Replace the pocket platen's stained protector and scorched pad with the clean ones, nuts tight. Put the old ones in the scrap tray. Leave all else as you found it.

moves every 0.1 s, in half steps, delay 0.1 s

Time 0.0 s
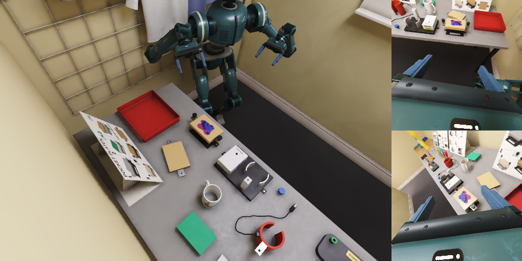C554 R505671463532544416406522475110e443702534 L608688516442556441435512575110e672713586

hold
B501501499
B503503495
B506506489
B509509483
B512511479
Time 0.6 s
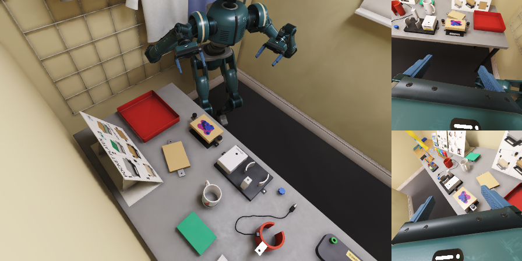C554 R504671463530544416405522477110e444702536 L608688513441556443437512577110e674713581

B515514474
B518517468
B521520463
B524522459
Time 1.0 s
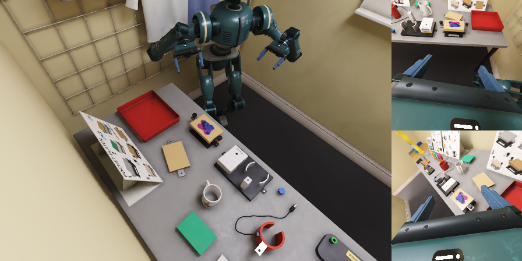C554 R501671464523544413404522486110e447702542 L609688505436556448444512582110e681713566

B526524455
B529526451
B531528447
B533529443
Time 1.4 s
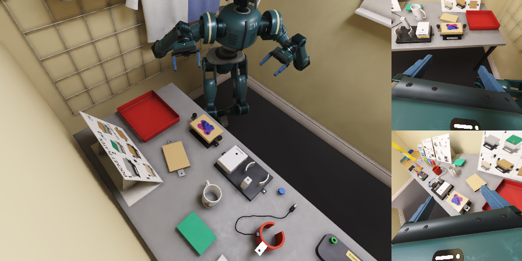C554 R496671466511544411402522499110e454702551 L609688492429556457456512589110e689713541

B535531440
B537533437
B539534434
B540535432
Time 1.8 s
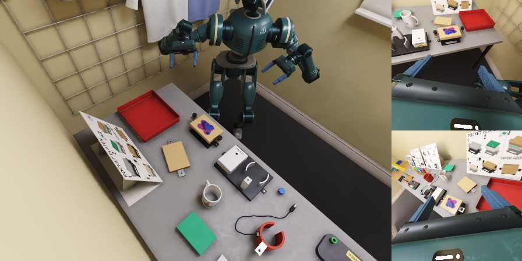C554 R490671469494544410404522517110e464702561 L605688474423556471473512596110e693713507

B541535431
B542536429
B543537428
B543537427
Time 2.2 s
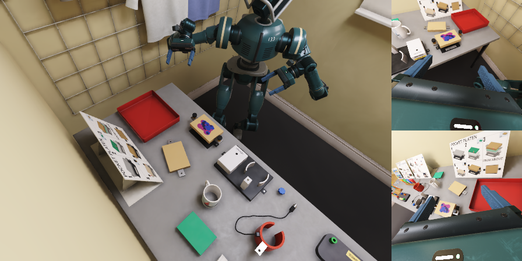C554 R484671475476544414410522537110e478702569 L597688455418556488494512599110e690713468

B543537427
B543537427
B542537428
B542536429
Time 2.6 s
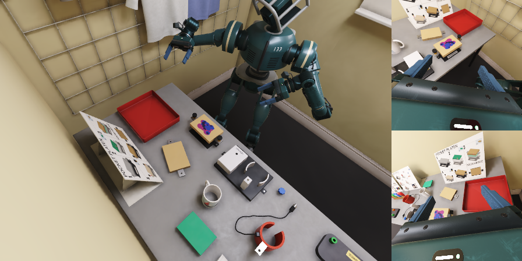C554 R478671482455544422421522558110e494702575 L583688435418556508518512598110e678713430

B541536431
B540535433
B538534435
B537532437
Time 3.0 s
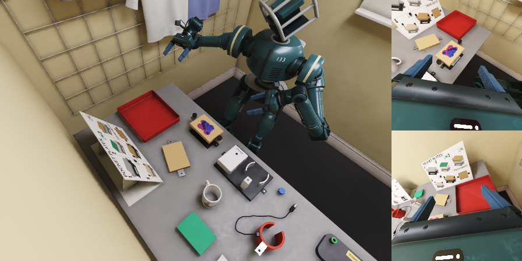C554 R475671488442544432433522571110e509702577 L570688423421556523535512593110e660713397

B535531439
B533530443
B531528447
B529526450
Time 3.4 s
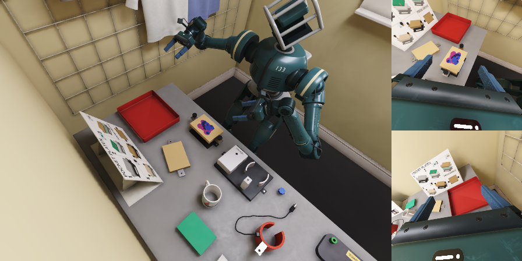C554 R473671495431544443447522582110e522702576 L556688414426556537551512585110e640713373

B526524454
B524522459
B521519464
B518517468
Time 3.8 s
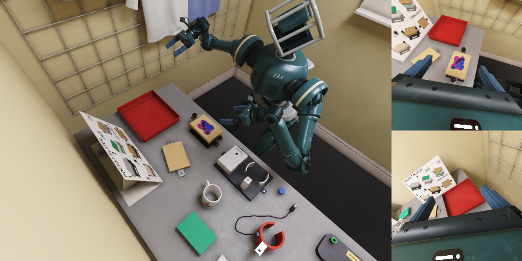C554 R473671500424544453458522588110e532702574 L544688409432556546562512577110e623713358

B515514473
B512512479
B509509484
B506506489
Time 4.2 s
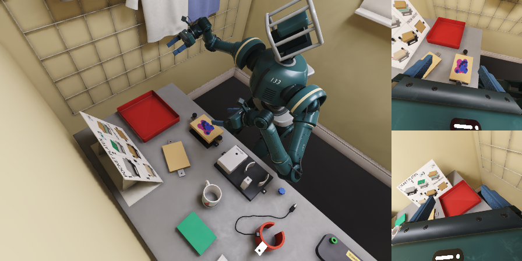C554 R473671503420544459465522591110e537702573 L536688407435556551568512573110e613713351

B503503494
hold
hold
hold
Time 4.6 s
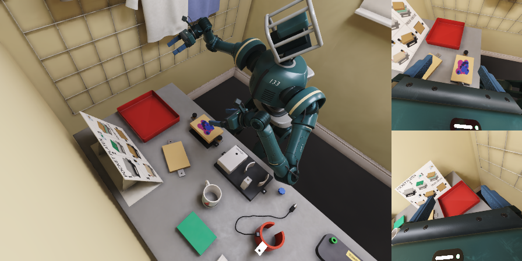C554 R473671504420544460466522592110e537702573 L535688406436556552569512571110e612713350

hold
R490484493490502507500 L501504501497510497500
R479466487478504512500 L506508503493522493500
R467448479465506519500 L508514506489534488500
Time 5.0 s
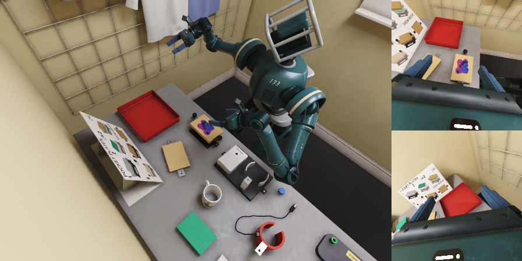C554 R471668502417538458467527590110e537702572 L536688407442559556574512566110e610712350

R460432472454506527500 L511518509485544487500
R460412463444504533500e474530464 L514522509481554485500
R467396459438500539500e462542442 L518524508476562486460
R482386451436494543500e453552421 L520528506472566488460e456452500
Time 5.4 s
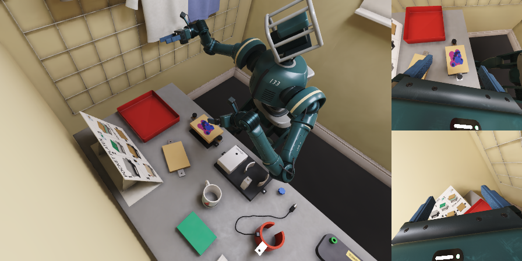C554 R463650495412500453460552575110e531707565 L539693409472572563595510531104e602707351

R498382448436488546500e450558396 L518532505471568492460e466434490
R516380447440484547500e452554381 L517534503470566495460e472428491
R534384446444480549500e459546371 L515536502469566499460e473430495
R556392445453474549500e469536376 L515540502470566503500e475434499
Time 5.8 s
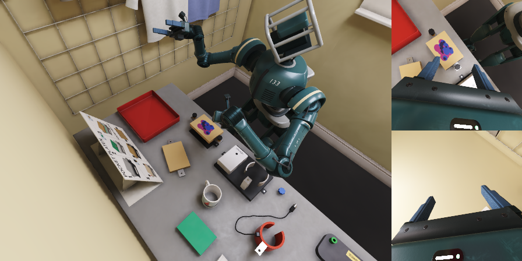C554 R465625484426451454434561544110e521717541 L542700410505586551598507479068e595693349

R571400447459470549500 L513544502471568507500e477440502
R581408449464470550500 L511548500473568512500e481442504
R590418449467470550460 L508548500473566515500e483442505
R601432450474466549460e488490434 L506550500475566518500e488450505
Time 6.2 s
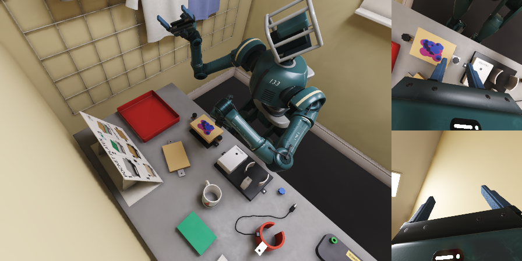C554 R482605472459418459409539512106e516720518 L545711410517595525575504434046e591680350

R611448449483462549460 L501550499478564520500e493476507
R618460453487462550460 L500544500484558521500e494494505
R619476452491460549460 L500542500487552518500
R618496450501460548467 L499534499491544517500
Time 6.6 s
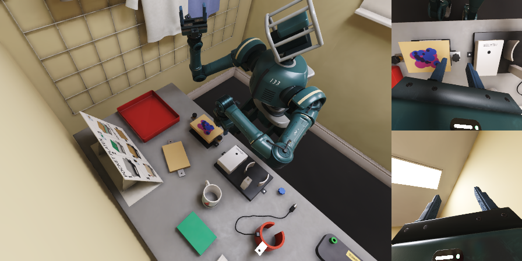C554 R507596462503407463402504481070e513714513 L545721410509599506539502408046e589677351

R619520449512460549500 L500528500492536515500
R613540452525460548500 L499522501495526513500
R606558453532462546500 L497516500497518508500
R598578455542466543500 L499508499498510504500
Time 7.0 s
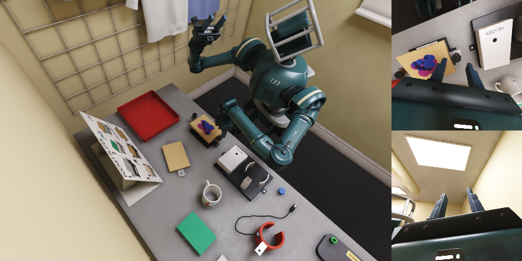C554 R531603451545421458415477452046e509703524 L544726410501600500518500402046e590679351

R585594456551470540500
R568608464561476536500
R551620469570482531500
R535626476574490524500
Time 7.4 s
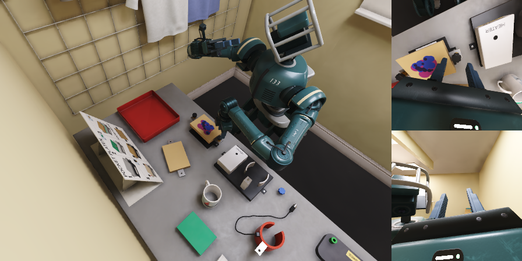C554 R547626443571458443433484428046e508688539 L544726410500600500516500401046e590679350

R523628481576496520500
R510626488577500515500
R499624493577506510500e516442537 Le499500501
R487620498578514507500
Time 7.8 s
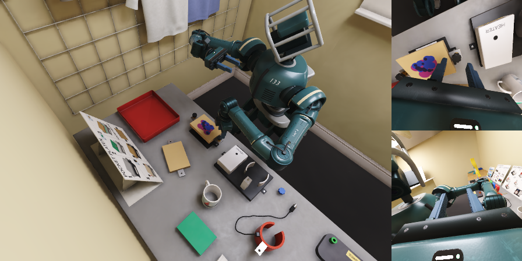C554 R550654441574503433433520428046e511675549 L544726410500600500516500401046e590679350

R476614503575522504500
R469610507573526503500
R466606510572530498500
R460598513571536497500
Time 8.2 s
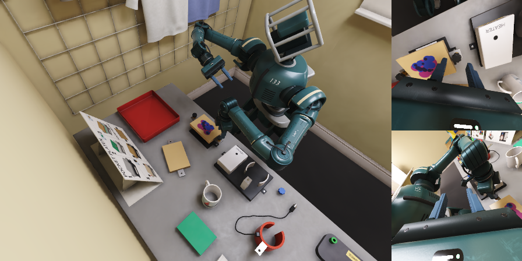C554 R543678442561542433423550461046e514668553 L544726410500600500516500401046e590679350

R454590518567540495500
R450584519564544495500e504466496
R447582519564548495500
R447574519561550495500
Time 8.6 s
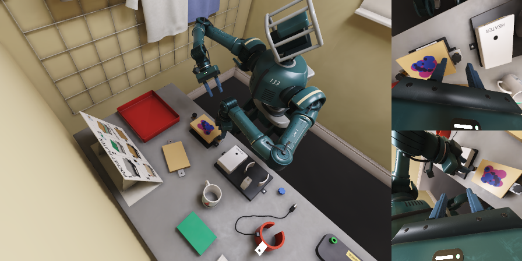C554 R533697447543571444421559515046e515661552 L544726410500600500516500401046e590680350

R444566519555554495500
R444562519552558498500
R444558519552560498500
R447552514548562499500
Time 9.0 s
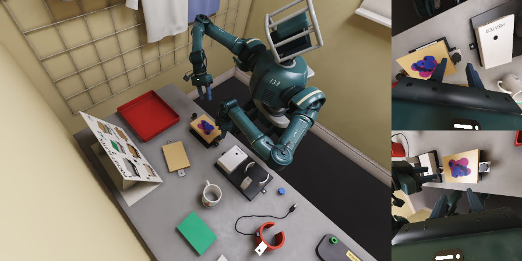C554 R521710451525590463440544567046e513656546 L544726410500600500516500401046e590680350

R450546508544564500500e490462449
R457544504541566503500e491460440
R463540502538566503500e491464435
R478534491531564504500
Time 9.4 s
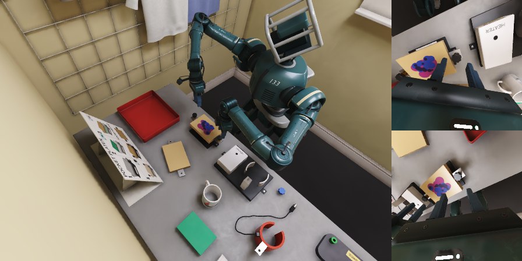C554 R511720452510598484480517596046e511648534 L544726410500600500516500401046e590680350

R491528481524558505500
R498524477517550506500
R501518480513540505500
R502514487511530503500
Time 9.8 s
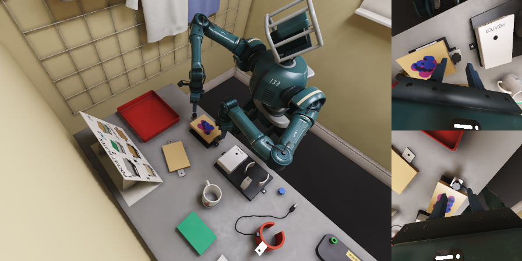C554 R510725448502600497517503599046e510644521 L544726410500600500516500401046e590680350

R500510492508522503500
R500506494504512502500
hold
hold
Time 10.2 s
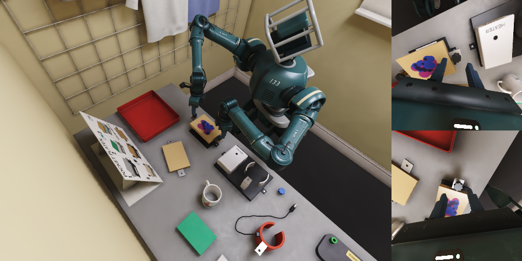C554 R510726447500600501527499596046e510643517 L544726410500600500516500401046e590680350

hold
R500510503500508500500 L500514500500488500500
R501522504500518500500 L499528501500478503500
R501530504500524500500 L499536501500478503500
R500530503500524500500 L499536499500482500500
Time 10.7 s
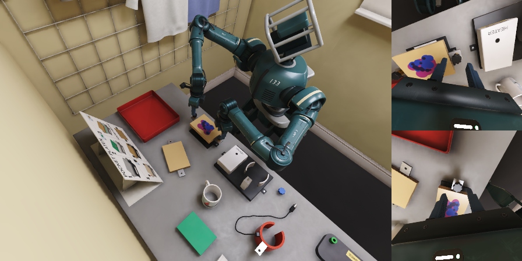C554 R510730448500600501537499593046e510644516 L544731410499600500528500404046e590682350

R500530503500518500500 L499534499500488500500
R500530503500510500500e493518496 L499530501
R501528501e490524498 L500518500
R500524500e490524501 L500506500
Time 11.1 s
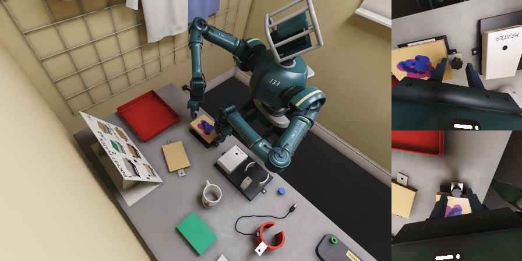C554 R510736448500600501546499589046e508647515 L544737410499600500533500406046e591685351

R500514500e494516500
hold
hold
R500498500500500500467 L500500500500500500468
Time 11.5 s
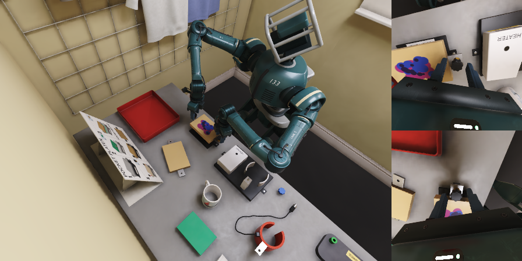C554 R510739448500600501546499589046e507649515 L544737410499600500533500406046e591685351

L500500500
hold
hold
hold
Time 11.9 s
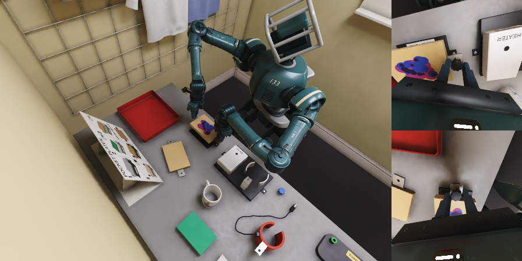C554 R510738448500600501546499589025e507649515 L544737410499600500533500406025e591685351

hold
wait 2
R500500500500488500500 L499500501500450500500
R500500500500472500500 L499500501500400500500
R500500500500452500500 L499500501501380501500
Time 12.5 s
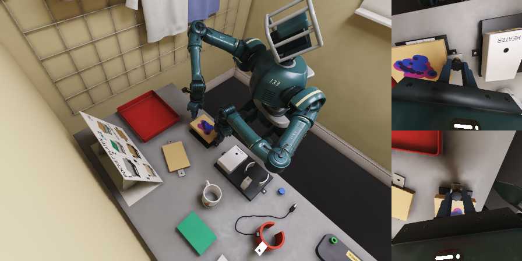C554 R510738448500600501540499592025e507650515 L544737410499600500555500416024e591686351

R500500500500434500500 L499500501501380501500
R500500500500410500500 L500500500501380501500
R500500500500390503500e497510506 L500500500501380501500e501504499
R500500500500380503500 L500500500501378501500
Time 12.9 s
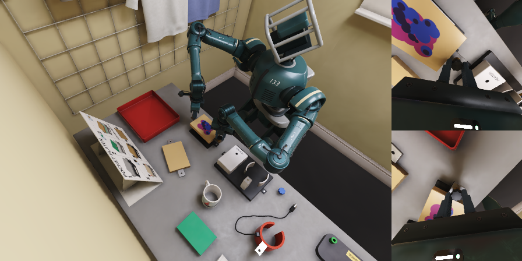C554 R510738448501600501485499599025e506652516 L544737410500600500600500490024e591688351

R500500500499380501500 L500500500500378503500
R500500500500380500500e497510506 L500500500500380503500
R500500500499380501500 L501498501500380503500
R500500500499380501500 L501498501500380503500
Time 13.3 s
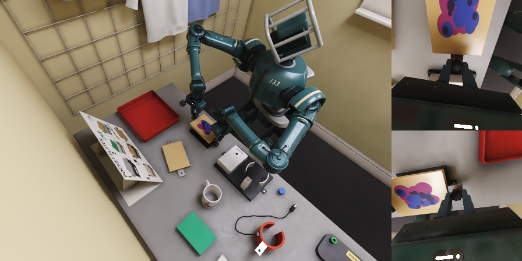C554 R510738448500600501414500550024e506655518 L544737410500600500570500572024e591690351

R501500499500378503500e497510503 L501498501500380503500
R501500499500378503500 L501498501500380503500
R501500499499380501500 L501498501500380503500
R501500499499380501500e499508501 L501498501500380503500
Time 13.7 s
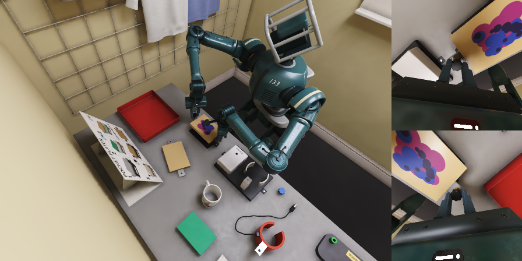C554 R510738448500600501407501464024e505658519 L544737409500600500488500599024e591693352

R501500499500378503500 L501498501501380501500
R503500500500378503500 L501498501501378501500e500500500
R503500500499380501500 L500498503501378501500e497488500
R503500500499380501500 L500498503501380501500
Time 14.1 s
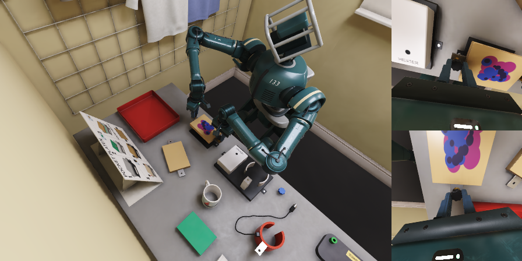C554 R510738448500600501470501405024e505659519 L544737409499600500415500552024e591693352

R503500500499378501500 L500498503501386501500
R503500500499378501500e500504503 L500498503501418501500
R503500500499380501500 L500498503501452501500
R503500500499380501500 L500498503500474503500
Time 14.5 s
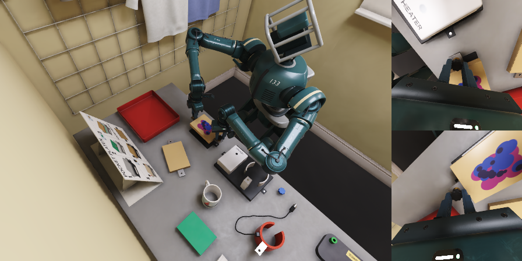C554 R510738448500600501565501424024e504661519 L544737409500600500402500481024e591695353

R501500501499386501500e500504503 L500498503500486503500
R501500501500428500500 L500498503501494501500
R501500501500474500500
hold
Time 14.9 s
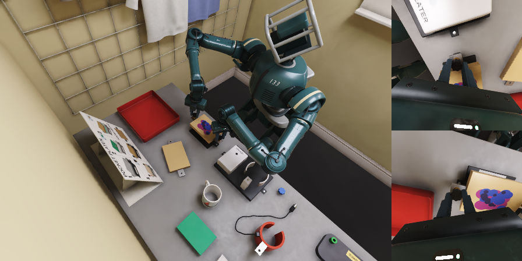C554 R510738448500600501595500468024e504661520 L544737409500600499403500474024e591696353

hold
R501500501500502500512 L500498503501504501512
R501500501500506500500 L500498503501508501500
R501500501500514500500 L500498503501516501500e500490497
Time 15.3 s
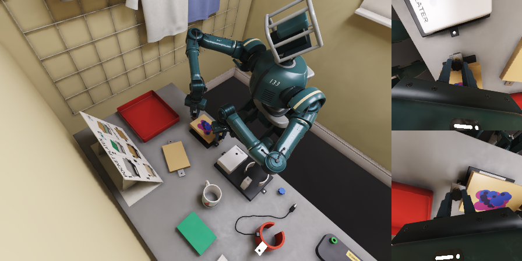C554 R510738448500600501595500467030e504661520 L544737410500600500403500476031e591695353

R500500500500530500500 L500500500500522500500
R500500500500566500500 L500500497499530501500
R500500500500600500500 L500502500500538500500
R500500500499616499500 L500500500500556500500
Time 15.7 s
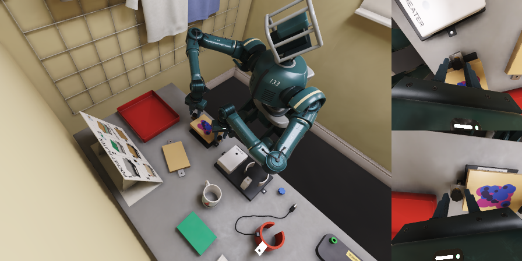C554 R510738448500600501577501436036e504661520 L544737410499600500400499494036e591694352

R499500499499620499500e501490499 L500500500500576500500
R500500500500620497500 L500500500500598500500
R500500500501620499500 L499500499499612499500
R500500500500622500500e502490496 L499500499499618499500
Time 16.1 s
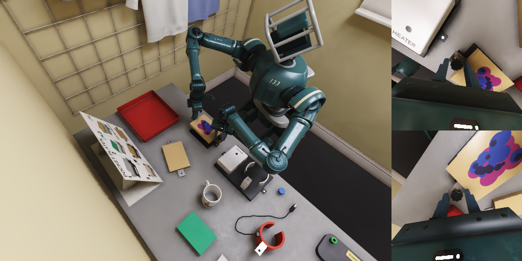C554 R510738448500600501499501400036e505660519 L544737410499600500415499553036e591691352

R500500500500622500500 L500500500500620500500
R500498500499620499500e503488497 L501500499500620500500
R500500500499620499500 L500500500500622500500
R500500500499620499500 L500500500500622500500
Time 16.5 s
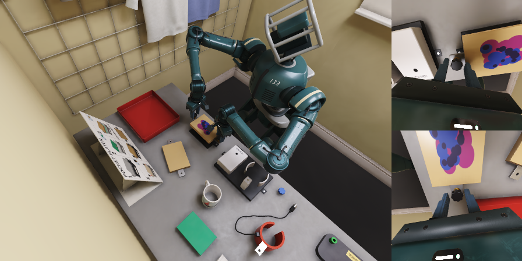C554 R510738448500600501421500439036e505657518 L544737409499600500488500599036e591689351

R500500500500620497500e503488494 L500500500499620499500
R500500500500620497500 L501500501499620499500
R500500500500622500500 L500500500500620500500
R500500500500622500500 L500500500500620500500
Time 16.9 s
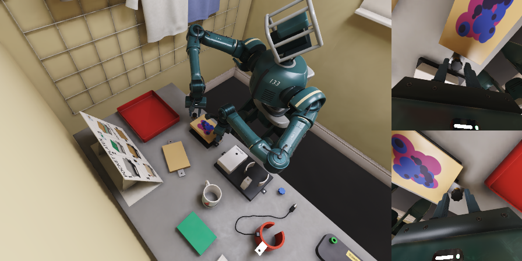C554 R510738448500600501403500523036e506655518 L544737410500600500570501571036e591687351

R500500500500620500500e503488494 L500500500500620500500
R500500500500620497500 L500500500500622500500
R500500500500620497500e504484493 L500500500499622499500
R500500500500620500500 L500500500499620499500
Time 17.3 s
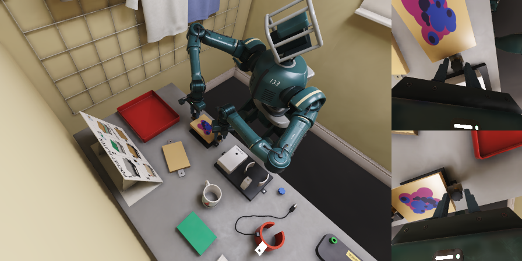C554 R510738448500600501468499595036e506653517 L544737410499600500598501478036e591685351

R500500500500620500500 L500500500500620500500
R500500500500620497500 L500500500500620500500
R500500500500618497500e506482492 L500498500499620499500
R500500500500606500500 L500498500499620499500
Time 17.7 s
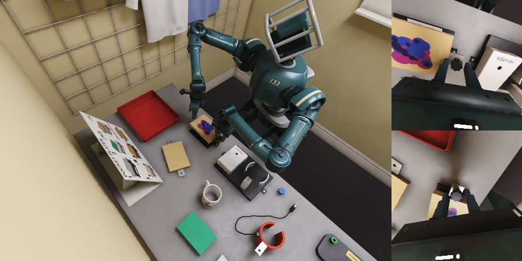C554 R510738448500600501553499585036e507649515 L544737410499600500544500410036e591683350

R500498500500590500500 L500500500500620500500
R500500500500566500500 L500502500500620500500
R500500500500544500481 L500500500499612499481
L500500500499570499500
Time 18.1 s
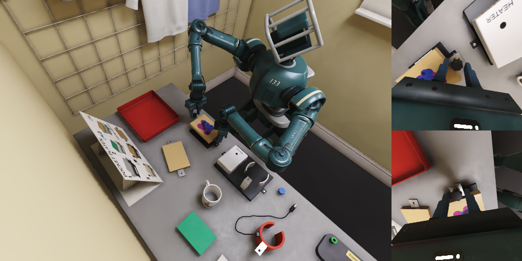C554 R510738448500600501588500547033e508647514 L544737410499600500460500408036e591682350

R500500500500502500500 L500500500500522500500
R500500500501486499500 L500500500500490500500
R500500500501476499500 L500500500500470500500
R500500500500470500500 L500500500501434501500
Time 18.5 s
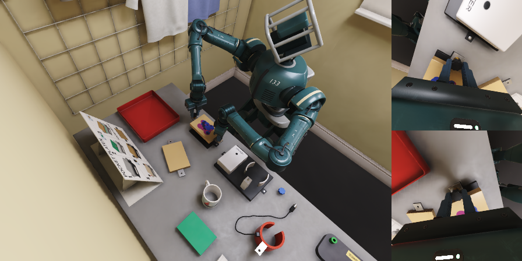C554 R510738448500600501586500551025e508647514 L544737409499600500456499410025e590682350

R500500500500462500490 L500500500501400501500
R500500500500444500500 L500500500501382501490e501500499
R500500500500424500500 L500500500501380501500
R500500500500402500500e497508503 L500500500501380501500
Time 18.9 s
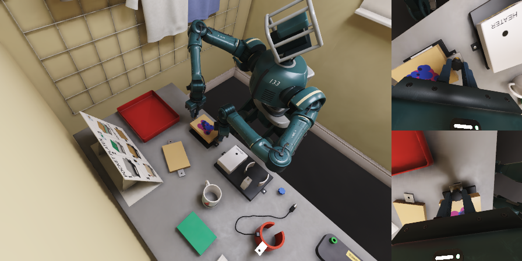C554 R510738448500600501556499583024e507650515 L544737409500600500538500408024e591683350

R500500500500388503500 L500500500501380501500
R500500500500382503500 L500500500500378503500
R500500500500380503500 L500500500500378503500
R500500500500378503500 L500500500500380503500
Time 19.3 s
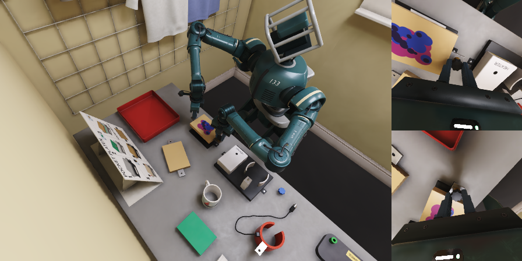C554 R510738448500600501486499599024e506653517 L544737410500600499592500462024e590685351

R500500500499378501500e497510506 L500500500500380503500
R500500500499380501500 L500500500500380503500
R501500499499380501500 L500500500500380503500
R501500499499378501500 L500500500500378503500
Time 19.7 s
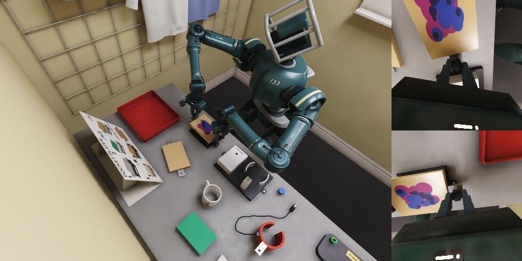C554 R510738448501600501414500550024e505655518 L544737410500600500588500548024e591687351

R501500499499378501500e498506504 L500500500500378503500
R500500500497380503500 L500500500500380503500
R501500499497380503500 L501500501500380503500
R500500500499380501500 L501500501500380503500e501502499
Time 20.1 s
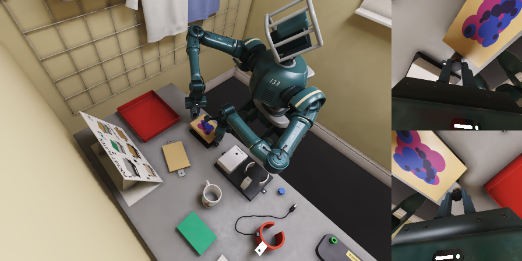C554 R510738448501600501407501464024e505658519 L544737409500600500517500598024e591689351

R500500500500378503500e499508501 L501500501499380501500
R500500500500378503500 L501498501499380501500
R501500499499380501500e499506501 L501498501500378500500
R501500499499380501500 L501498501501378501500
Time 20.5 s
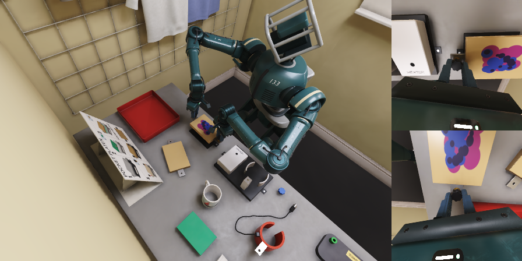C554 R510738448501600502470502405024e505660519 L544737409499600500434500575024e591690351

R500500500497380503500 L501498501501382501500
R500500500497380503500e500504503 L501498501501394501500
R500500500499378501500 L501498501501412501500
R500500500499378501500 L501500501501434501500
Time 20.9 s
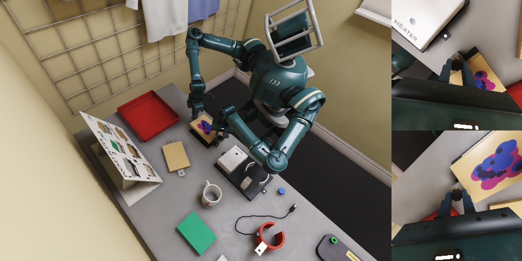C554 R510738448500600501565501424024e504661519 L544736409500600500400500496024e591693352

R500500500499388501500 L501500501500456503500
R500500500499430501500e500502500 L500500503500478503500
R500500500499474501500
hold
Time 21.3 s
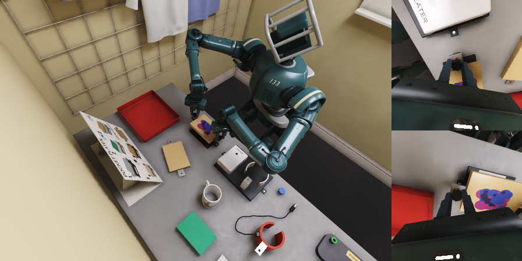C554 R510738448501600501595500468024e504662520 L544736409500600500403499475024e591694352

hold
L500500500500500500500
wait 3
R501500501499502501512 L500500500500504500512
R501500501499506501500 L500500500500506500500
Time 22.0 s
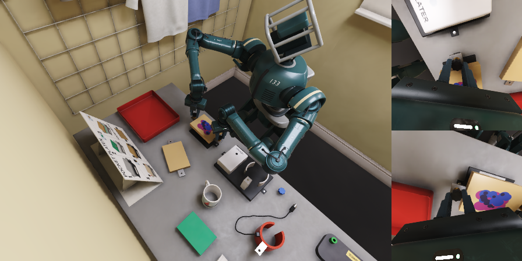C554 R510738448500600501594500467031e504662520 L544737409500600500403500476032e591694352

R500500500500514500500 L500500500500514500500
R499500499500528500500 L500500500500524500500
R500500500500566500500 L500500500500530500500
R500500500500600500500 L500498500500538500500
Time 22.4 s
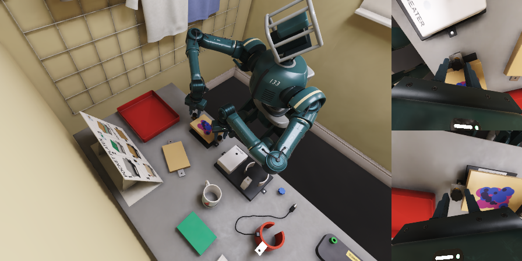C554 R510738448500600501577501436036e504662520 L544737409500600500400500494036e591693352

R500500500499616499500e501492499 L500498500500556500500
R500500500499620499500 L500500500500576500500
R500500500500622497500 L500500500500596500500
R500500500500620497500e502492496 L500500500500612500500
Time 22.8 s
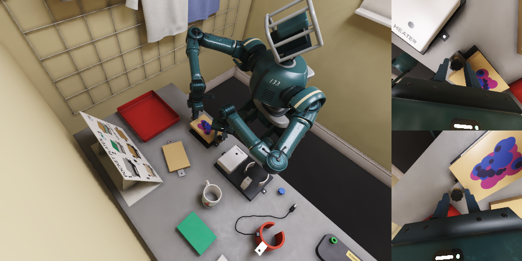C554 R510738448500600501498501400036e504661520 L544736409499600500415499553036e591692352

R500500500500620500500 L500500500500620500500
R500500500500620500500 L500500500500620500500
R500500500499620499500e503488497 L500500500497620500500
R500500500499622499500 L500500500497620500500
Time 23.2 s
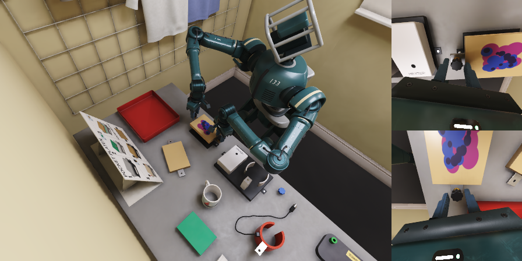C554 R510738448500600501429501430036e505658519 L544736409499600499477500597036e591689351

R500500500499622499500 L501500501500622500500
R500500500500620497500 L500500500501620499500
R500500500500620497500e503486494 L500500500499620499500
R500500500501620499500 L500500500499620499500
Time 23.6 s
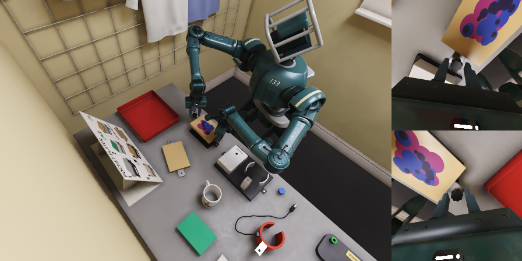C554 R510738448501600501401500512036e505656518 L544736409499600500562501579036e591687351

R500500500500620500500 L500500500500622500500
R500500500500620500500 L499500499500620500500
R500500500500620500500e503488494 L500500500499620499500
R501500499500622497500 L500500500499620499500
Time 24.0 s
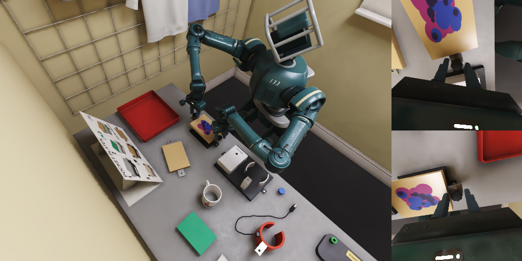C554 R510738448500600501447499585036e506654517 L544736409499600499600501501036e591685351

R500500500500622497500e504484493 L500500500500620500500
R499500501500620500500 L500500500500620500500
R500498500500620500500 L500500500499622499500
R501500499499618499500 L500500500499622499500
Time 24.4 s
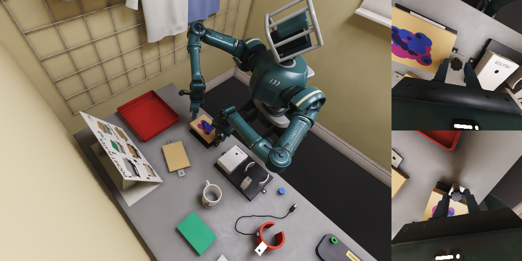C554 R510738448500600501534499594036e507651516 L544736409499600500563500422036e591683350

R500500500500606497500e506484492 L500500500499620499500
R500500500501588499500 L500500500499620499500
R500498500500566500500 L500500500500620500500
R500500500500544500481 L500500500500612500481
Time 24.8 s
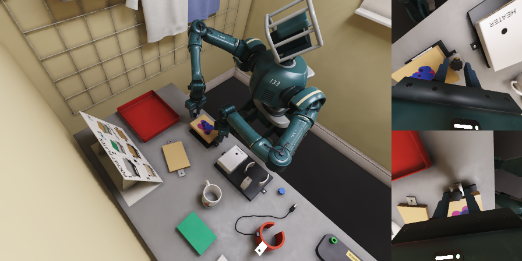C554 R510738448500600501585500553036e508648515 L544736409499600500479500402036e591682350

R500500500500520500500 L500500500499568499500
R500500500500502500500 L500500500499520499500
R500500500500486500500 L500500500500490500500
R501500501500476500500 L500500500501472501500
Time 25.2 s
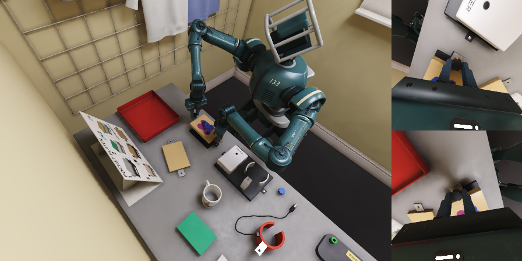C554 R510738448500600501587500549025e508648514 L544736409499600500454499411025e591682350

R501500501500470500500 L500500500501436501500
R500500500500462500500 L500500500501400501500e501498499
R500500500500444500490 L500500500500382500490
R500500500500422500500 L500500500501378501500
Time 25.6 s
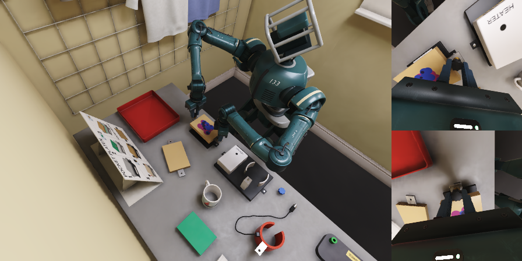C554 R510738448500600501569499573025e507649515 L544736409499600499517500401025e590682350

R500500500501402501500 L500500500501380501500
R500500500500388503500e497510506 L500500500501380501500
R500500500500382503500 L500500500501378501500
R500500500500380503500 L500498500501378501500
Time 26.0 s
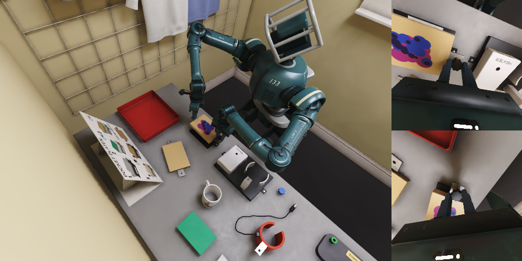C554 R510738448500600501496499600024e506652517 L544736410500600499588500452024e590684351

R500500500499378501500e497510506 L500498500500380503500
R500500500499378501500 L500498500500380503500
R500500500500380503500 L500498500500380503500
R500500500499380501500 L500498500500380503500
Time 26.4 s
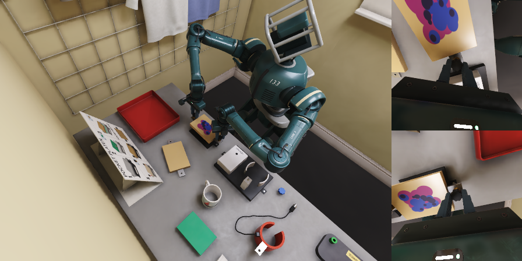C554 R510738448501600501420500560024e506655518 L544736410500600500593500538024e591686351

R500500500499380501500e498508504 L500498500500380503500
R500500500499380501500 L500498500500378503500
R501500499499378501500 L500498500500378503500
R501500499497378503500e498508504 L500498500500380503500e501506501
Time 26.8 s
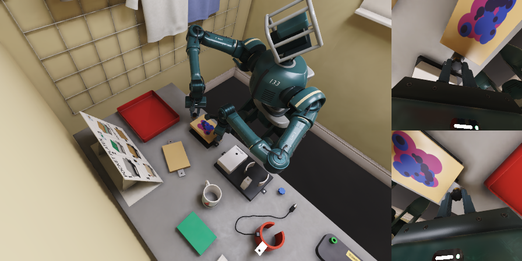C554 R510738448501600502403501474024e505657518 L544736409500600500528500596024e591688351

R501500499497380503500 L500498500499380501500
R501500499499380501500 L500498500500380500500
R501500499499378501500 L501498501501380501500
R503500500499378501500e498508504 L501498501500378503500
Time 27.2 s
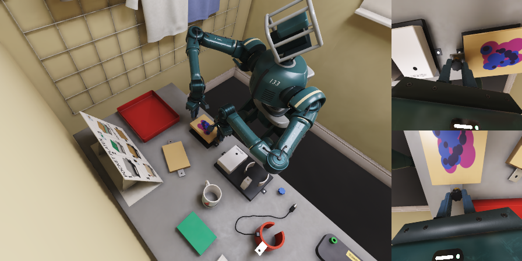C554 R510738448501600501460502409024e505660519 L544736409499600500443500582024e591690351

R503500500499380501500 L501498501501378501500
R503500500499380501500e500504503 L501498501501382501500
R501500501499380501500 L501498501501394501500e501504499
R501500501499378501500 L500498500501410501500
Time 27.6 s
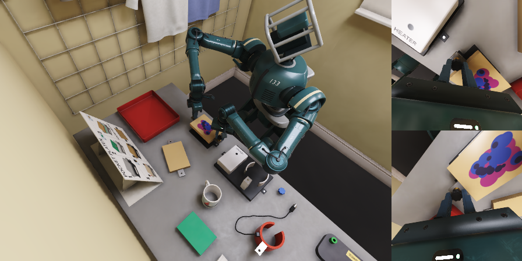C554 R510738448500600501556501417024e504661519 L544736409500600500400500503024e591693352

R501500501499378501500 L500498500501434501500
R501500501499388501500e500502503 L500498500501456501500
R501500501499430501500 L500498500501478501500
R501500501500474500500
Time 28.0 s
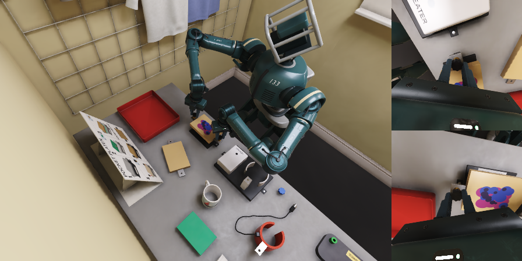C554 R510738448500600501594500466024e504662520 L544736409500600500403500475024e591693352

hold
R501500501500500500500 L500498500499500501500
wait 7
R501500501500502500512 L501496501500502500512
R501500501500506500500 L501496501500506500500
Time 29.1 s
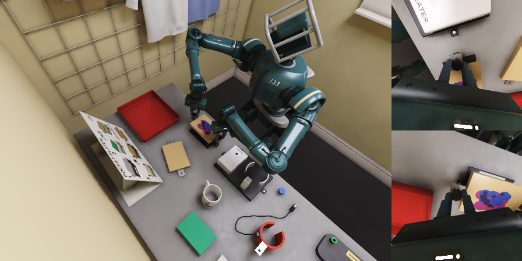C554 R510738448500600501595500468024e504662520 L544736409500600500403500475025e591693352

R500500500500516500500 L500498500499514501500
R500500500500530500500 L500500500499522501500
R500500500500566500500 L500500500500530500500
R500500500500600500500 L500500500500538500500
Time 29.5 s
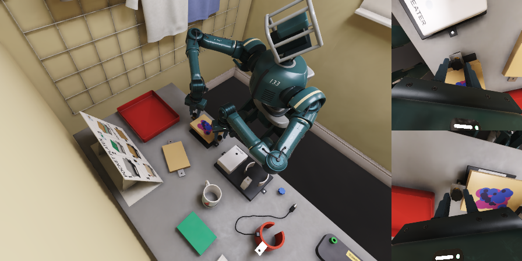C554 R510738448500600501588500452036e504662520 L544736410499600499401499487036e591693352

R500500500499616499500e501490499 L500500500500556500500
R500500500499620499500 L500500500500576500500
R500500500499622499500 L500500500499596499500
R500500500500622497500 L500502500499612499500
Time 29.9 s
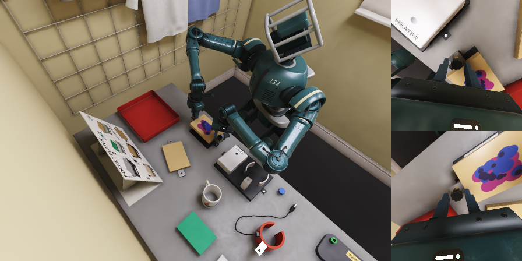C554 R510738448500600501521501402036e504660520 L544736410499600500406499534036e591691352

R500500500500620497500e503486494 L500500500500620500500
R500500500500620500500 L500500500500620500500
R500498500500620500500 L500500500499620499500
R500500500500620497500 L500500500499620499500
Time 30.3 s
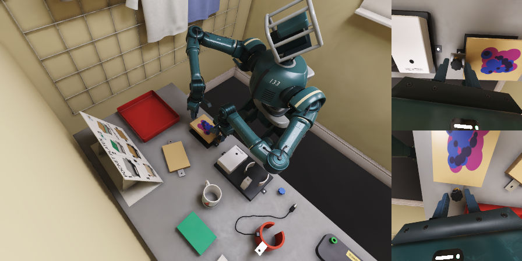C554 R510738448500600501437500423036e505658519 L544736409499600500466500594036e591689351

R500500500500620497500 L500500500500622500500
R500500500500622500500e503488494 L500500500500622500500
R500500500500622500500 L500500500499620499500
R500500500499620499500 L500500500499620499500
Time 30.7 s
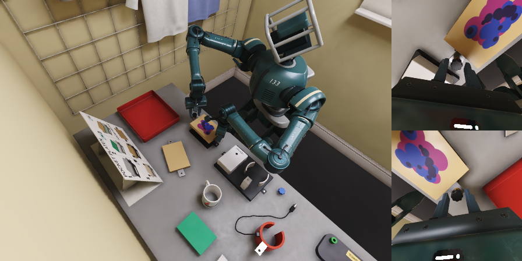C554 R510738448500600501400500501036e505656518 L544736410499600500553501585036e591687351

R500500500499620499500e503486494 L500500500500620500500
R500498500501620499500 L500500500500620500500
R500498500501620499500 L500500500500620500500
R500500500499620499500 L500500500499620499500
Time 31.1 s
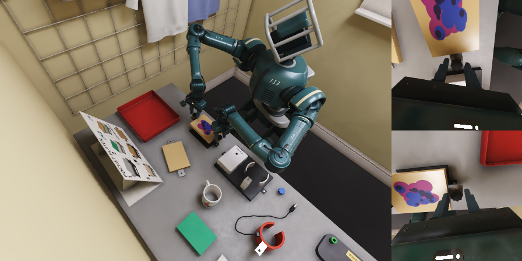C554 R510738448500600501438499579036e506654517 L544736409499600500599501512036e591685350

R500500500499620499500e506484495 L500500500499620499500
R500500500501620499500 L500500500499622499500
R499500499501622499500 L500500500500622500500
R500500500500618500500 L500498500500620500500
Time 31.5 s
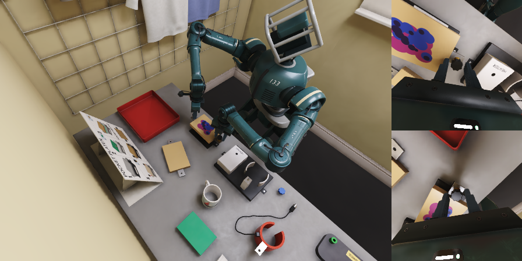C554 R510738448500600501523499597036e507651516 L544736409499600500571500430036e591683350

R500500500499606499500 L500500500499620499500
R500500500499590499500 L500500500499620499500
R500500500501566499500e504486493 L500500500499620499500
R501500501501542499481 L500500500499612499481
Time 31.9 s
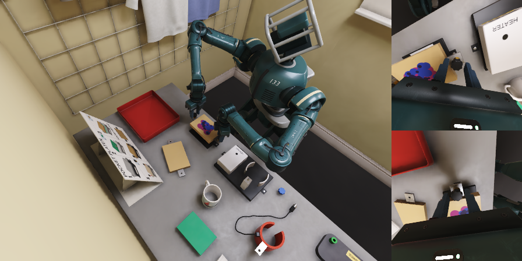C554 R510738448500600501582500557036e508648515 L544736410499600500490500401036e591682350

R500500500500520500500 L500500500500570500500
R500500500500502500500 L500500500500520500500
R500500500500486500500 L500500500500490500500
R500500500500476500500 L500500500500472500500
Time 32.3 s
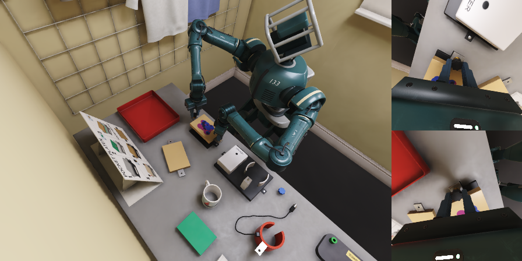C554 R510738448500600501588499547025e508648515 L544736409499600500452499412025e591682350

R500500500500470500500 L500500500500434500500
R500500500500462500490 L500500500501398501490
R500500500499444501500 L500500500501382501500e501498499
R500500500499424501500 L500500500501380501500
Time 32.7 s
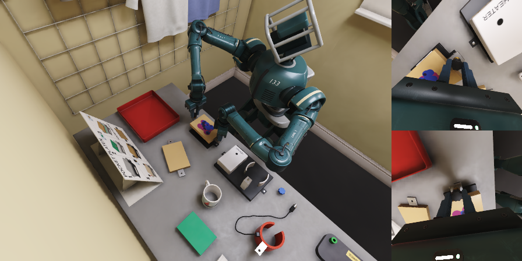C554 R510738448500600501573499568025e507649516 L544736409499600500506500400025e591682350

R500500500500402503500 L500500500501380501500
R500500500500388503500e497510503 L500500500501380501500
R500500500499380501500 L500500500501380501500
R500500500500380500500 L500500500501380501500
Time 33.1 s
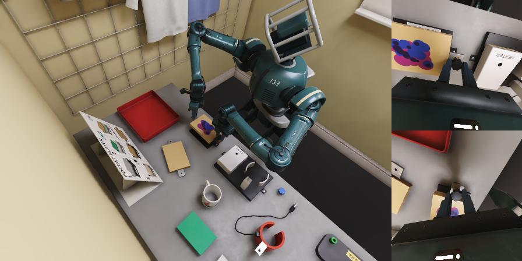C554 R510738448500600501507499600025e506652517 L544736409499600499581500442025e590683351

R500500500500380503500e497510506 L500500500501378501500
R500500500499380501500 L500500500501378501500
R500500500500380500500 L500498500500380503500
R500500500501378501500e497510503 L500498500500380503500
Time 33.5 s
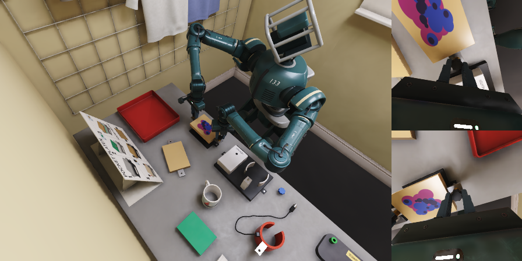C554 R510738448500600501420500560025e506655518 L544736409500600500593500538024e591685351

R500500500500378503500 L500498500500380503500
R500500500500380503500 L500498500500380503500
R500500500500380503500e499508501 L500498500500380500500
R500500500499380501500 L500498500500378500500
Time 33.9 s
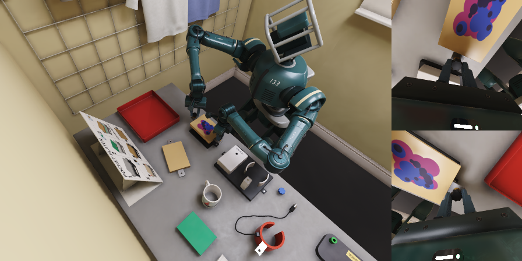C554 R510738448500600501403501475025e505657519 L544736409499600500529500596024e591688351

R501500499499378501500 L500498500501378501500
R501500499499378501500e499506501 L500498500501380501500e501506501
R501500499499380501500 L500498500500380500500
R500500500499380501500 L500498500501378501500
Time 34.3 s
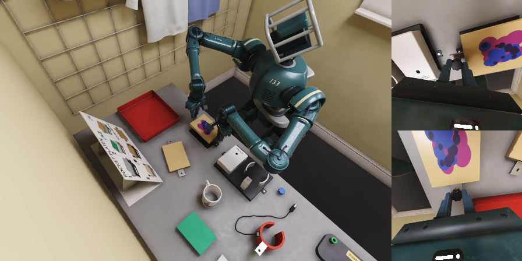C554 R510738448501600501450502414025e505659519 L544736409499600500453500588024e591690351

R500500500499380501500e500504503 L500498500500378503500
R500500500499380501500 L500498500501382501500
R500500500499378501500 L500498500501394501500
R500500500499378501500 L500498500500410500500
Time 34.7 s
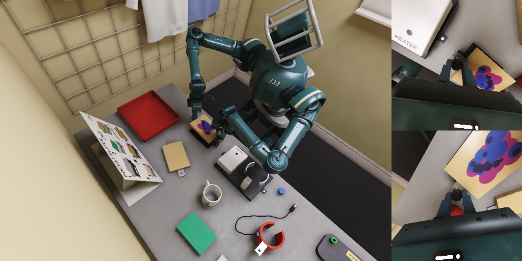C554 R510738448500600502536501407024e504661519 L544736409499600500402499519024e591693352

R500500500499380501500e498504504 L500498500500434500500e500500500
R500500500499388501500 L500498500499456501500
R500500500499428501500 L500500500499478501500
hold
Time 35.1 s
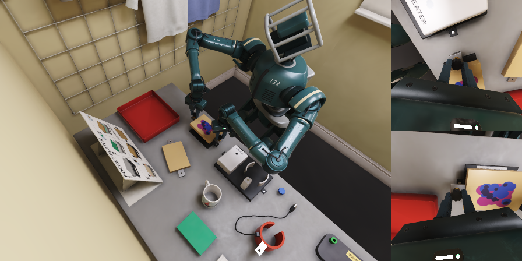C554 R510738448500600501593500464024e504662520 L544736409500600500403499476024e591693352

hold
hold
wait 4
R500500500500502500512 L500502500500502500512
R500500500500506500500 L500502500500506500500
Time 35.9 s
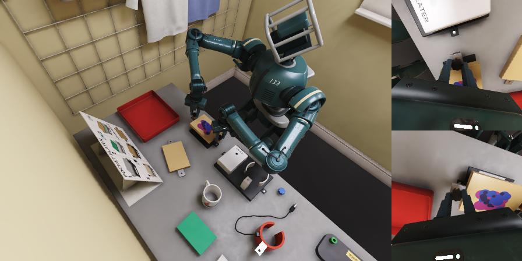C554 R510738448500600501594500467027e504662520 L544736409500600500403500476025e591693352

R500500500500514500500 L500500500500514500500
R500500500500528500500 L500500500499522501500
R500500500500564500500 L500500500499530501500
R500500500500600500500e501490499 L500500500500538500500
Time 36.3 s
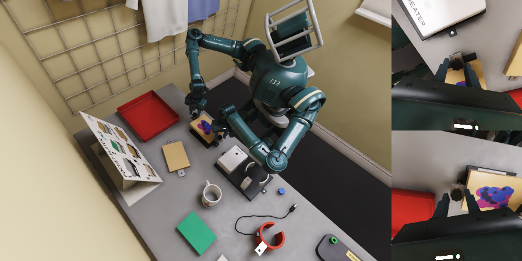C554 R510738448500600501583500444036e504662520 L544736410499600499400499491036e591692352

R500500500500616500500 L500500500500556500500
R501498499500620500500 L500500500500576500500
R500500500499620499500e503488497 L500500500500596500500
R500500500499620499500 L500500500499612499500
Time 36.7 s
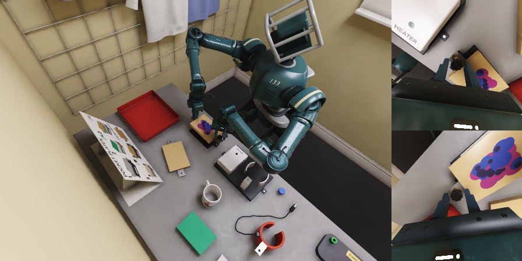C554 R510738448500600501499501400036e505660519 L544736409499600500415499553036e591691351

R500500500499622499500 L500500500499620499500
R500500500500622497500 L500498500500620500500
R500500500500620497500 L500500500500620500500
R500500500500620500500e502490496 L500500500499620499500
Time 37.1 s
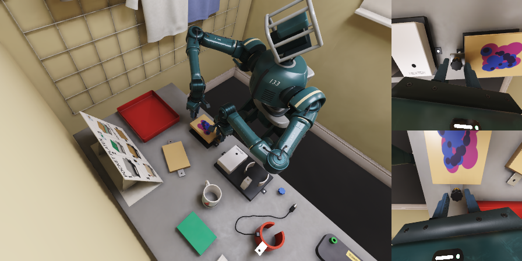C554 R510738448500600501428501430036e505659519 L544736409499600500477500597036e591689351

R500500500500620500500 L500500500499620499500
R500500500499620499500e503486494 L500500500500622500500
R500500500499620499500 L500500500500622500500
R500498500500622497500 L500500500500620500500
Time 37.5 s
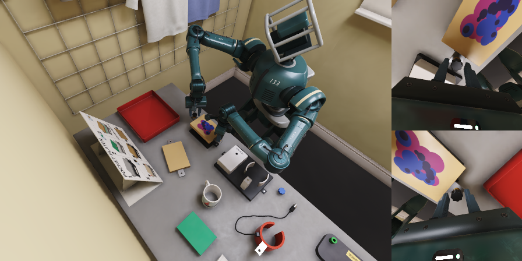C554 R510738448500600501401500512036e505656518 L544736409499600500562501578036e591686351

R500500500500622497500 L500500500499620499500
R500500500500620500500e504484493 L500500500499620499500
R501500499500620500500 L500500500499620499500
R501500499501620499500 L500500500500620500500
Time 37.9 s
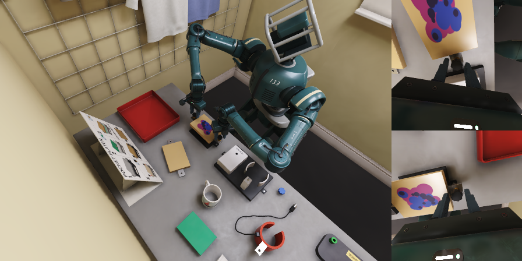C554 R510738448500600501448499585036e506654517 L544736409499600499600501501036e591685351

R500500500500620497500e504486493 L500500500500622500500
R499500501499620499500 L500500500499622499500
R500500500500620500500 L500500500499620499500
R500500500501618499500 L500500500499620499500
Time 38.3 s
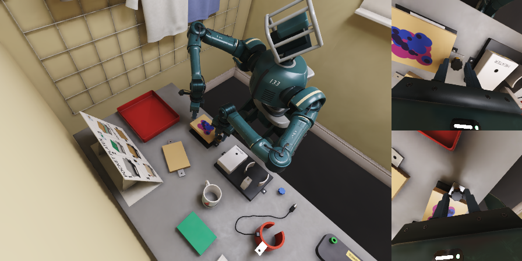C554 R510738448500600501544499590036e507651516 L544736410499600500554500416036e591683350

R500500500500606497500e506482492 L500500500500620500500
R500500500499590499500 L500500500500620500500
R500500500500566500500 L500500500499620499500
R500500500500544500481 L500500500499612499481
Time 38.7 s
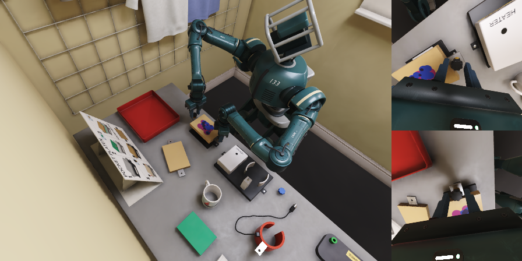C554 R510738448500600501585500553036e508648515 L544736409499600500479500402036e591682350

R500500500500520500500 L500500500500568500500
R500500500500502500500 L500500500500520500500
R500500500500486500500 L500500500500490500500
R500500500500476500500 L500500500500472500500
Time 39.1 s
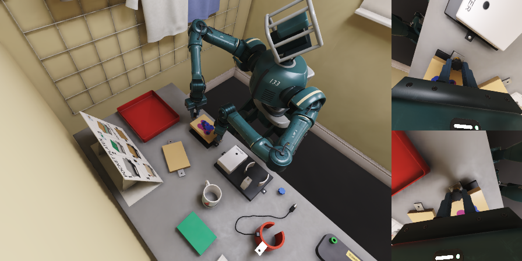C554 R510738448500600501587500549025e508648515 L544736409499600500454499411025e591682350

R500500500500470500500 L500500500500436500500
R500500500500462500500 L500500500500400500500e500500500
R500500500500444500490 L500500500501382501490
R500500500501424501500 L500500500501380501500
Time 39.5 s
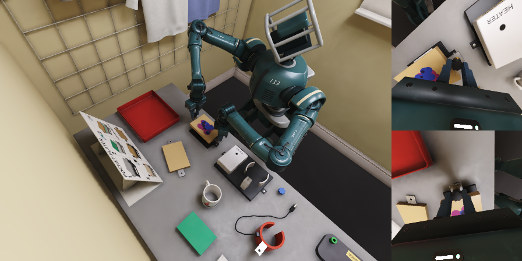C554 R510738448500600501569499573025e507649515 L544736409499600500517500401025e591682350

R500500500501402501500 L500500500501380501500
R500500500500386503500 L500500500501378501500
R500500500500380503500 L500500500501378501500
R500500500501380501500e498510504 L500500500501380501500e501502499
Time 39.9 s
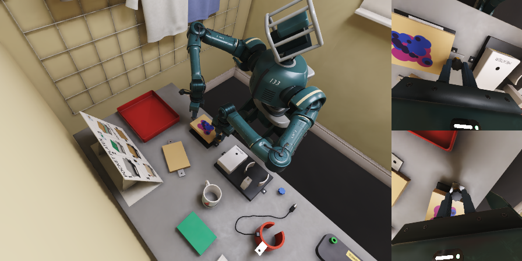C554 R510738448500600501485499599025e506653517 L544736409500600499592500462025e591684351

R500500500500380500500 L500500500501380501500
R500500500499380501500 L500500500501380501500
R500500500500380503500e497508503 L500498500500378503500
R500500497500380503500 L500498500500378503500
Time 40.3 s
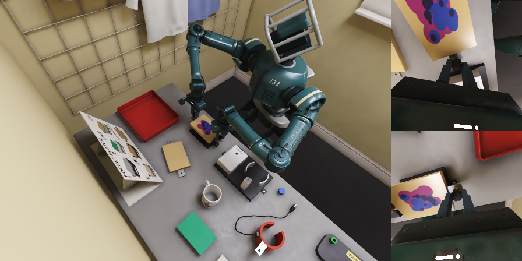C554 R510738448500600501420500560025e506655518 L544736409500600500592500538025e591685351

R501500499500378503500 L500498500500380503500
R501500499499378501500e498508504 L500498500500380503500
R501500499499380501500 L500498500500380503500
R501500499499380501500 L500498500501380501500
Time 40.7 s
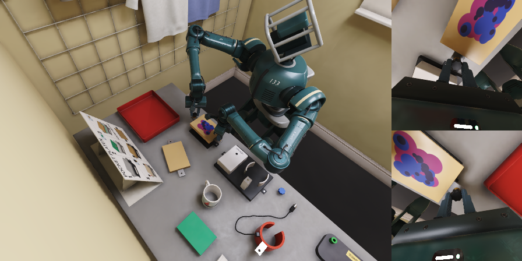C554 R510738448500600501403501475024e505657519 L544736409499600500528500596024e591687351

R501500499499378501500 L500498500500380500500
R501500499499378501500e499508501 L500498500500378500500
R501500499499380501500 L500498500501378501500
R501500499497380503500 L500498500501380501500e501502499
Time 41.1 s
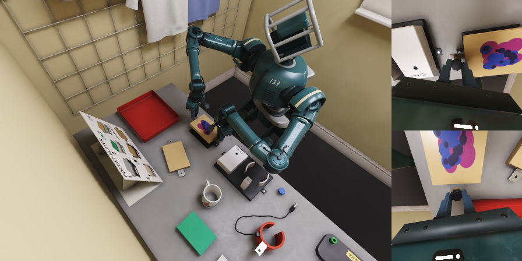C554 R510738448501600502460502409024e505659519 L544735409499600500443499582024e591690351

R501500499497380503500e500502506 L501500501500380500500
R501498499499380501500 L501500501500382500500
R501498499501378501500 L500500500500394500500
R500496500501378501500 L500498500501410501500
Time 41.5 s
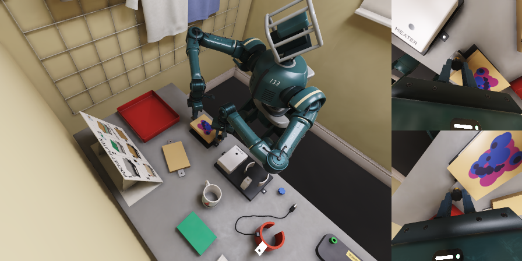C554 R510737448499600501556501417024e504661520 L544735410499600499400499503024e591691352

R500494500500380500500e500504503 L500494500501434501500
R500494500500388500500 L500494500500456500500
R500494500500430500500 L500496500500478500500
R500498500500474500500 L500498500500492500500
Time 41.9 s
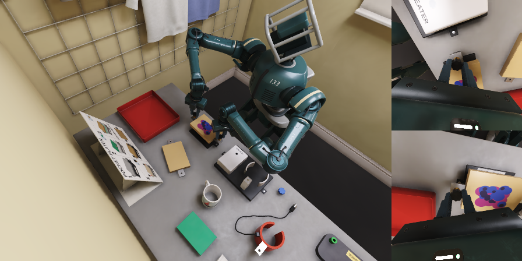C554 R510736448500600501595500468024e504662520 L544734410499600499403499475024e591692352

hold
hold
R500482503500506500500 L499482496500506500500
R504466507500516500500 L495468486496514498500
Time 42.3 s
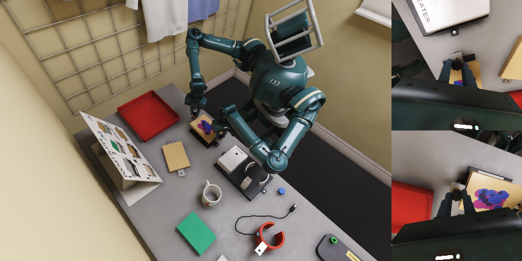C554 R510735448500600501594500467024e504661521 L544733409499600500403499476024e591691352

R511474523500532500500 L479486457489522497500
R518502543500544500500 L460518431483528497500
R525534565501554499500e508506555 L442536420489530497500
R530558576501558499500e509518563 L429540427500528500500
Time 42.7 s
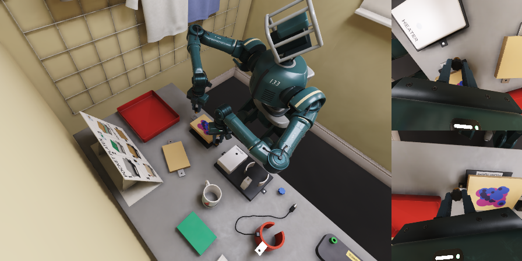C554 R514735457500600501580501440024e506660529 L536735397501600491400500495024e591688351

R527566567501554499500e508524553 L433548445510526502500
R521562552500546497500 L443556465513526502500
R512554530500534500500 L462556483510520502500
R507548513500524500500 L480550494507514502500
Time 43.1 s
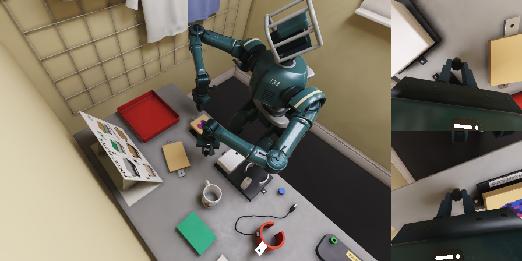C554 R518748468500600501555501416024e507666538 L524745388500600499401500513024e590692352

R504538504500512500500 L494540500
R501528501 L499528501
R499516501 L500516503
hold
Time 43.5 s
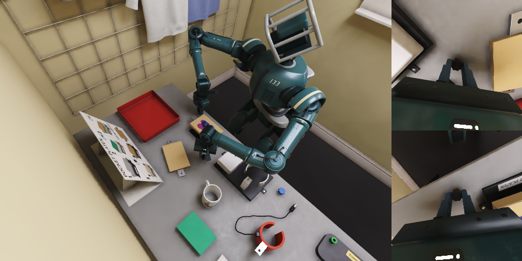C554 R519754469500600501550501414024e507669537 L523752388499600500401499516024e591695353

L500500500
hold
R500500500500500500500
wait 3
R500500500500500500517 L500500500500500500517
hold
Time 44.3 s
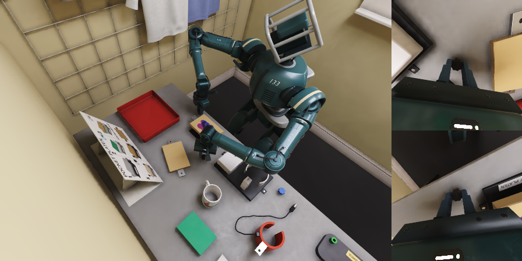C554 R519754469500600501550501414026e507669537 L523752388499600500401499515028e591696353

hold
hold
L500498500
R500484500500502500500 L500482500499502501500
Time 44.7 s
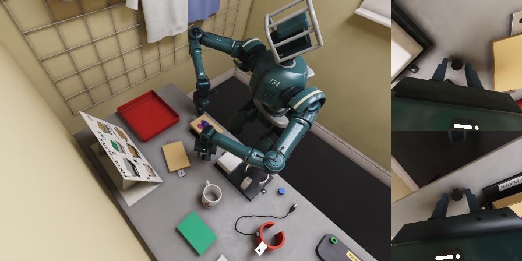C554 R519754469500600501550501413041e507669537 L523752388499600500401499516041e591695353

R500464500500506497500 L500460500497506500500
R500460500502522493500 L500452503493520501500
R500472500503540489500 L497458508487538504500
R500478500505556482500 L492460521481554506500
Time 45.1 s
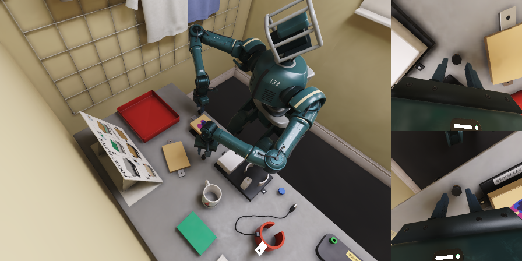C554 R519747469505600502536500407041e507667539 L523743389497600495405499530041e589691353

R499474499502568476500 L489454535478564509513
R496470498498574474500e512496530 L487452550478568512500
R492466497495574474500e516494537 L484454562481570515500
R487462495490572474500 L482458572484572518500
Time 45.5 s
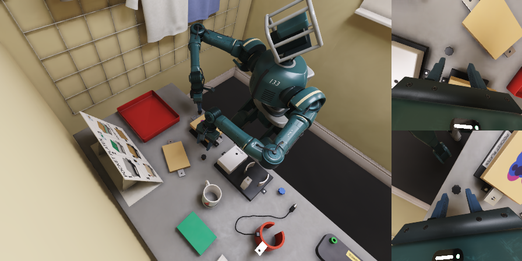C554 R518741469522597494483498401041e510666544 L520733399482597484431499573054e584684356

R483460494484572474540 L480460579487572521500
R476456495480572475540 L479464586489572524500
R469452493477572478540 L478466588492572524500
R463450493475572482540 L481472588496572525500
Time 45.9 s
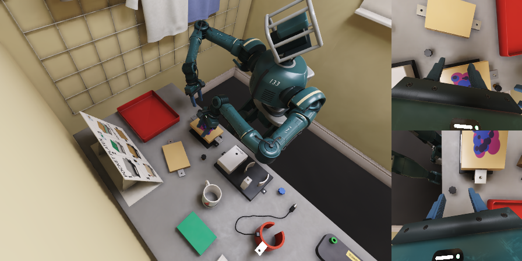C554 R513731467528590466433493426064e517669557 L516725417459591492479500598054e580681359

R456446494474572486540 L483476587499570525500
R449444495473574489537 L484486583502570526500e501506499
R442444499473574492500 L486492579506570524500e507512493
R433446502476574492500 L489500565509566522500
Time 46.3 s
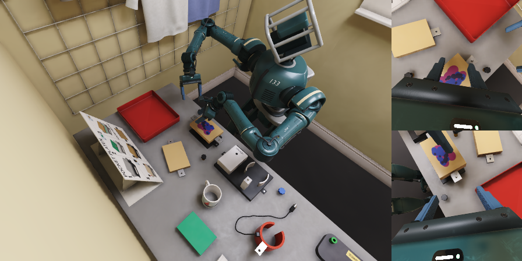C554 R502720466508579439404490474100e526671569 L513722435445582518531500595054e580681360

R428450505481576491500 L492508554509560519500
R426462506486576491500 L493512539509550516500
R429474509488576490500 L495516527510540510500
R437484509488572492500 L497514517508532509500
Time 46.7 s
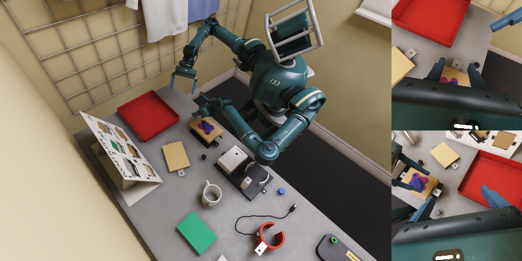C554 R487711467475572436405495531110e530672572 L511724444448573544565500576054e582687358

R450492508487566495500 L498512513505524506500
R464494506489554500500e493490493 L500506506503514503500
R473494506490546504500 L499504501501504501500
R481492506493536504500
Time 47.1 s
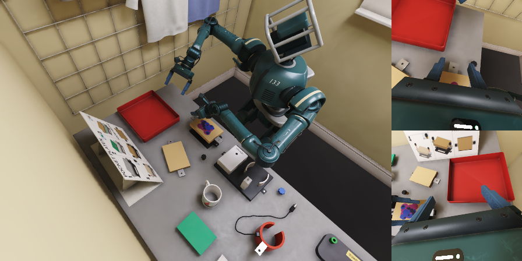C554 R477709469447566447429499570110e528670571 L511725446451570552573501568054e583689358

R487496504494526503500 L500500500
R493498501497514503500
hold
hold
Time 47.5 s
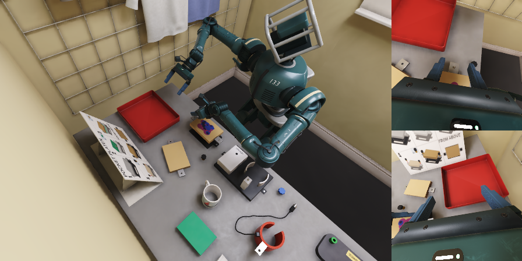C554 R476709469442565451435500576110e527670569 L511725446451570551573501569054e583689358

L497520506
L493540510
L491548511501502499500
L491544511
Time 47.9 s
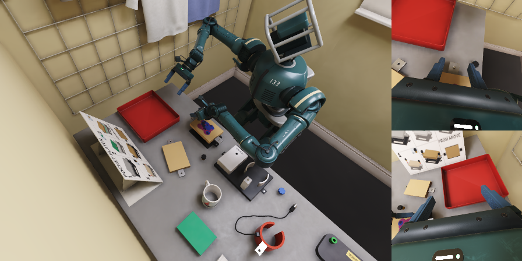C554 R476709469442565451435500576110e527670569 L509732447452570552573500568054e582693359

L493538510
L493530507e494506508
L494526505e494506508
L494524505
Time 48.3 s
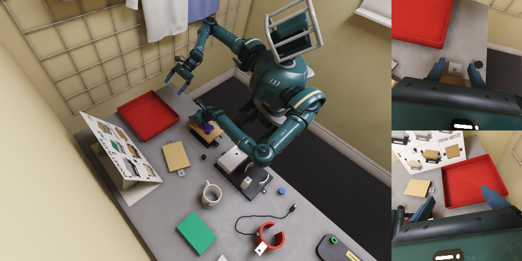C554 R476709469442565451435500576110e527670569 L508739449452570552573500568054e581696362

L498516504
hold
L500500500
L499500499500500500460
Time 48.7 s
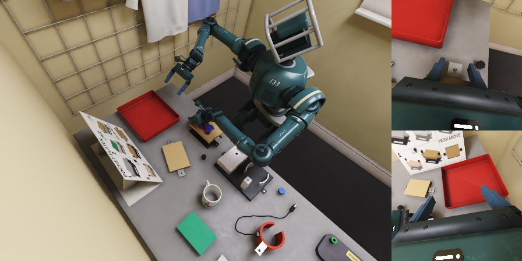C554 R476709469442565451435500576110e527670569 L508741450452570552573500568054e581697362

L500500500500500500460
L500500500500500500460
L500500500500500500460
L500500500500500500465
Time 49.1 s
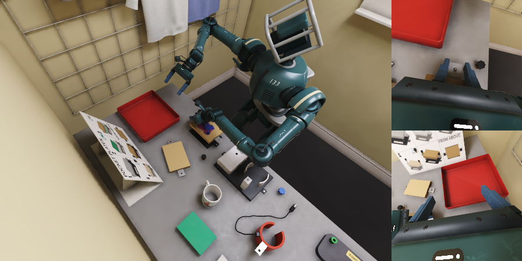C554 R476709469442565451435500576110e527670569 L507741450452570552573500568031e581697362

hold
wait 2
L500484500
L500466500
L500456500
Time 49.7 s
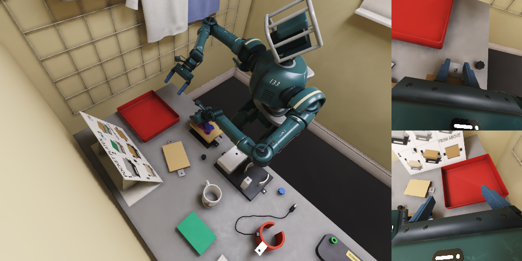C554 R476709469442565451435500576110e527670569 L507738450452570552573500568031e581696362

L500454500
L500450500
L500450500499500499500
L500458500
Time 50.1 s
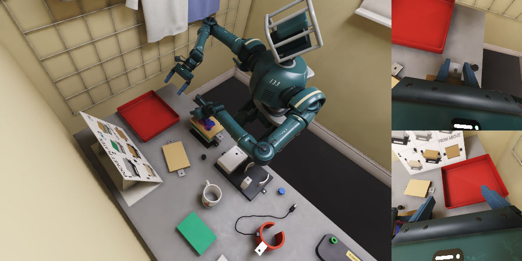C554 R476709469442565451435500576110e527670569 L507728450452570552573500568031e580690361

L500470500
L500484500
hold
hold
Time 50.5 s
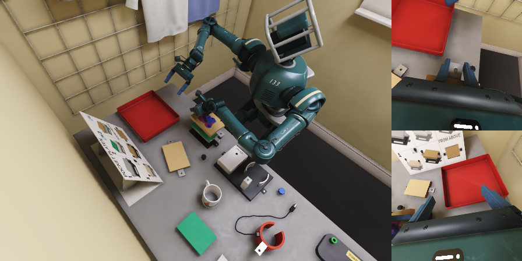C554 R476709469442565451435500576110e527670569 L507723450452570552573500568031e579688361

B500500499
B501497491
B504491477
B506483460
B508478446
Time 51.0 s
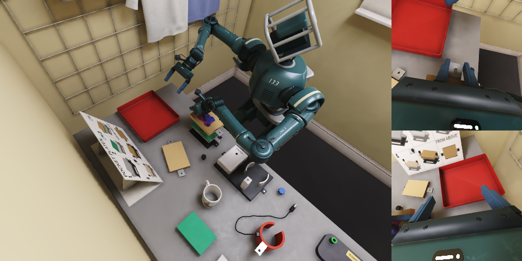C554 R474709477440565454439499579110e531670578 L505723456454570555576500564031e570688366

B508474436
B509472432
B509472431
B509474435
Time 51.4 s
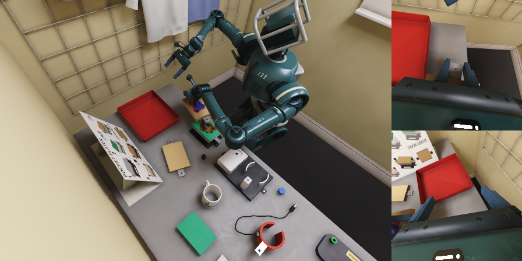C554 R470709514432565466455500589110e545670602 L496724487466570562587500549031e542688387

B507478444
B506483457
B504489472
B502496488
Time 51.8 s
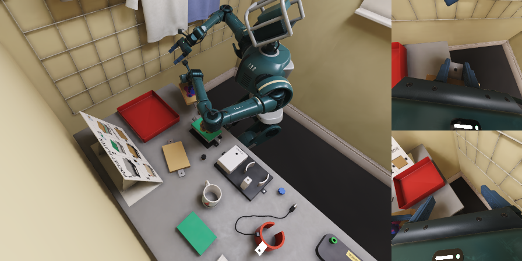C554 R472709543427565477469500595110e558670616 L493724513476571566594500535031e525688404

hold
R501498499
hold
hold
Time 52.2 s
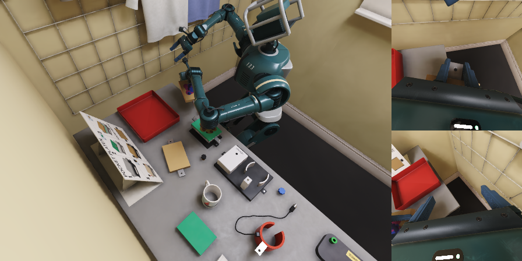C554 R472709544427565477470500595110e558670616 L493723513476570567594500534031e525688404

hold
hold
L491500487500488500500
L477498472500474500500
L461496452500460500500
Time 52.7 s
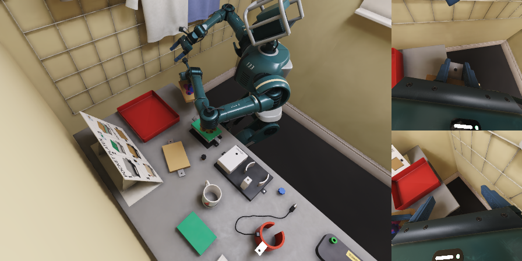C554 R472709545427565477470500595110e558670616 L492724512472570565592500539031e525688402

L448492436500450500500
L436490417499442501500
L430486404499438501500
L427488398500440500500
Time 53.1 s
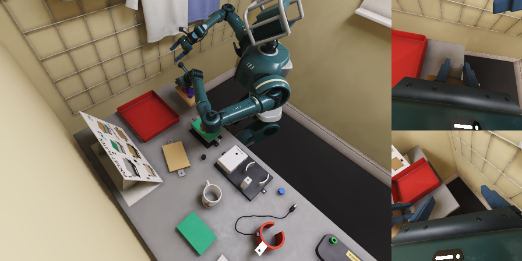C554 R472709544427565477470500595110e558670616 L480722497449570550571500571031e528688396

L427492398500444500500e512494475
L427498396500446500500e511494479
L427502396500448500500e508494485
L431506397499450499500
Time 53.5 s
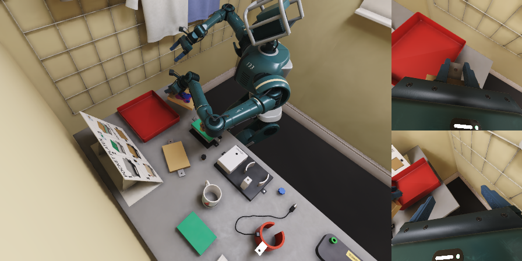C554 R472709544427565477470500595110e558670616 L462721472432570523531499595031e531688391

L431510397497450500500
L433516399499450501500
L434522400500450500500
L437528400500448500500
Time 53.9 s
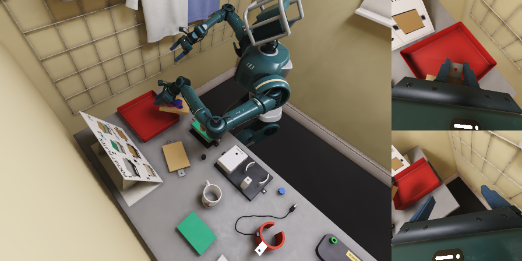C554 R472709545427565477470500595110e558670616 L449723452428570499499499600031e531689391

L440534403500448500500
L447540410500446500500
L453542421500444500500
L465540442499450501500
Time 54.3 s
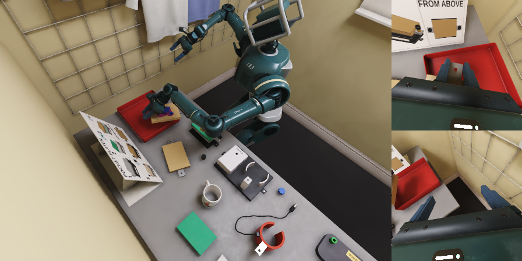C554 R472709544427565478470499595110e558670616 L437731432434570472460499591031e528692398

L482534463499458501500e480504552
L492528480500468500500e484494542
L496518490501478499500e487492534
L497510497501488499500e494494520
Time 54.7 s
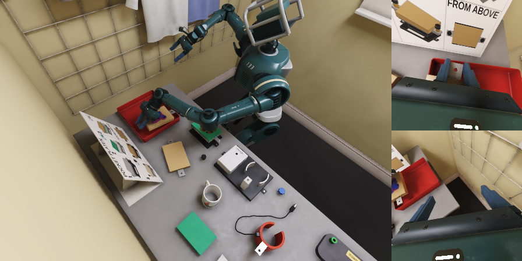C554 R472709544427565478470499595110e558670616 L433738424445569454435499576031e524692407

L500502500e497494506
hold
hold
L498516504501504499500
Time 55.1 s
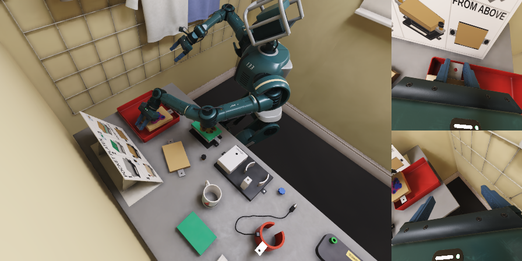C554 R472709544427565477470500595110e558670616 L433739423447570452432499574031e524692408

L497532508501506499500
L498544507501504499500
L500542503
L500538500
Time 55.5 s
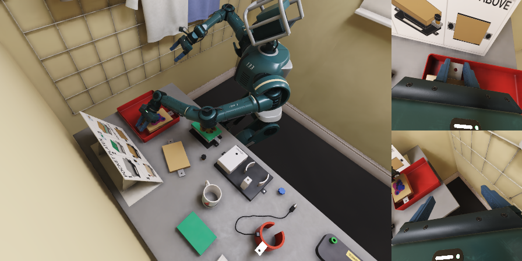C554 R472709545427565477470500595110e558670616 L432746424446570454434499575031e524695410

L500530500
L501524501
L500520500
L500510500e500500503
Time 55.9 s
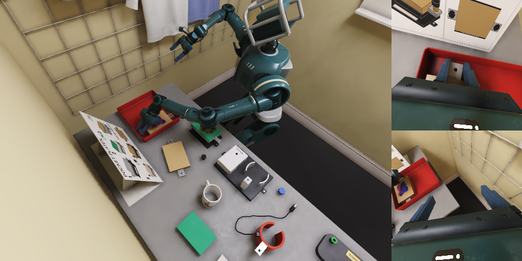C554 R472709544427565477470500595110e558670616 L432752425446571454434499575031e525698412

Le499492499
hold
L499500499
hold
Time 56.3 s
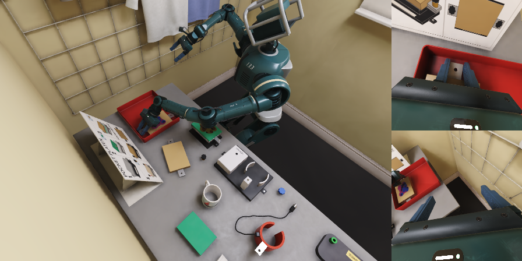C554 R472709545427565477470500595110e558670616 L432753425446571454434499575031e524697412

L500500500
R500500497500498500500 L501500501500500500515
R508500482500488500500
R515500464500476500500 L500496500
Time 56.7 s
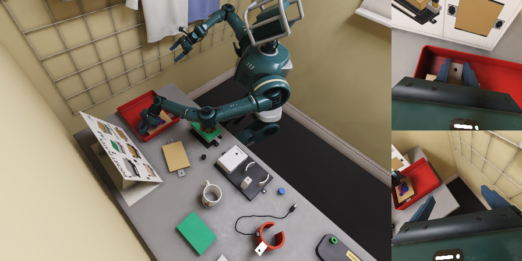C554 R472709544428565476469500595110e558670616 L432753425446571454434499575037e524697412

R526498437500462500500 L499476499
R534494413500450500500 L503452497500502500500
R542490395500444500500 L512430492499510501500
R548490387500444500500e455476479 L523418484499518501500
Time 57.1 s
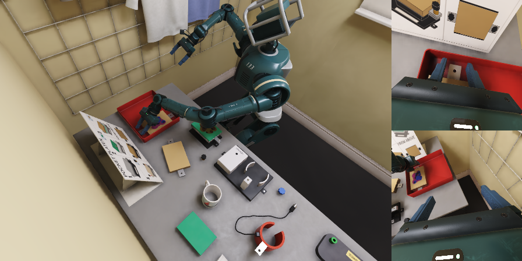C554 R478708529438565455441500581110e554669614 L433746424445570455436499576046e525693406

R551490384500446500500e445468467 L539414469499520501500
R551492384500448500500 L555416459499520501540
R551496387500450500500 L565422453499520501540
R549500389500454500500 L571426447499520501540
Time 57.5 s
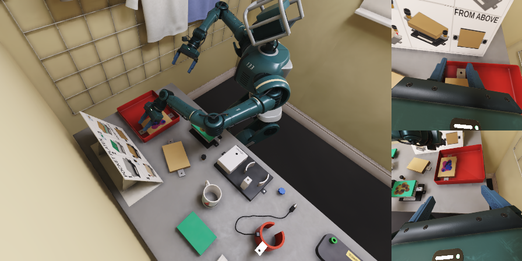C554 R489706504461565435414500551110e541663606 L442728417438569463448499585052e534684385

R549504389500456500500 L574432445499520501540
R549508389500456500500e428490428 L578440443499518501540
R549512391500456500500e431496420 L580446442499518501536
R549516391499456501500e434510414 L581452441499520501500
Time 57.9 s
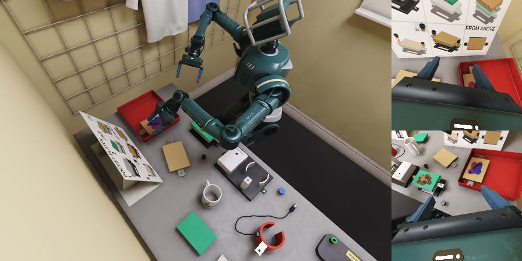C554 R500707480485565426402500520110e525661590 L459714406432567471460499592088e552679366

R550520393500456500500e437524409 L584460438500522503500
R550524396500456500500e443536403 L586466439500524503500
R549530397500454500500e450548396 L580474445500524503500
R546534400500452500500e459556388 L568478453500524503500
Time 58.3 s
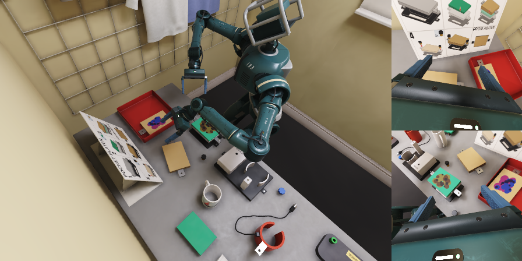C554 R511712457511565425401501486110e512669569 L477705393426565483476499597110e579676354

R546538405499448501500 L551484464499520501500
R544542415499448501500 L536486474499516501500
R538540438499452501500 L519490488
R528534457500458500500
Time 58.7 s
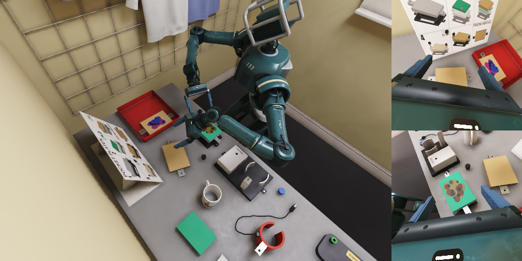C554 R522722436541565436416501446110e508682546 L487702386423564493490499599110e594676352

R518526475500468500500
R512520486499478501500
R506510495499488501500
hold
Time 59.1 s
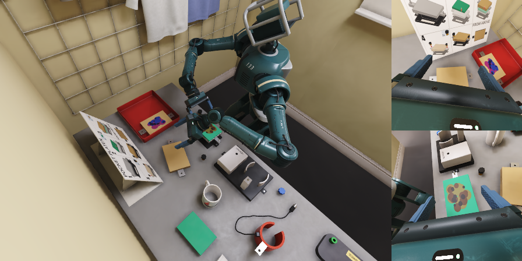C554 R525726432552565444427501432110e509687537 L487702386423564492490499599110e594676352

hold
hold
R504520496
R510540490501500501500
R512548486
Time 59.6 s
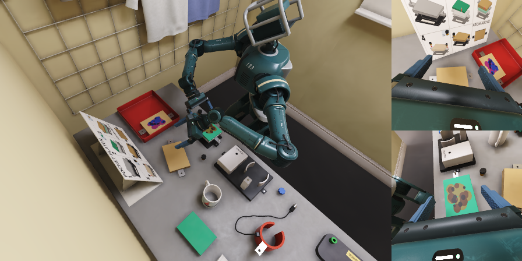C554 R525729432552565445427501432110e509689536 L487701386423564492490499599110e594676352

R512544486
R510538490
R507530493
R507528493
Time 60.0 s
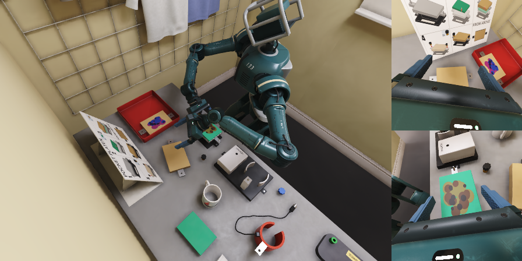C554 R528737429552565445427500431110e511694533 L487702386423564492490499599110e594676352

R507524493
R503514494
hold
R500502500
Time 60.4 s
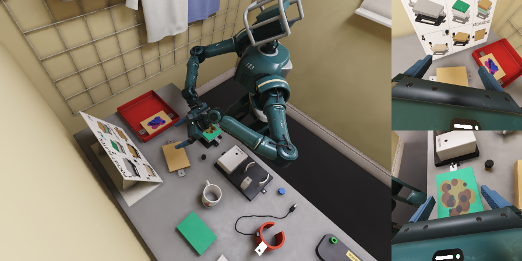C554 R529741428552565445427501431110e511696532 L487702386423564492490499599110e594676352

R500500500500502500484
hold
hold
hold
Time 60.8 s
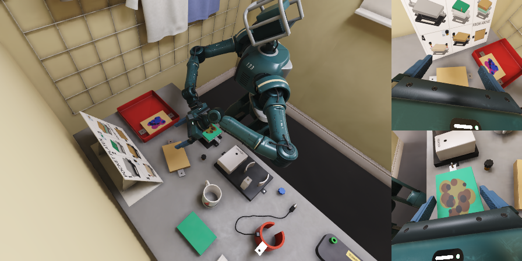C554 R529741428552565445427500432099e511696532 L487702386423564492490499599110e594676352

hold
hold
R499482501501502501495
R493464501501510501500
R476454506500524500500
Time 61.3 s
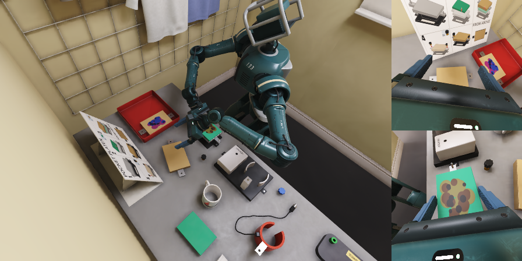C554 R529739428550566444426500433097e510693533 L487702386423564492490499599110e594676352

R454456513499538499500e487454545
R424462524499548499500
R401468535500552500500
R390474543500548500500
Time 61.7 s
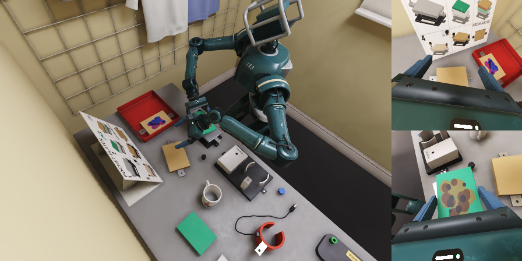C554 R516731432532566432409500458096e508683545 L487702386423564492490499599110e594675352

R387482546500544500500
R384490545500542500500
R384496545500540500500
R385500547499538501500
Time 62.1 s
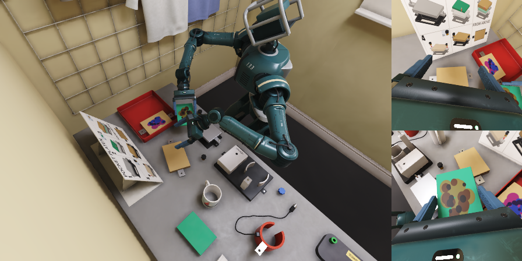C554 R491727441507566425400500490096e509679554 L487702386423564492490499599110e594675352

R387504548500538503500
R387506548501538501500
R385510550500538500500e501490507
R385514550500540500500
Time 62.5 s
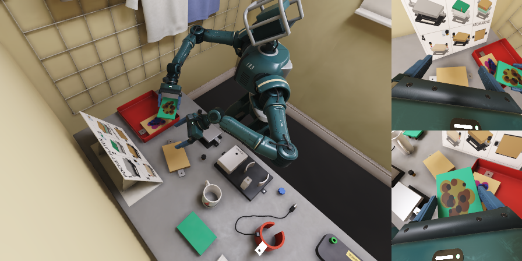C554 R467729452486566427402500519096e509677558 L487702386423564492490499599110e594676352

R387520548500542500500 L500500500
R391526547500544500500
R396534547501548501500
R415538538501546501500
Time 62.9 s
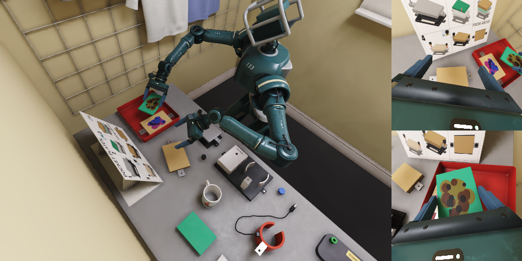C554 R440735464460567437415500553096e508677554 L487702386423564492490499599110e594676352

R440536529499542501500
R464530517499534501500
R481522509500524500500e500482470
Re499494484
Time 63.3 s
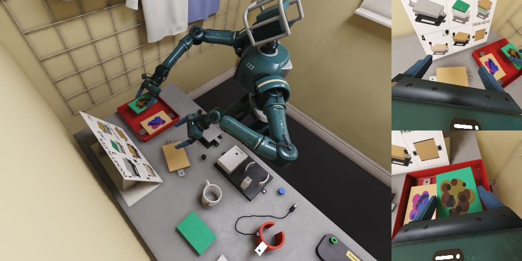C554 R431741468446566448430499571096e508673546 L487702386423564492490499599110e594676352

R499506501500504500500
R500502500
hold
R500502500
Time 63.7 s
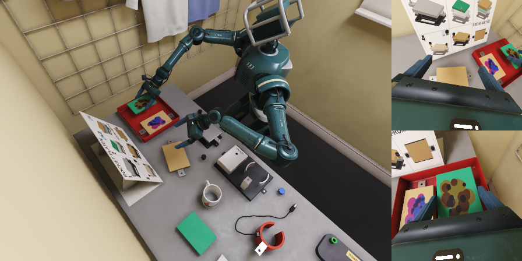C554 R430742468444566450433499574096e508673545 L487702386423564492490499599110e594675352

R500516503501502501500e500518506
R498530507e501530507
R498542507500502500500e500536500
R499544501e502532493
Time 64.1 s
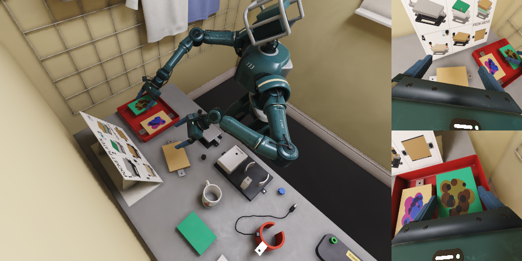C554 R430746469443566451433498575096e508678546 L487702386423564492490499599110e594675352

R501538499
R500530500
R500524500
R499520501
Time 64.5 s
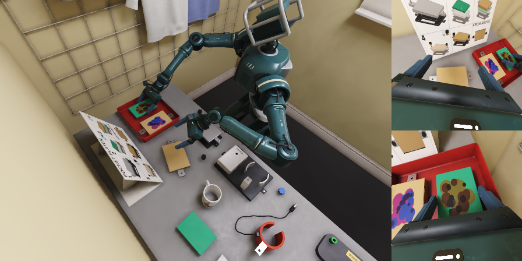C554 R430754469443566451433498575096e508683544 L487702386423564492490499599110e594675352

R500512500
hold
hold
hold
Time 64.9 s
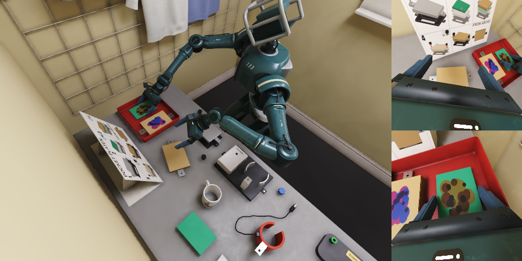C554 R430756469443566451433498575096e508684544 L487702386423564492490499599110e594675352

hold
R500500500500500500510
R500500500500500500507
hold
R500500500
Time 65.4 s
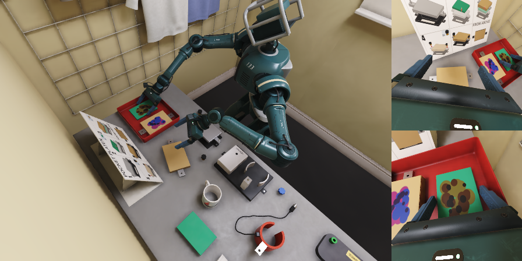C554 R430756469443566451433498575103e508684544 L487702386423564492490499599110e594675352

R500496500
R500476500
R501452501
R505434506500502500500
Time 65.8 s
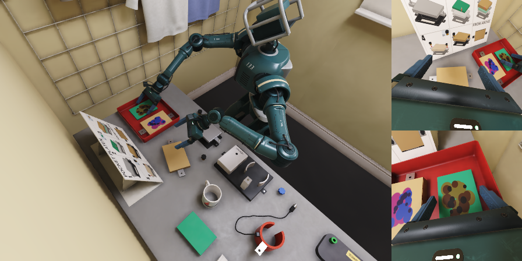C554 R430751469443566451434498575103e508681545 L487702386423564492490499599110e594675352

R512426516500504500500
R530420535500506500500
R546420553500506500460
R559426566499506499460
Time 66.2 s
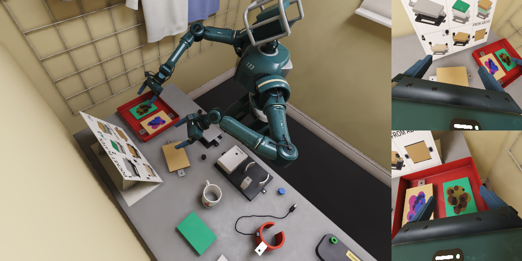C554 R436734476440565453437498577098e509669558 L487702386423564492490499599110e594675352

R564436572499506499460
R568444576500506500460
R571452579500504500466
R574460582500504497500e556474593
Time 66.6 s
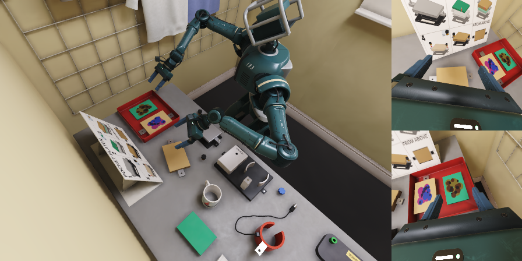C554 R450721493438565455440498580062e518662580 L487702386423564492490499599110e594675352

R576470585500506497500e563480589
R578480586501506499500e570492587
R576488585501506499500e576506585
R568492579500506500500e577514576
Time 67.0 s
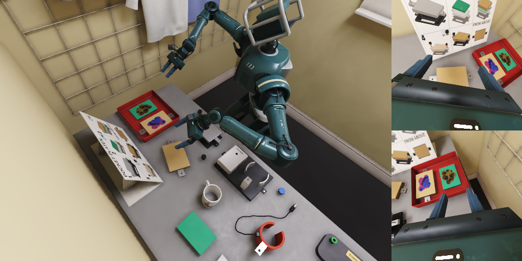C554 R466715511436565458444498583046e533660599 L487702386423564492490499599110e594675352

R560496567499506499500e571516562
R546498553500506497500
R531498536501504499500
R515498519
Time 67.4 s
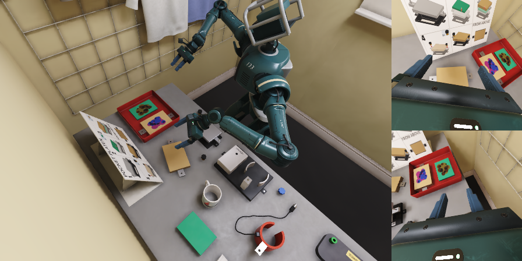C554 R476714522435565461448499585046e546663610 L487702386423564492490499599110e594675352

R505502506501502499500
hold
hold
hold
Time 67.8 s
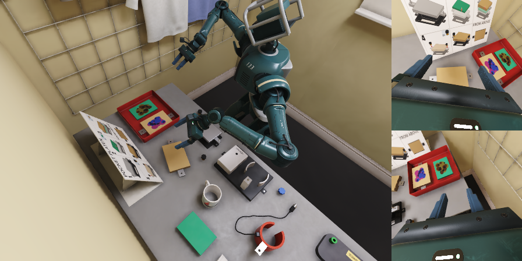C554 R477714523435565462448498586046e547663610 L487702386423564492490499599110e594675352

B498503499
R500500500 B494508497
B489515494
B484520491
B481525489
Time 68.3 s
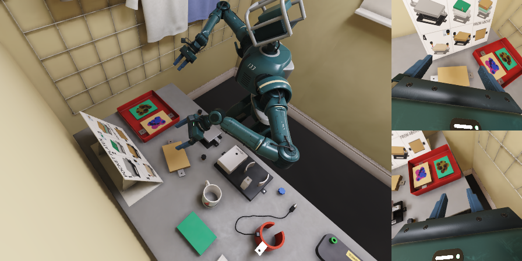C554 R482714520434565463450499586046e553663606 L490702383423564494491499600110e596675347

B478529487
B476532486
B474534485
B473536484
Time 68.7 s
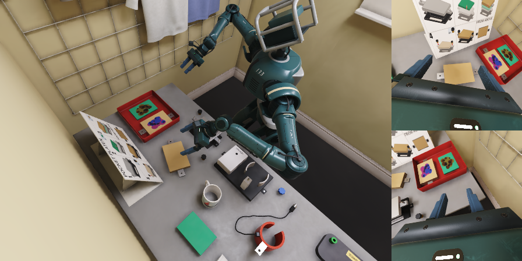C554 R493714514433565465453498588046e570663595 L496702376423564496495499600110e602675335

B472537483
B473536484
B474534485
B476532486
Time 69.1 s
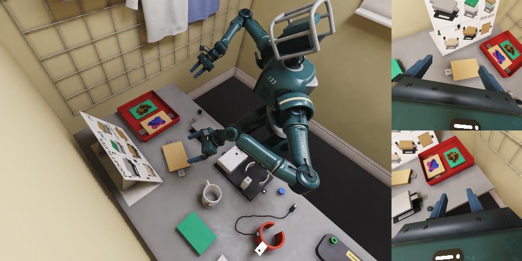C554 R508714504431565468457498590046e588663582 L504702367423564500500499600110e608675321

B478529487
B481525489
B485519491
B490514494
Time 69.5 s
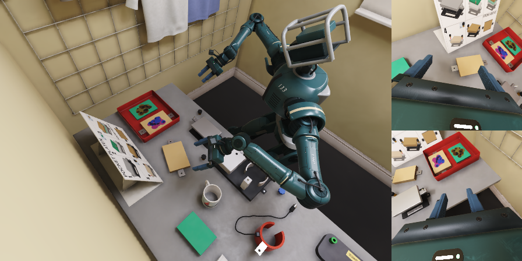C554 R519714497430565471460498592046e601663573 L510702359423564503503499600110e611675311

B494508496
hold
hold
hold
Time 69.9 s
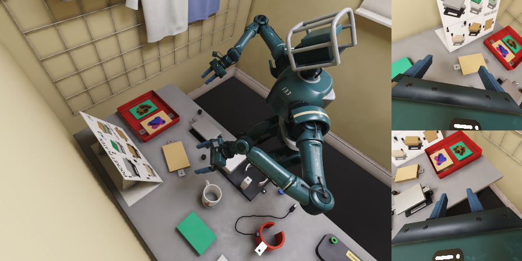C554 R522714495430565472461498592046e603663571 L511702358423564504504499600110e612675309

hold
hold
hold
L498508480499504496500
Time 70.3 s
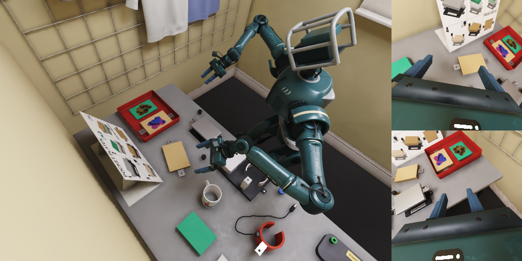C554 R521714495430565472461498592046e603663571 L511702358423564504504499600110e612675309

L497520456496510490500
L498530431491518481500
L497538415487524474500
L502540405488528478500
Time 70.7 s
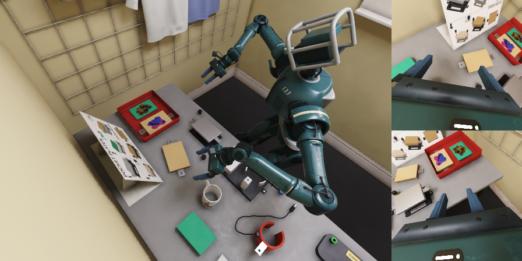C554 R522714495430565472461498592046e603663571 L511706347430571507514503599110e615675309

L505542403491530484500
L511542400495530491500
L512540401500530497500
L513540403504530502500
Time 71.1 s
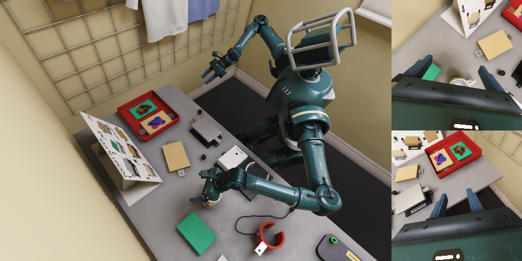C554 R522714495430565472461498592046e603663571 L512715326441579518535506593110e619676308

L515540404507530504500
L517542407507530504500
L517542410508530506500
L515542423508528506500
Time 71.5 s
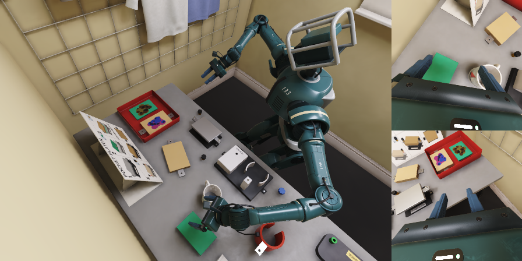C554 R522714495430565472461498592046e603663571 L515724305444576534555502584110e616677308

L512542437507526504500
L506538459504520502500
L501534477501516501500
L500520489
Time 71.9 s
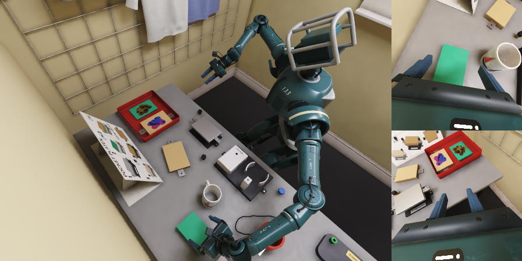C554 R521714495430565472461498592046e603663571 L517733294450572548569500573110e604681311

hold
L500500500499500499500
hold
hold
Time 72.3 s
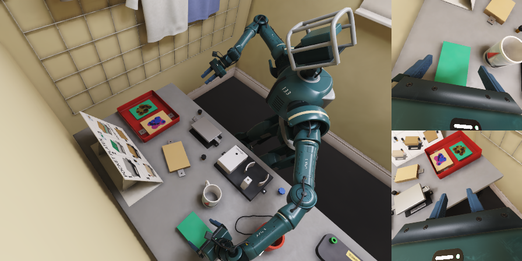C554 R522714495430565472461498592046e603663571 L517734293451572549571500571110e602682312

L494520503
L490540507
L487548509e478512509
L488542508
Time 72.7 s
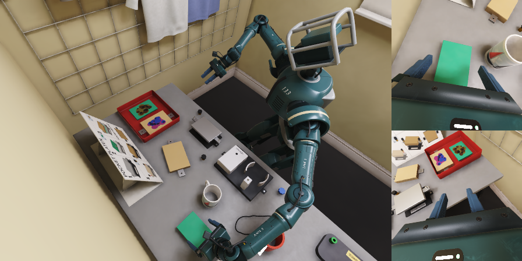C554 R521714495430565472461498592046e603663571 L516740294451572549571500571110e599684313

L490534507
L493530507
L494528505
L494524505
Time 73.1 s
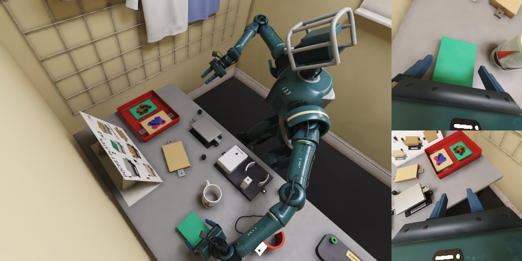C554 R522714495430565472461498592046e603663571 L514747295451572549571500571110e596687315

L496514504
L499504501
hold
L501500501500498500484
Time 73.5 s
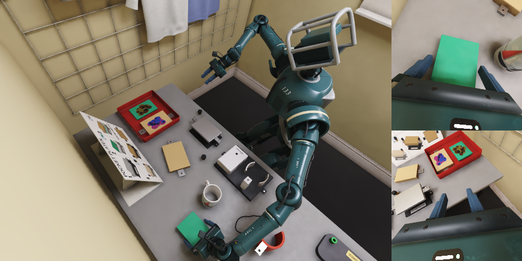C554 R522714495430565472461498592046e603663571 L513750296451572548570500571110e595688315

hold
L501500499
hold
hold
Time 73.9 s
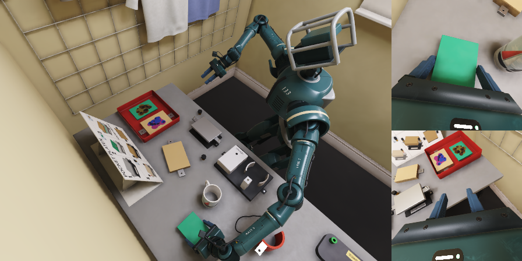C554 R522714495430565472461498592046e603663571 L513750296450572548570500572096e596687315

hold
L500502500500500500495
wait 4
L499482499
L497458500
L491434505497502500500
L483420514
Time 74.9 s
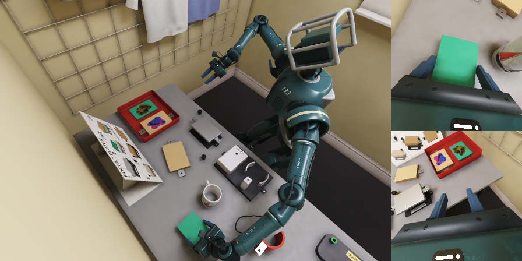C554 R521714495430565472461498592046e603663571 L513744296451573548570500572096e598684313

L478410532497502500500
L478410550496500498500
L483420570
L488432587497500500500
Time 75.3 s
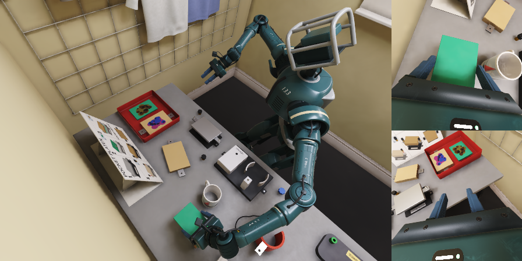C554 R521714495430565472461498592046e603663571 L508726304452575546570502571096e603678311

L495446597
L501458603500500500500
L506468609500500500500
L509476612
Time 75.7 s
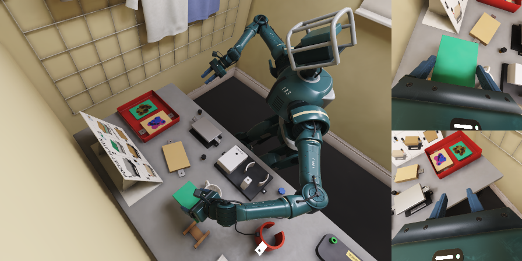C554 R522714495430565472461498592046e603663571 L508715326452575544570503571096e610676310

L512484612
L512490612
L514496612
L517502612503502500500e487494504
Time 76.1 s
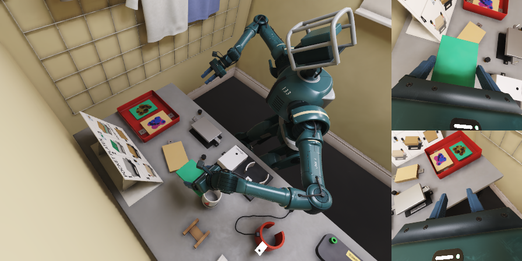C554 R522714495430565472461498592046e603663571 L510712350452575544570503571096e610676310

Re500498500 L517506612e480492505
L517510610503502500500
L517512610
L519516611503502500500
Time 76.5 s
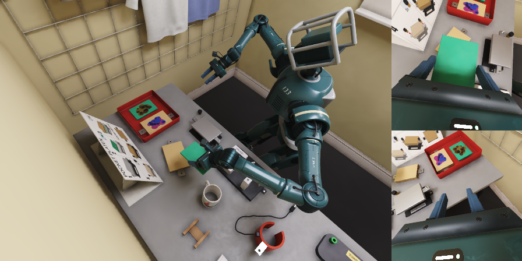C554 R521714495430565472461498592046e603663571 L514714377452575546571502570096e604675311

L520520610
L522524608e445498524
L520528607504500502500e440500529
L520530607504502502500e434504532
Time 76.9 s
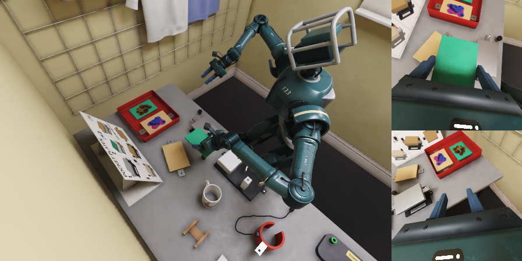C554 R521714495430565472461498592046e603663571 L518718398452574547572502570096e592675316

L520536604e428510540
L522538600501502501500
L520540588
L516540573
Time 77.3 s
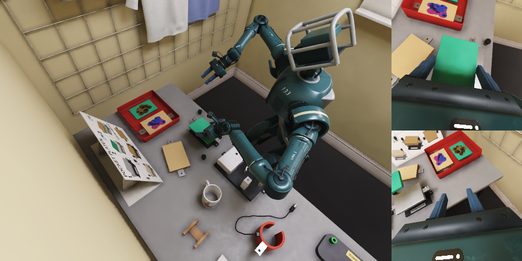C554 R522714495430565472461498592046e603663571 L523726420452573549573502569096e577679326

L511536553503502500500
L509530536
L505516517
L501506504
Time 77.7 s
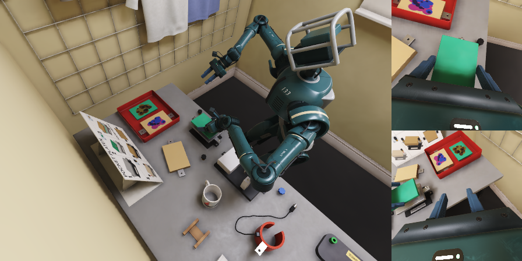C554 R521714495430565472461498592046e603663571 L525734430452572550573501568096e571684331

L500500500
hold
L500500500
L501510499
L504520499
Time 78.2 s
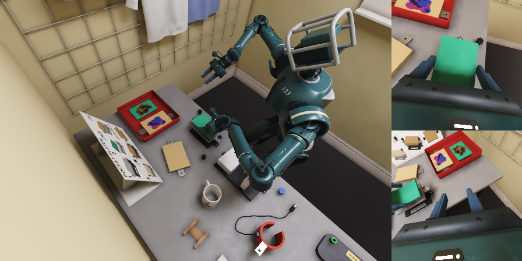C554 R522714495430565472461498592046e603663571 L525734430452572550573501568096e571684331

L503522497
L501518499499500501500
L501514499
L500512500
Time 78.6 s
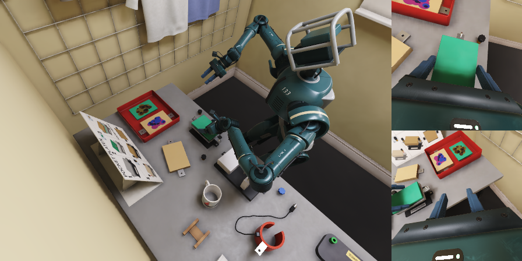C554 R522714495430565472461498592046e603663571 L525738430452572550573502568096e572687331

L500508500
hold
hold
L500500500500500500500
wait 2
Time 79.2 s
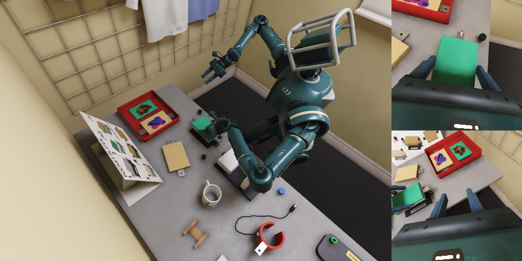C554 R522714495430565472461498592046e603663571 L525739430452572550573501568096e572687331

hold
L500500500500500500514
hold
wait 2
L500492500
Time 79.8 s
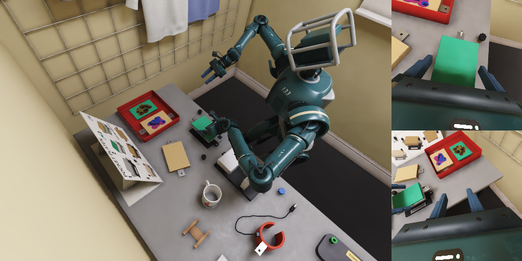C554 R522714495430565472461498592046e603663571 L525739430452572550573501568110e572687331

L500472500
L487454495500504500500
L462446486500514500500
L436450475500520500460
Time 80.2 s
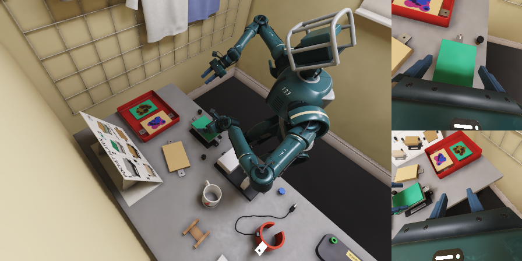C554 R522714495430565472461498592046e603663571 L524733430454572551575501566110e572682330

L415468464501520501460
L404488461501520501460
L400502457503518500460
L402512457501518499465
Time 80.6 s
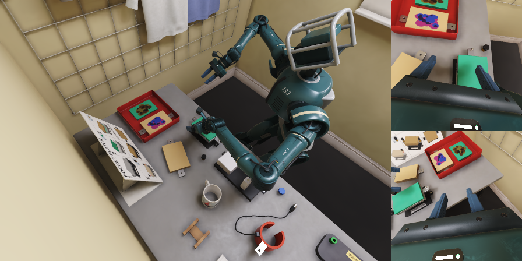C554 R522714495430565472461498592046e603663571 L505727422462572558584501554086e571679331

L404522456500518500500
L411528460501516501500
L425536469501516501500
L443540480501516501500
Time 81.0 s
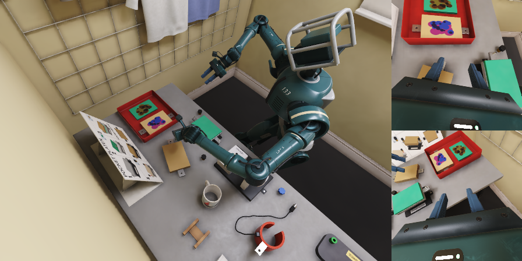C554 R522714495430565472461498592046e603663571 L485731413470571564590500543055e564687340

L463540493500512503500
L480532499499508501500
L493516501
hold
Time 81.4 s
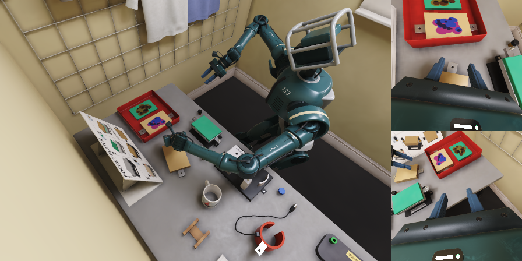C554 R521714495430565472461498592046e603663571 L478739412475571566593500535055e561691347

hold
L497520503
L494540508
L492548512501500501500
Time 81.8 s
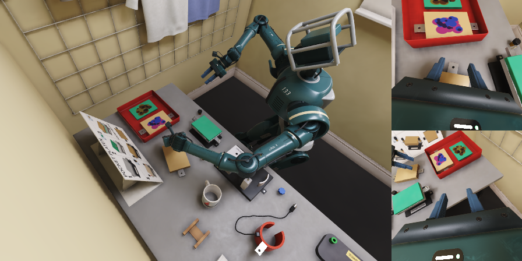C554 R522714495430565472461498592046e603663571 L478742412475571566593500536055e560693348

L491544511501498501500
L495538510
L494530508
L497526508
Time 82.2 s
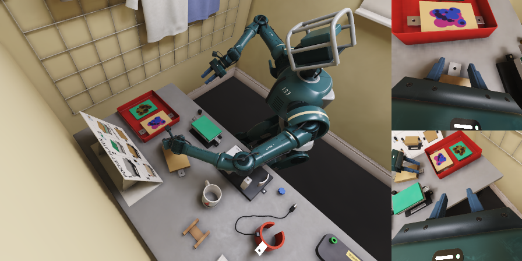C554 R522714495430565472461498592046e603663571 L476750415474570566593500536055e559698353

L497524508
L498516504
hold
L500500500
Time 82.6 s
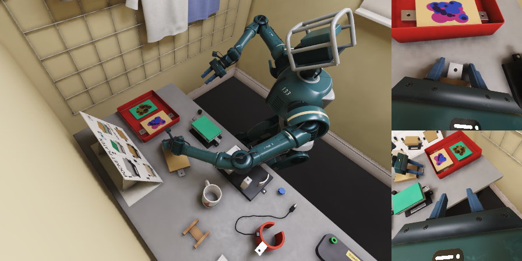C554 R521714495430565472461498592046e603663571 L475755416474570566593500536055e559699355

L500498500500500500460
L500500500500500500460
L500500500500500500460
L500500500500500500460
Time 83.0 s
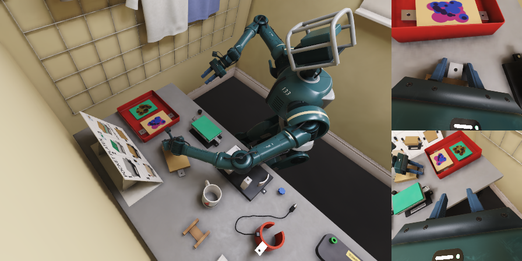C554 R522714495430565472461498592046e603663571 L475755416474570566593500536036e559699355

L500500500500500500464
hold
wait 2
L500478500500498500500
L503456503500494500500
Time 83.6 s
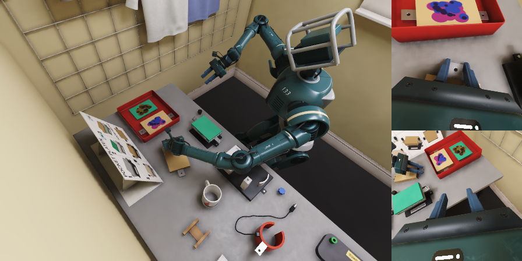C554 R521714495430565472461498592046e603663571 L476753416473570566593500537031e559699354

L515436513499486501500
L533428529500480500500e515440448
L551428546500480500500
L563434556500484500500
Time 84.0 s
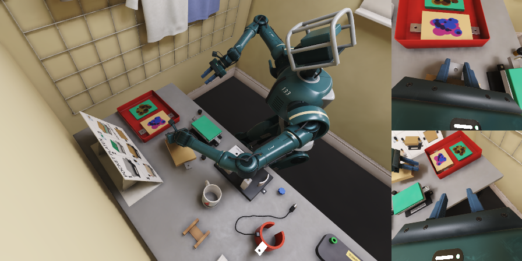C554 R521714495430565472461498592046e603663571 L482739422464570562587501549031e561687344

L570442566501488499500
L571448573501488499500
L571462579500488497500
L568478582499486499500
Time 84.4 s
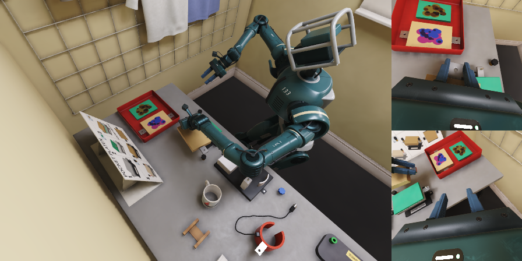C554 R522714495430565472461498592046e603663571 L497728437459570559583501556031e561675344

L558504571499484499500
L545524557501482499500
L526534536501484499500
L512534519500486500500
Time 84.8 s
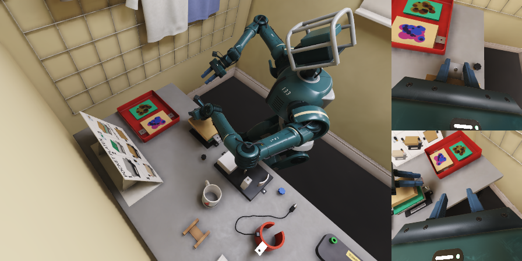C554 R521714495430565472461498592046e603663571 L507733450452570553575501567031e557677351

L504522507500492500500
hold
hold
hold
L500502497
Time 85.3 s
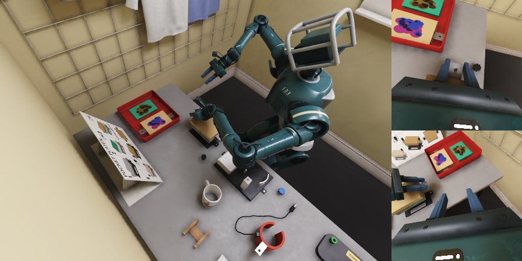C554 R521714495430565472461498592046e603663571 L507735450451570552573500568031e556680352

L500506497
L500510497
L500510497
L501510499
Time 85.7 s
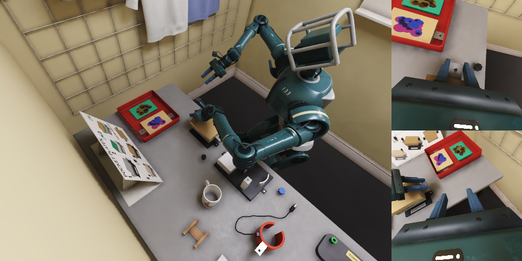C554 R521714495430565472461498592046e603663571 L507736450451570552573501568031e557681351

L503510500
L501510501
L500510500
L500510500
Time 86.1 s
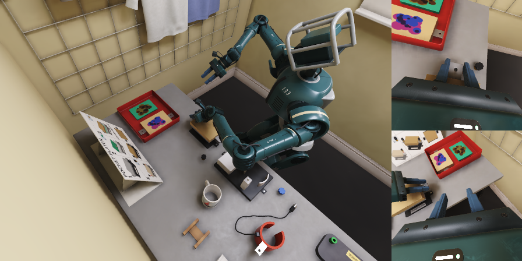C554 R521714495430565472461498592046e603663571 L507739450451570552573501568031e557683352

L500512500
L500512500
L501510499
L501506499e499496501
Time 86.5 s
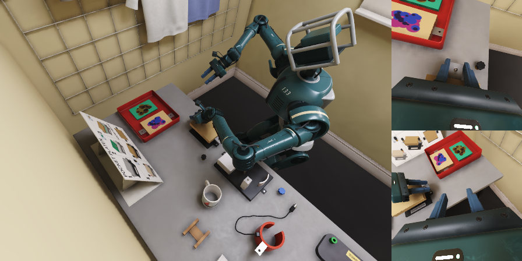C554 R521714495430565472461498592046e603663571 L507741450451570552573500568031e557684352

hold
hold
hold
R502502496502490496500 L500500500501500499524
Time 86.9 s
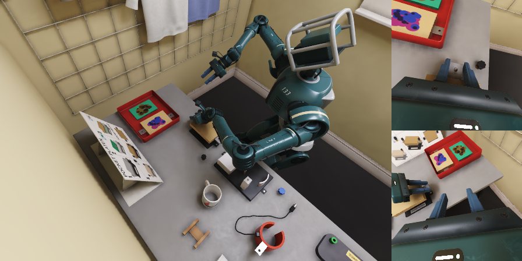C554 R522714495430565472461498592046e603663571 L507741450451570552573501568031e557684352

R500506492504478493500 L500498500
R500508486507464490500 L499476499500498500500
R504512480509454486500 L499456499499496499500
R504510477512448486500 L499456493496482496500
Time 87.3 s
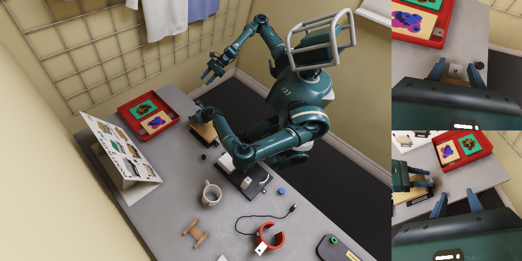C554 R522716492444572459440498580046e602661570 L507736450451570551572500569055e557681352

R502510476515442486500e464496482 L499468484492466491500
R504512472517436486500e450506476 L501472469489448485500e489472521
R505514468520432487500 L506474451488436481491
R504516466522430488500 L512476434491430478500
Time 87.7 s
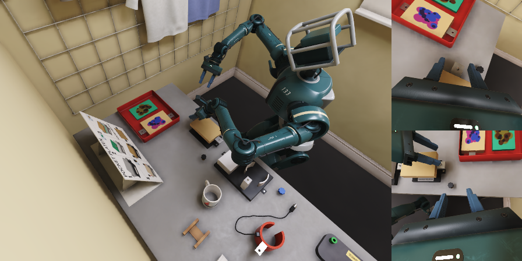C554 R523718487474583450411499545046e592661565 L508730443444578528544499590054e555676355

R504518466523430492500 L518482420492428474500
R501522466524430497500 L522488409495428474500e504476493
R498524469524430499500 L525494403498426474500
R497526470524430502500e436496431 L528502401502426473500
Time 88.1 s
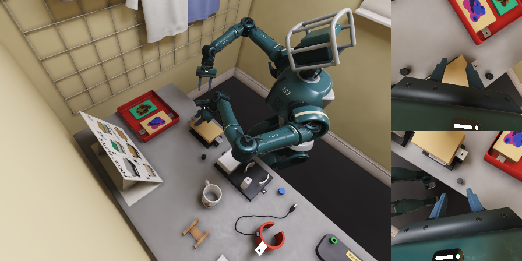C554 R523723480503591459400500493046e577661552 L512727425453588497491499600046e556672353

R495528472525430507500e443496430 L528506401505426473500
R494532473525432509500e450496429 L527510403509426475500
R494534473524432511500 L529516408512426475500
R491536476521432513500 L527520415515428478500
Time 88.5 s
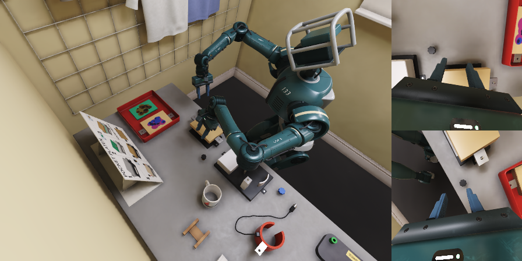C554 R522729474514597480417501445046e566661537 L518729404477596484440499580046e561673344

R491538478518434516500 L524522426518430481500
R492536486514438517500 L519526441519434485500
R492532488512446516500 L514528457517440489500
R493528493508454514500 L509528472514450492500
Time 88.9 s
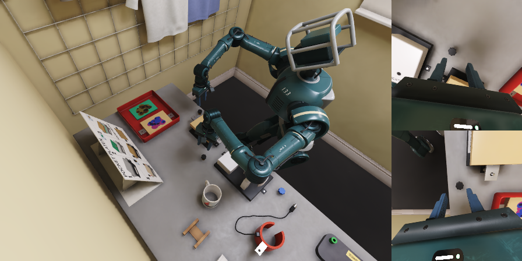C554 R520737470509600497450502413046e561663529 L523734391495599491409499542046e568678334

R495524494507462513500 L506526483514458495500
R496520498504470510500 L504520493511468498500
R499514499503478509500 L503516497509478497500
R500508500501488504500 L500510500504488499500
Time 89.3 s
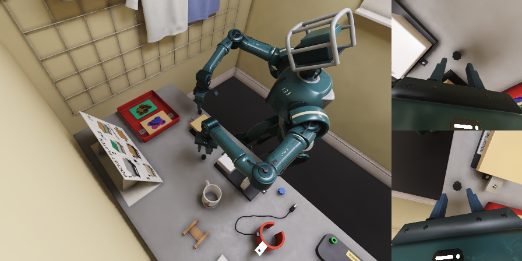C554 R519741469501600501472501404046e560664528 L524739389499600499402499518046e571681331

hold
hold
R500522497500500500500e497504494 L500522497500500500500e500500500
R500542497500498500500 L500542497
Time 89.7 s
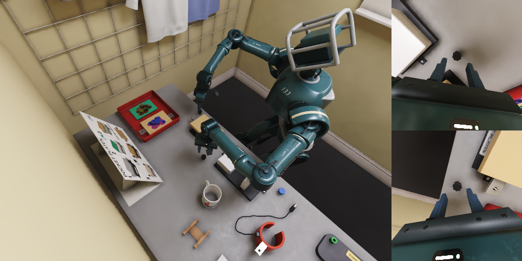C554 R519745469501600501474502403046e560664527 L524742388499600500401499516046e572681330

R500546497 L499546499
R500536500 L500538500
R500532500 L500532500
R499528499 L500528500
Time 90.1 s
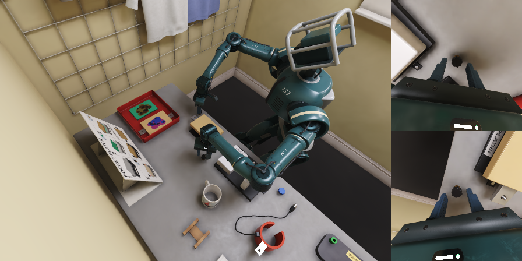C554 R519752469501600501475502403046e559669526 L523750388499600500401499516046e571684331

R500518500 L500518500
hold
R500500500
R500500500500500500472 L500500500500500500471
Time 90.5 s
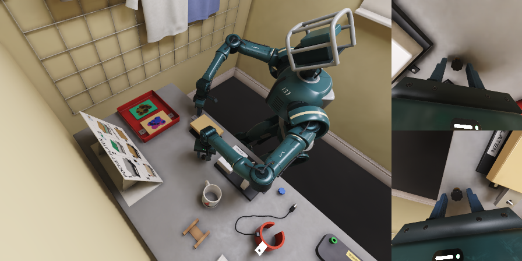C554 R519754469501600501475502403046e559670525 L523752388499600500401499516046e571685331

hold
hold
hold
hold
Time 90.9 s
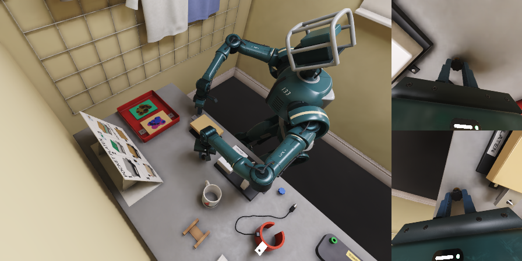C554 R519754469501600501475502403025e559670525 L523752388499600500401499516025e571685331

hold
hold
R500500500500500500490
L500500500500500500490
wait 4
R500480500 L500480500500502500500
R499460496 L503462500500508500500
R492440483500498500500 L511452503500522500500
R487432466500496500500 L522450509500536497500
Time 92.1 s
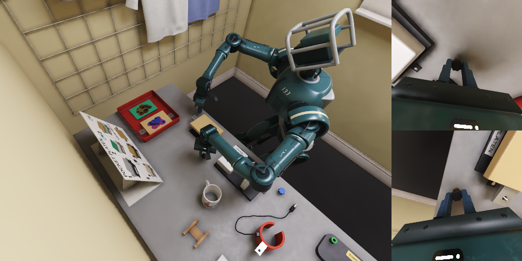C554 R519749468501600501475501403024e559667525 L524747388499600500402499520024e572683330

R478428444500494500500 L542444524499550496500
R471434431500494500500 L559438540499556496500
R471450431500494500500 L566438556500556497500
R475468438 L561444566500552500500
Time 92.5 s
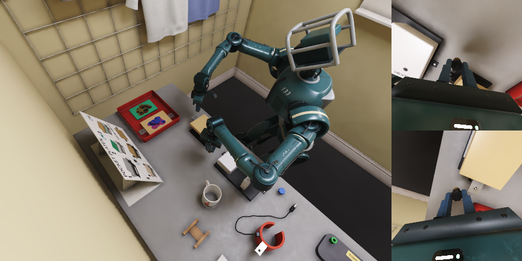C554 R514734456501600501479502402024e556663513 L534734395501600499416501554024e571678331

R483494458500496500500 L549464567501546501500e472482529
R491516478 L536488559503538500500e475488529
R495518491 L523512542503528500500
R497508497 L511526523501520501500
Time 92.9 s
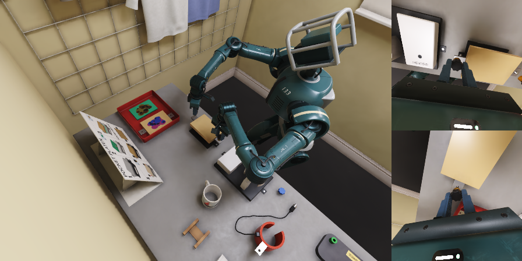C554 R511734448501600502481502402024e555665506 L544729408500600500438500578024e566676337

L503520509
L500508503
R501500501 L500502500500500500500
hold
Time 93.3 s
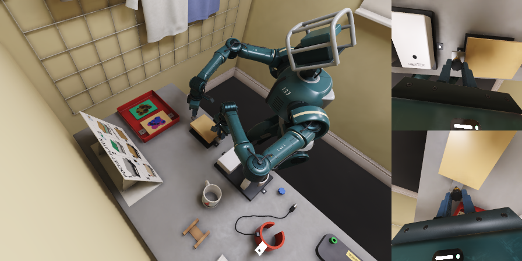C554 R511734448501600501481502402024e555665506 L544732410499600500443499582024e565677337

R500500500
R500506500 L499504499
R500510500501498501500 L500510497
R500512500 L500512497
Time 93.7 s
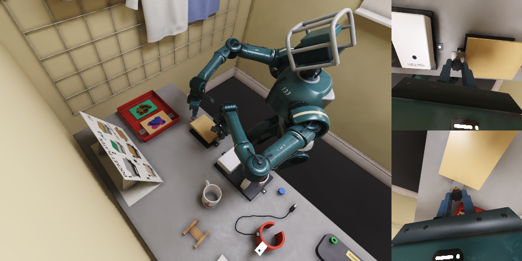C554 R511735448501600502482502402024e555665506 L544733409499600500443499582024e566678337

R500510500 L500510500
R500510500 L500508500
R500508500 L500508500
R500508500 L500510500
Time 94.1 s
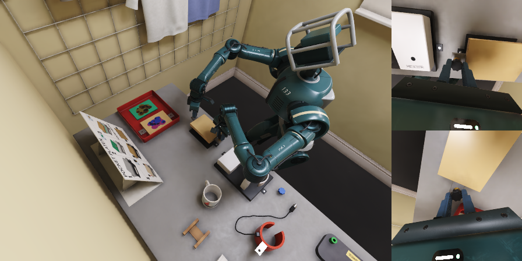C554 R511737448500600502482502402024e555666505 L544735409499600500443499582024e566679337

R500508500 L500514500
R500508500
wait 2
L500508500
L500504500
L500502497
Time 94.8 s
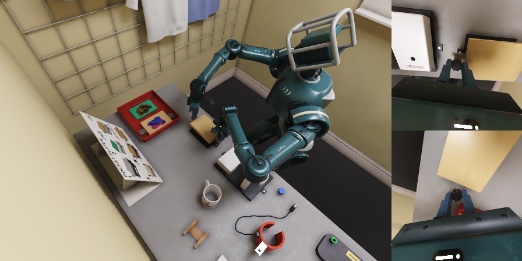C554 R511738448500600502482502402024e555666505 L544735409499600500443499582024e566679337

L502502496
L503502497
L504502502
L501502504
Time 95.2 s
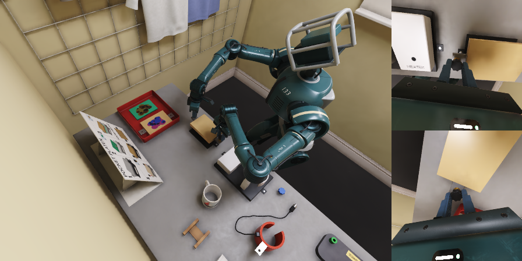C554 R511738448500600502482502402024e555666506 L545735409499600500443499582024e566679337

L500502506
L497502506
L496502504
L493502501
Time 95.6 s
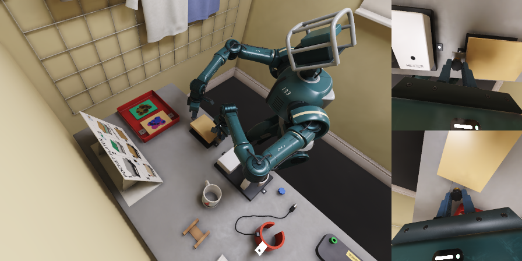C554 R511738448500600502482502402024e555666506 L545734410499600500443500582024e565679337

L493502498
L496502496
L499502493
L503502494
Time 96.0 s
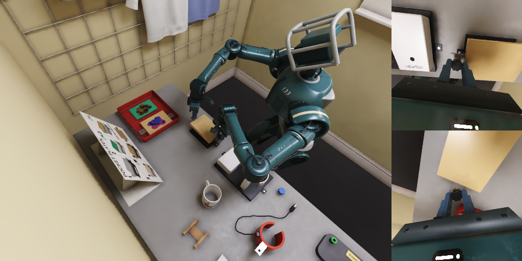C554 R510738448500600502482502402024e555666506 L544735409499600501443499582024e566679337

hold
L503502497
L503504500
L503508500
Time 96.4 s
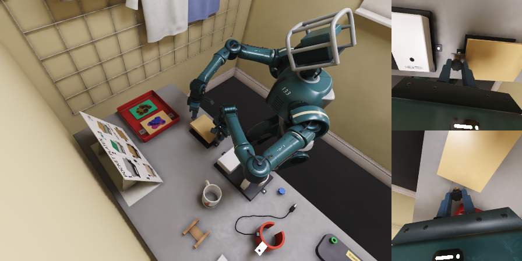C554 R510738448500600502482502402024e555666506 L544735409498600501443499582024e566679337

L503508500
L504506499
hold
hold
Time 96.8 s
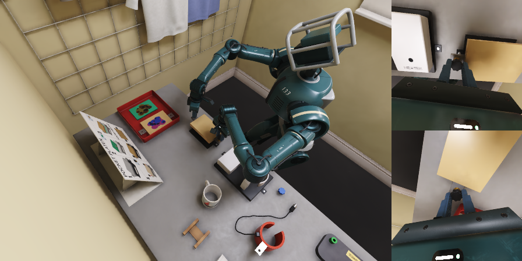C554 R510738448500600502482502402024e555666506 L544736410498600500443499582024e566679337

R501504501500550500500e501490499 L504502499500508497500
R501502501499600499500 L503502500500518497500
R501502501499620499500 L503502500499528499500
R501502501497622500500 L501502499499544499500
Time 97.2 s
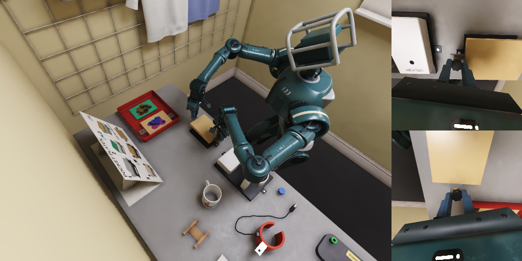C554 R511738448500600502431502427024e555664505 L544736410499600500453499588024e566679337

R500502500499622501500 L501502499499576499500
R500502500499622501500e504482496 L501502499499604499500
R500502500499620501500 L501502499499618499500
R500502500499620501500 L501502499497620500500e499494501
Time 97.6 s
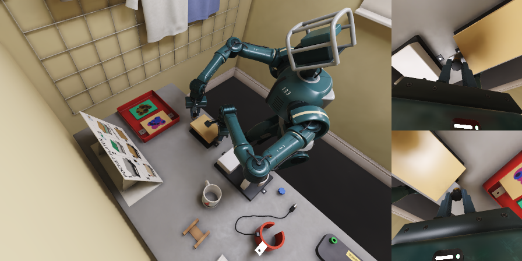C554 R511738448501600502402500519024e556661503 L544736410499600501531499595024e566679337

R500502500499620501500 L503502497497620500500
R500502500499620501500 L503502497497620500500
R500502500499622501500 L503502497497622500500
R500502500499622501500e505480490 L501502499497622500500e497494503
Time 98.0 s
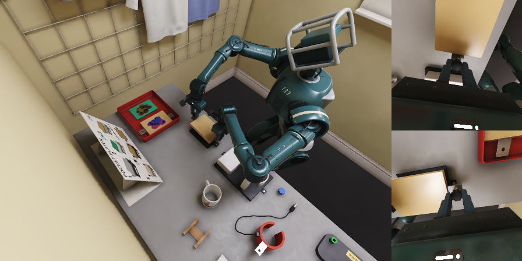C554 R511738448500600502444499583024e556659502 L544736410499600502589500546024e566679337

R500502500499620501500 L500502497497620500500
R500502500500620500500 L500502497497620500500
R500502500499620499500 L500502497496622501500
R500502500497620500500 L500502497499622501500
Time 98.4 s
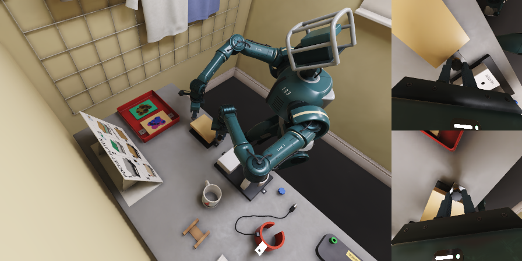C554 R511738448500600502530498595024e557655499 L544736410500600501591501459024e565678337

R500502500497620500500e503492497 L500502497499620501500e500492500
R500502500497622500500e500500503 L500502497499620501500
R500502500497622500500e500500503 L500502497499620501500
R500500500497616500500 L500502497499620501500
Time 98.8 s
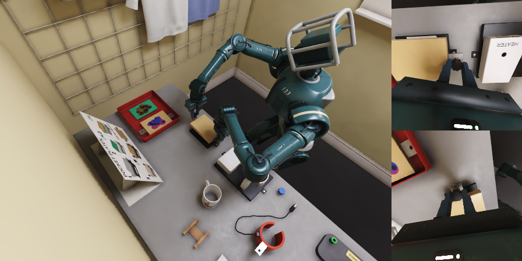C554 R511738448500600502593499536024e557654498 L544736410500600501525501403024e565677337

R500500500499588501500 L499500499499622501500
R500498500499558501500 L499498499499622501500
R500496500499536501500 L499496499499620501500
R500492500500524500500 L499494499499612501500
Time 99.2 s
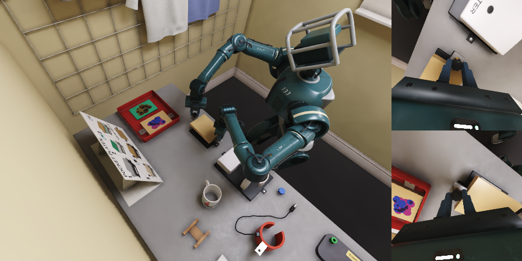C554 R511738448500600502599500487024e558652497 L544736410500600501440500420024e565677337

R500492500500512500500 L500494500499570501500
L500494500499526501500
hold
hold
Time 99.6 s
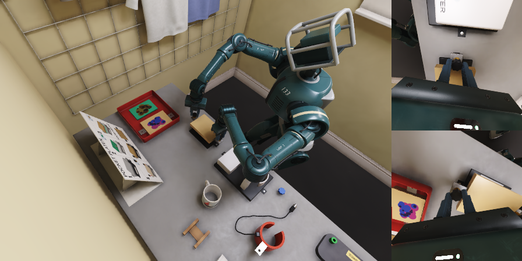C554 R511738448501600502598500482024e558651497 L544736410500600500418500443024e565677337

R501498501 L501498501500500500500
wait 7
R500498500500500500512 L500498500500500500512
R500496500500498500500 L500496500500498500500
R501494499500494500500 L500496500499494501500
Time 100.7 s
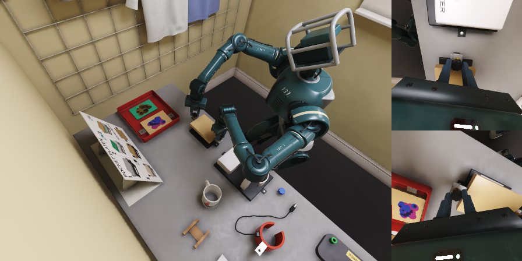C554 R510737448500600502598500482034e558651497 L544736410500600500418500443033e565677337

R500496500500486500500 L500498500499486501500
R500500500500476500500 L500500500500472500500
R501502501500470500500 L500500500500434500500
R501500501500462500500 L500500497500400500500
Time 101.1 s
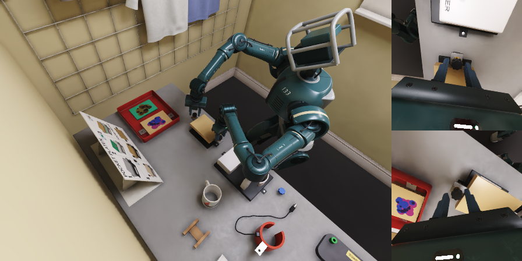C554 R511737448500600501600500495036e558652498 L544735410500600500429500429036e565677338

R500500500500444500500 L501500499501384501500
R500500500500424500500 L500500500501380501500e500496500
R500502500500404500500 L500500500500378500500
R500500500501388501500 L500500500500378500500
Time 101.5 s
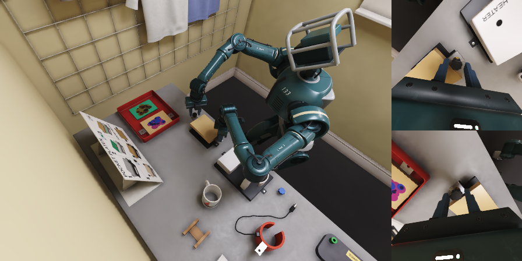C554 R511737448501600501587499550036e557655500 L544735409499600500519500402036e565677337

R500500500501382501500 L500500500501380501500
R500500500503380500500 L500500500501380501500
R500500500500380500500e496512507 L500500500501380499500
R500500500500380500500 L500500500501380499500
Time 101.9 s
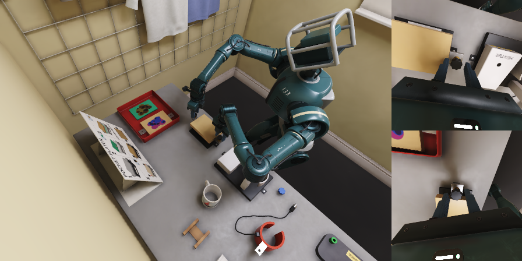C554 R511737448500600502527498596036e556658502 L544735410499600500582501443036e565679337

R500500500500380500500 L500500500500380500500
R500502500501380501500 L500500500500380500500e500500500
R499502501501380501500 L500500500501380501500
R500500500501378501500 L500500500500378503500
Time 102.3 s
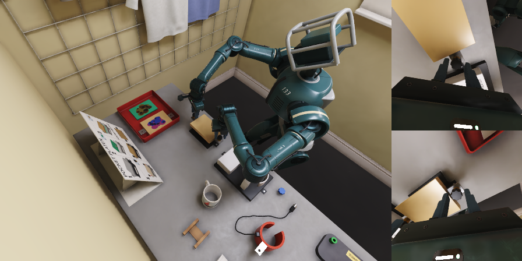C554 R511737448500600501442499581036e556661504 L544735410500600500596500529036e566679337

R500500500501378499500 L500502500500378500500e499496501
R500500500501380499500 L500500500500380500500
R500500500500380500500 L500498500500380500500
R500500500500380500500e500506506 L500500500500380500500
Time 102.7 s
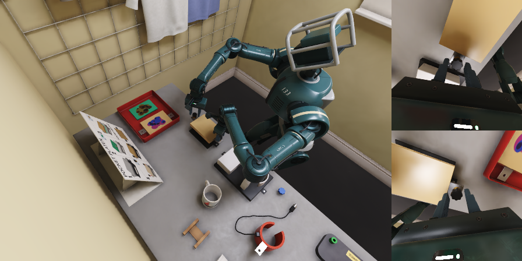C554 R511737448501600502400501505036e555665506 L544735409499600500537500593036e565679337

R500500500501380501500 L500500500500380500500
R500500500501380501500 L500500500501380501500
R500500500501380499500 L500500500501380501500
R500500500501380499500 L500500500500382500500
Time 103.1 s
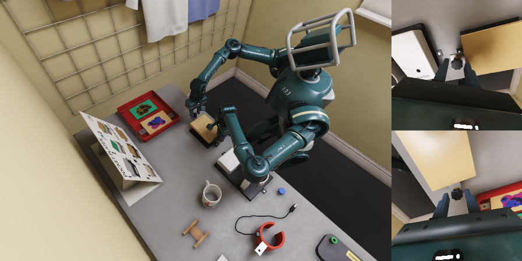C554 R511737448500600501434501425036e555667506 L544735409499600500451499587036e566680337

R499502499500378500500 L500502500500394500500e499498501
R500504500500378500500 L500504500500410500500
R500504500501380501500e499502499 L500502500500434500500
R500502500501388501481 L500502500500456500481
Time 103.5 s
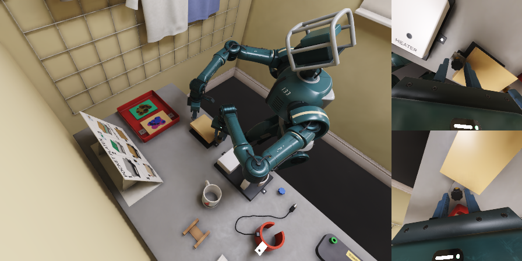C554 R511738448501600501517501402036e555669507 L544736409499600500405499532036e566680337

R500502500500432500500 L500502500500480500500
R501502501500480500500 L500502500500498500500
R500500500500510500500 L501500501500514500500
R500500500500530500500 L501500501500524500500
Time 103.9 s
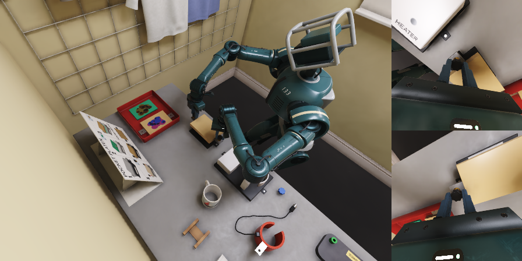C554 R511738448500600501554501416025e555669507 L544736409499600500402499520025e566680337

R500500500500566500500 L500500500500530500500
R500500500500600500490 L501500501500538500490
R500500500500616500500 L501500501500556500500
R499500501499620499500 L501500501499578499500
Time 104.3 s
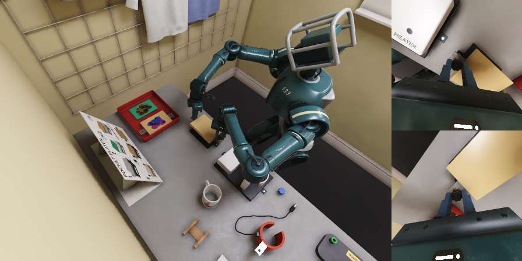C554 R511738448500600502502502400024e555668506 L544736409499600500410499544024e566680337

R499500501499622499500 L503500500499598499500
R499500501499622501500e500484494 L503502500499614499500
R501500501499620501500 L503502500499620499500
R500500503499620501500 L503502500499622499500
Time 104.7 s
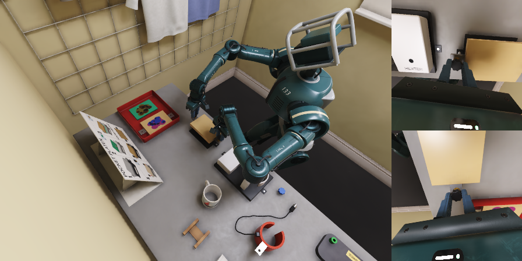C554 R511738448501600502423502436024e555666505 L544736410499600501465499593024e566680337

R500500503499620501500 L501502499499622499500e499490501
R501500501499622501500 L501502499497622500500
R501500501500622500500 L501502499497622500500
R501500501500620500500e503480494 L501502499497622500500
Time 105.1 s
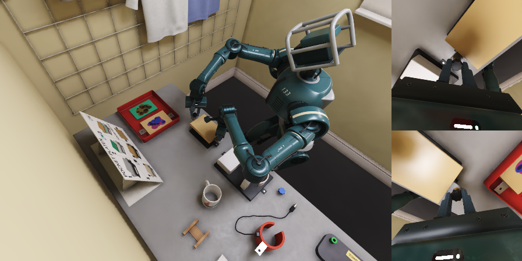C554 R511738448500600501402500521024e555664505 L544736410499600501551500586024e566679337

R501500501500620500500 L501502499497620500500
R501500501500620500500 L501502499497620500500
R501500501500620500500 L501502499497620500500
R501500501499622501500 L501502499499622501500
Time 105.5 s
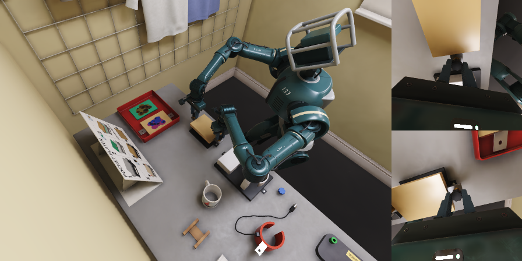C554 R510738448500600502455499589024e556661503 L544736410500600501599500514024e565679337

R501500501499622501500 L500502497499622501500
R501500501497620500500 L500502497499620501500e500492500
R501500501497620500500 L500502497499620501500
R501500501497620500500 L500502497499620501500
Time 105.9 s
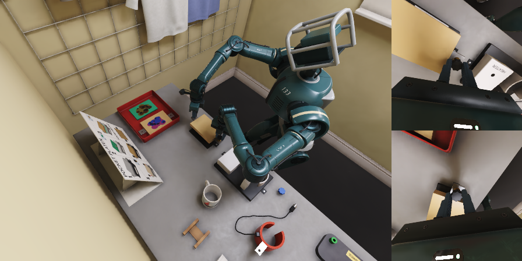C554 R510738448500600502541499591024e556658502 L544736410500600501573501431024e565678337

R500500500499620499500e506478486 L500502497499620501500
R500500500499618499500 L499502499499620501500
R500500500499606501500 L499502499499622501500
R500500500499590501500 L499502499499622501500
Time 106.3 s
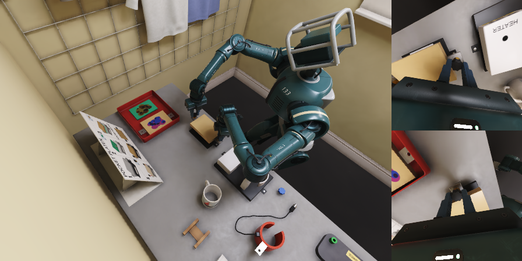C554 R511738448500600502596499527024e557654499 L544736410500600500492500400024e565678337

R500500500500566500500 L500502500500620500500e500496500
R500500500500544500500 L500502500500612500500
R500500500499522501500 L500502500499572501500
R500500500500508500500
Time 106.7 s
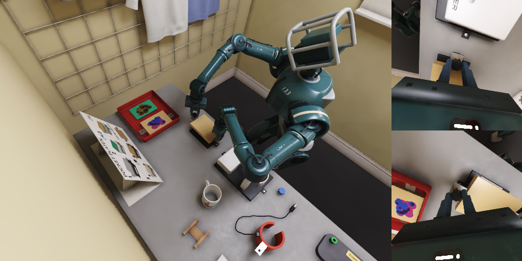C554 R511738448500600502599500483024e558652497 L544736410500600500421500439024e565677337

hold
hold
R500500500500498500512 L500502500500498500512
R500500500500494500500 L500502500500494500500
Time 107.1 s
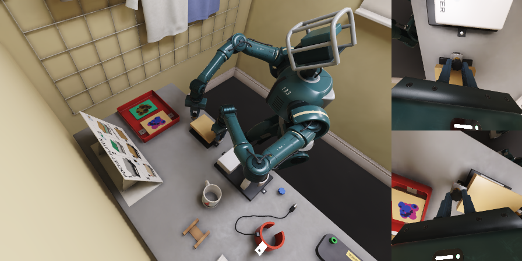C554 R511738448500600502598500482025e558652497 L544736410500600500418500443024e565678337

R500500500500484500500 L500502500499484501500
R500500500500476500500 L500500500499470501500
R500500500500470500500 L500498500500436500500
R500500500500462500500 L500498500501400501500e500496500
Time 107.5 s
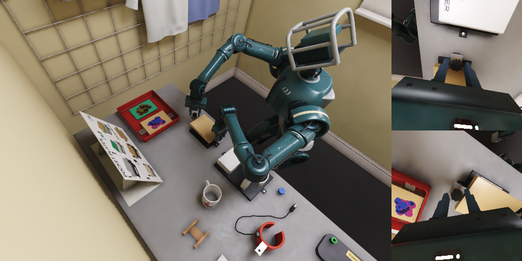C554 R511738448500600502600500495036e558653498 L544736409500600500429500429036e565678337

R500500500500444500500 L500500500501382501500
R500500500500424500500 L500500500500380500500
R500498500500404500500 L499500499500380500500
R500500500501388501500 L499500501500378500500
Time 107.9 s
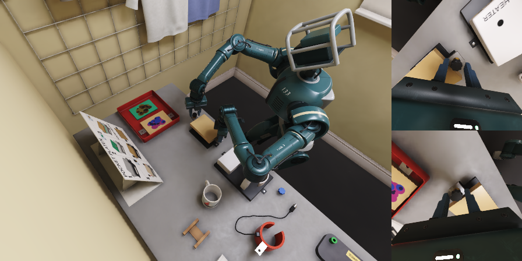C554 R511738448501600501591499541036e557656500 L544736409499600500507500400036e565678337

R500502500501382501500 L500500500501378501500e501500499
R500500500500380500500 L500500500501380501500
R500500500500380500500 L500500500500380500500
R499502501501380501500 L500502500501380499500e500500500
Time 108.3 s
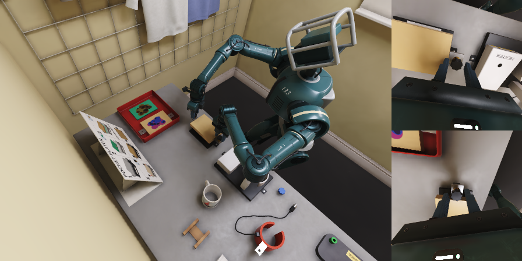C554 R511738448501600501527499596036e556659503 L544736409499600500582501443036e565679337

R500500500501380501500 L500500500501380501500
R500500500503380500500e500508503 L501498499500380500500
R500500500501378499500 L500500500500380500500
R500502500500378500500 L500502500500378500500
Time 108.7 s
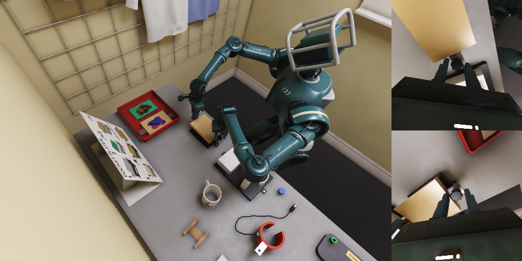C554 R511738448501600502433499574036e555662504 L544736409500600500592500539036e565679337

R500500500500380500500 L500500500500378500500
R500500500500380500500 L500498500501380501500e501500499
R500500500500380500500 L500500500501380501500
R500500500501380501500 L500500500500380500500
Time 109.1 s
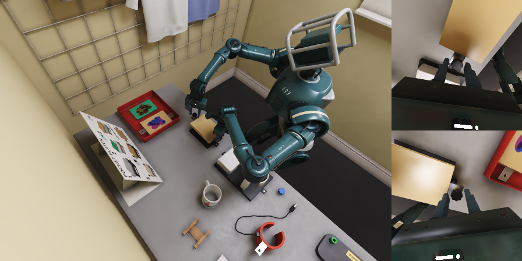C554 R511738448501600501400501505036e555665506 L544736409499600501537500593036e566680337

R500500500501380501500 L500500500500380500500e500502500
R500500500501380499500 L500500500500380500500
R500500500501380499500 L500502500500380500500
R500502500500380500500 L499502501500382500500e499502501
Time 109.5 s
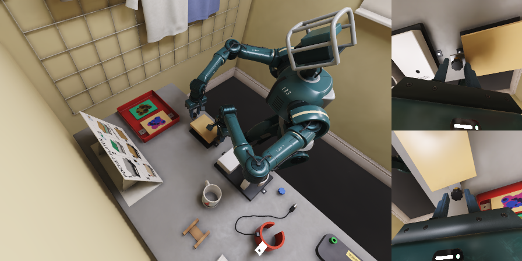C554 R511738448501600502442502418036e555668506 L544736409500600500441499581036e566681337

R500502500500378500500 L500500500500394500500
R500500500501378501500e500502500 L500498500500410500500
R500498500501380501500 L500500500500434500500
R500500500500388500481 L500500500500456500481
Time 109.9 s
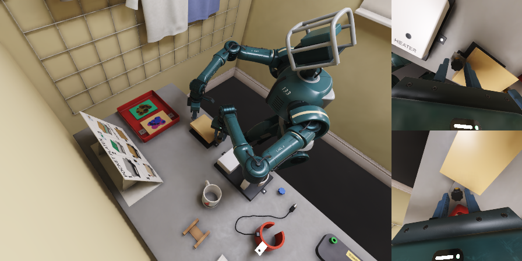C554 R511738448500600501517501402036e555669507 L544736409499600500405499532036e566681337

R500500500500432500500 L500500500500480500500
R500500500500480500500 L500500500500498500500
R499500501500510500500 L500500500500514500500
R499500501500530500500 L500500500500524500500
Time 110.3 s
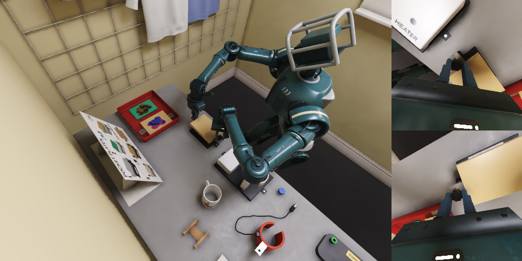C554 R511738448500600501554501416025e555670507 L544736409499600500402499520025e566681337

R499500501500566500500 L500500500500530500500
R499500501500600500490 L500500500500538500490e500494500
R499500501500618500500 L500500500500556500500
R499500501500622500500 L501500499500576500500
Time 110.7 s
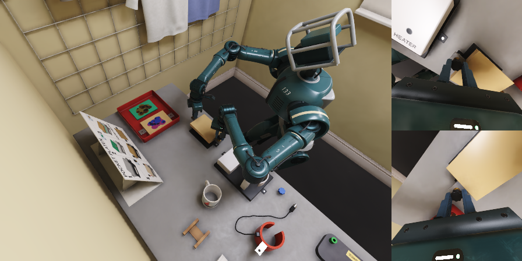C554 R511738448500600501502501400025e555669507 L544736410499600500411499545024e566681337

R499500501500622500500 L501500499500598500500
R500500503500622500500e502486496 L501500499499612499500
R500500503500622500500 L501500499499618499500e499494501
R500500503500622500500 L501500499500620500500
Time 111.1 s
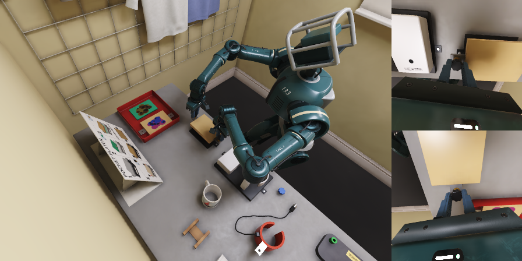C554 R511738448500600502423501436025e555666505 L544736410500600501465499594024e566680337

R500500503499622501500 L501500499500622500500
R500500503499622501500 L501500499497622500500
R500500503500622500500 L501500499499620501500e500494500
R500498503500620500500 L501500499499620501500
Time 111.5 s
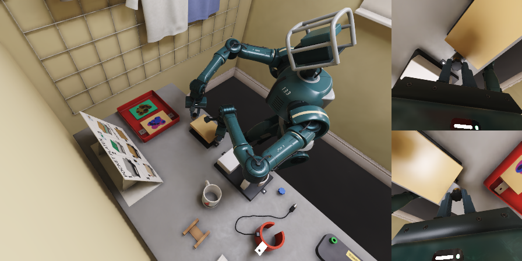C554 R511738448500600502405500531024e555664505 L544736410500600501560500580024e566680337

R501498501500620500500 L501500499497622500500
R501498501499622499500 L501500499497622500500
R501498501497622500500e503480492 L500500497499620501500
R501498501499622501500 L500500497499620501500e500494500
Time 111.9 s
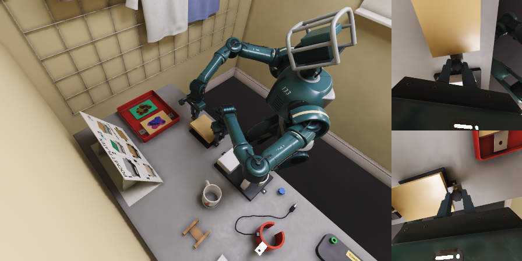C554 R510738448501600502455499589024e556661503 L544736410500600501599500513024e566680337

R501498501500622500500 L500500497499620501500
R501498501499622499500 L500502497499620501500
R501498501499622499500 L500502497499620501500
R501498501499620501500 L500502497499620501500e500494500
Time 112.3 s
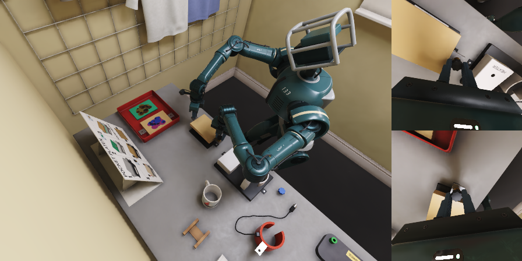C554 R510738448501600502551498586024e556658501 L544736410500600501565501424024e565679337

R500498500499620501500 L500502497499622501500
R500498500499620501500 L500502497499622501500
R500498500499606501500 L499502499499620501500
R500498500499588501500 L499502499499620501500
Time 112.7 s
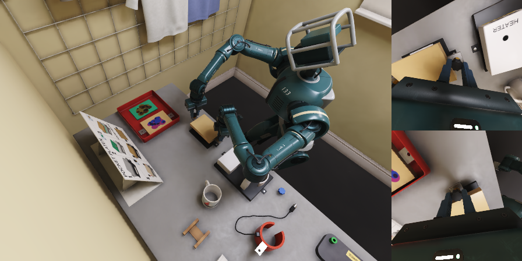C554 R511738448500600502598499518024e557655499 L544736410500600501480501402024e565678337

R500498500499566501500 L499502499499620501500e499490501
R500498500499546501500 L500502500499612501500
R500498500500524500500 L500502500499572501500
hold
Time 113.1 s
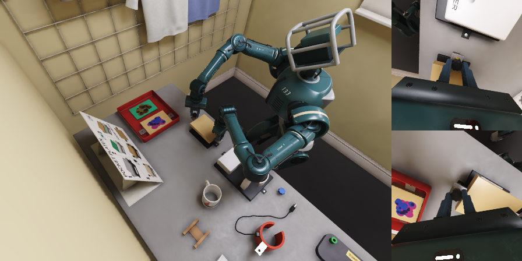C554 R511738448500600502598500483024e558653498 L544736410500600501421500439024e565677337

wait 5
R500496500
hold
hold
R500496500500498500512 L500502500499498501512
R500496500500494500500 L500502500499494501500
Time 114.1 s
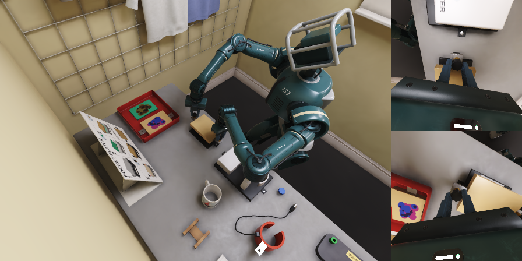C554 R511738448500600502598500482024e558653498 L544736410500600501418500443024e565677337

R500496500500484500500 L500500500500484500500
R500502500500476500500 L500500500500470500500
R501502501500470500500 L499500499500434500500
R501502501500464500500 L500500500500400500500
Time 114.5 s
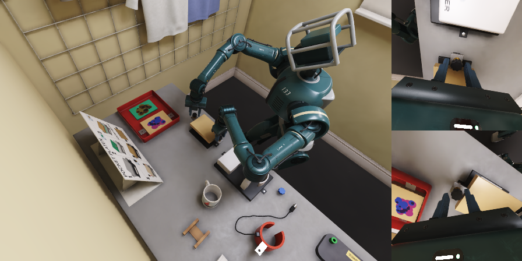C554 R510738448500600501600500495036e558654499 L544737409500600500429500429036e565678337

R500500500500444500500 L500500500500384500500
R500500500500424500500 L500500500501380501500e501500499
R500500500501404501500 L500500500500380503500
R500502500503388500500 L500500500500380500500
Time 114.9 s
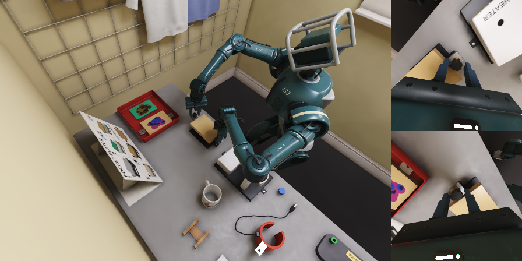C554 R511738448500600501591499541036e557656501 L544737409499600500507501400036e566678337

R500502500501380499500 L500500500501380499500
R500500500500380500500e497512508 L500500500500378500500e500498500
R500500500500380500500 L500500500500378500500
R500500500501380501500 L501498501500380500500
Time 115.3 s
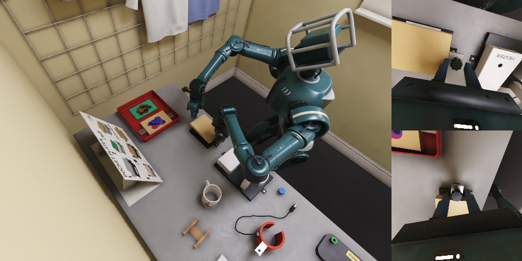C554 R511738448500600501527499596036e556659503 L544737409500600500583500444036e565678337

R500502500501380501500 L500500500500380500500
R500500500500380500500 L500500500500380500500
R500500500500380500500 L500500500501380501500e501498499
R500500500501380501500 L500500500501380501500
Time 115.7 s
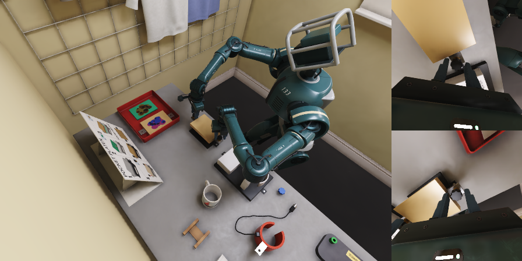C554 R511738448501600501442499581036e555663505 L544736409500600500596500529036e566679337

R500500500501378501500 L500500500500378500500
R500502500501378499500 L500500500500378500500
R499500501501380499500e500504500 L499500501500380500500
R500500500500380500500 L500500500500380500500e500500500
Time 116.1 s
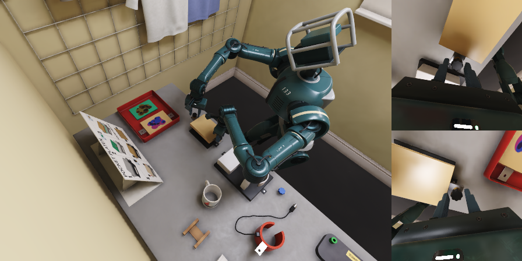C554 R510738448501600502400501505036e555665505 L544736409499600500537500593036e566680337

R501500499500380500500 L500500500500380500500
R500502500501380501500 L500500500500380500500
R500500500501380501500 L500502500500380500500e499498501
R500500500501380499500 L500500500500382500500
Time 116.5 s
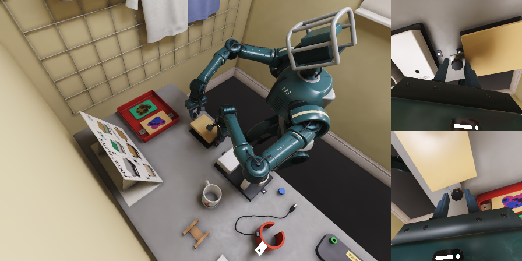C554 R510738448500600501434501425036e555667506 L544736409500600500451500587036e566680337

R500500500501380499500 L500498500500394500500
R500500500500378500500 L500500500500410500500
R500500500500378500500 L500502500500434500500
R500500500501388501481e499500499 L500500500500456500481
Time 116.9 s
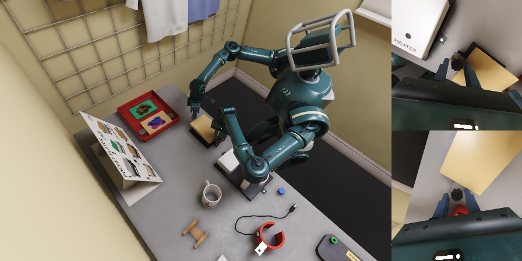C554 R511738448501600501518501402036e555670507 L544737409500600500405500532036e566681337

R500500500501432501500
R500500500500480500500 L500500500500498500500
R499500501500510500500 L500500500500514500500
R499500501500530500500 L500500500500524500500
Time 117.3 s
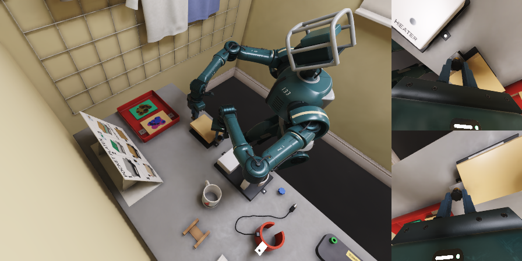C554 R511738448500600501554501416025e555670507 L544736409500600500402499520025e566681337

R499500501500566500500 L500500500500530500500
R499500501500602500490 L500500500500538500490
R499500501500618500500 L501500499500556500500
R499500501499622499500 L501500499500576500500
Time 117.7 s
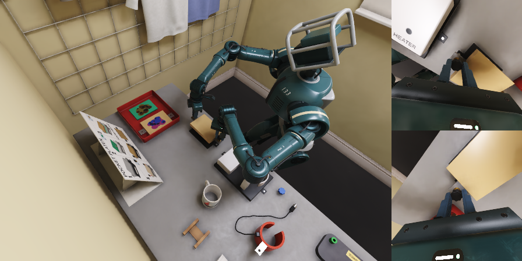C554 R511738448500600502502502400025e555669506 L544736409500600500411499545024e566681337

R499500501499622501500 L501500499500598500500
R500500503499622501500e501484499 L501500499500614500500e503492500
R500500503499622501500 L501500499500620500500
R500500503500622500500 L501500499500620500500
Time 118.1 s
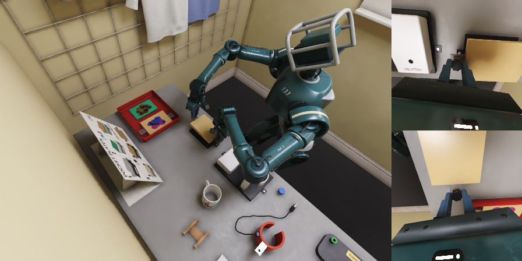C554 R511738448501600501423501436025e555666506 L544736410500600501465499594024e566680337

R500500503500622500500 L501500499499620501500
R500500503500622500500 L501500499499620501500
R500500503500622500500 L501500499497622500500e499494501
R500500503500622500500 L501500499497622500500
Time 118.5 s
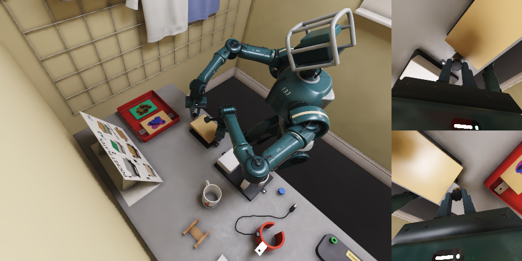C554 R511738448500600501405500531024e555664505 L544737410499600501560500580024e566680337

R500500503500622500500 L501500499497622500500
R501500501500622500500 L500500497499620501500
R501498501499622499500 L500500497499620501500e502492496
R501498501497622500500e503482494 L500500497499620501500
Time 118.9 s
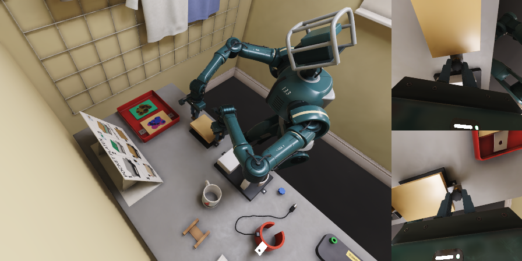C554 R510738448500600502455499589024e555662504 L544737410500600501599500514024e565679337

R501498501499622501500 L500500497499620501500
R501498501500622500500 L500500497499620501500
R501498501499622499500 L500500497499622501500
R501498501499622499500 L500500497499622501500
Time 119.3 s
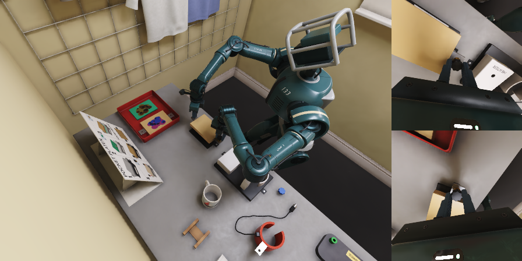C554 R510738448500600502541498591024e556659502 L544737410500600501573501431024e565679337

R501498501500620500500 L500500497499620501500e500492500
R500498500500618500500 L500500497499620501500
R500498500499606501500 L499500499499620501500
R500498500499590501500e506480489 L499500499499620501500
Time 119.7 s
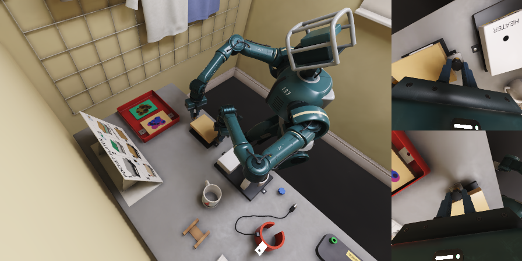C554 R511738448501600502596499526024e557655500 L544737410500600501491501400024e565678337

R500498500500566500500 L499500499499620501500
R500498500500544500500 L499500499499612501500
R500498500500522500500 L500500500499572501500
R500498500500508500500
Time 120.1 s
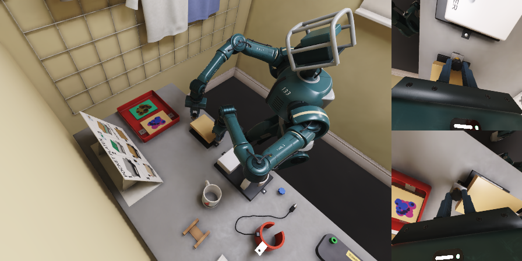C554 R511738448500600502598500482024e558653498 L544737410500600501419500441024e566678337

hold
hold
R500498500500498500512 L500500500499498501512
R500498500500494500500 L500500500499496501500
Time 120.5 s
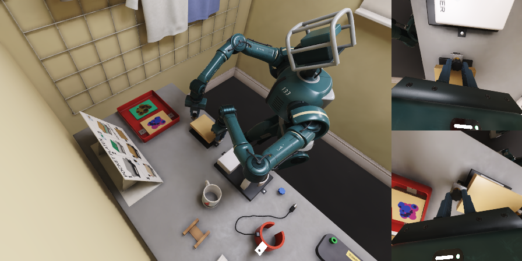C554 R511738448500600502598500482032e558653498 L544737410500600500419500442030e565678337

R500500500500484500500 L500500500500486500500
R500502500500476500500 L500500500500470500500
R500502500500470500500 L499500499500434500500e500496500
R501500501500464500500 L500500500500400500500
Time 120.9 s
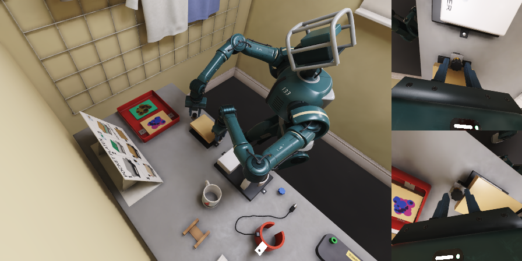C554 R510738448500600501600500501036e557654499 L544737409500600500444500417036e565678337

R501500501500444500500 L500500500500384500500
R500500500500424500500 L500502500500380500500
R500500500501402501500 L500500500500380500500e500500500
R500500500501388501500 L500500500500380500500
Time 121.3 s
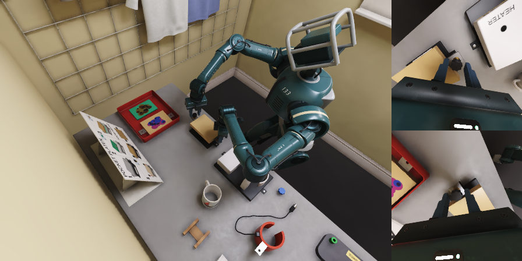C554 R511738448500600501587499550036e557656501 L544737409500600500518500402036e565678337

R500500500500382500500 L500500500501380501500
R500502500501380499500 L500500500500380500500e500502500
R500500500501380501500 L500500500500378500500
R500500500501380501500 L500500500500378500500
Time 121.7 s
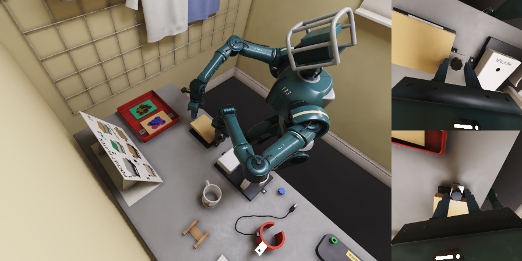C554 R511738448500600501516499599036e556660503 L544737409500600500588500453036e565679337

R500500500500380500500 L500500500500380500500e500502500
R500502500501380499500 L500500500500380500500
R500500500501378501500 L500500500500380500500
R500500500501378501500 L500500500500380500500e499498501
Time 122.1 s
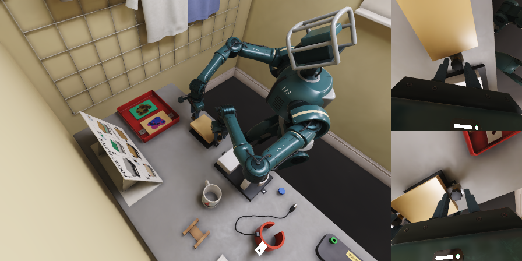C554 R511738448500600502433499574036e555663505 L544737409500600500592500539036e566680337

R500500500500380500500e500508503 L500500500500380500500
R499500501501380499500 L500498500500380500500
R499498499500380500500 L500498500500378503500
R501502499500380500500 L500502500500378500500
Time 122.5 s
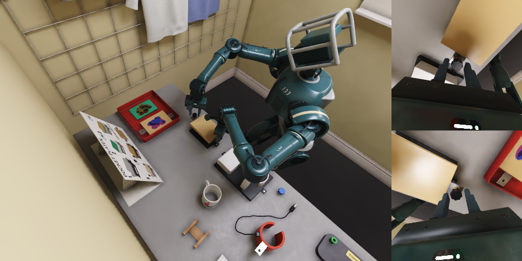C554 R511738448501600502400501494036e555666505 L544737409499600500526500596036e566679337

R500500500500380500500 L500500500500380500500
R500500500501380501500 L500500500500380500500
R500500500501380501500 L500500500500380500500
R500500500501378499500 L500500500500382500500e500502500
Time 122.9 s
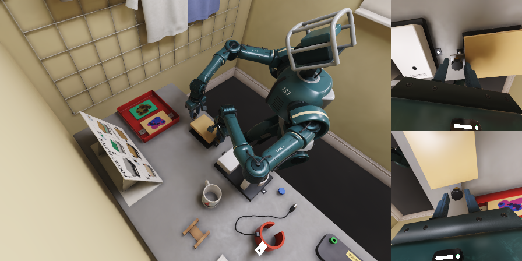C554 R511738448500600501442501418036e555668506 L544737409500600500441499581036e566681337

R500502500501378499500 L500500500500394500500
R500500500501380501500 L500500500500410500500
R501500501501380501500e500502503 L500500500500434500500
R500500500500388500481 L500500500500456500481
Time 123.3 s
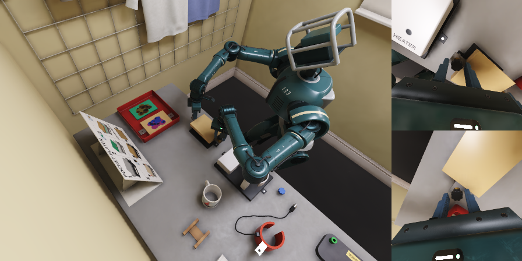C554 R511738448500600502528502404036e555670507 L544737409500600500404499527036e566682337

R500500500500432500500
R499500501500480500500 L500500500500500500500
R499500501500510500500 L500500500500514500500
R499500501500530500500 L500500500500522500500e500494500
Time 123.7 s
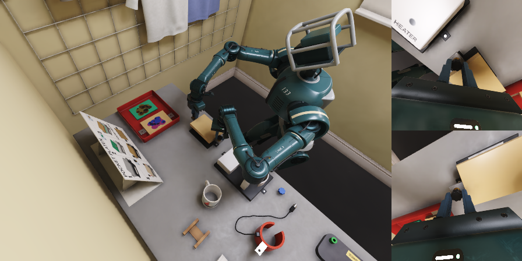C554 R511738448500600501553501415025e555670507 L544737409500600500403499523025e566682337

R499500501500566500500 L500500500500526500500
R499500501500600500490 L500500500500530500490
R499500501500618500500 L500500500500542500500
R499500501500622500500 L500500500500560500500
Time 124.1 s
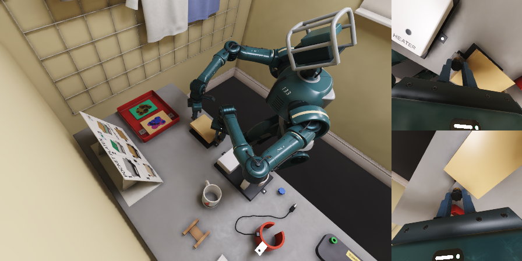C554 R511738448500600502480502402025e555669506 L544737409499600500414499550024e566681337

R499500501500622500500 L501500499500586500500
R499500501499622501500e503486500 L501500499500608500500
R500500503499624501500 L501500499500618500500e500492500
R500500503500624500500 L501500499500620500500
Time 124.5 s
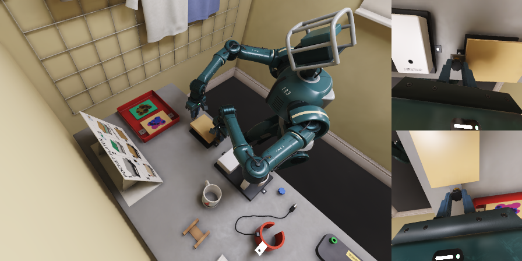C554 R511738448500600501417501445025e555667506 L544737410500600501465499594024e566681337

R500500503500622500500 L501500499499620501500
R500500503500622500500 L501500499499620501500
R500500503500622500500 L501502499499620499500
R500500503500622500500e503486497 L503502497497622500500e497492500
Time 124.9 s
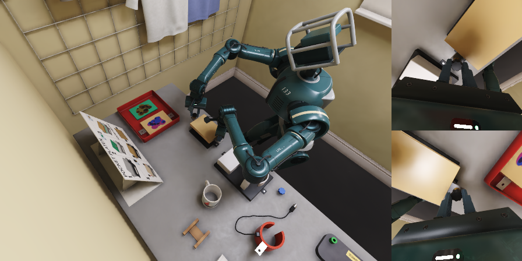C554 R511738448500600502405500531025e555665505 L544737410499600501551499586024e566680337

R500500503499622499500 L503502497497622500500
R500500503499618499500 L503502497497620500500
R501500501500600500500 L502502496497620500500
R501500501500576500500e503484494 L500502497497620500500
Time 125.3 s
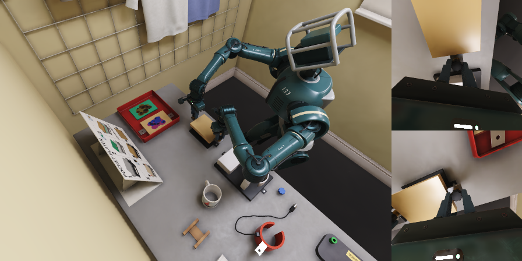C554 R510738448500600502458499591024e555663504 L544737410500600501599500514024e565679337

R501500501500552500500 L500502497499620501500
R501500501500534500500 L500502497499612501500e500492500
R501500501500518500500 L500502497499572501500
hold
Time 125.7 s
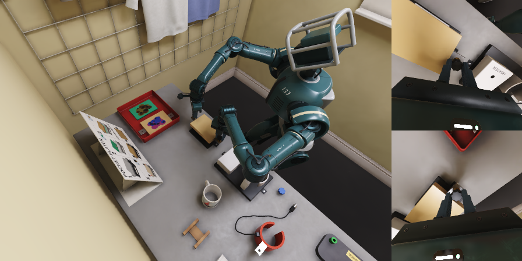C554 R510738448500600502484498599024e556661503 L544737410499600501582501443024e565678337

L500502497500504500500
hold
hold
R501500501500520500500 L500502497500518500500
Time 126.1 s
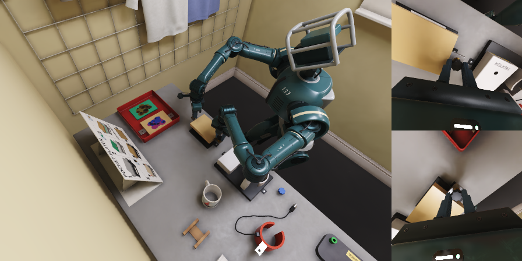C554 R510738448500600502486498599024e556661503 L544737410499600501580501440024e565678337

R501500501500538500500 L500502497500536500500
R501500501500546500500 L500502497500544500500
R501500501500546500500 L500502497500544500500
R501500501499546501500 L500502497499544501500
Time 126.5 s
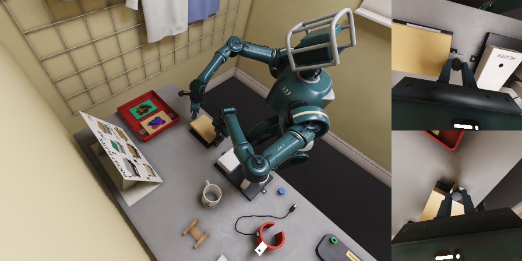C554 R510738448500600502515498599024e556660502 L544737410500600501560501420024e565678337

R501500501499548501500 L500500497499546501500
R501500501499548499500 L500500497500546500500
R501500501499548499500 L499500499499546499500
R501500501500548500500 L499500499497546500500
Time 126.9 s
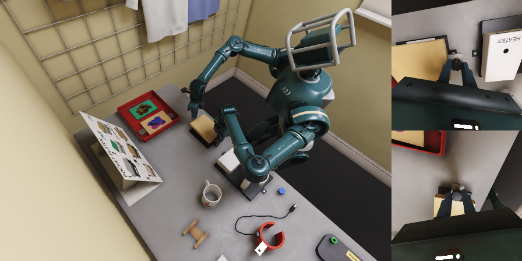C554 R510738448500600502547498588024e556659502 L544737410500600501530501404024e566679337

R501500501500548500500 L499500499499546501500
R500500500500548500500 L499500499499546501500
R500500500500546500500 L499500499499546501500
R500500500500536500500 L499500499499536501500e499490501
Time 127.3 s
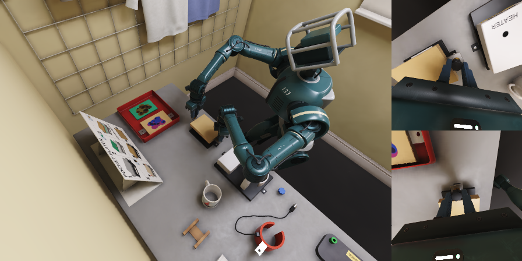C554 R510738448500600502572498569024e556658501 L544737410500600501498501400024e566679337

R500500500500526500500 L499500499499526501500
R500500500500492500500 L500500500500492500500
hold
hold
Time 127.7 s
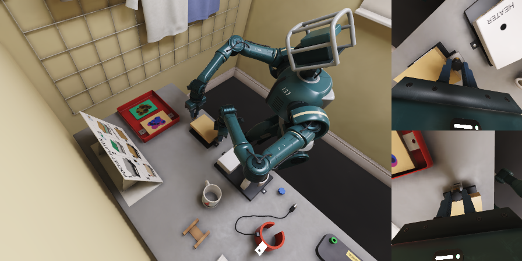C554 R510738448501600502575498567024e556658501 L544737410500600501495501400024e565678337

hold
hold
R500500500500496500521 L500500500500496500521
hold
hold
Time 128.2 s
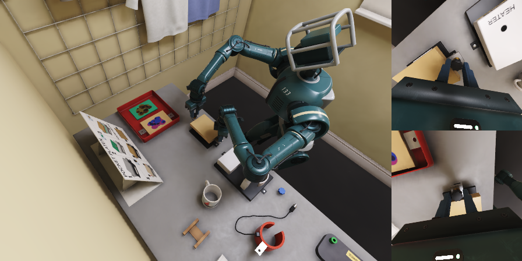C554 R510738448501600502574498568038e556658501 L544737410500600501496501400037e565678337

hold
hold
hold
R500488500 L500490500
R500466500 L500466500500498500500
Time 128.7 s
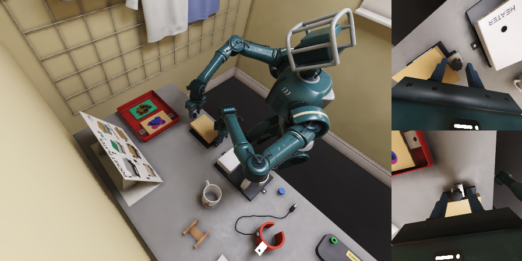C554 R510738448501600502573498568045e556658501 L544736410500600501497501400045e565677337

R500446506504490504500 L500452500500488497500
R502444517512474513500 L500458497502470490500
R506444538519460523540 L497466494502450485500
R510442567523448531540 L495466488505436482500
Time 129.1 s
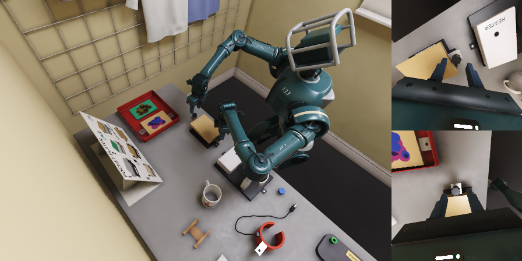C554 R511726452490599509560499580049e560648505 L544727409506600502518501402045e566674337

R514444591520442536540 L491464487506428480500
R519452603517440539540 L485464481509424481500
R523466607514440539540 L478466477513424482540
R525480606510440540534e576496646 L474468475518424484540
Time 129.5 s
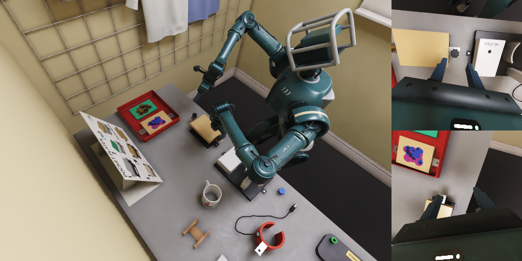C554 R514715474458590510520499598085e573634527 L541719405515598516567502426051e570673332

R525490597504440540500e581540660 L471472472519424485540
R521500581499444537500e585582659 L468474472519424488540
R518502563496450534500e588606639 L464476470520424492540
R514500547495460530500e585602603 L463480469523424495532
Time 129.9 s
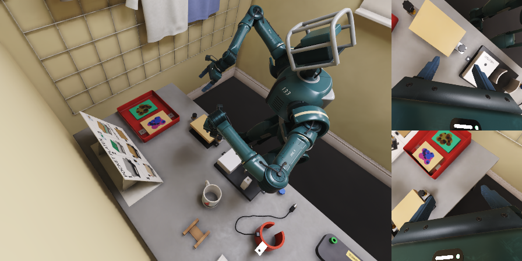C554 R519715491436575486478499598110e591649560 L534713399509592538597501475087e580674323

R510498534495468524500e575582569 L462482468523424498500
R506498524494476517500e561558545 L462486468523424501500
R502496514495484510500e539532524 L460488466523424504500
R500498506 L460490466521424508500
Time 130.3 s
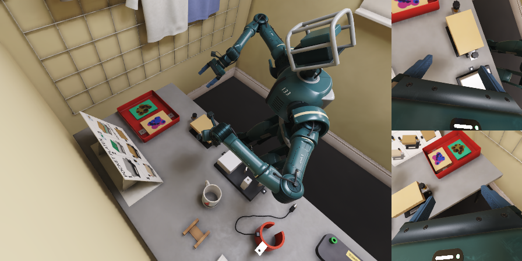C554 R521714496431566471460499592110e604662571 L525710392482584551595501531110e592675316

L462492465521424511500
R500500500 L463494466519424515500
L467494468516428515500
L473494471514434515500
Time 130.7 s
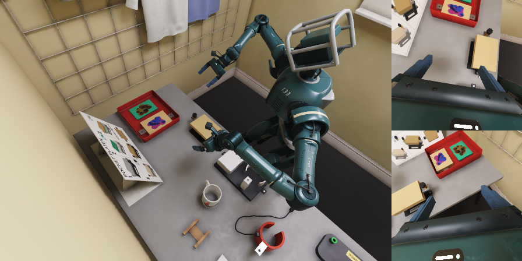C554 R521714496431566470460499591110e604663571 L518708384448574543564501577110e602676312

L477494475511440515500
L481492480508450514500
L485492484505460512500e494496503
L489496488503470509500e490496504
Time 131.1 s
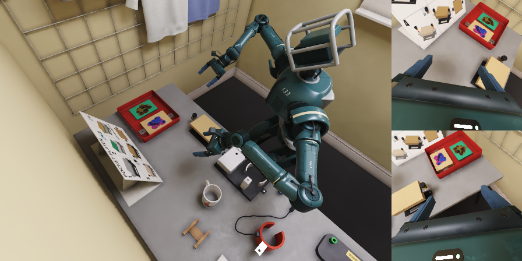C554 R521714496431566470460499592110e604662571 L513707379427565522528500596110e603676311

L495498491503480506500e491498503
L499500496501490501500
hold
hold
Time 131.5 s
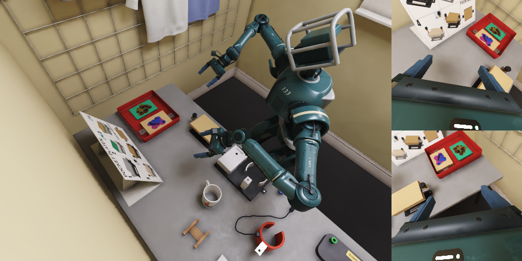C554 R521714496431566470460499592110e604662571 L513707379425564517522499598110e602676312

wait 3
R500502500
hold
R500502500
hold
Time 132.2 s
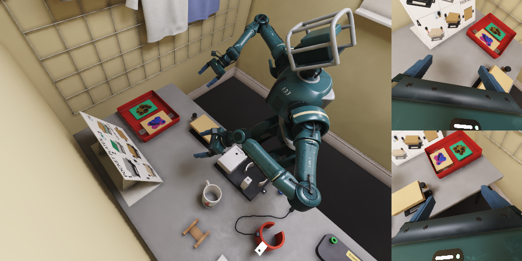C554 R521714496431566470460499592110e604662571 L513707379425564517522499598110e602676312

hold
hold
hold
hold
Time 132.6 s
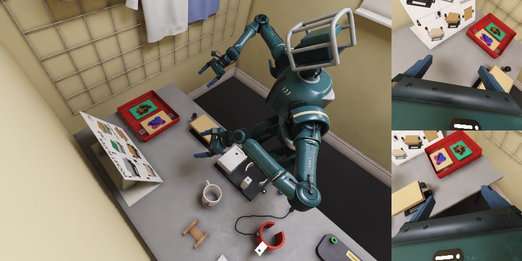C554 R521715496431566470460499592110e604662571 L513707379425564517522499598110e602676312

hold
hold
hold
hold
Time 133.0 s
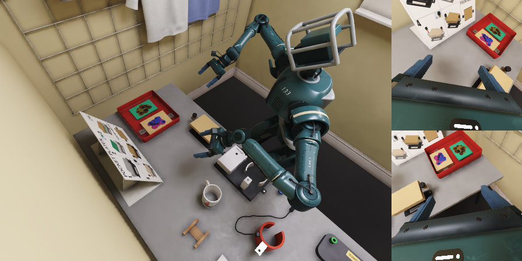C554 R521715496431566470460499592110e604662571 L513707379425564517522499598110e602676312

done
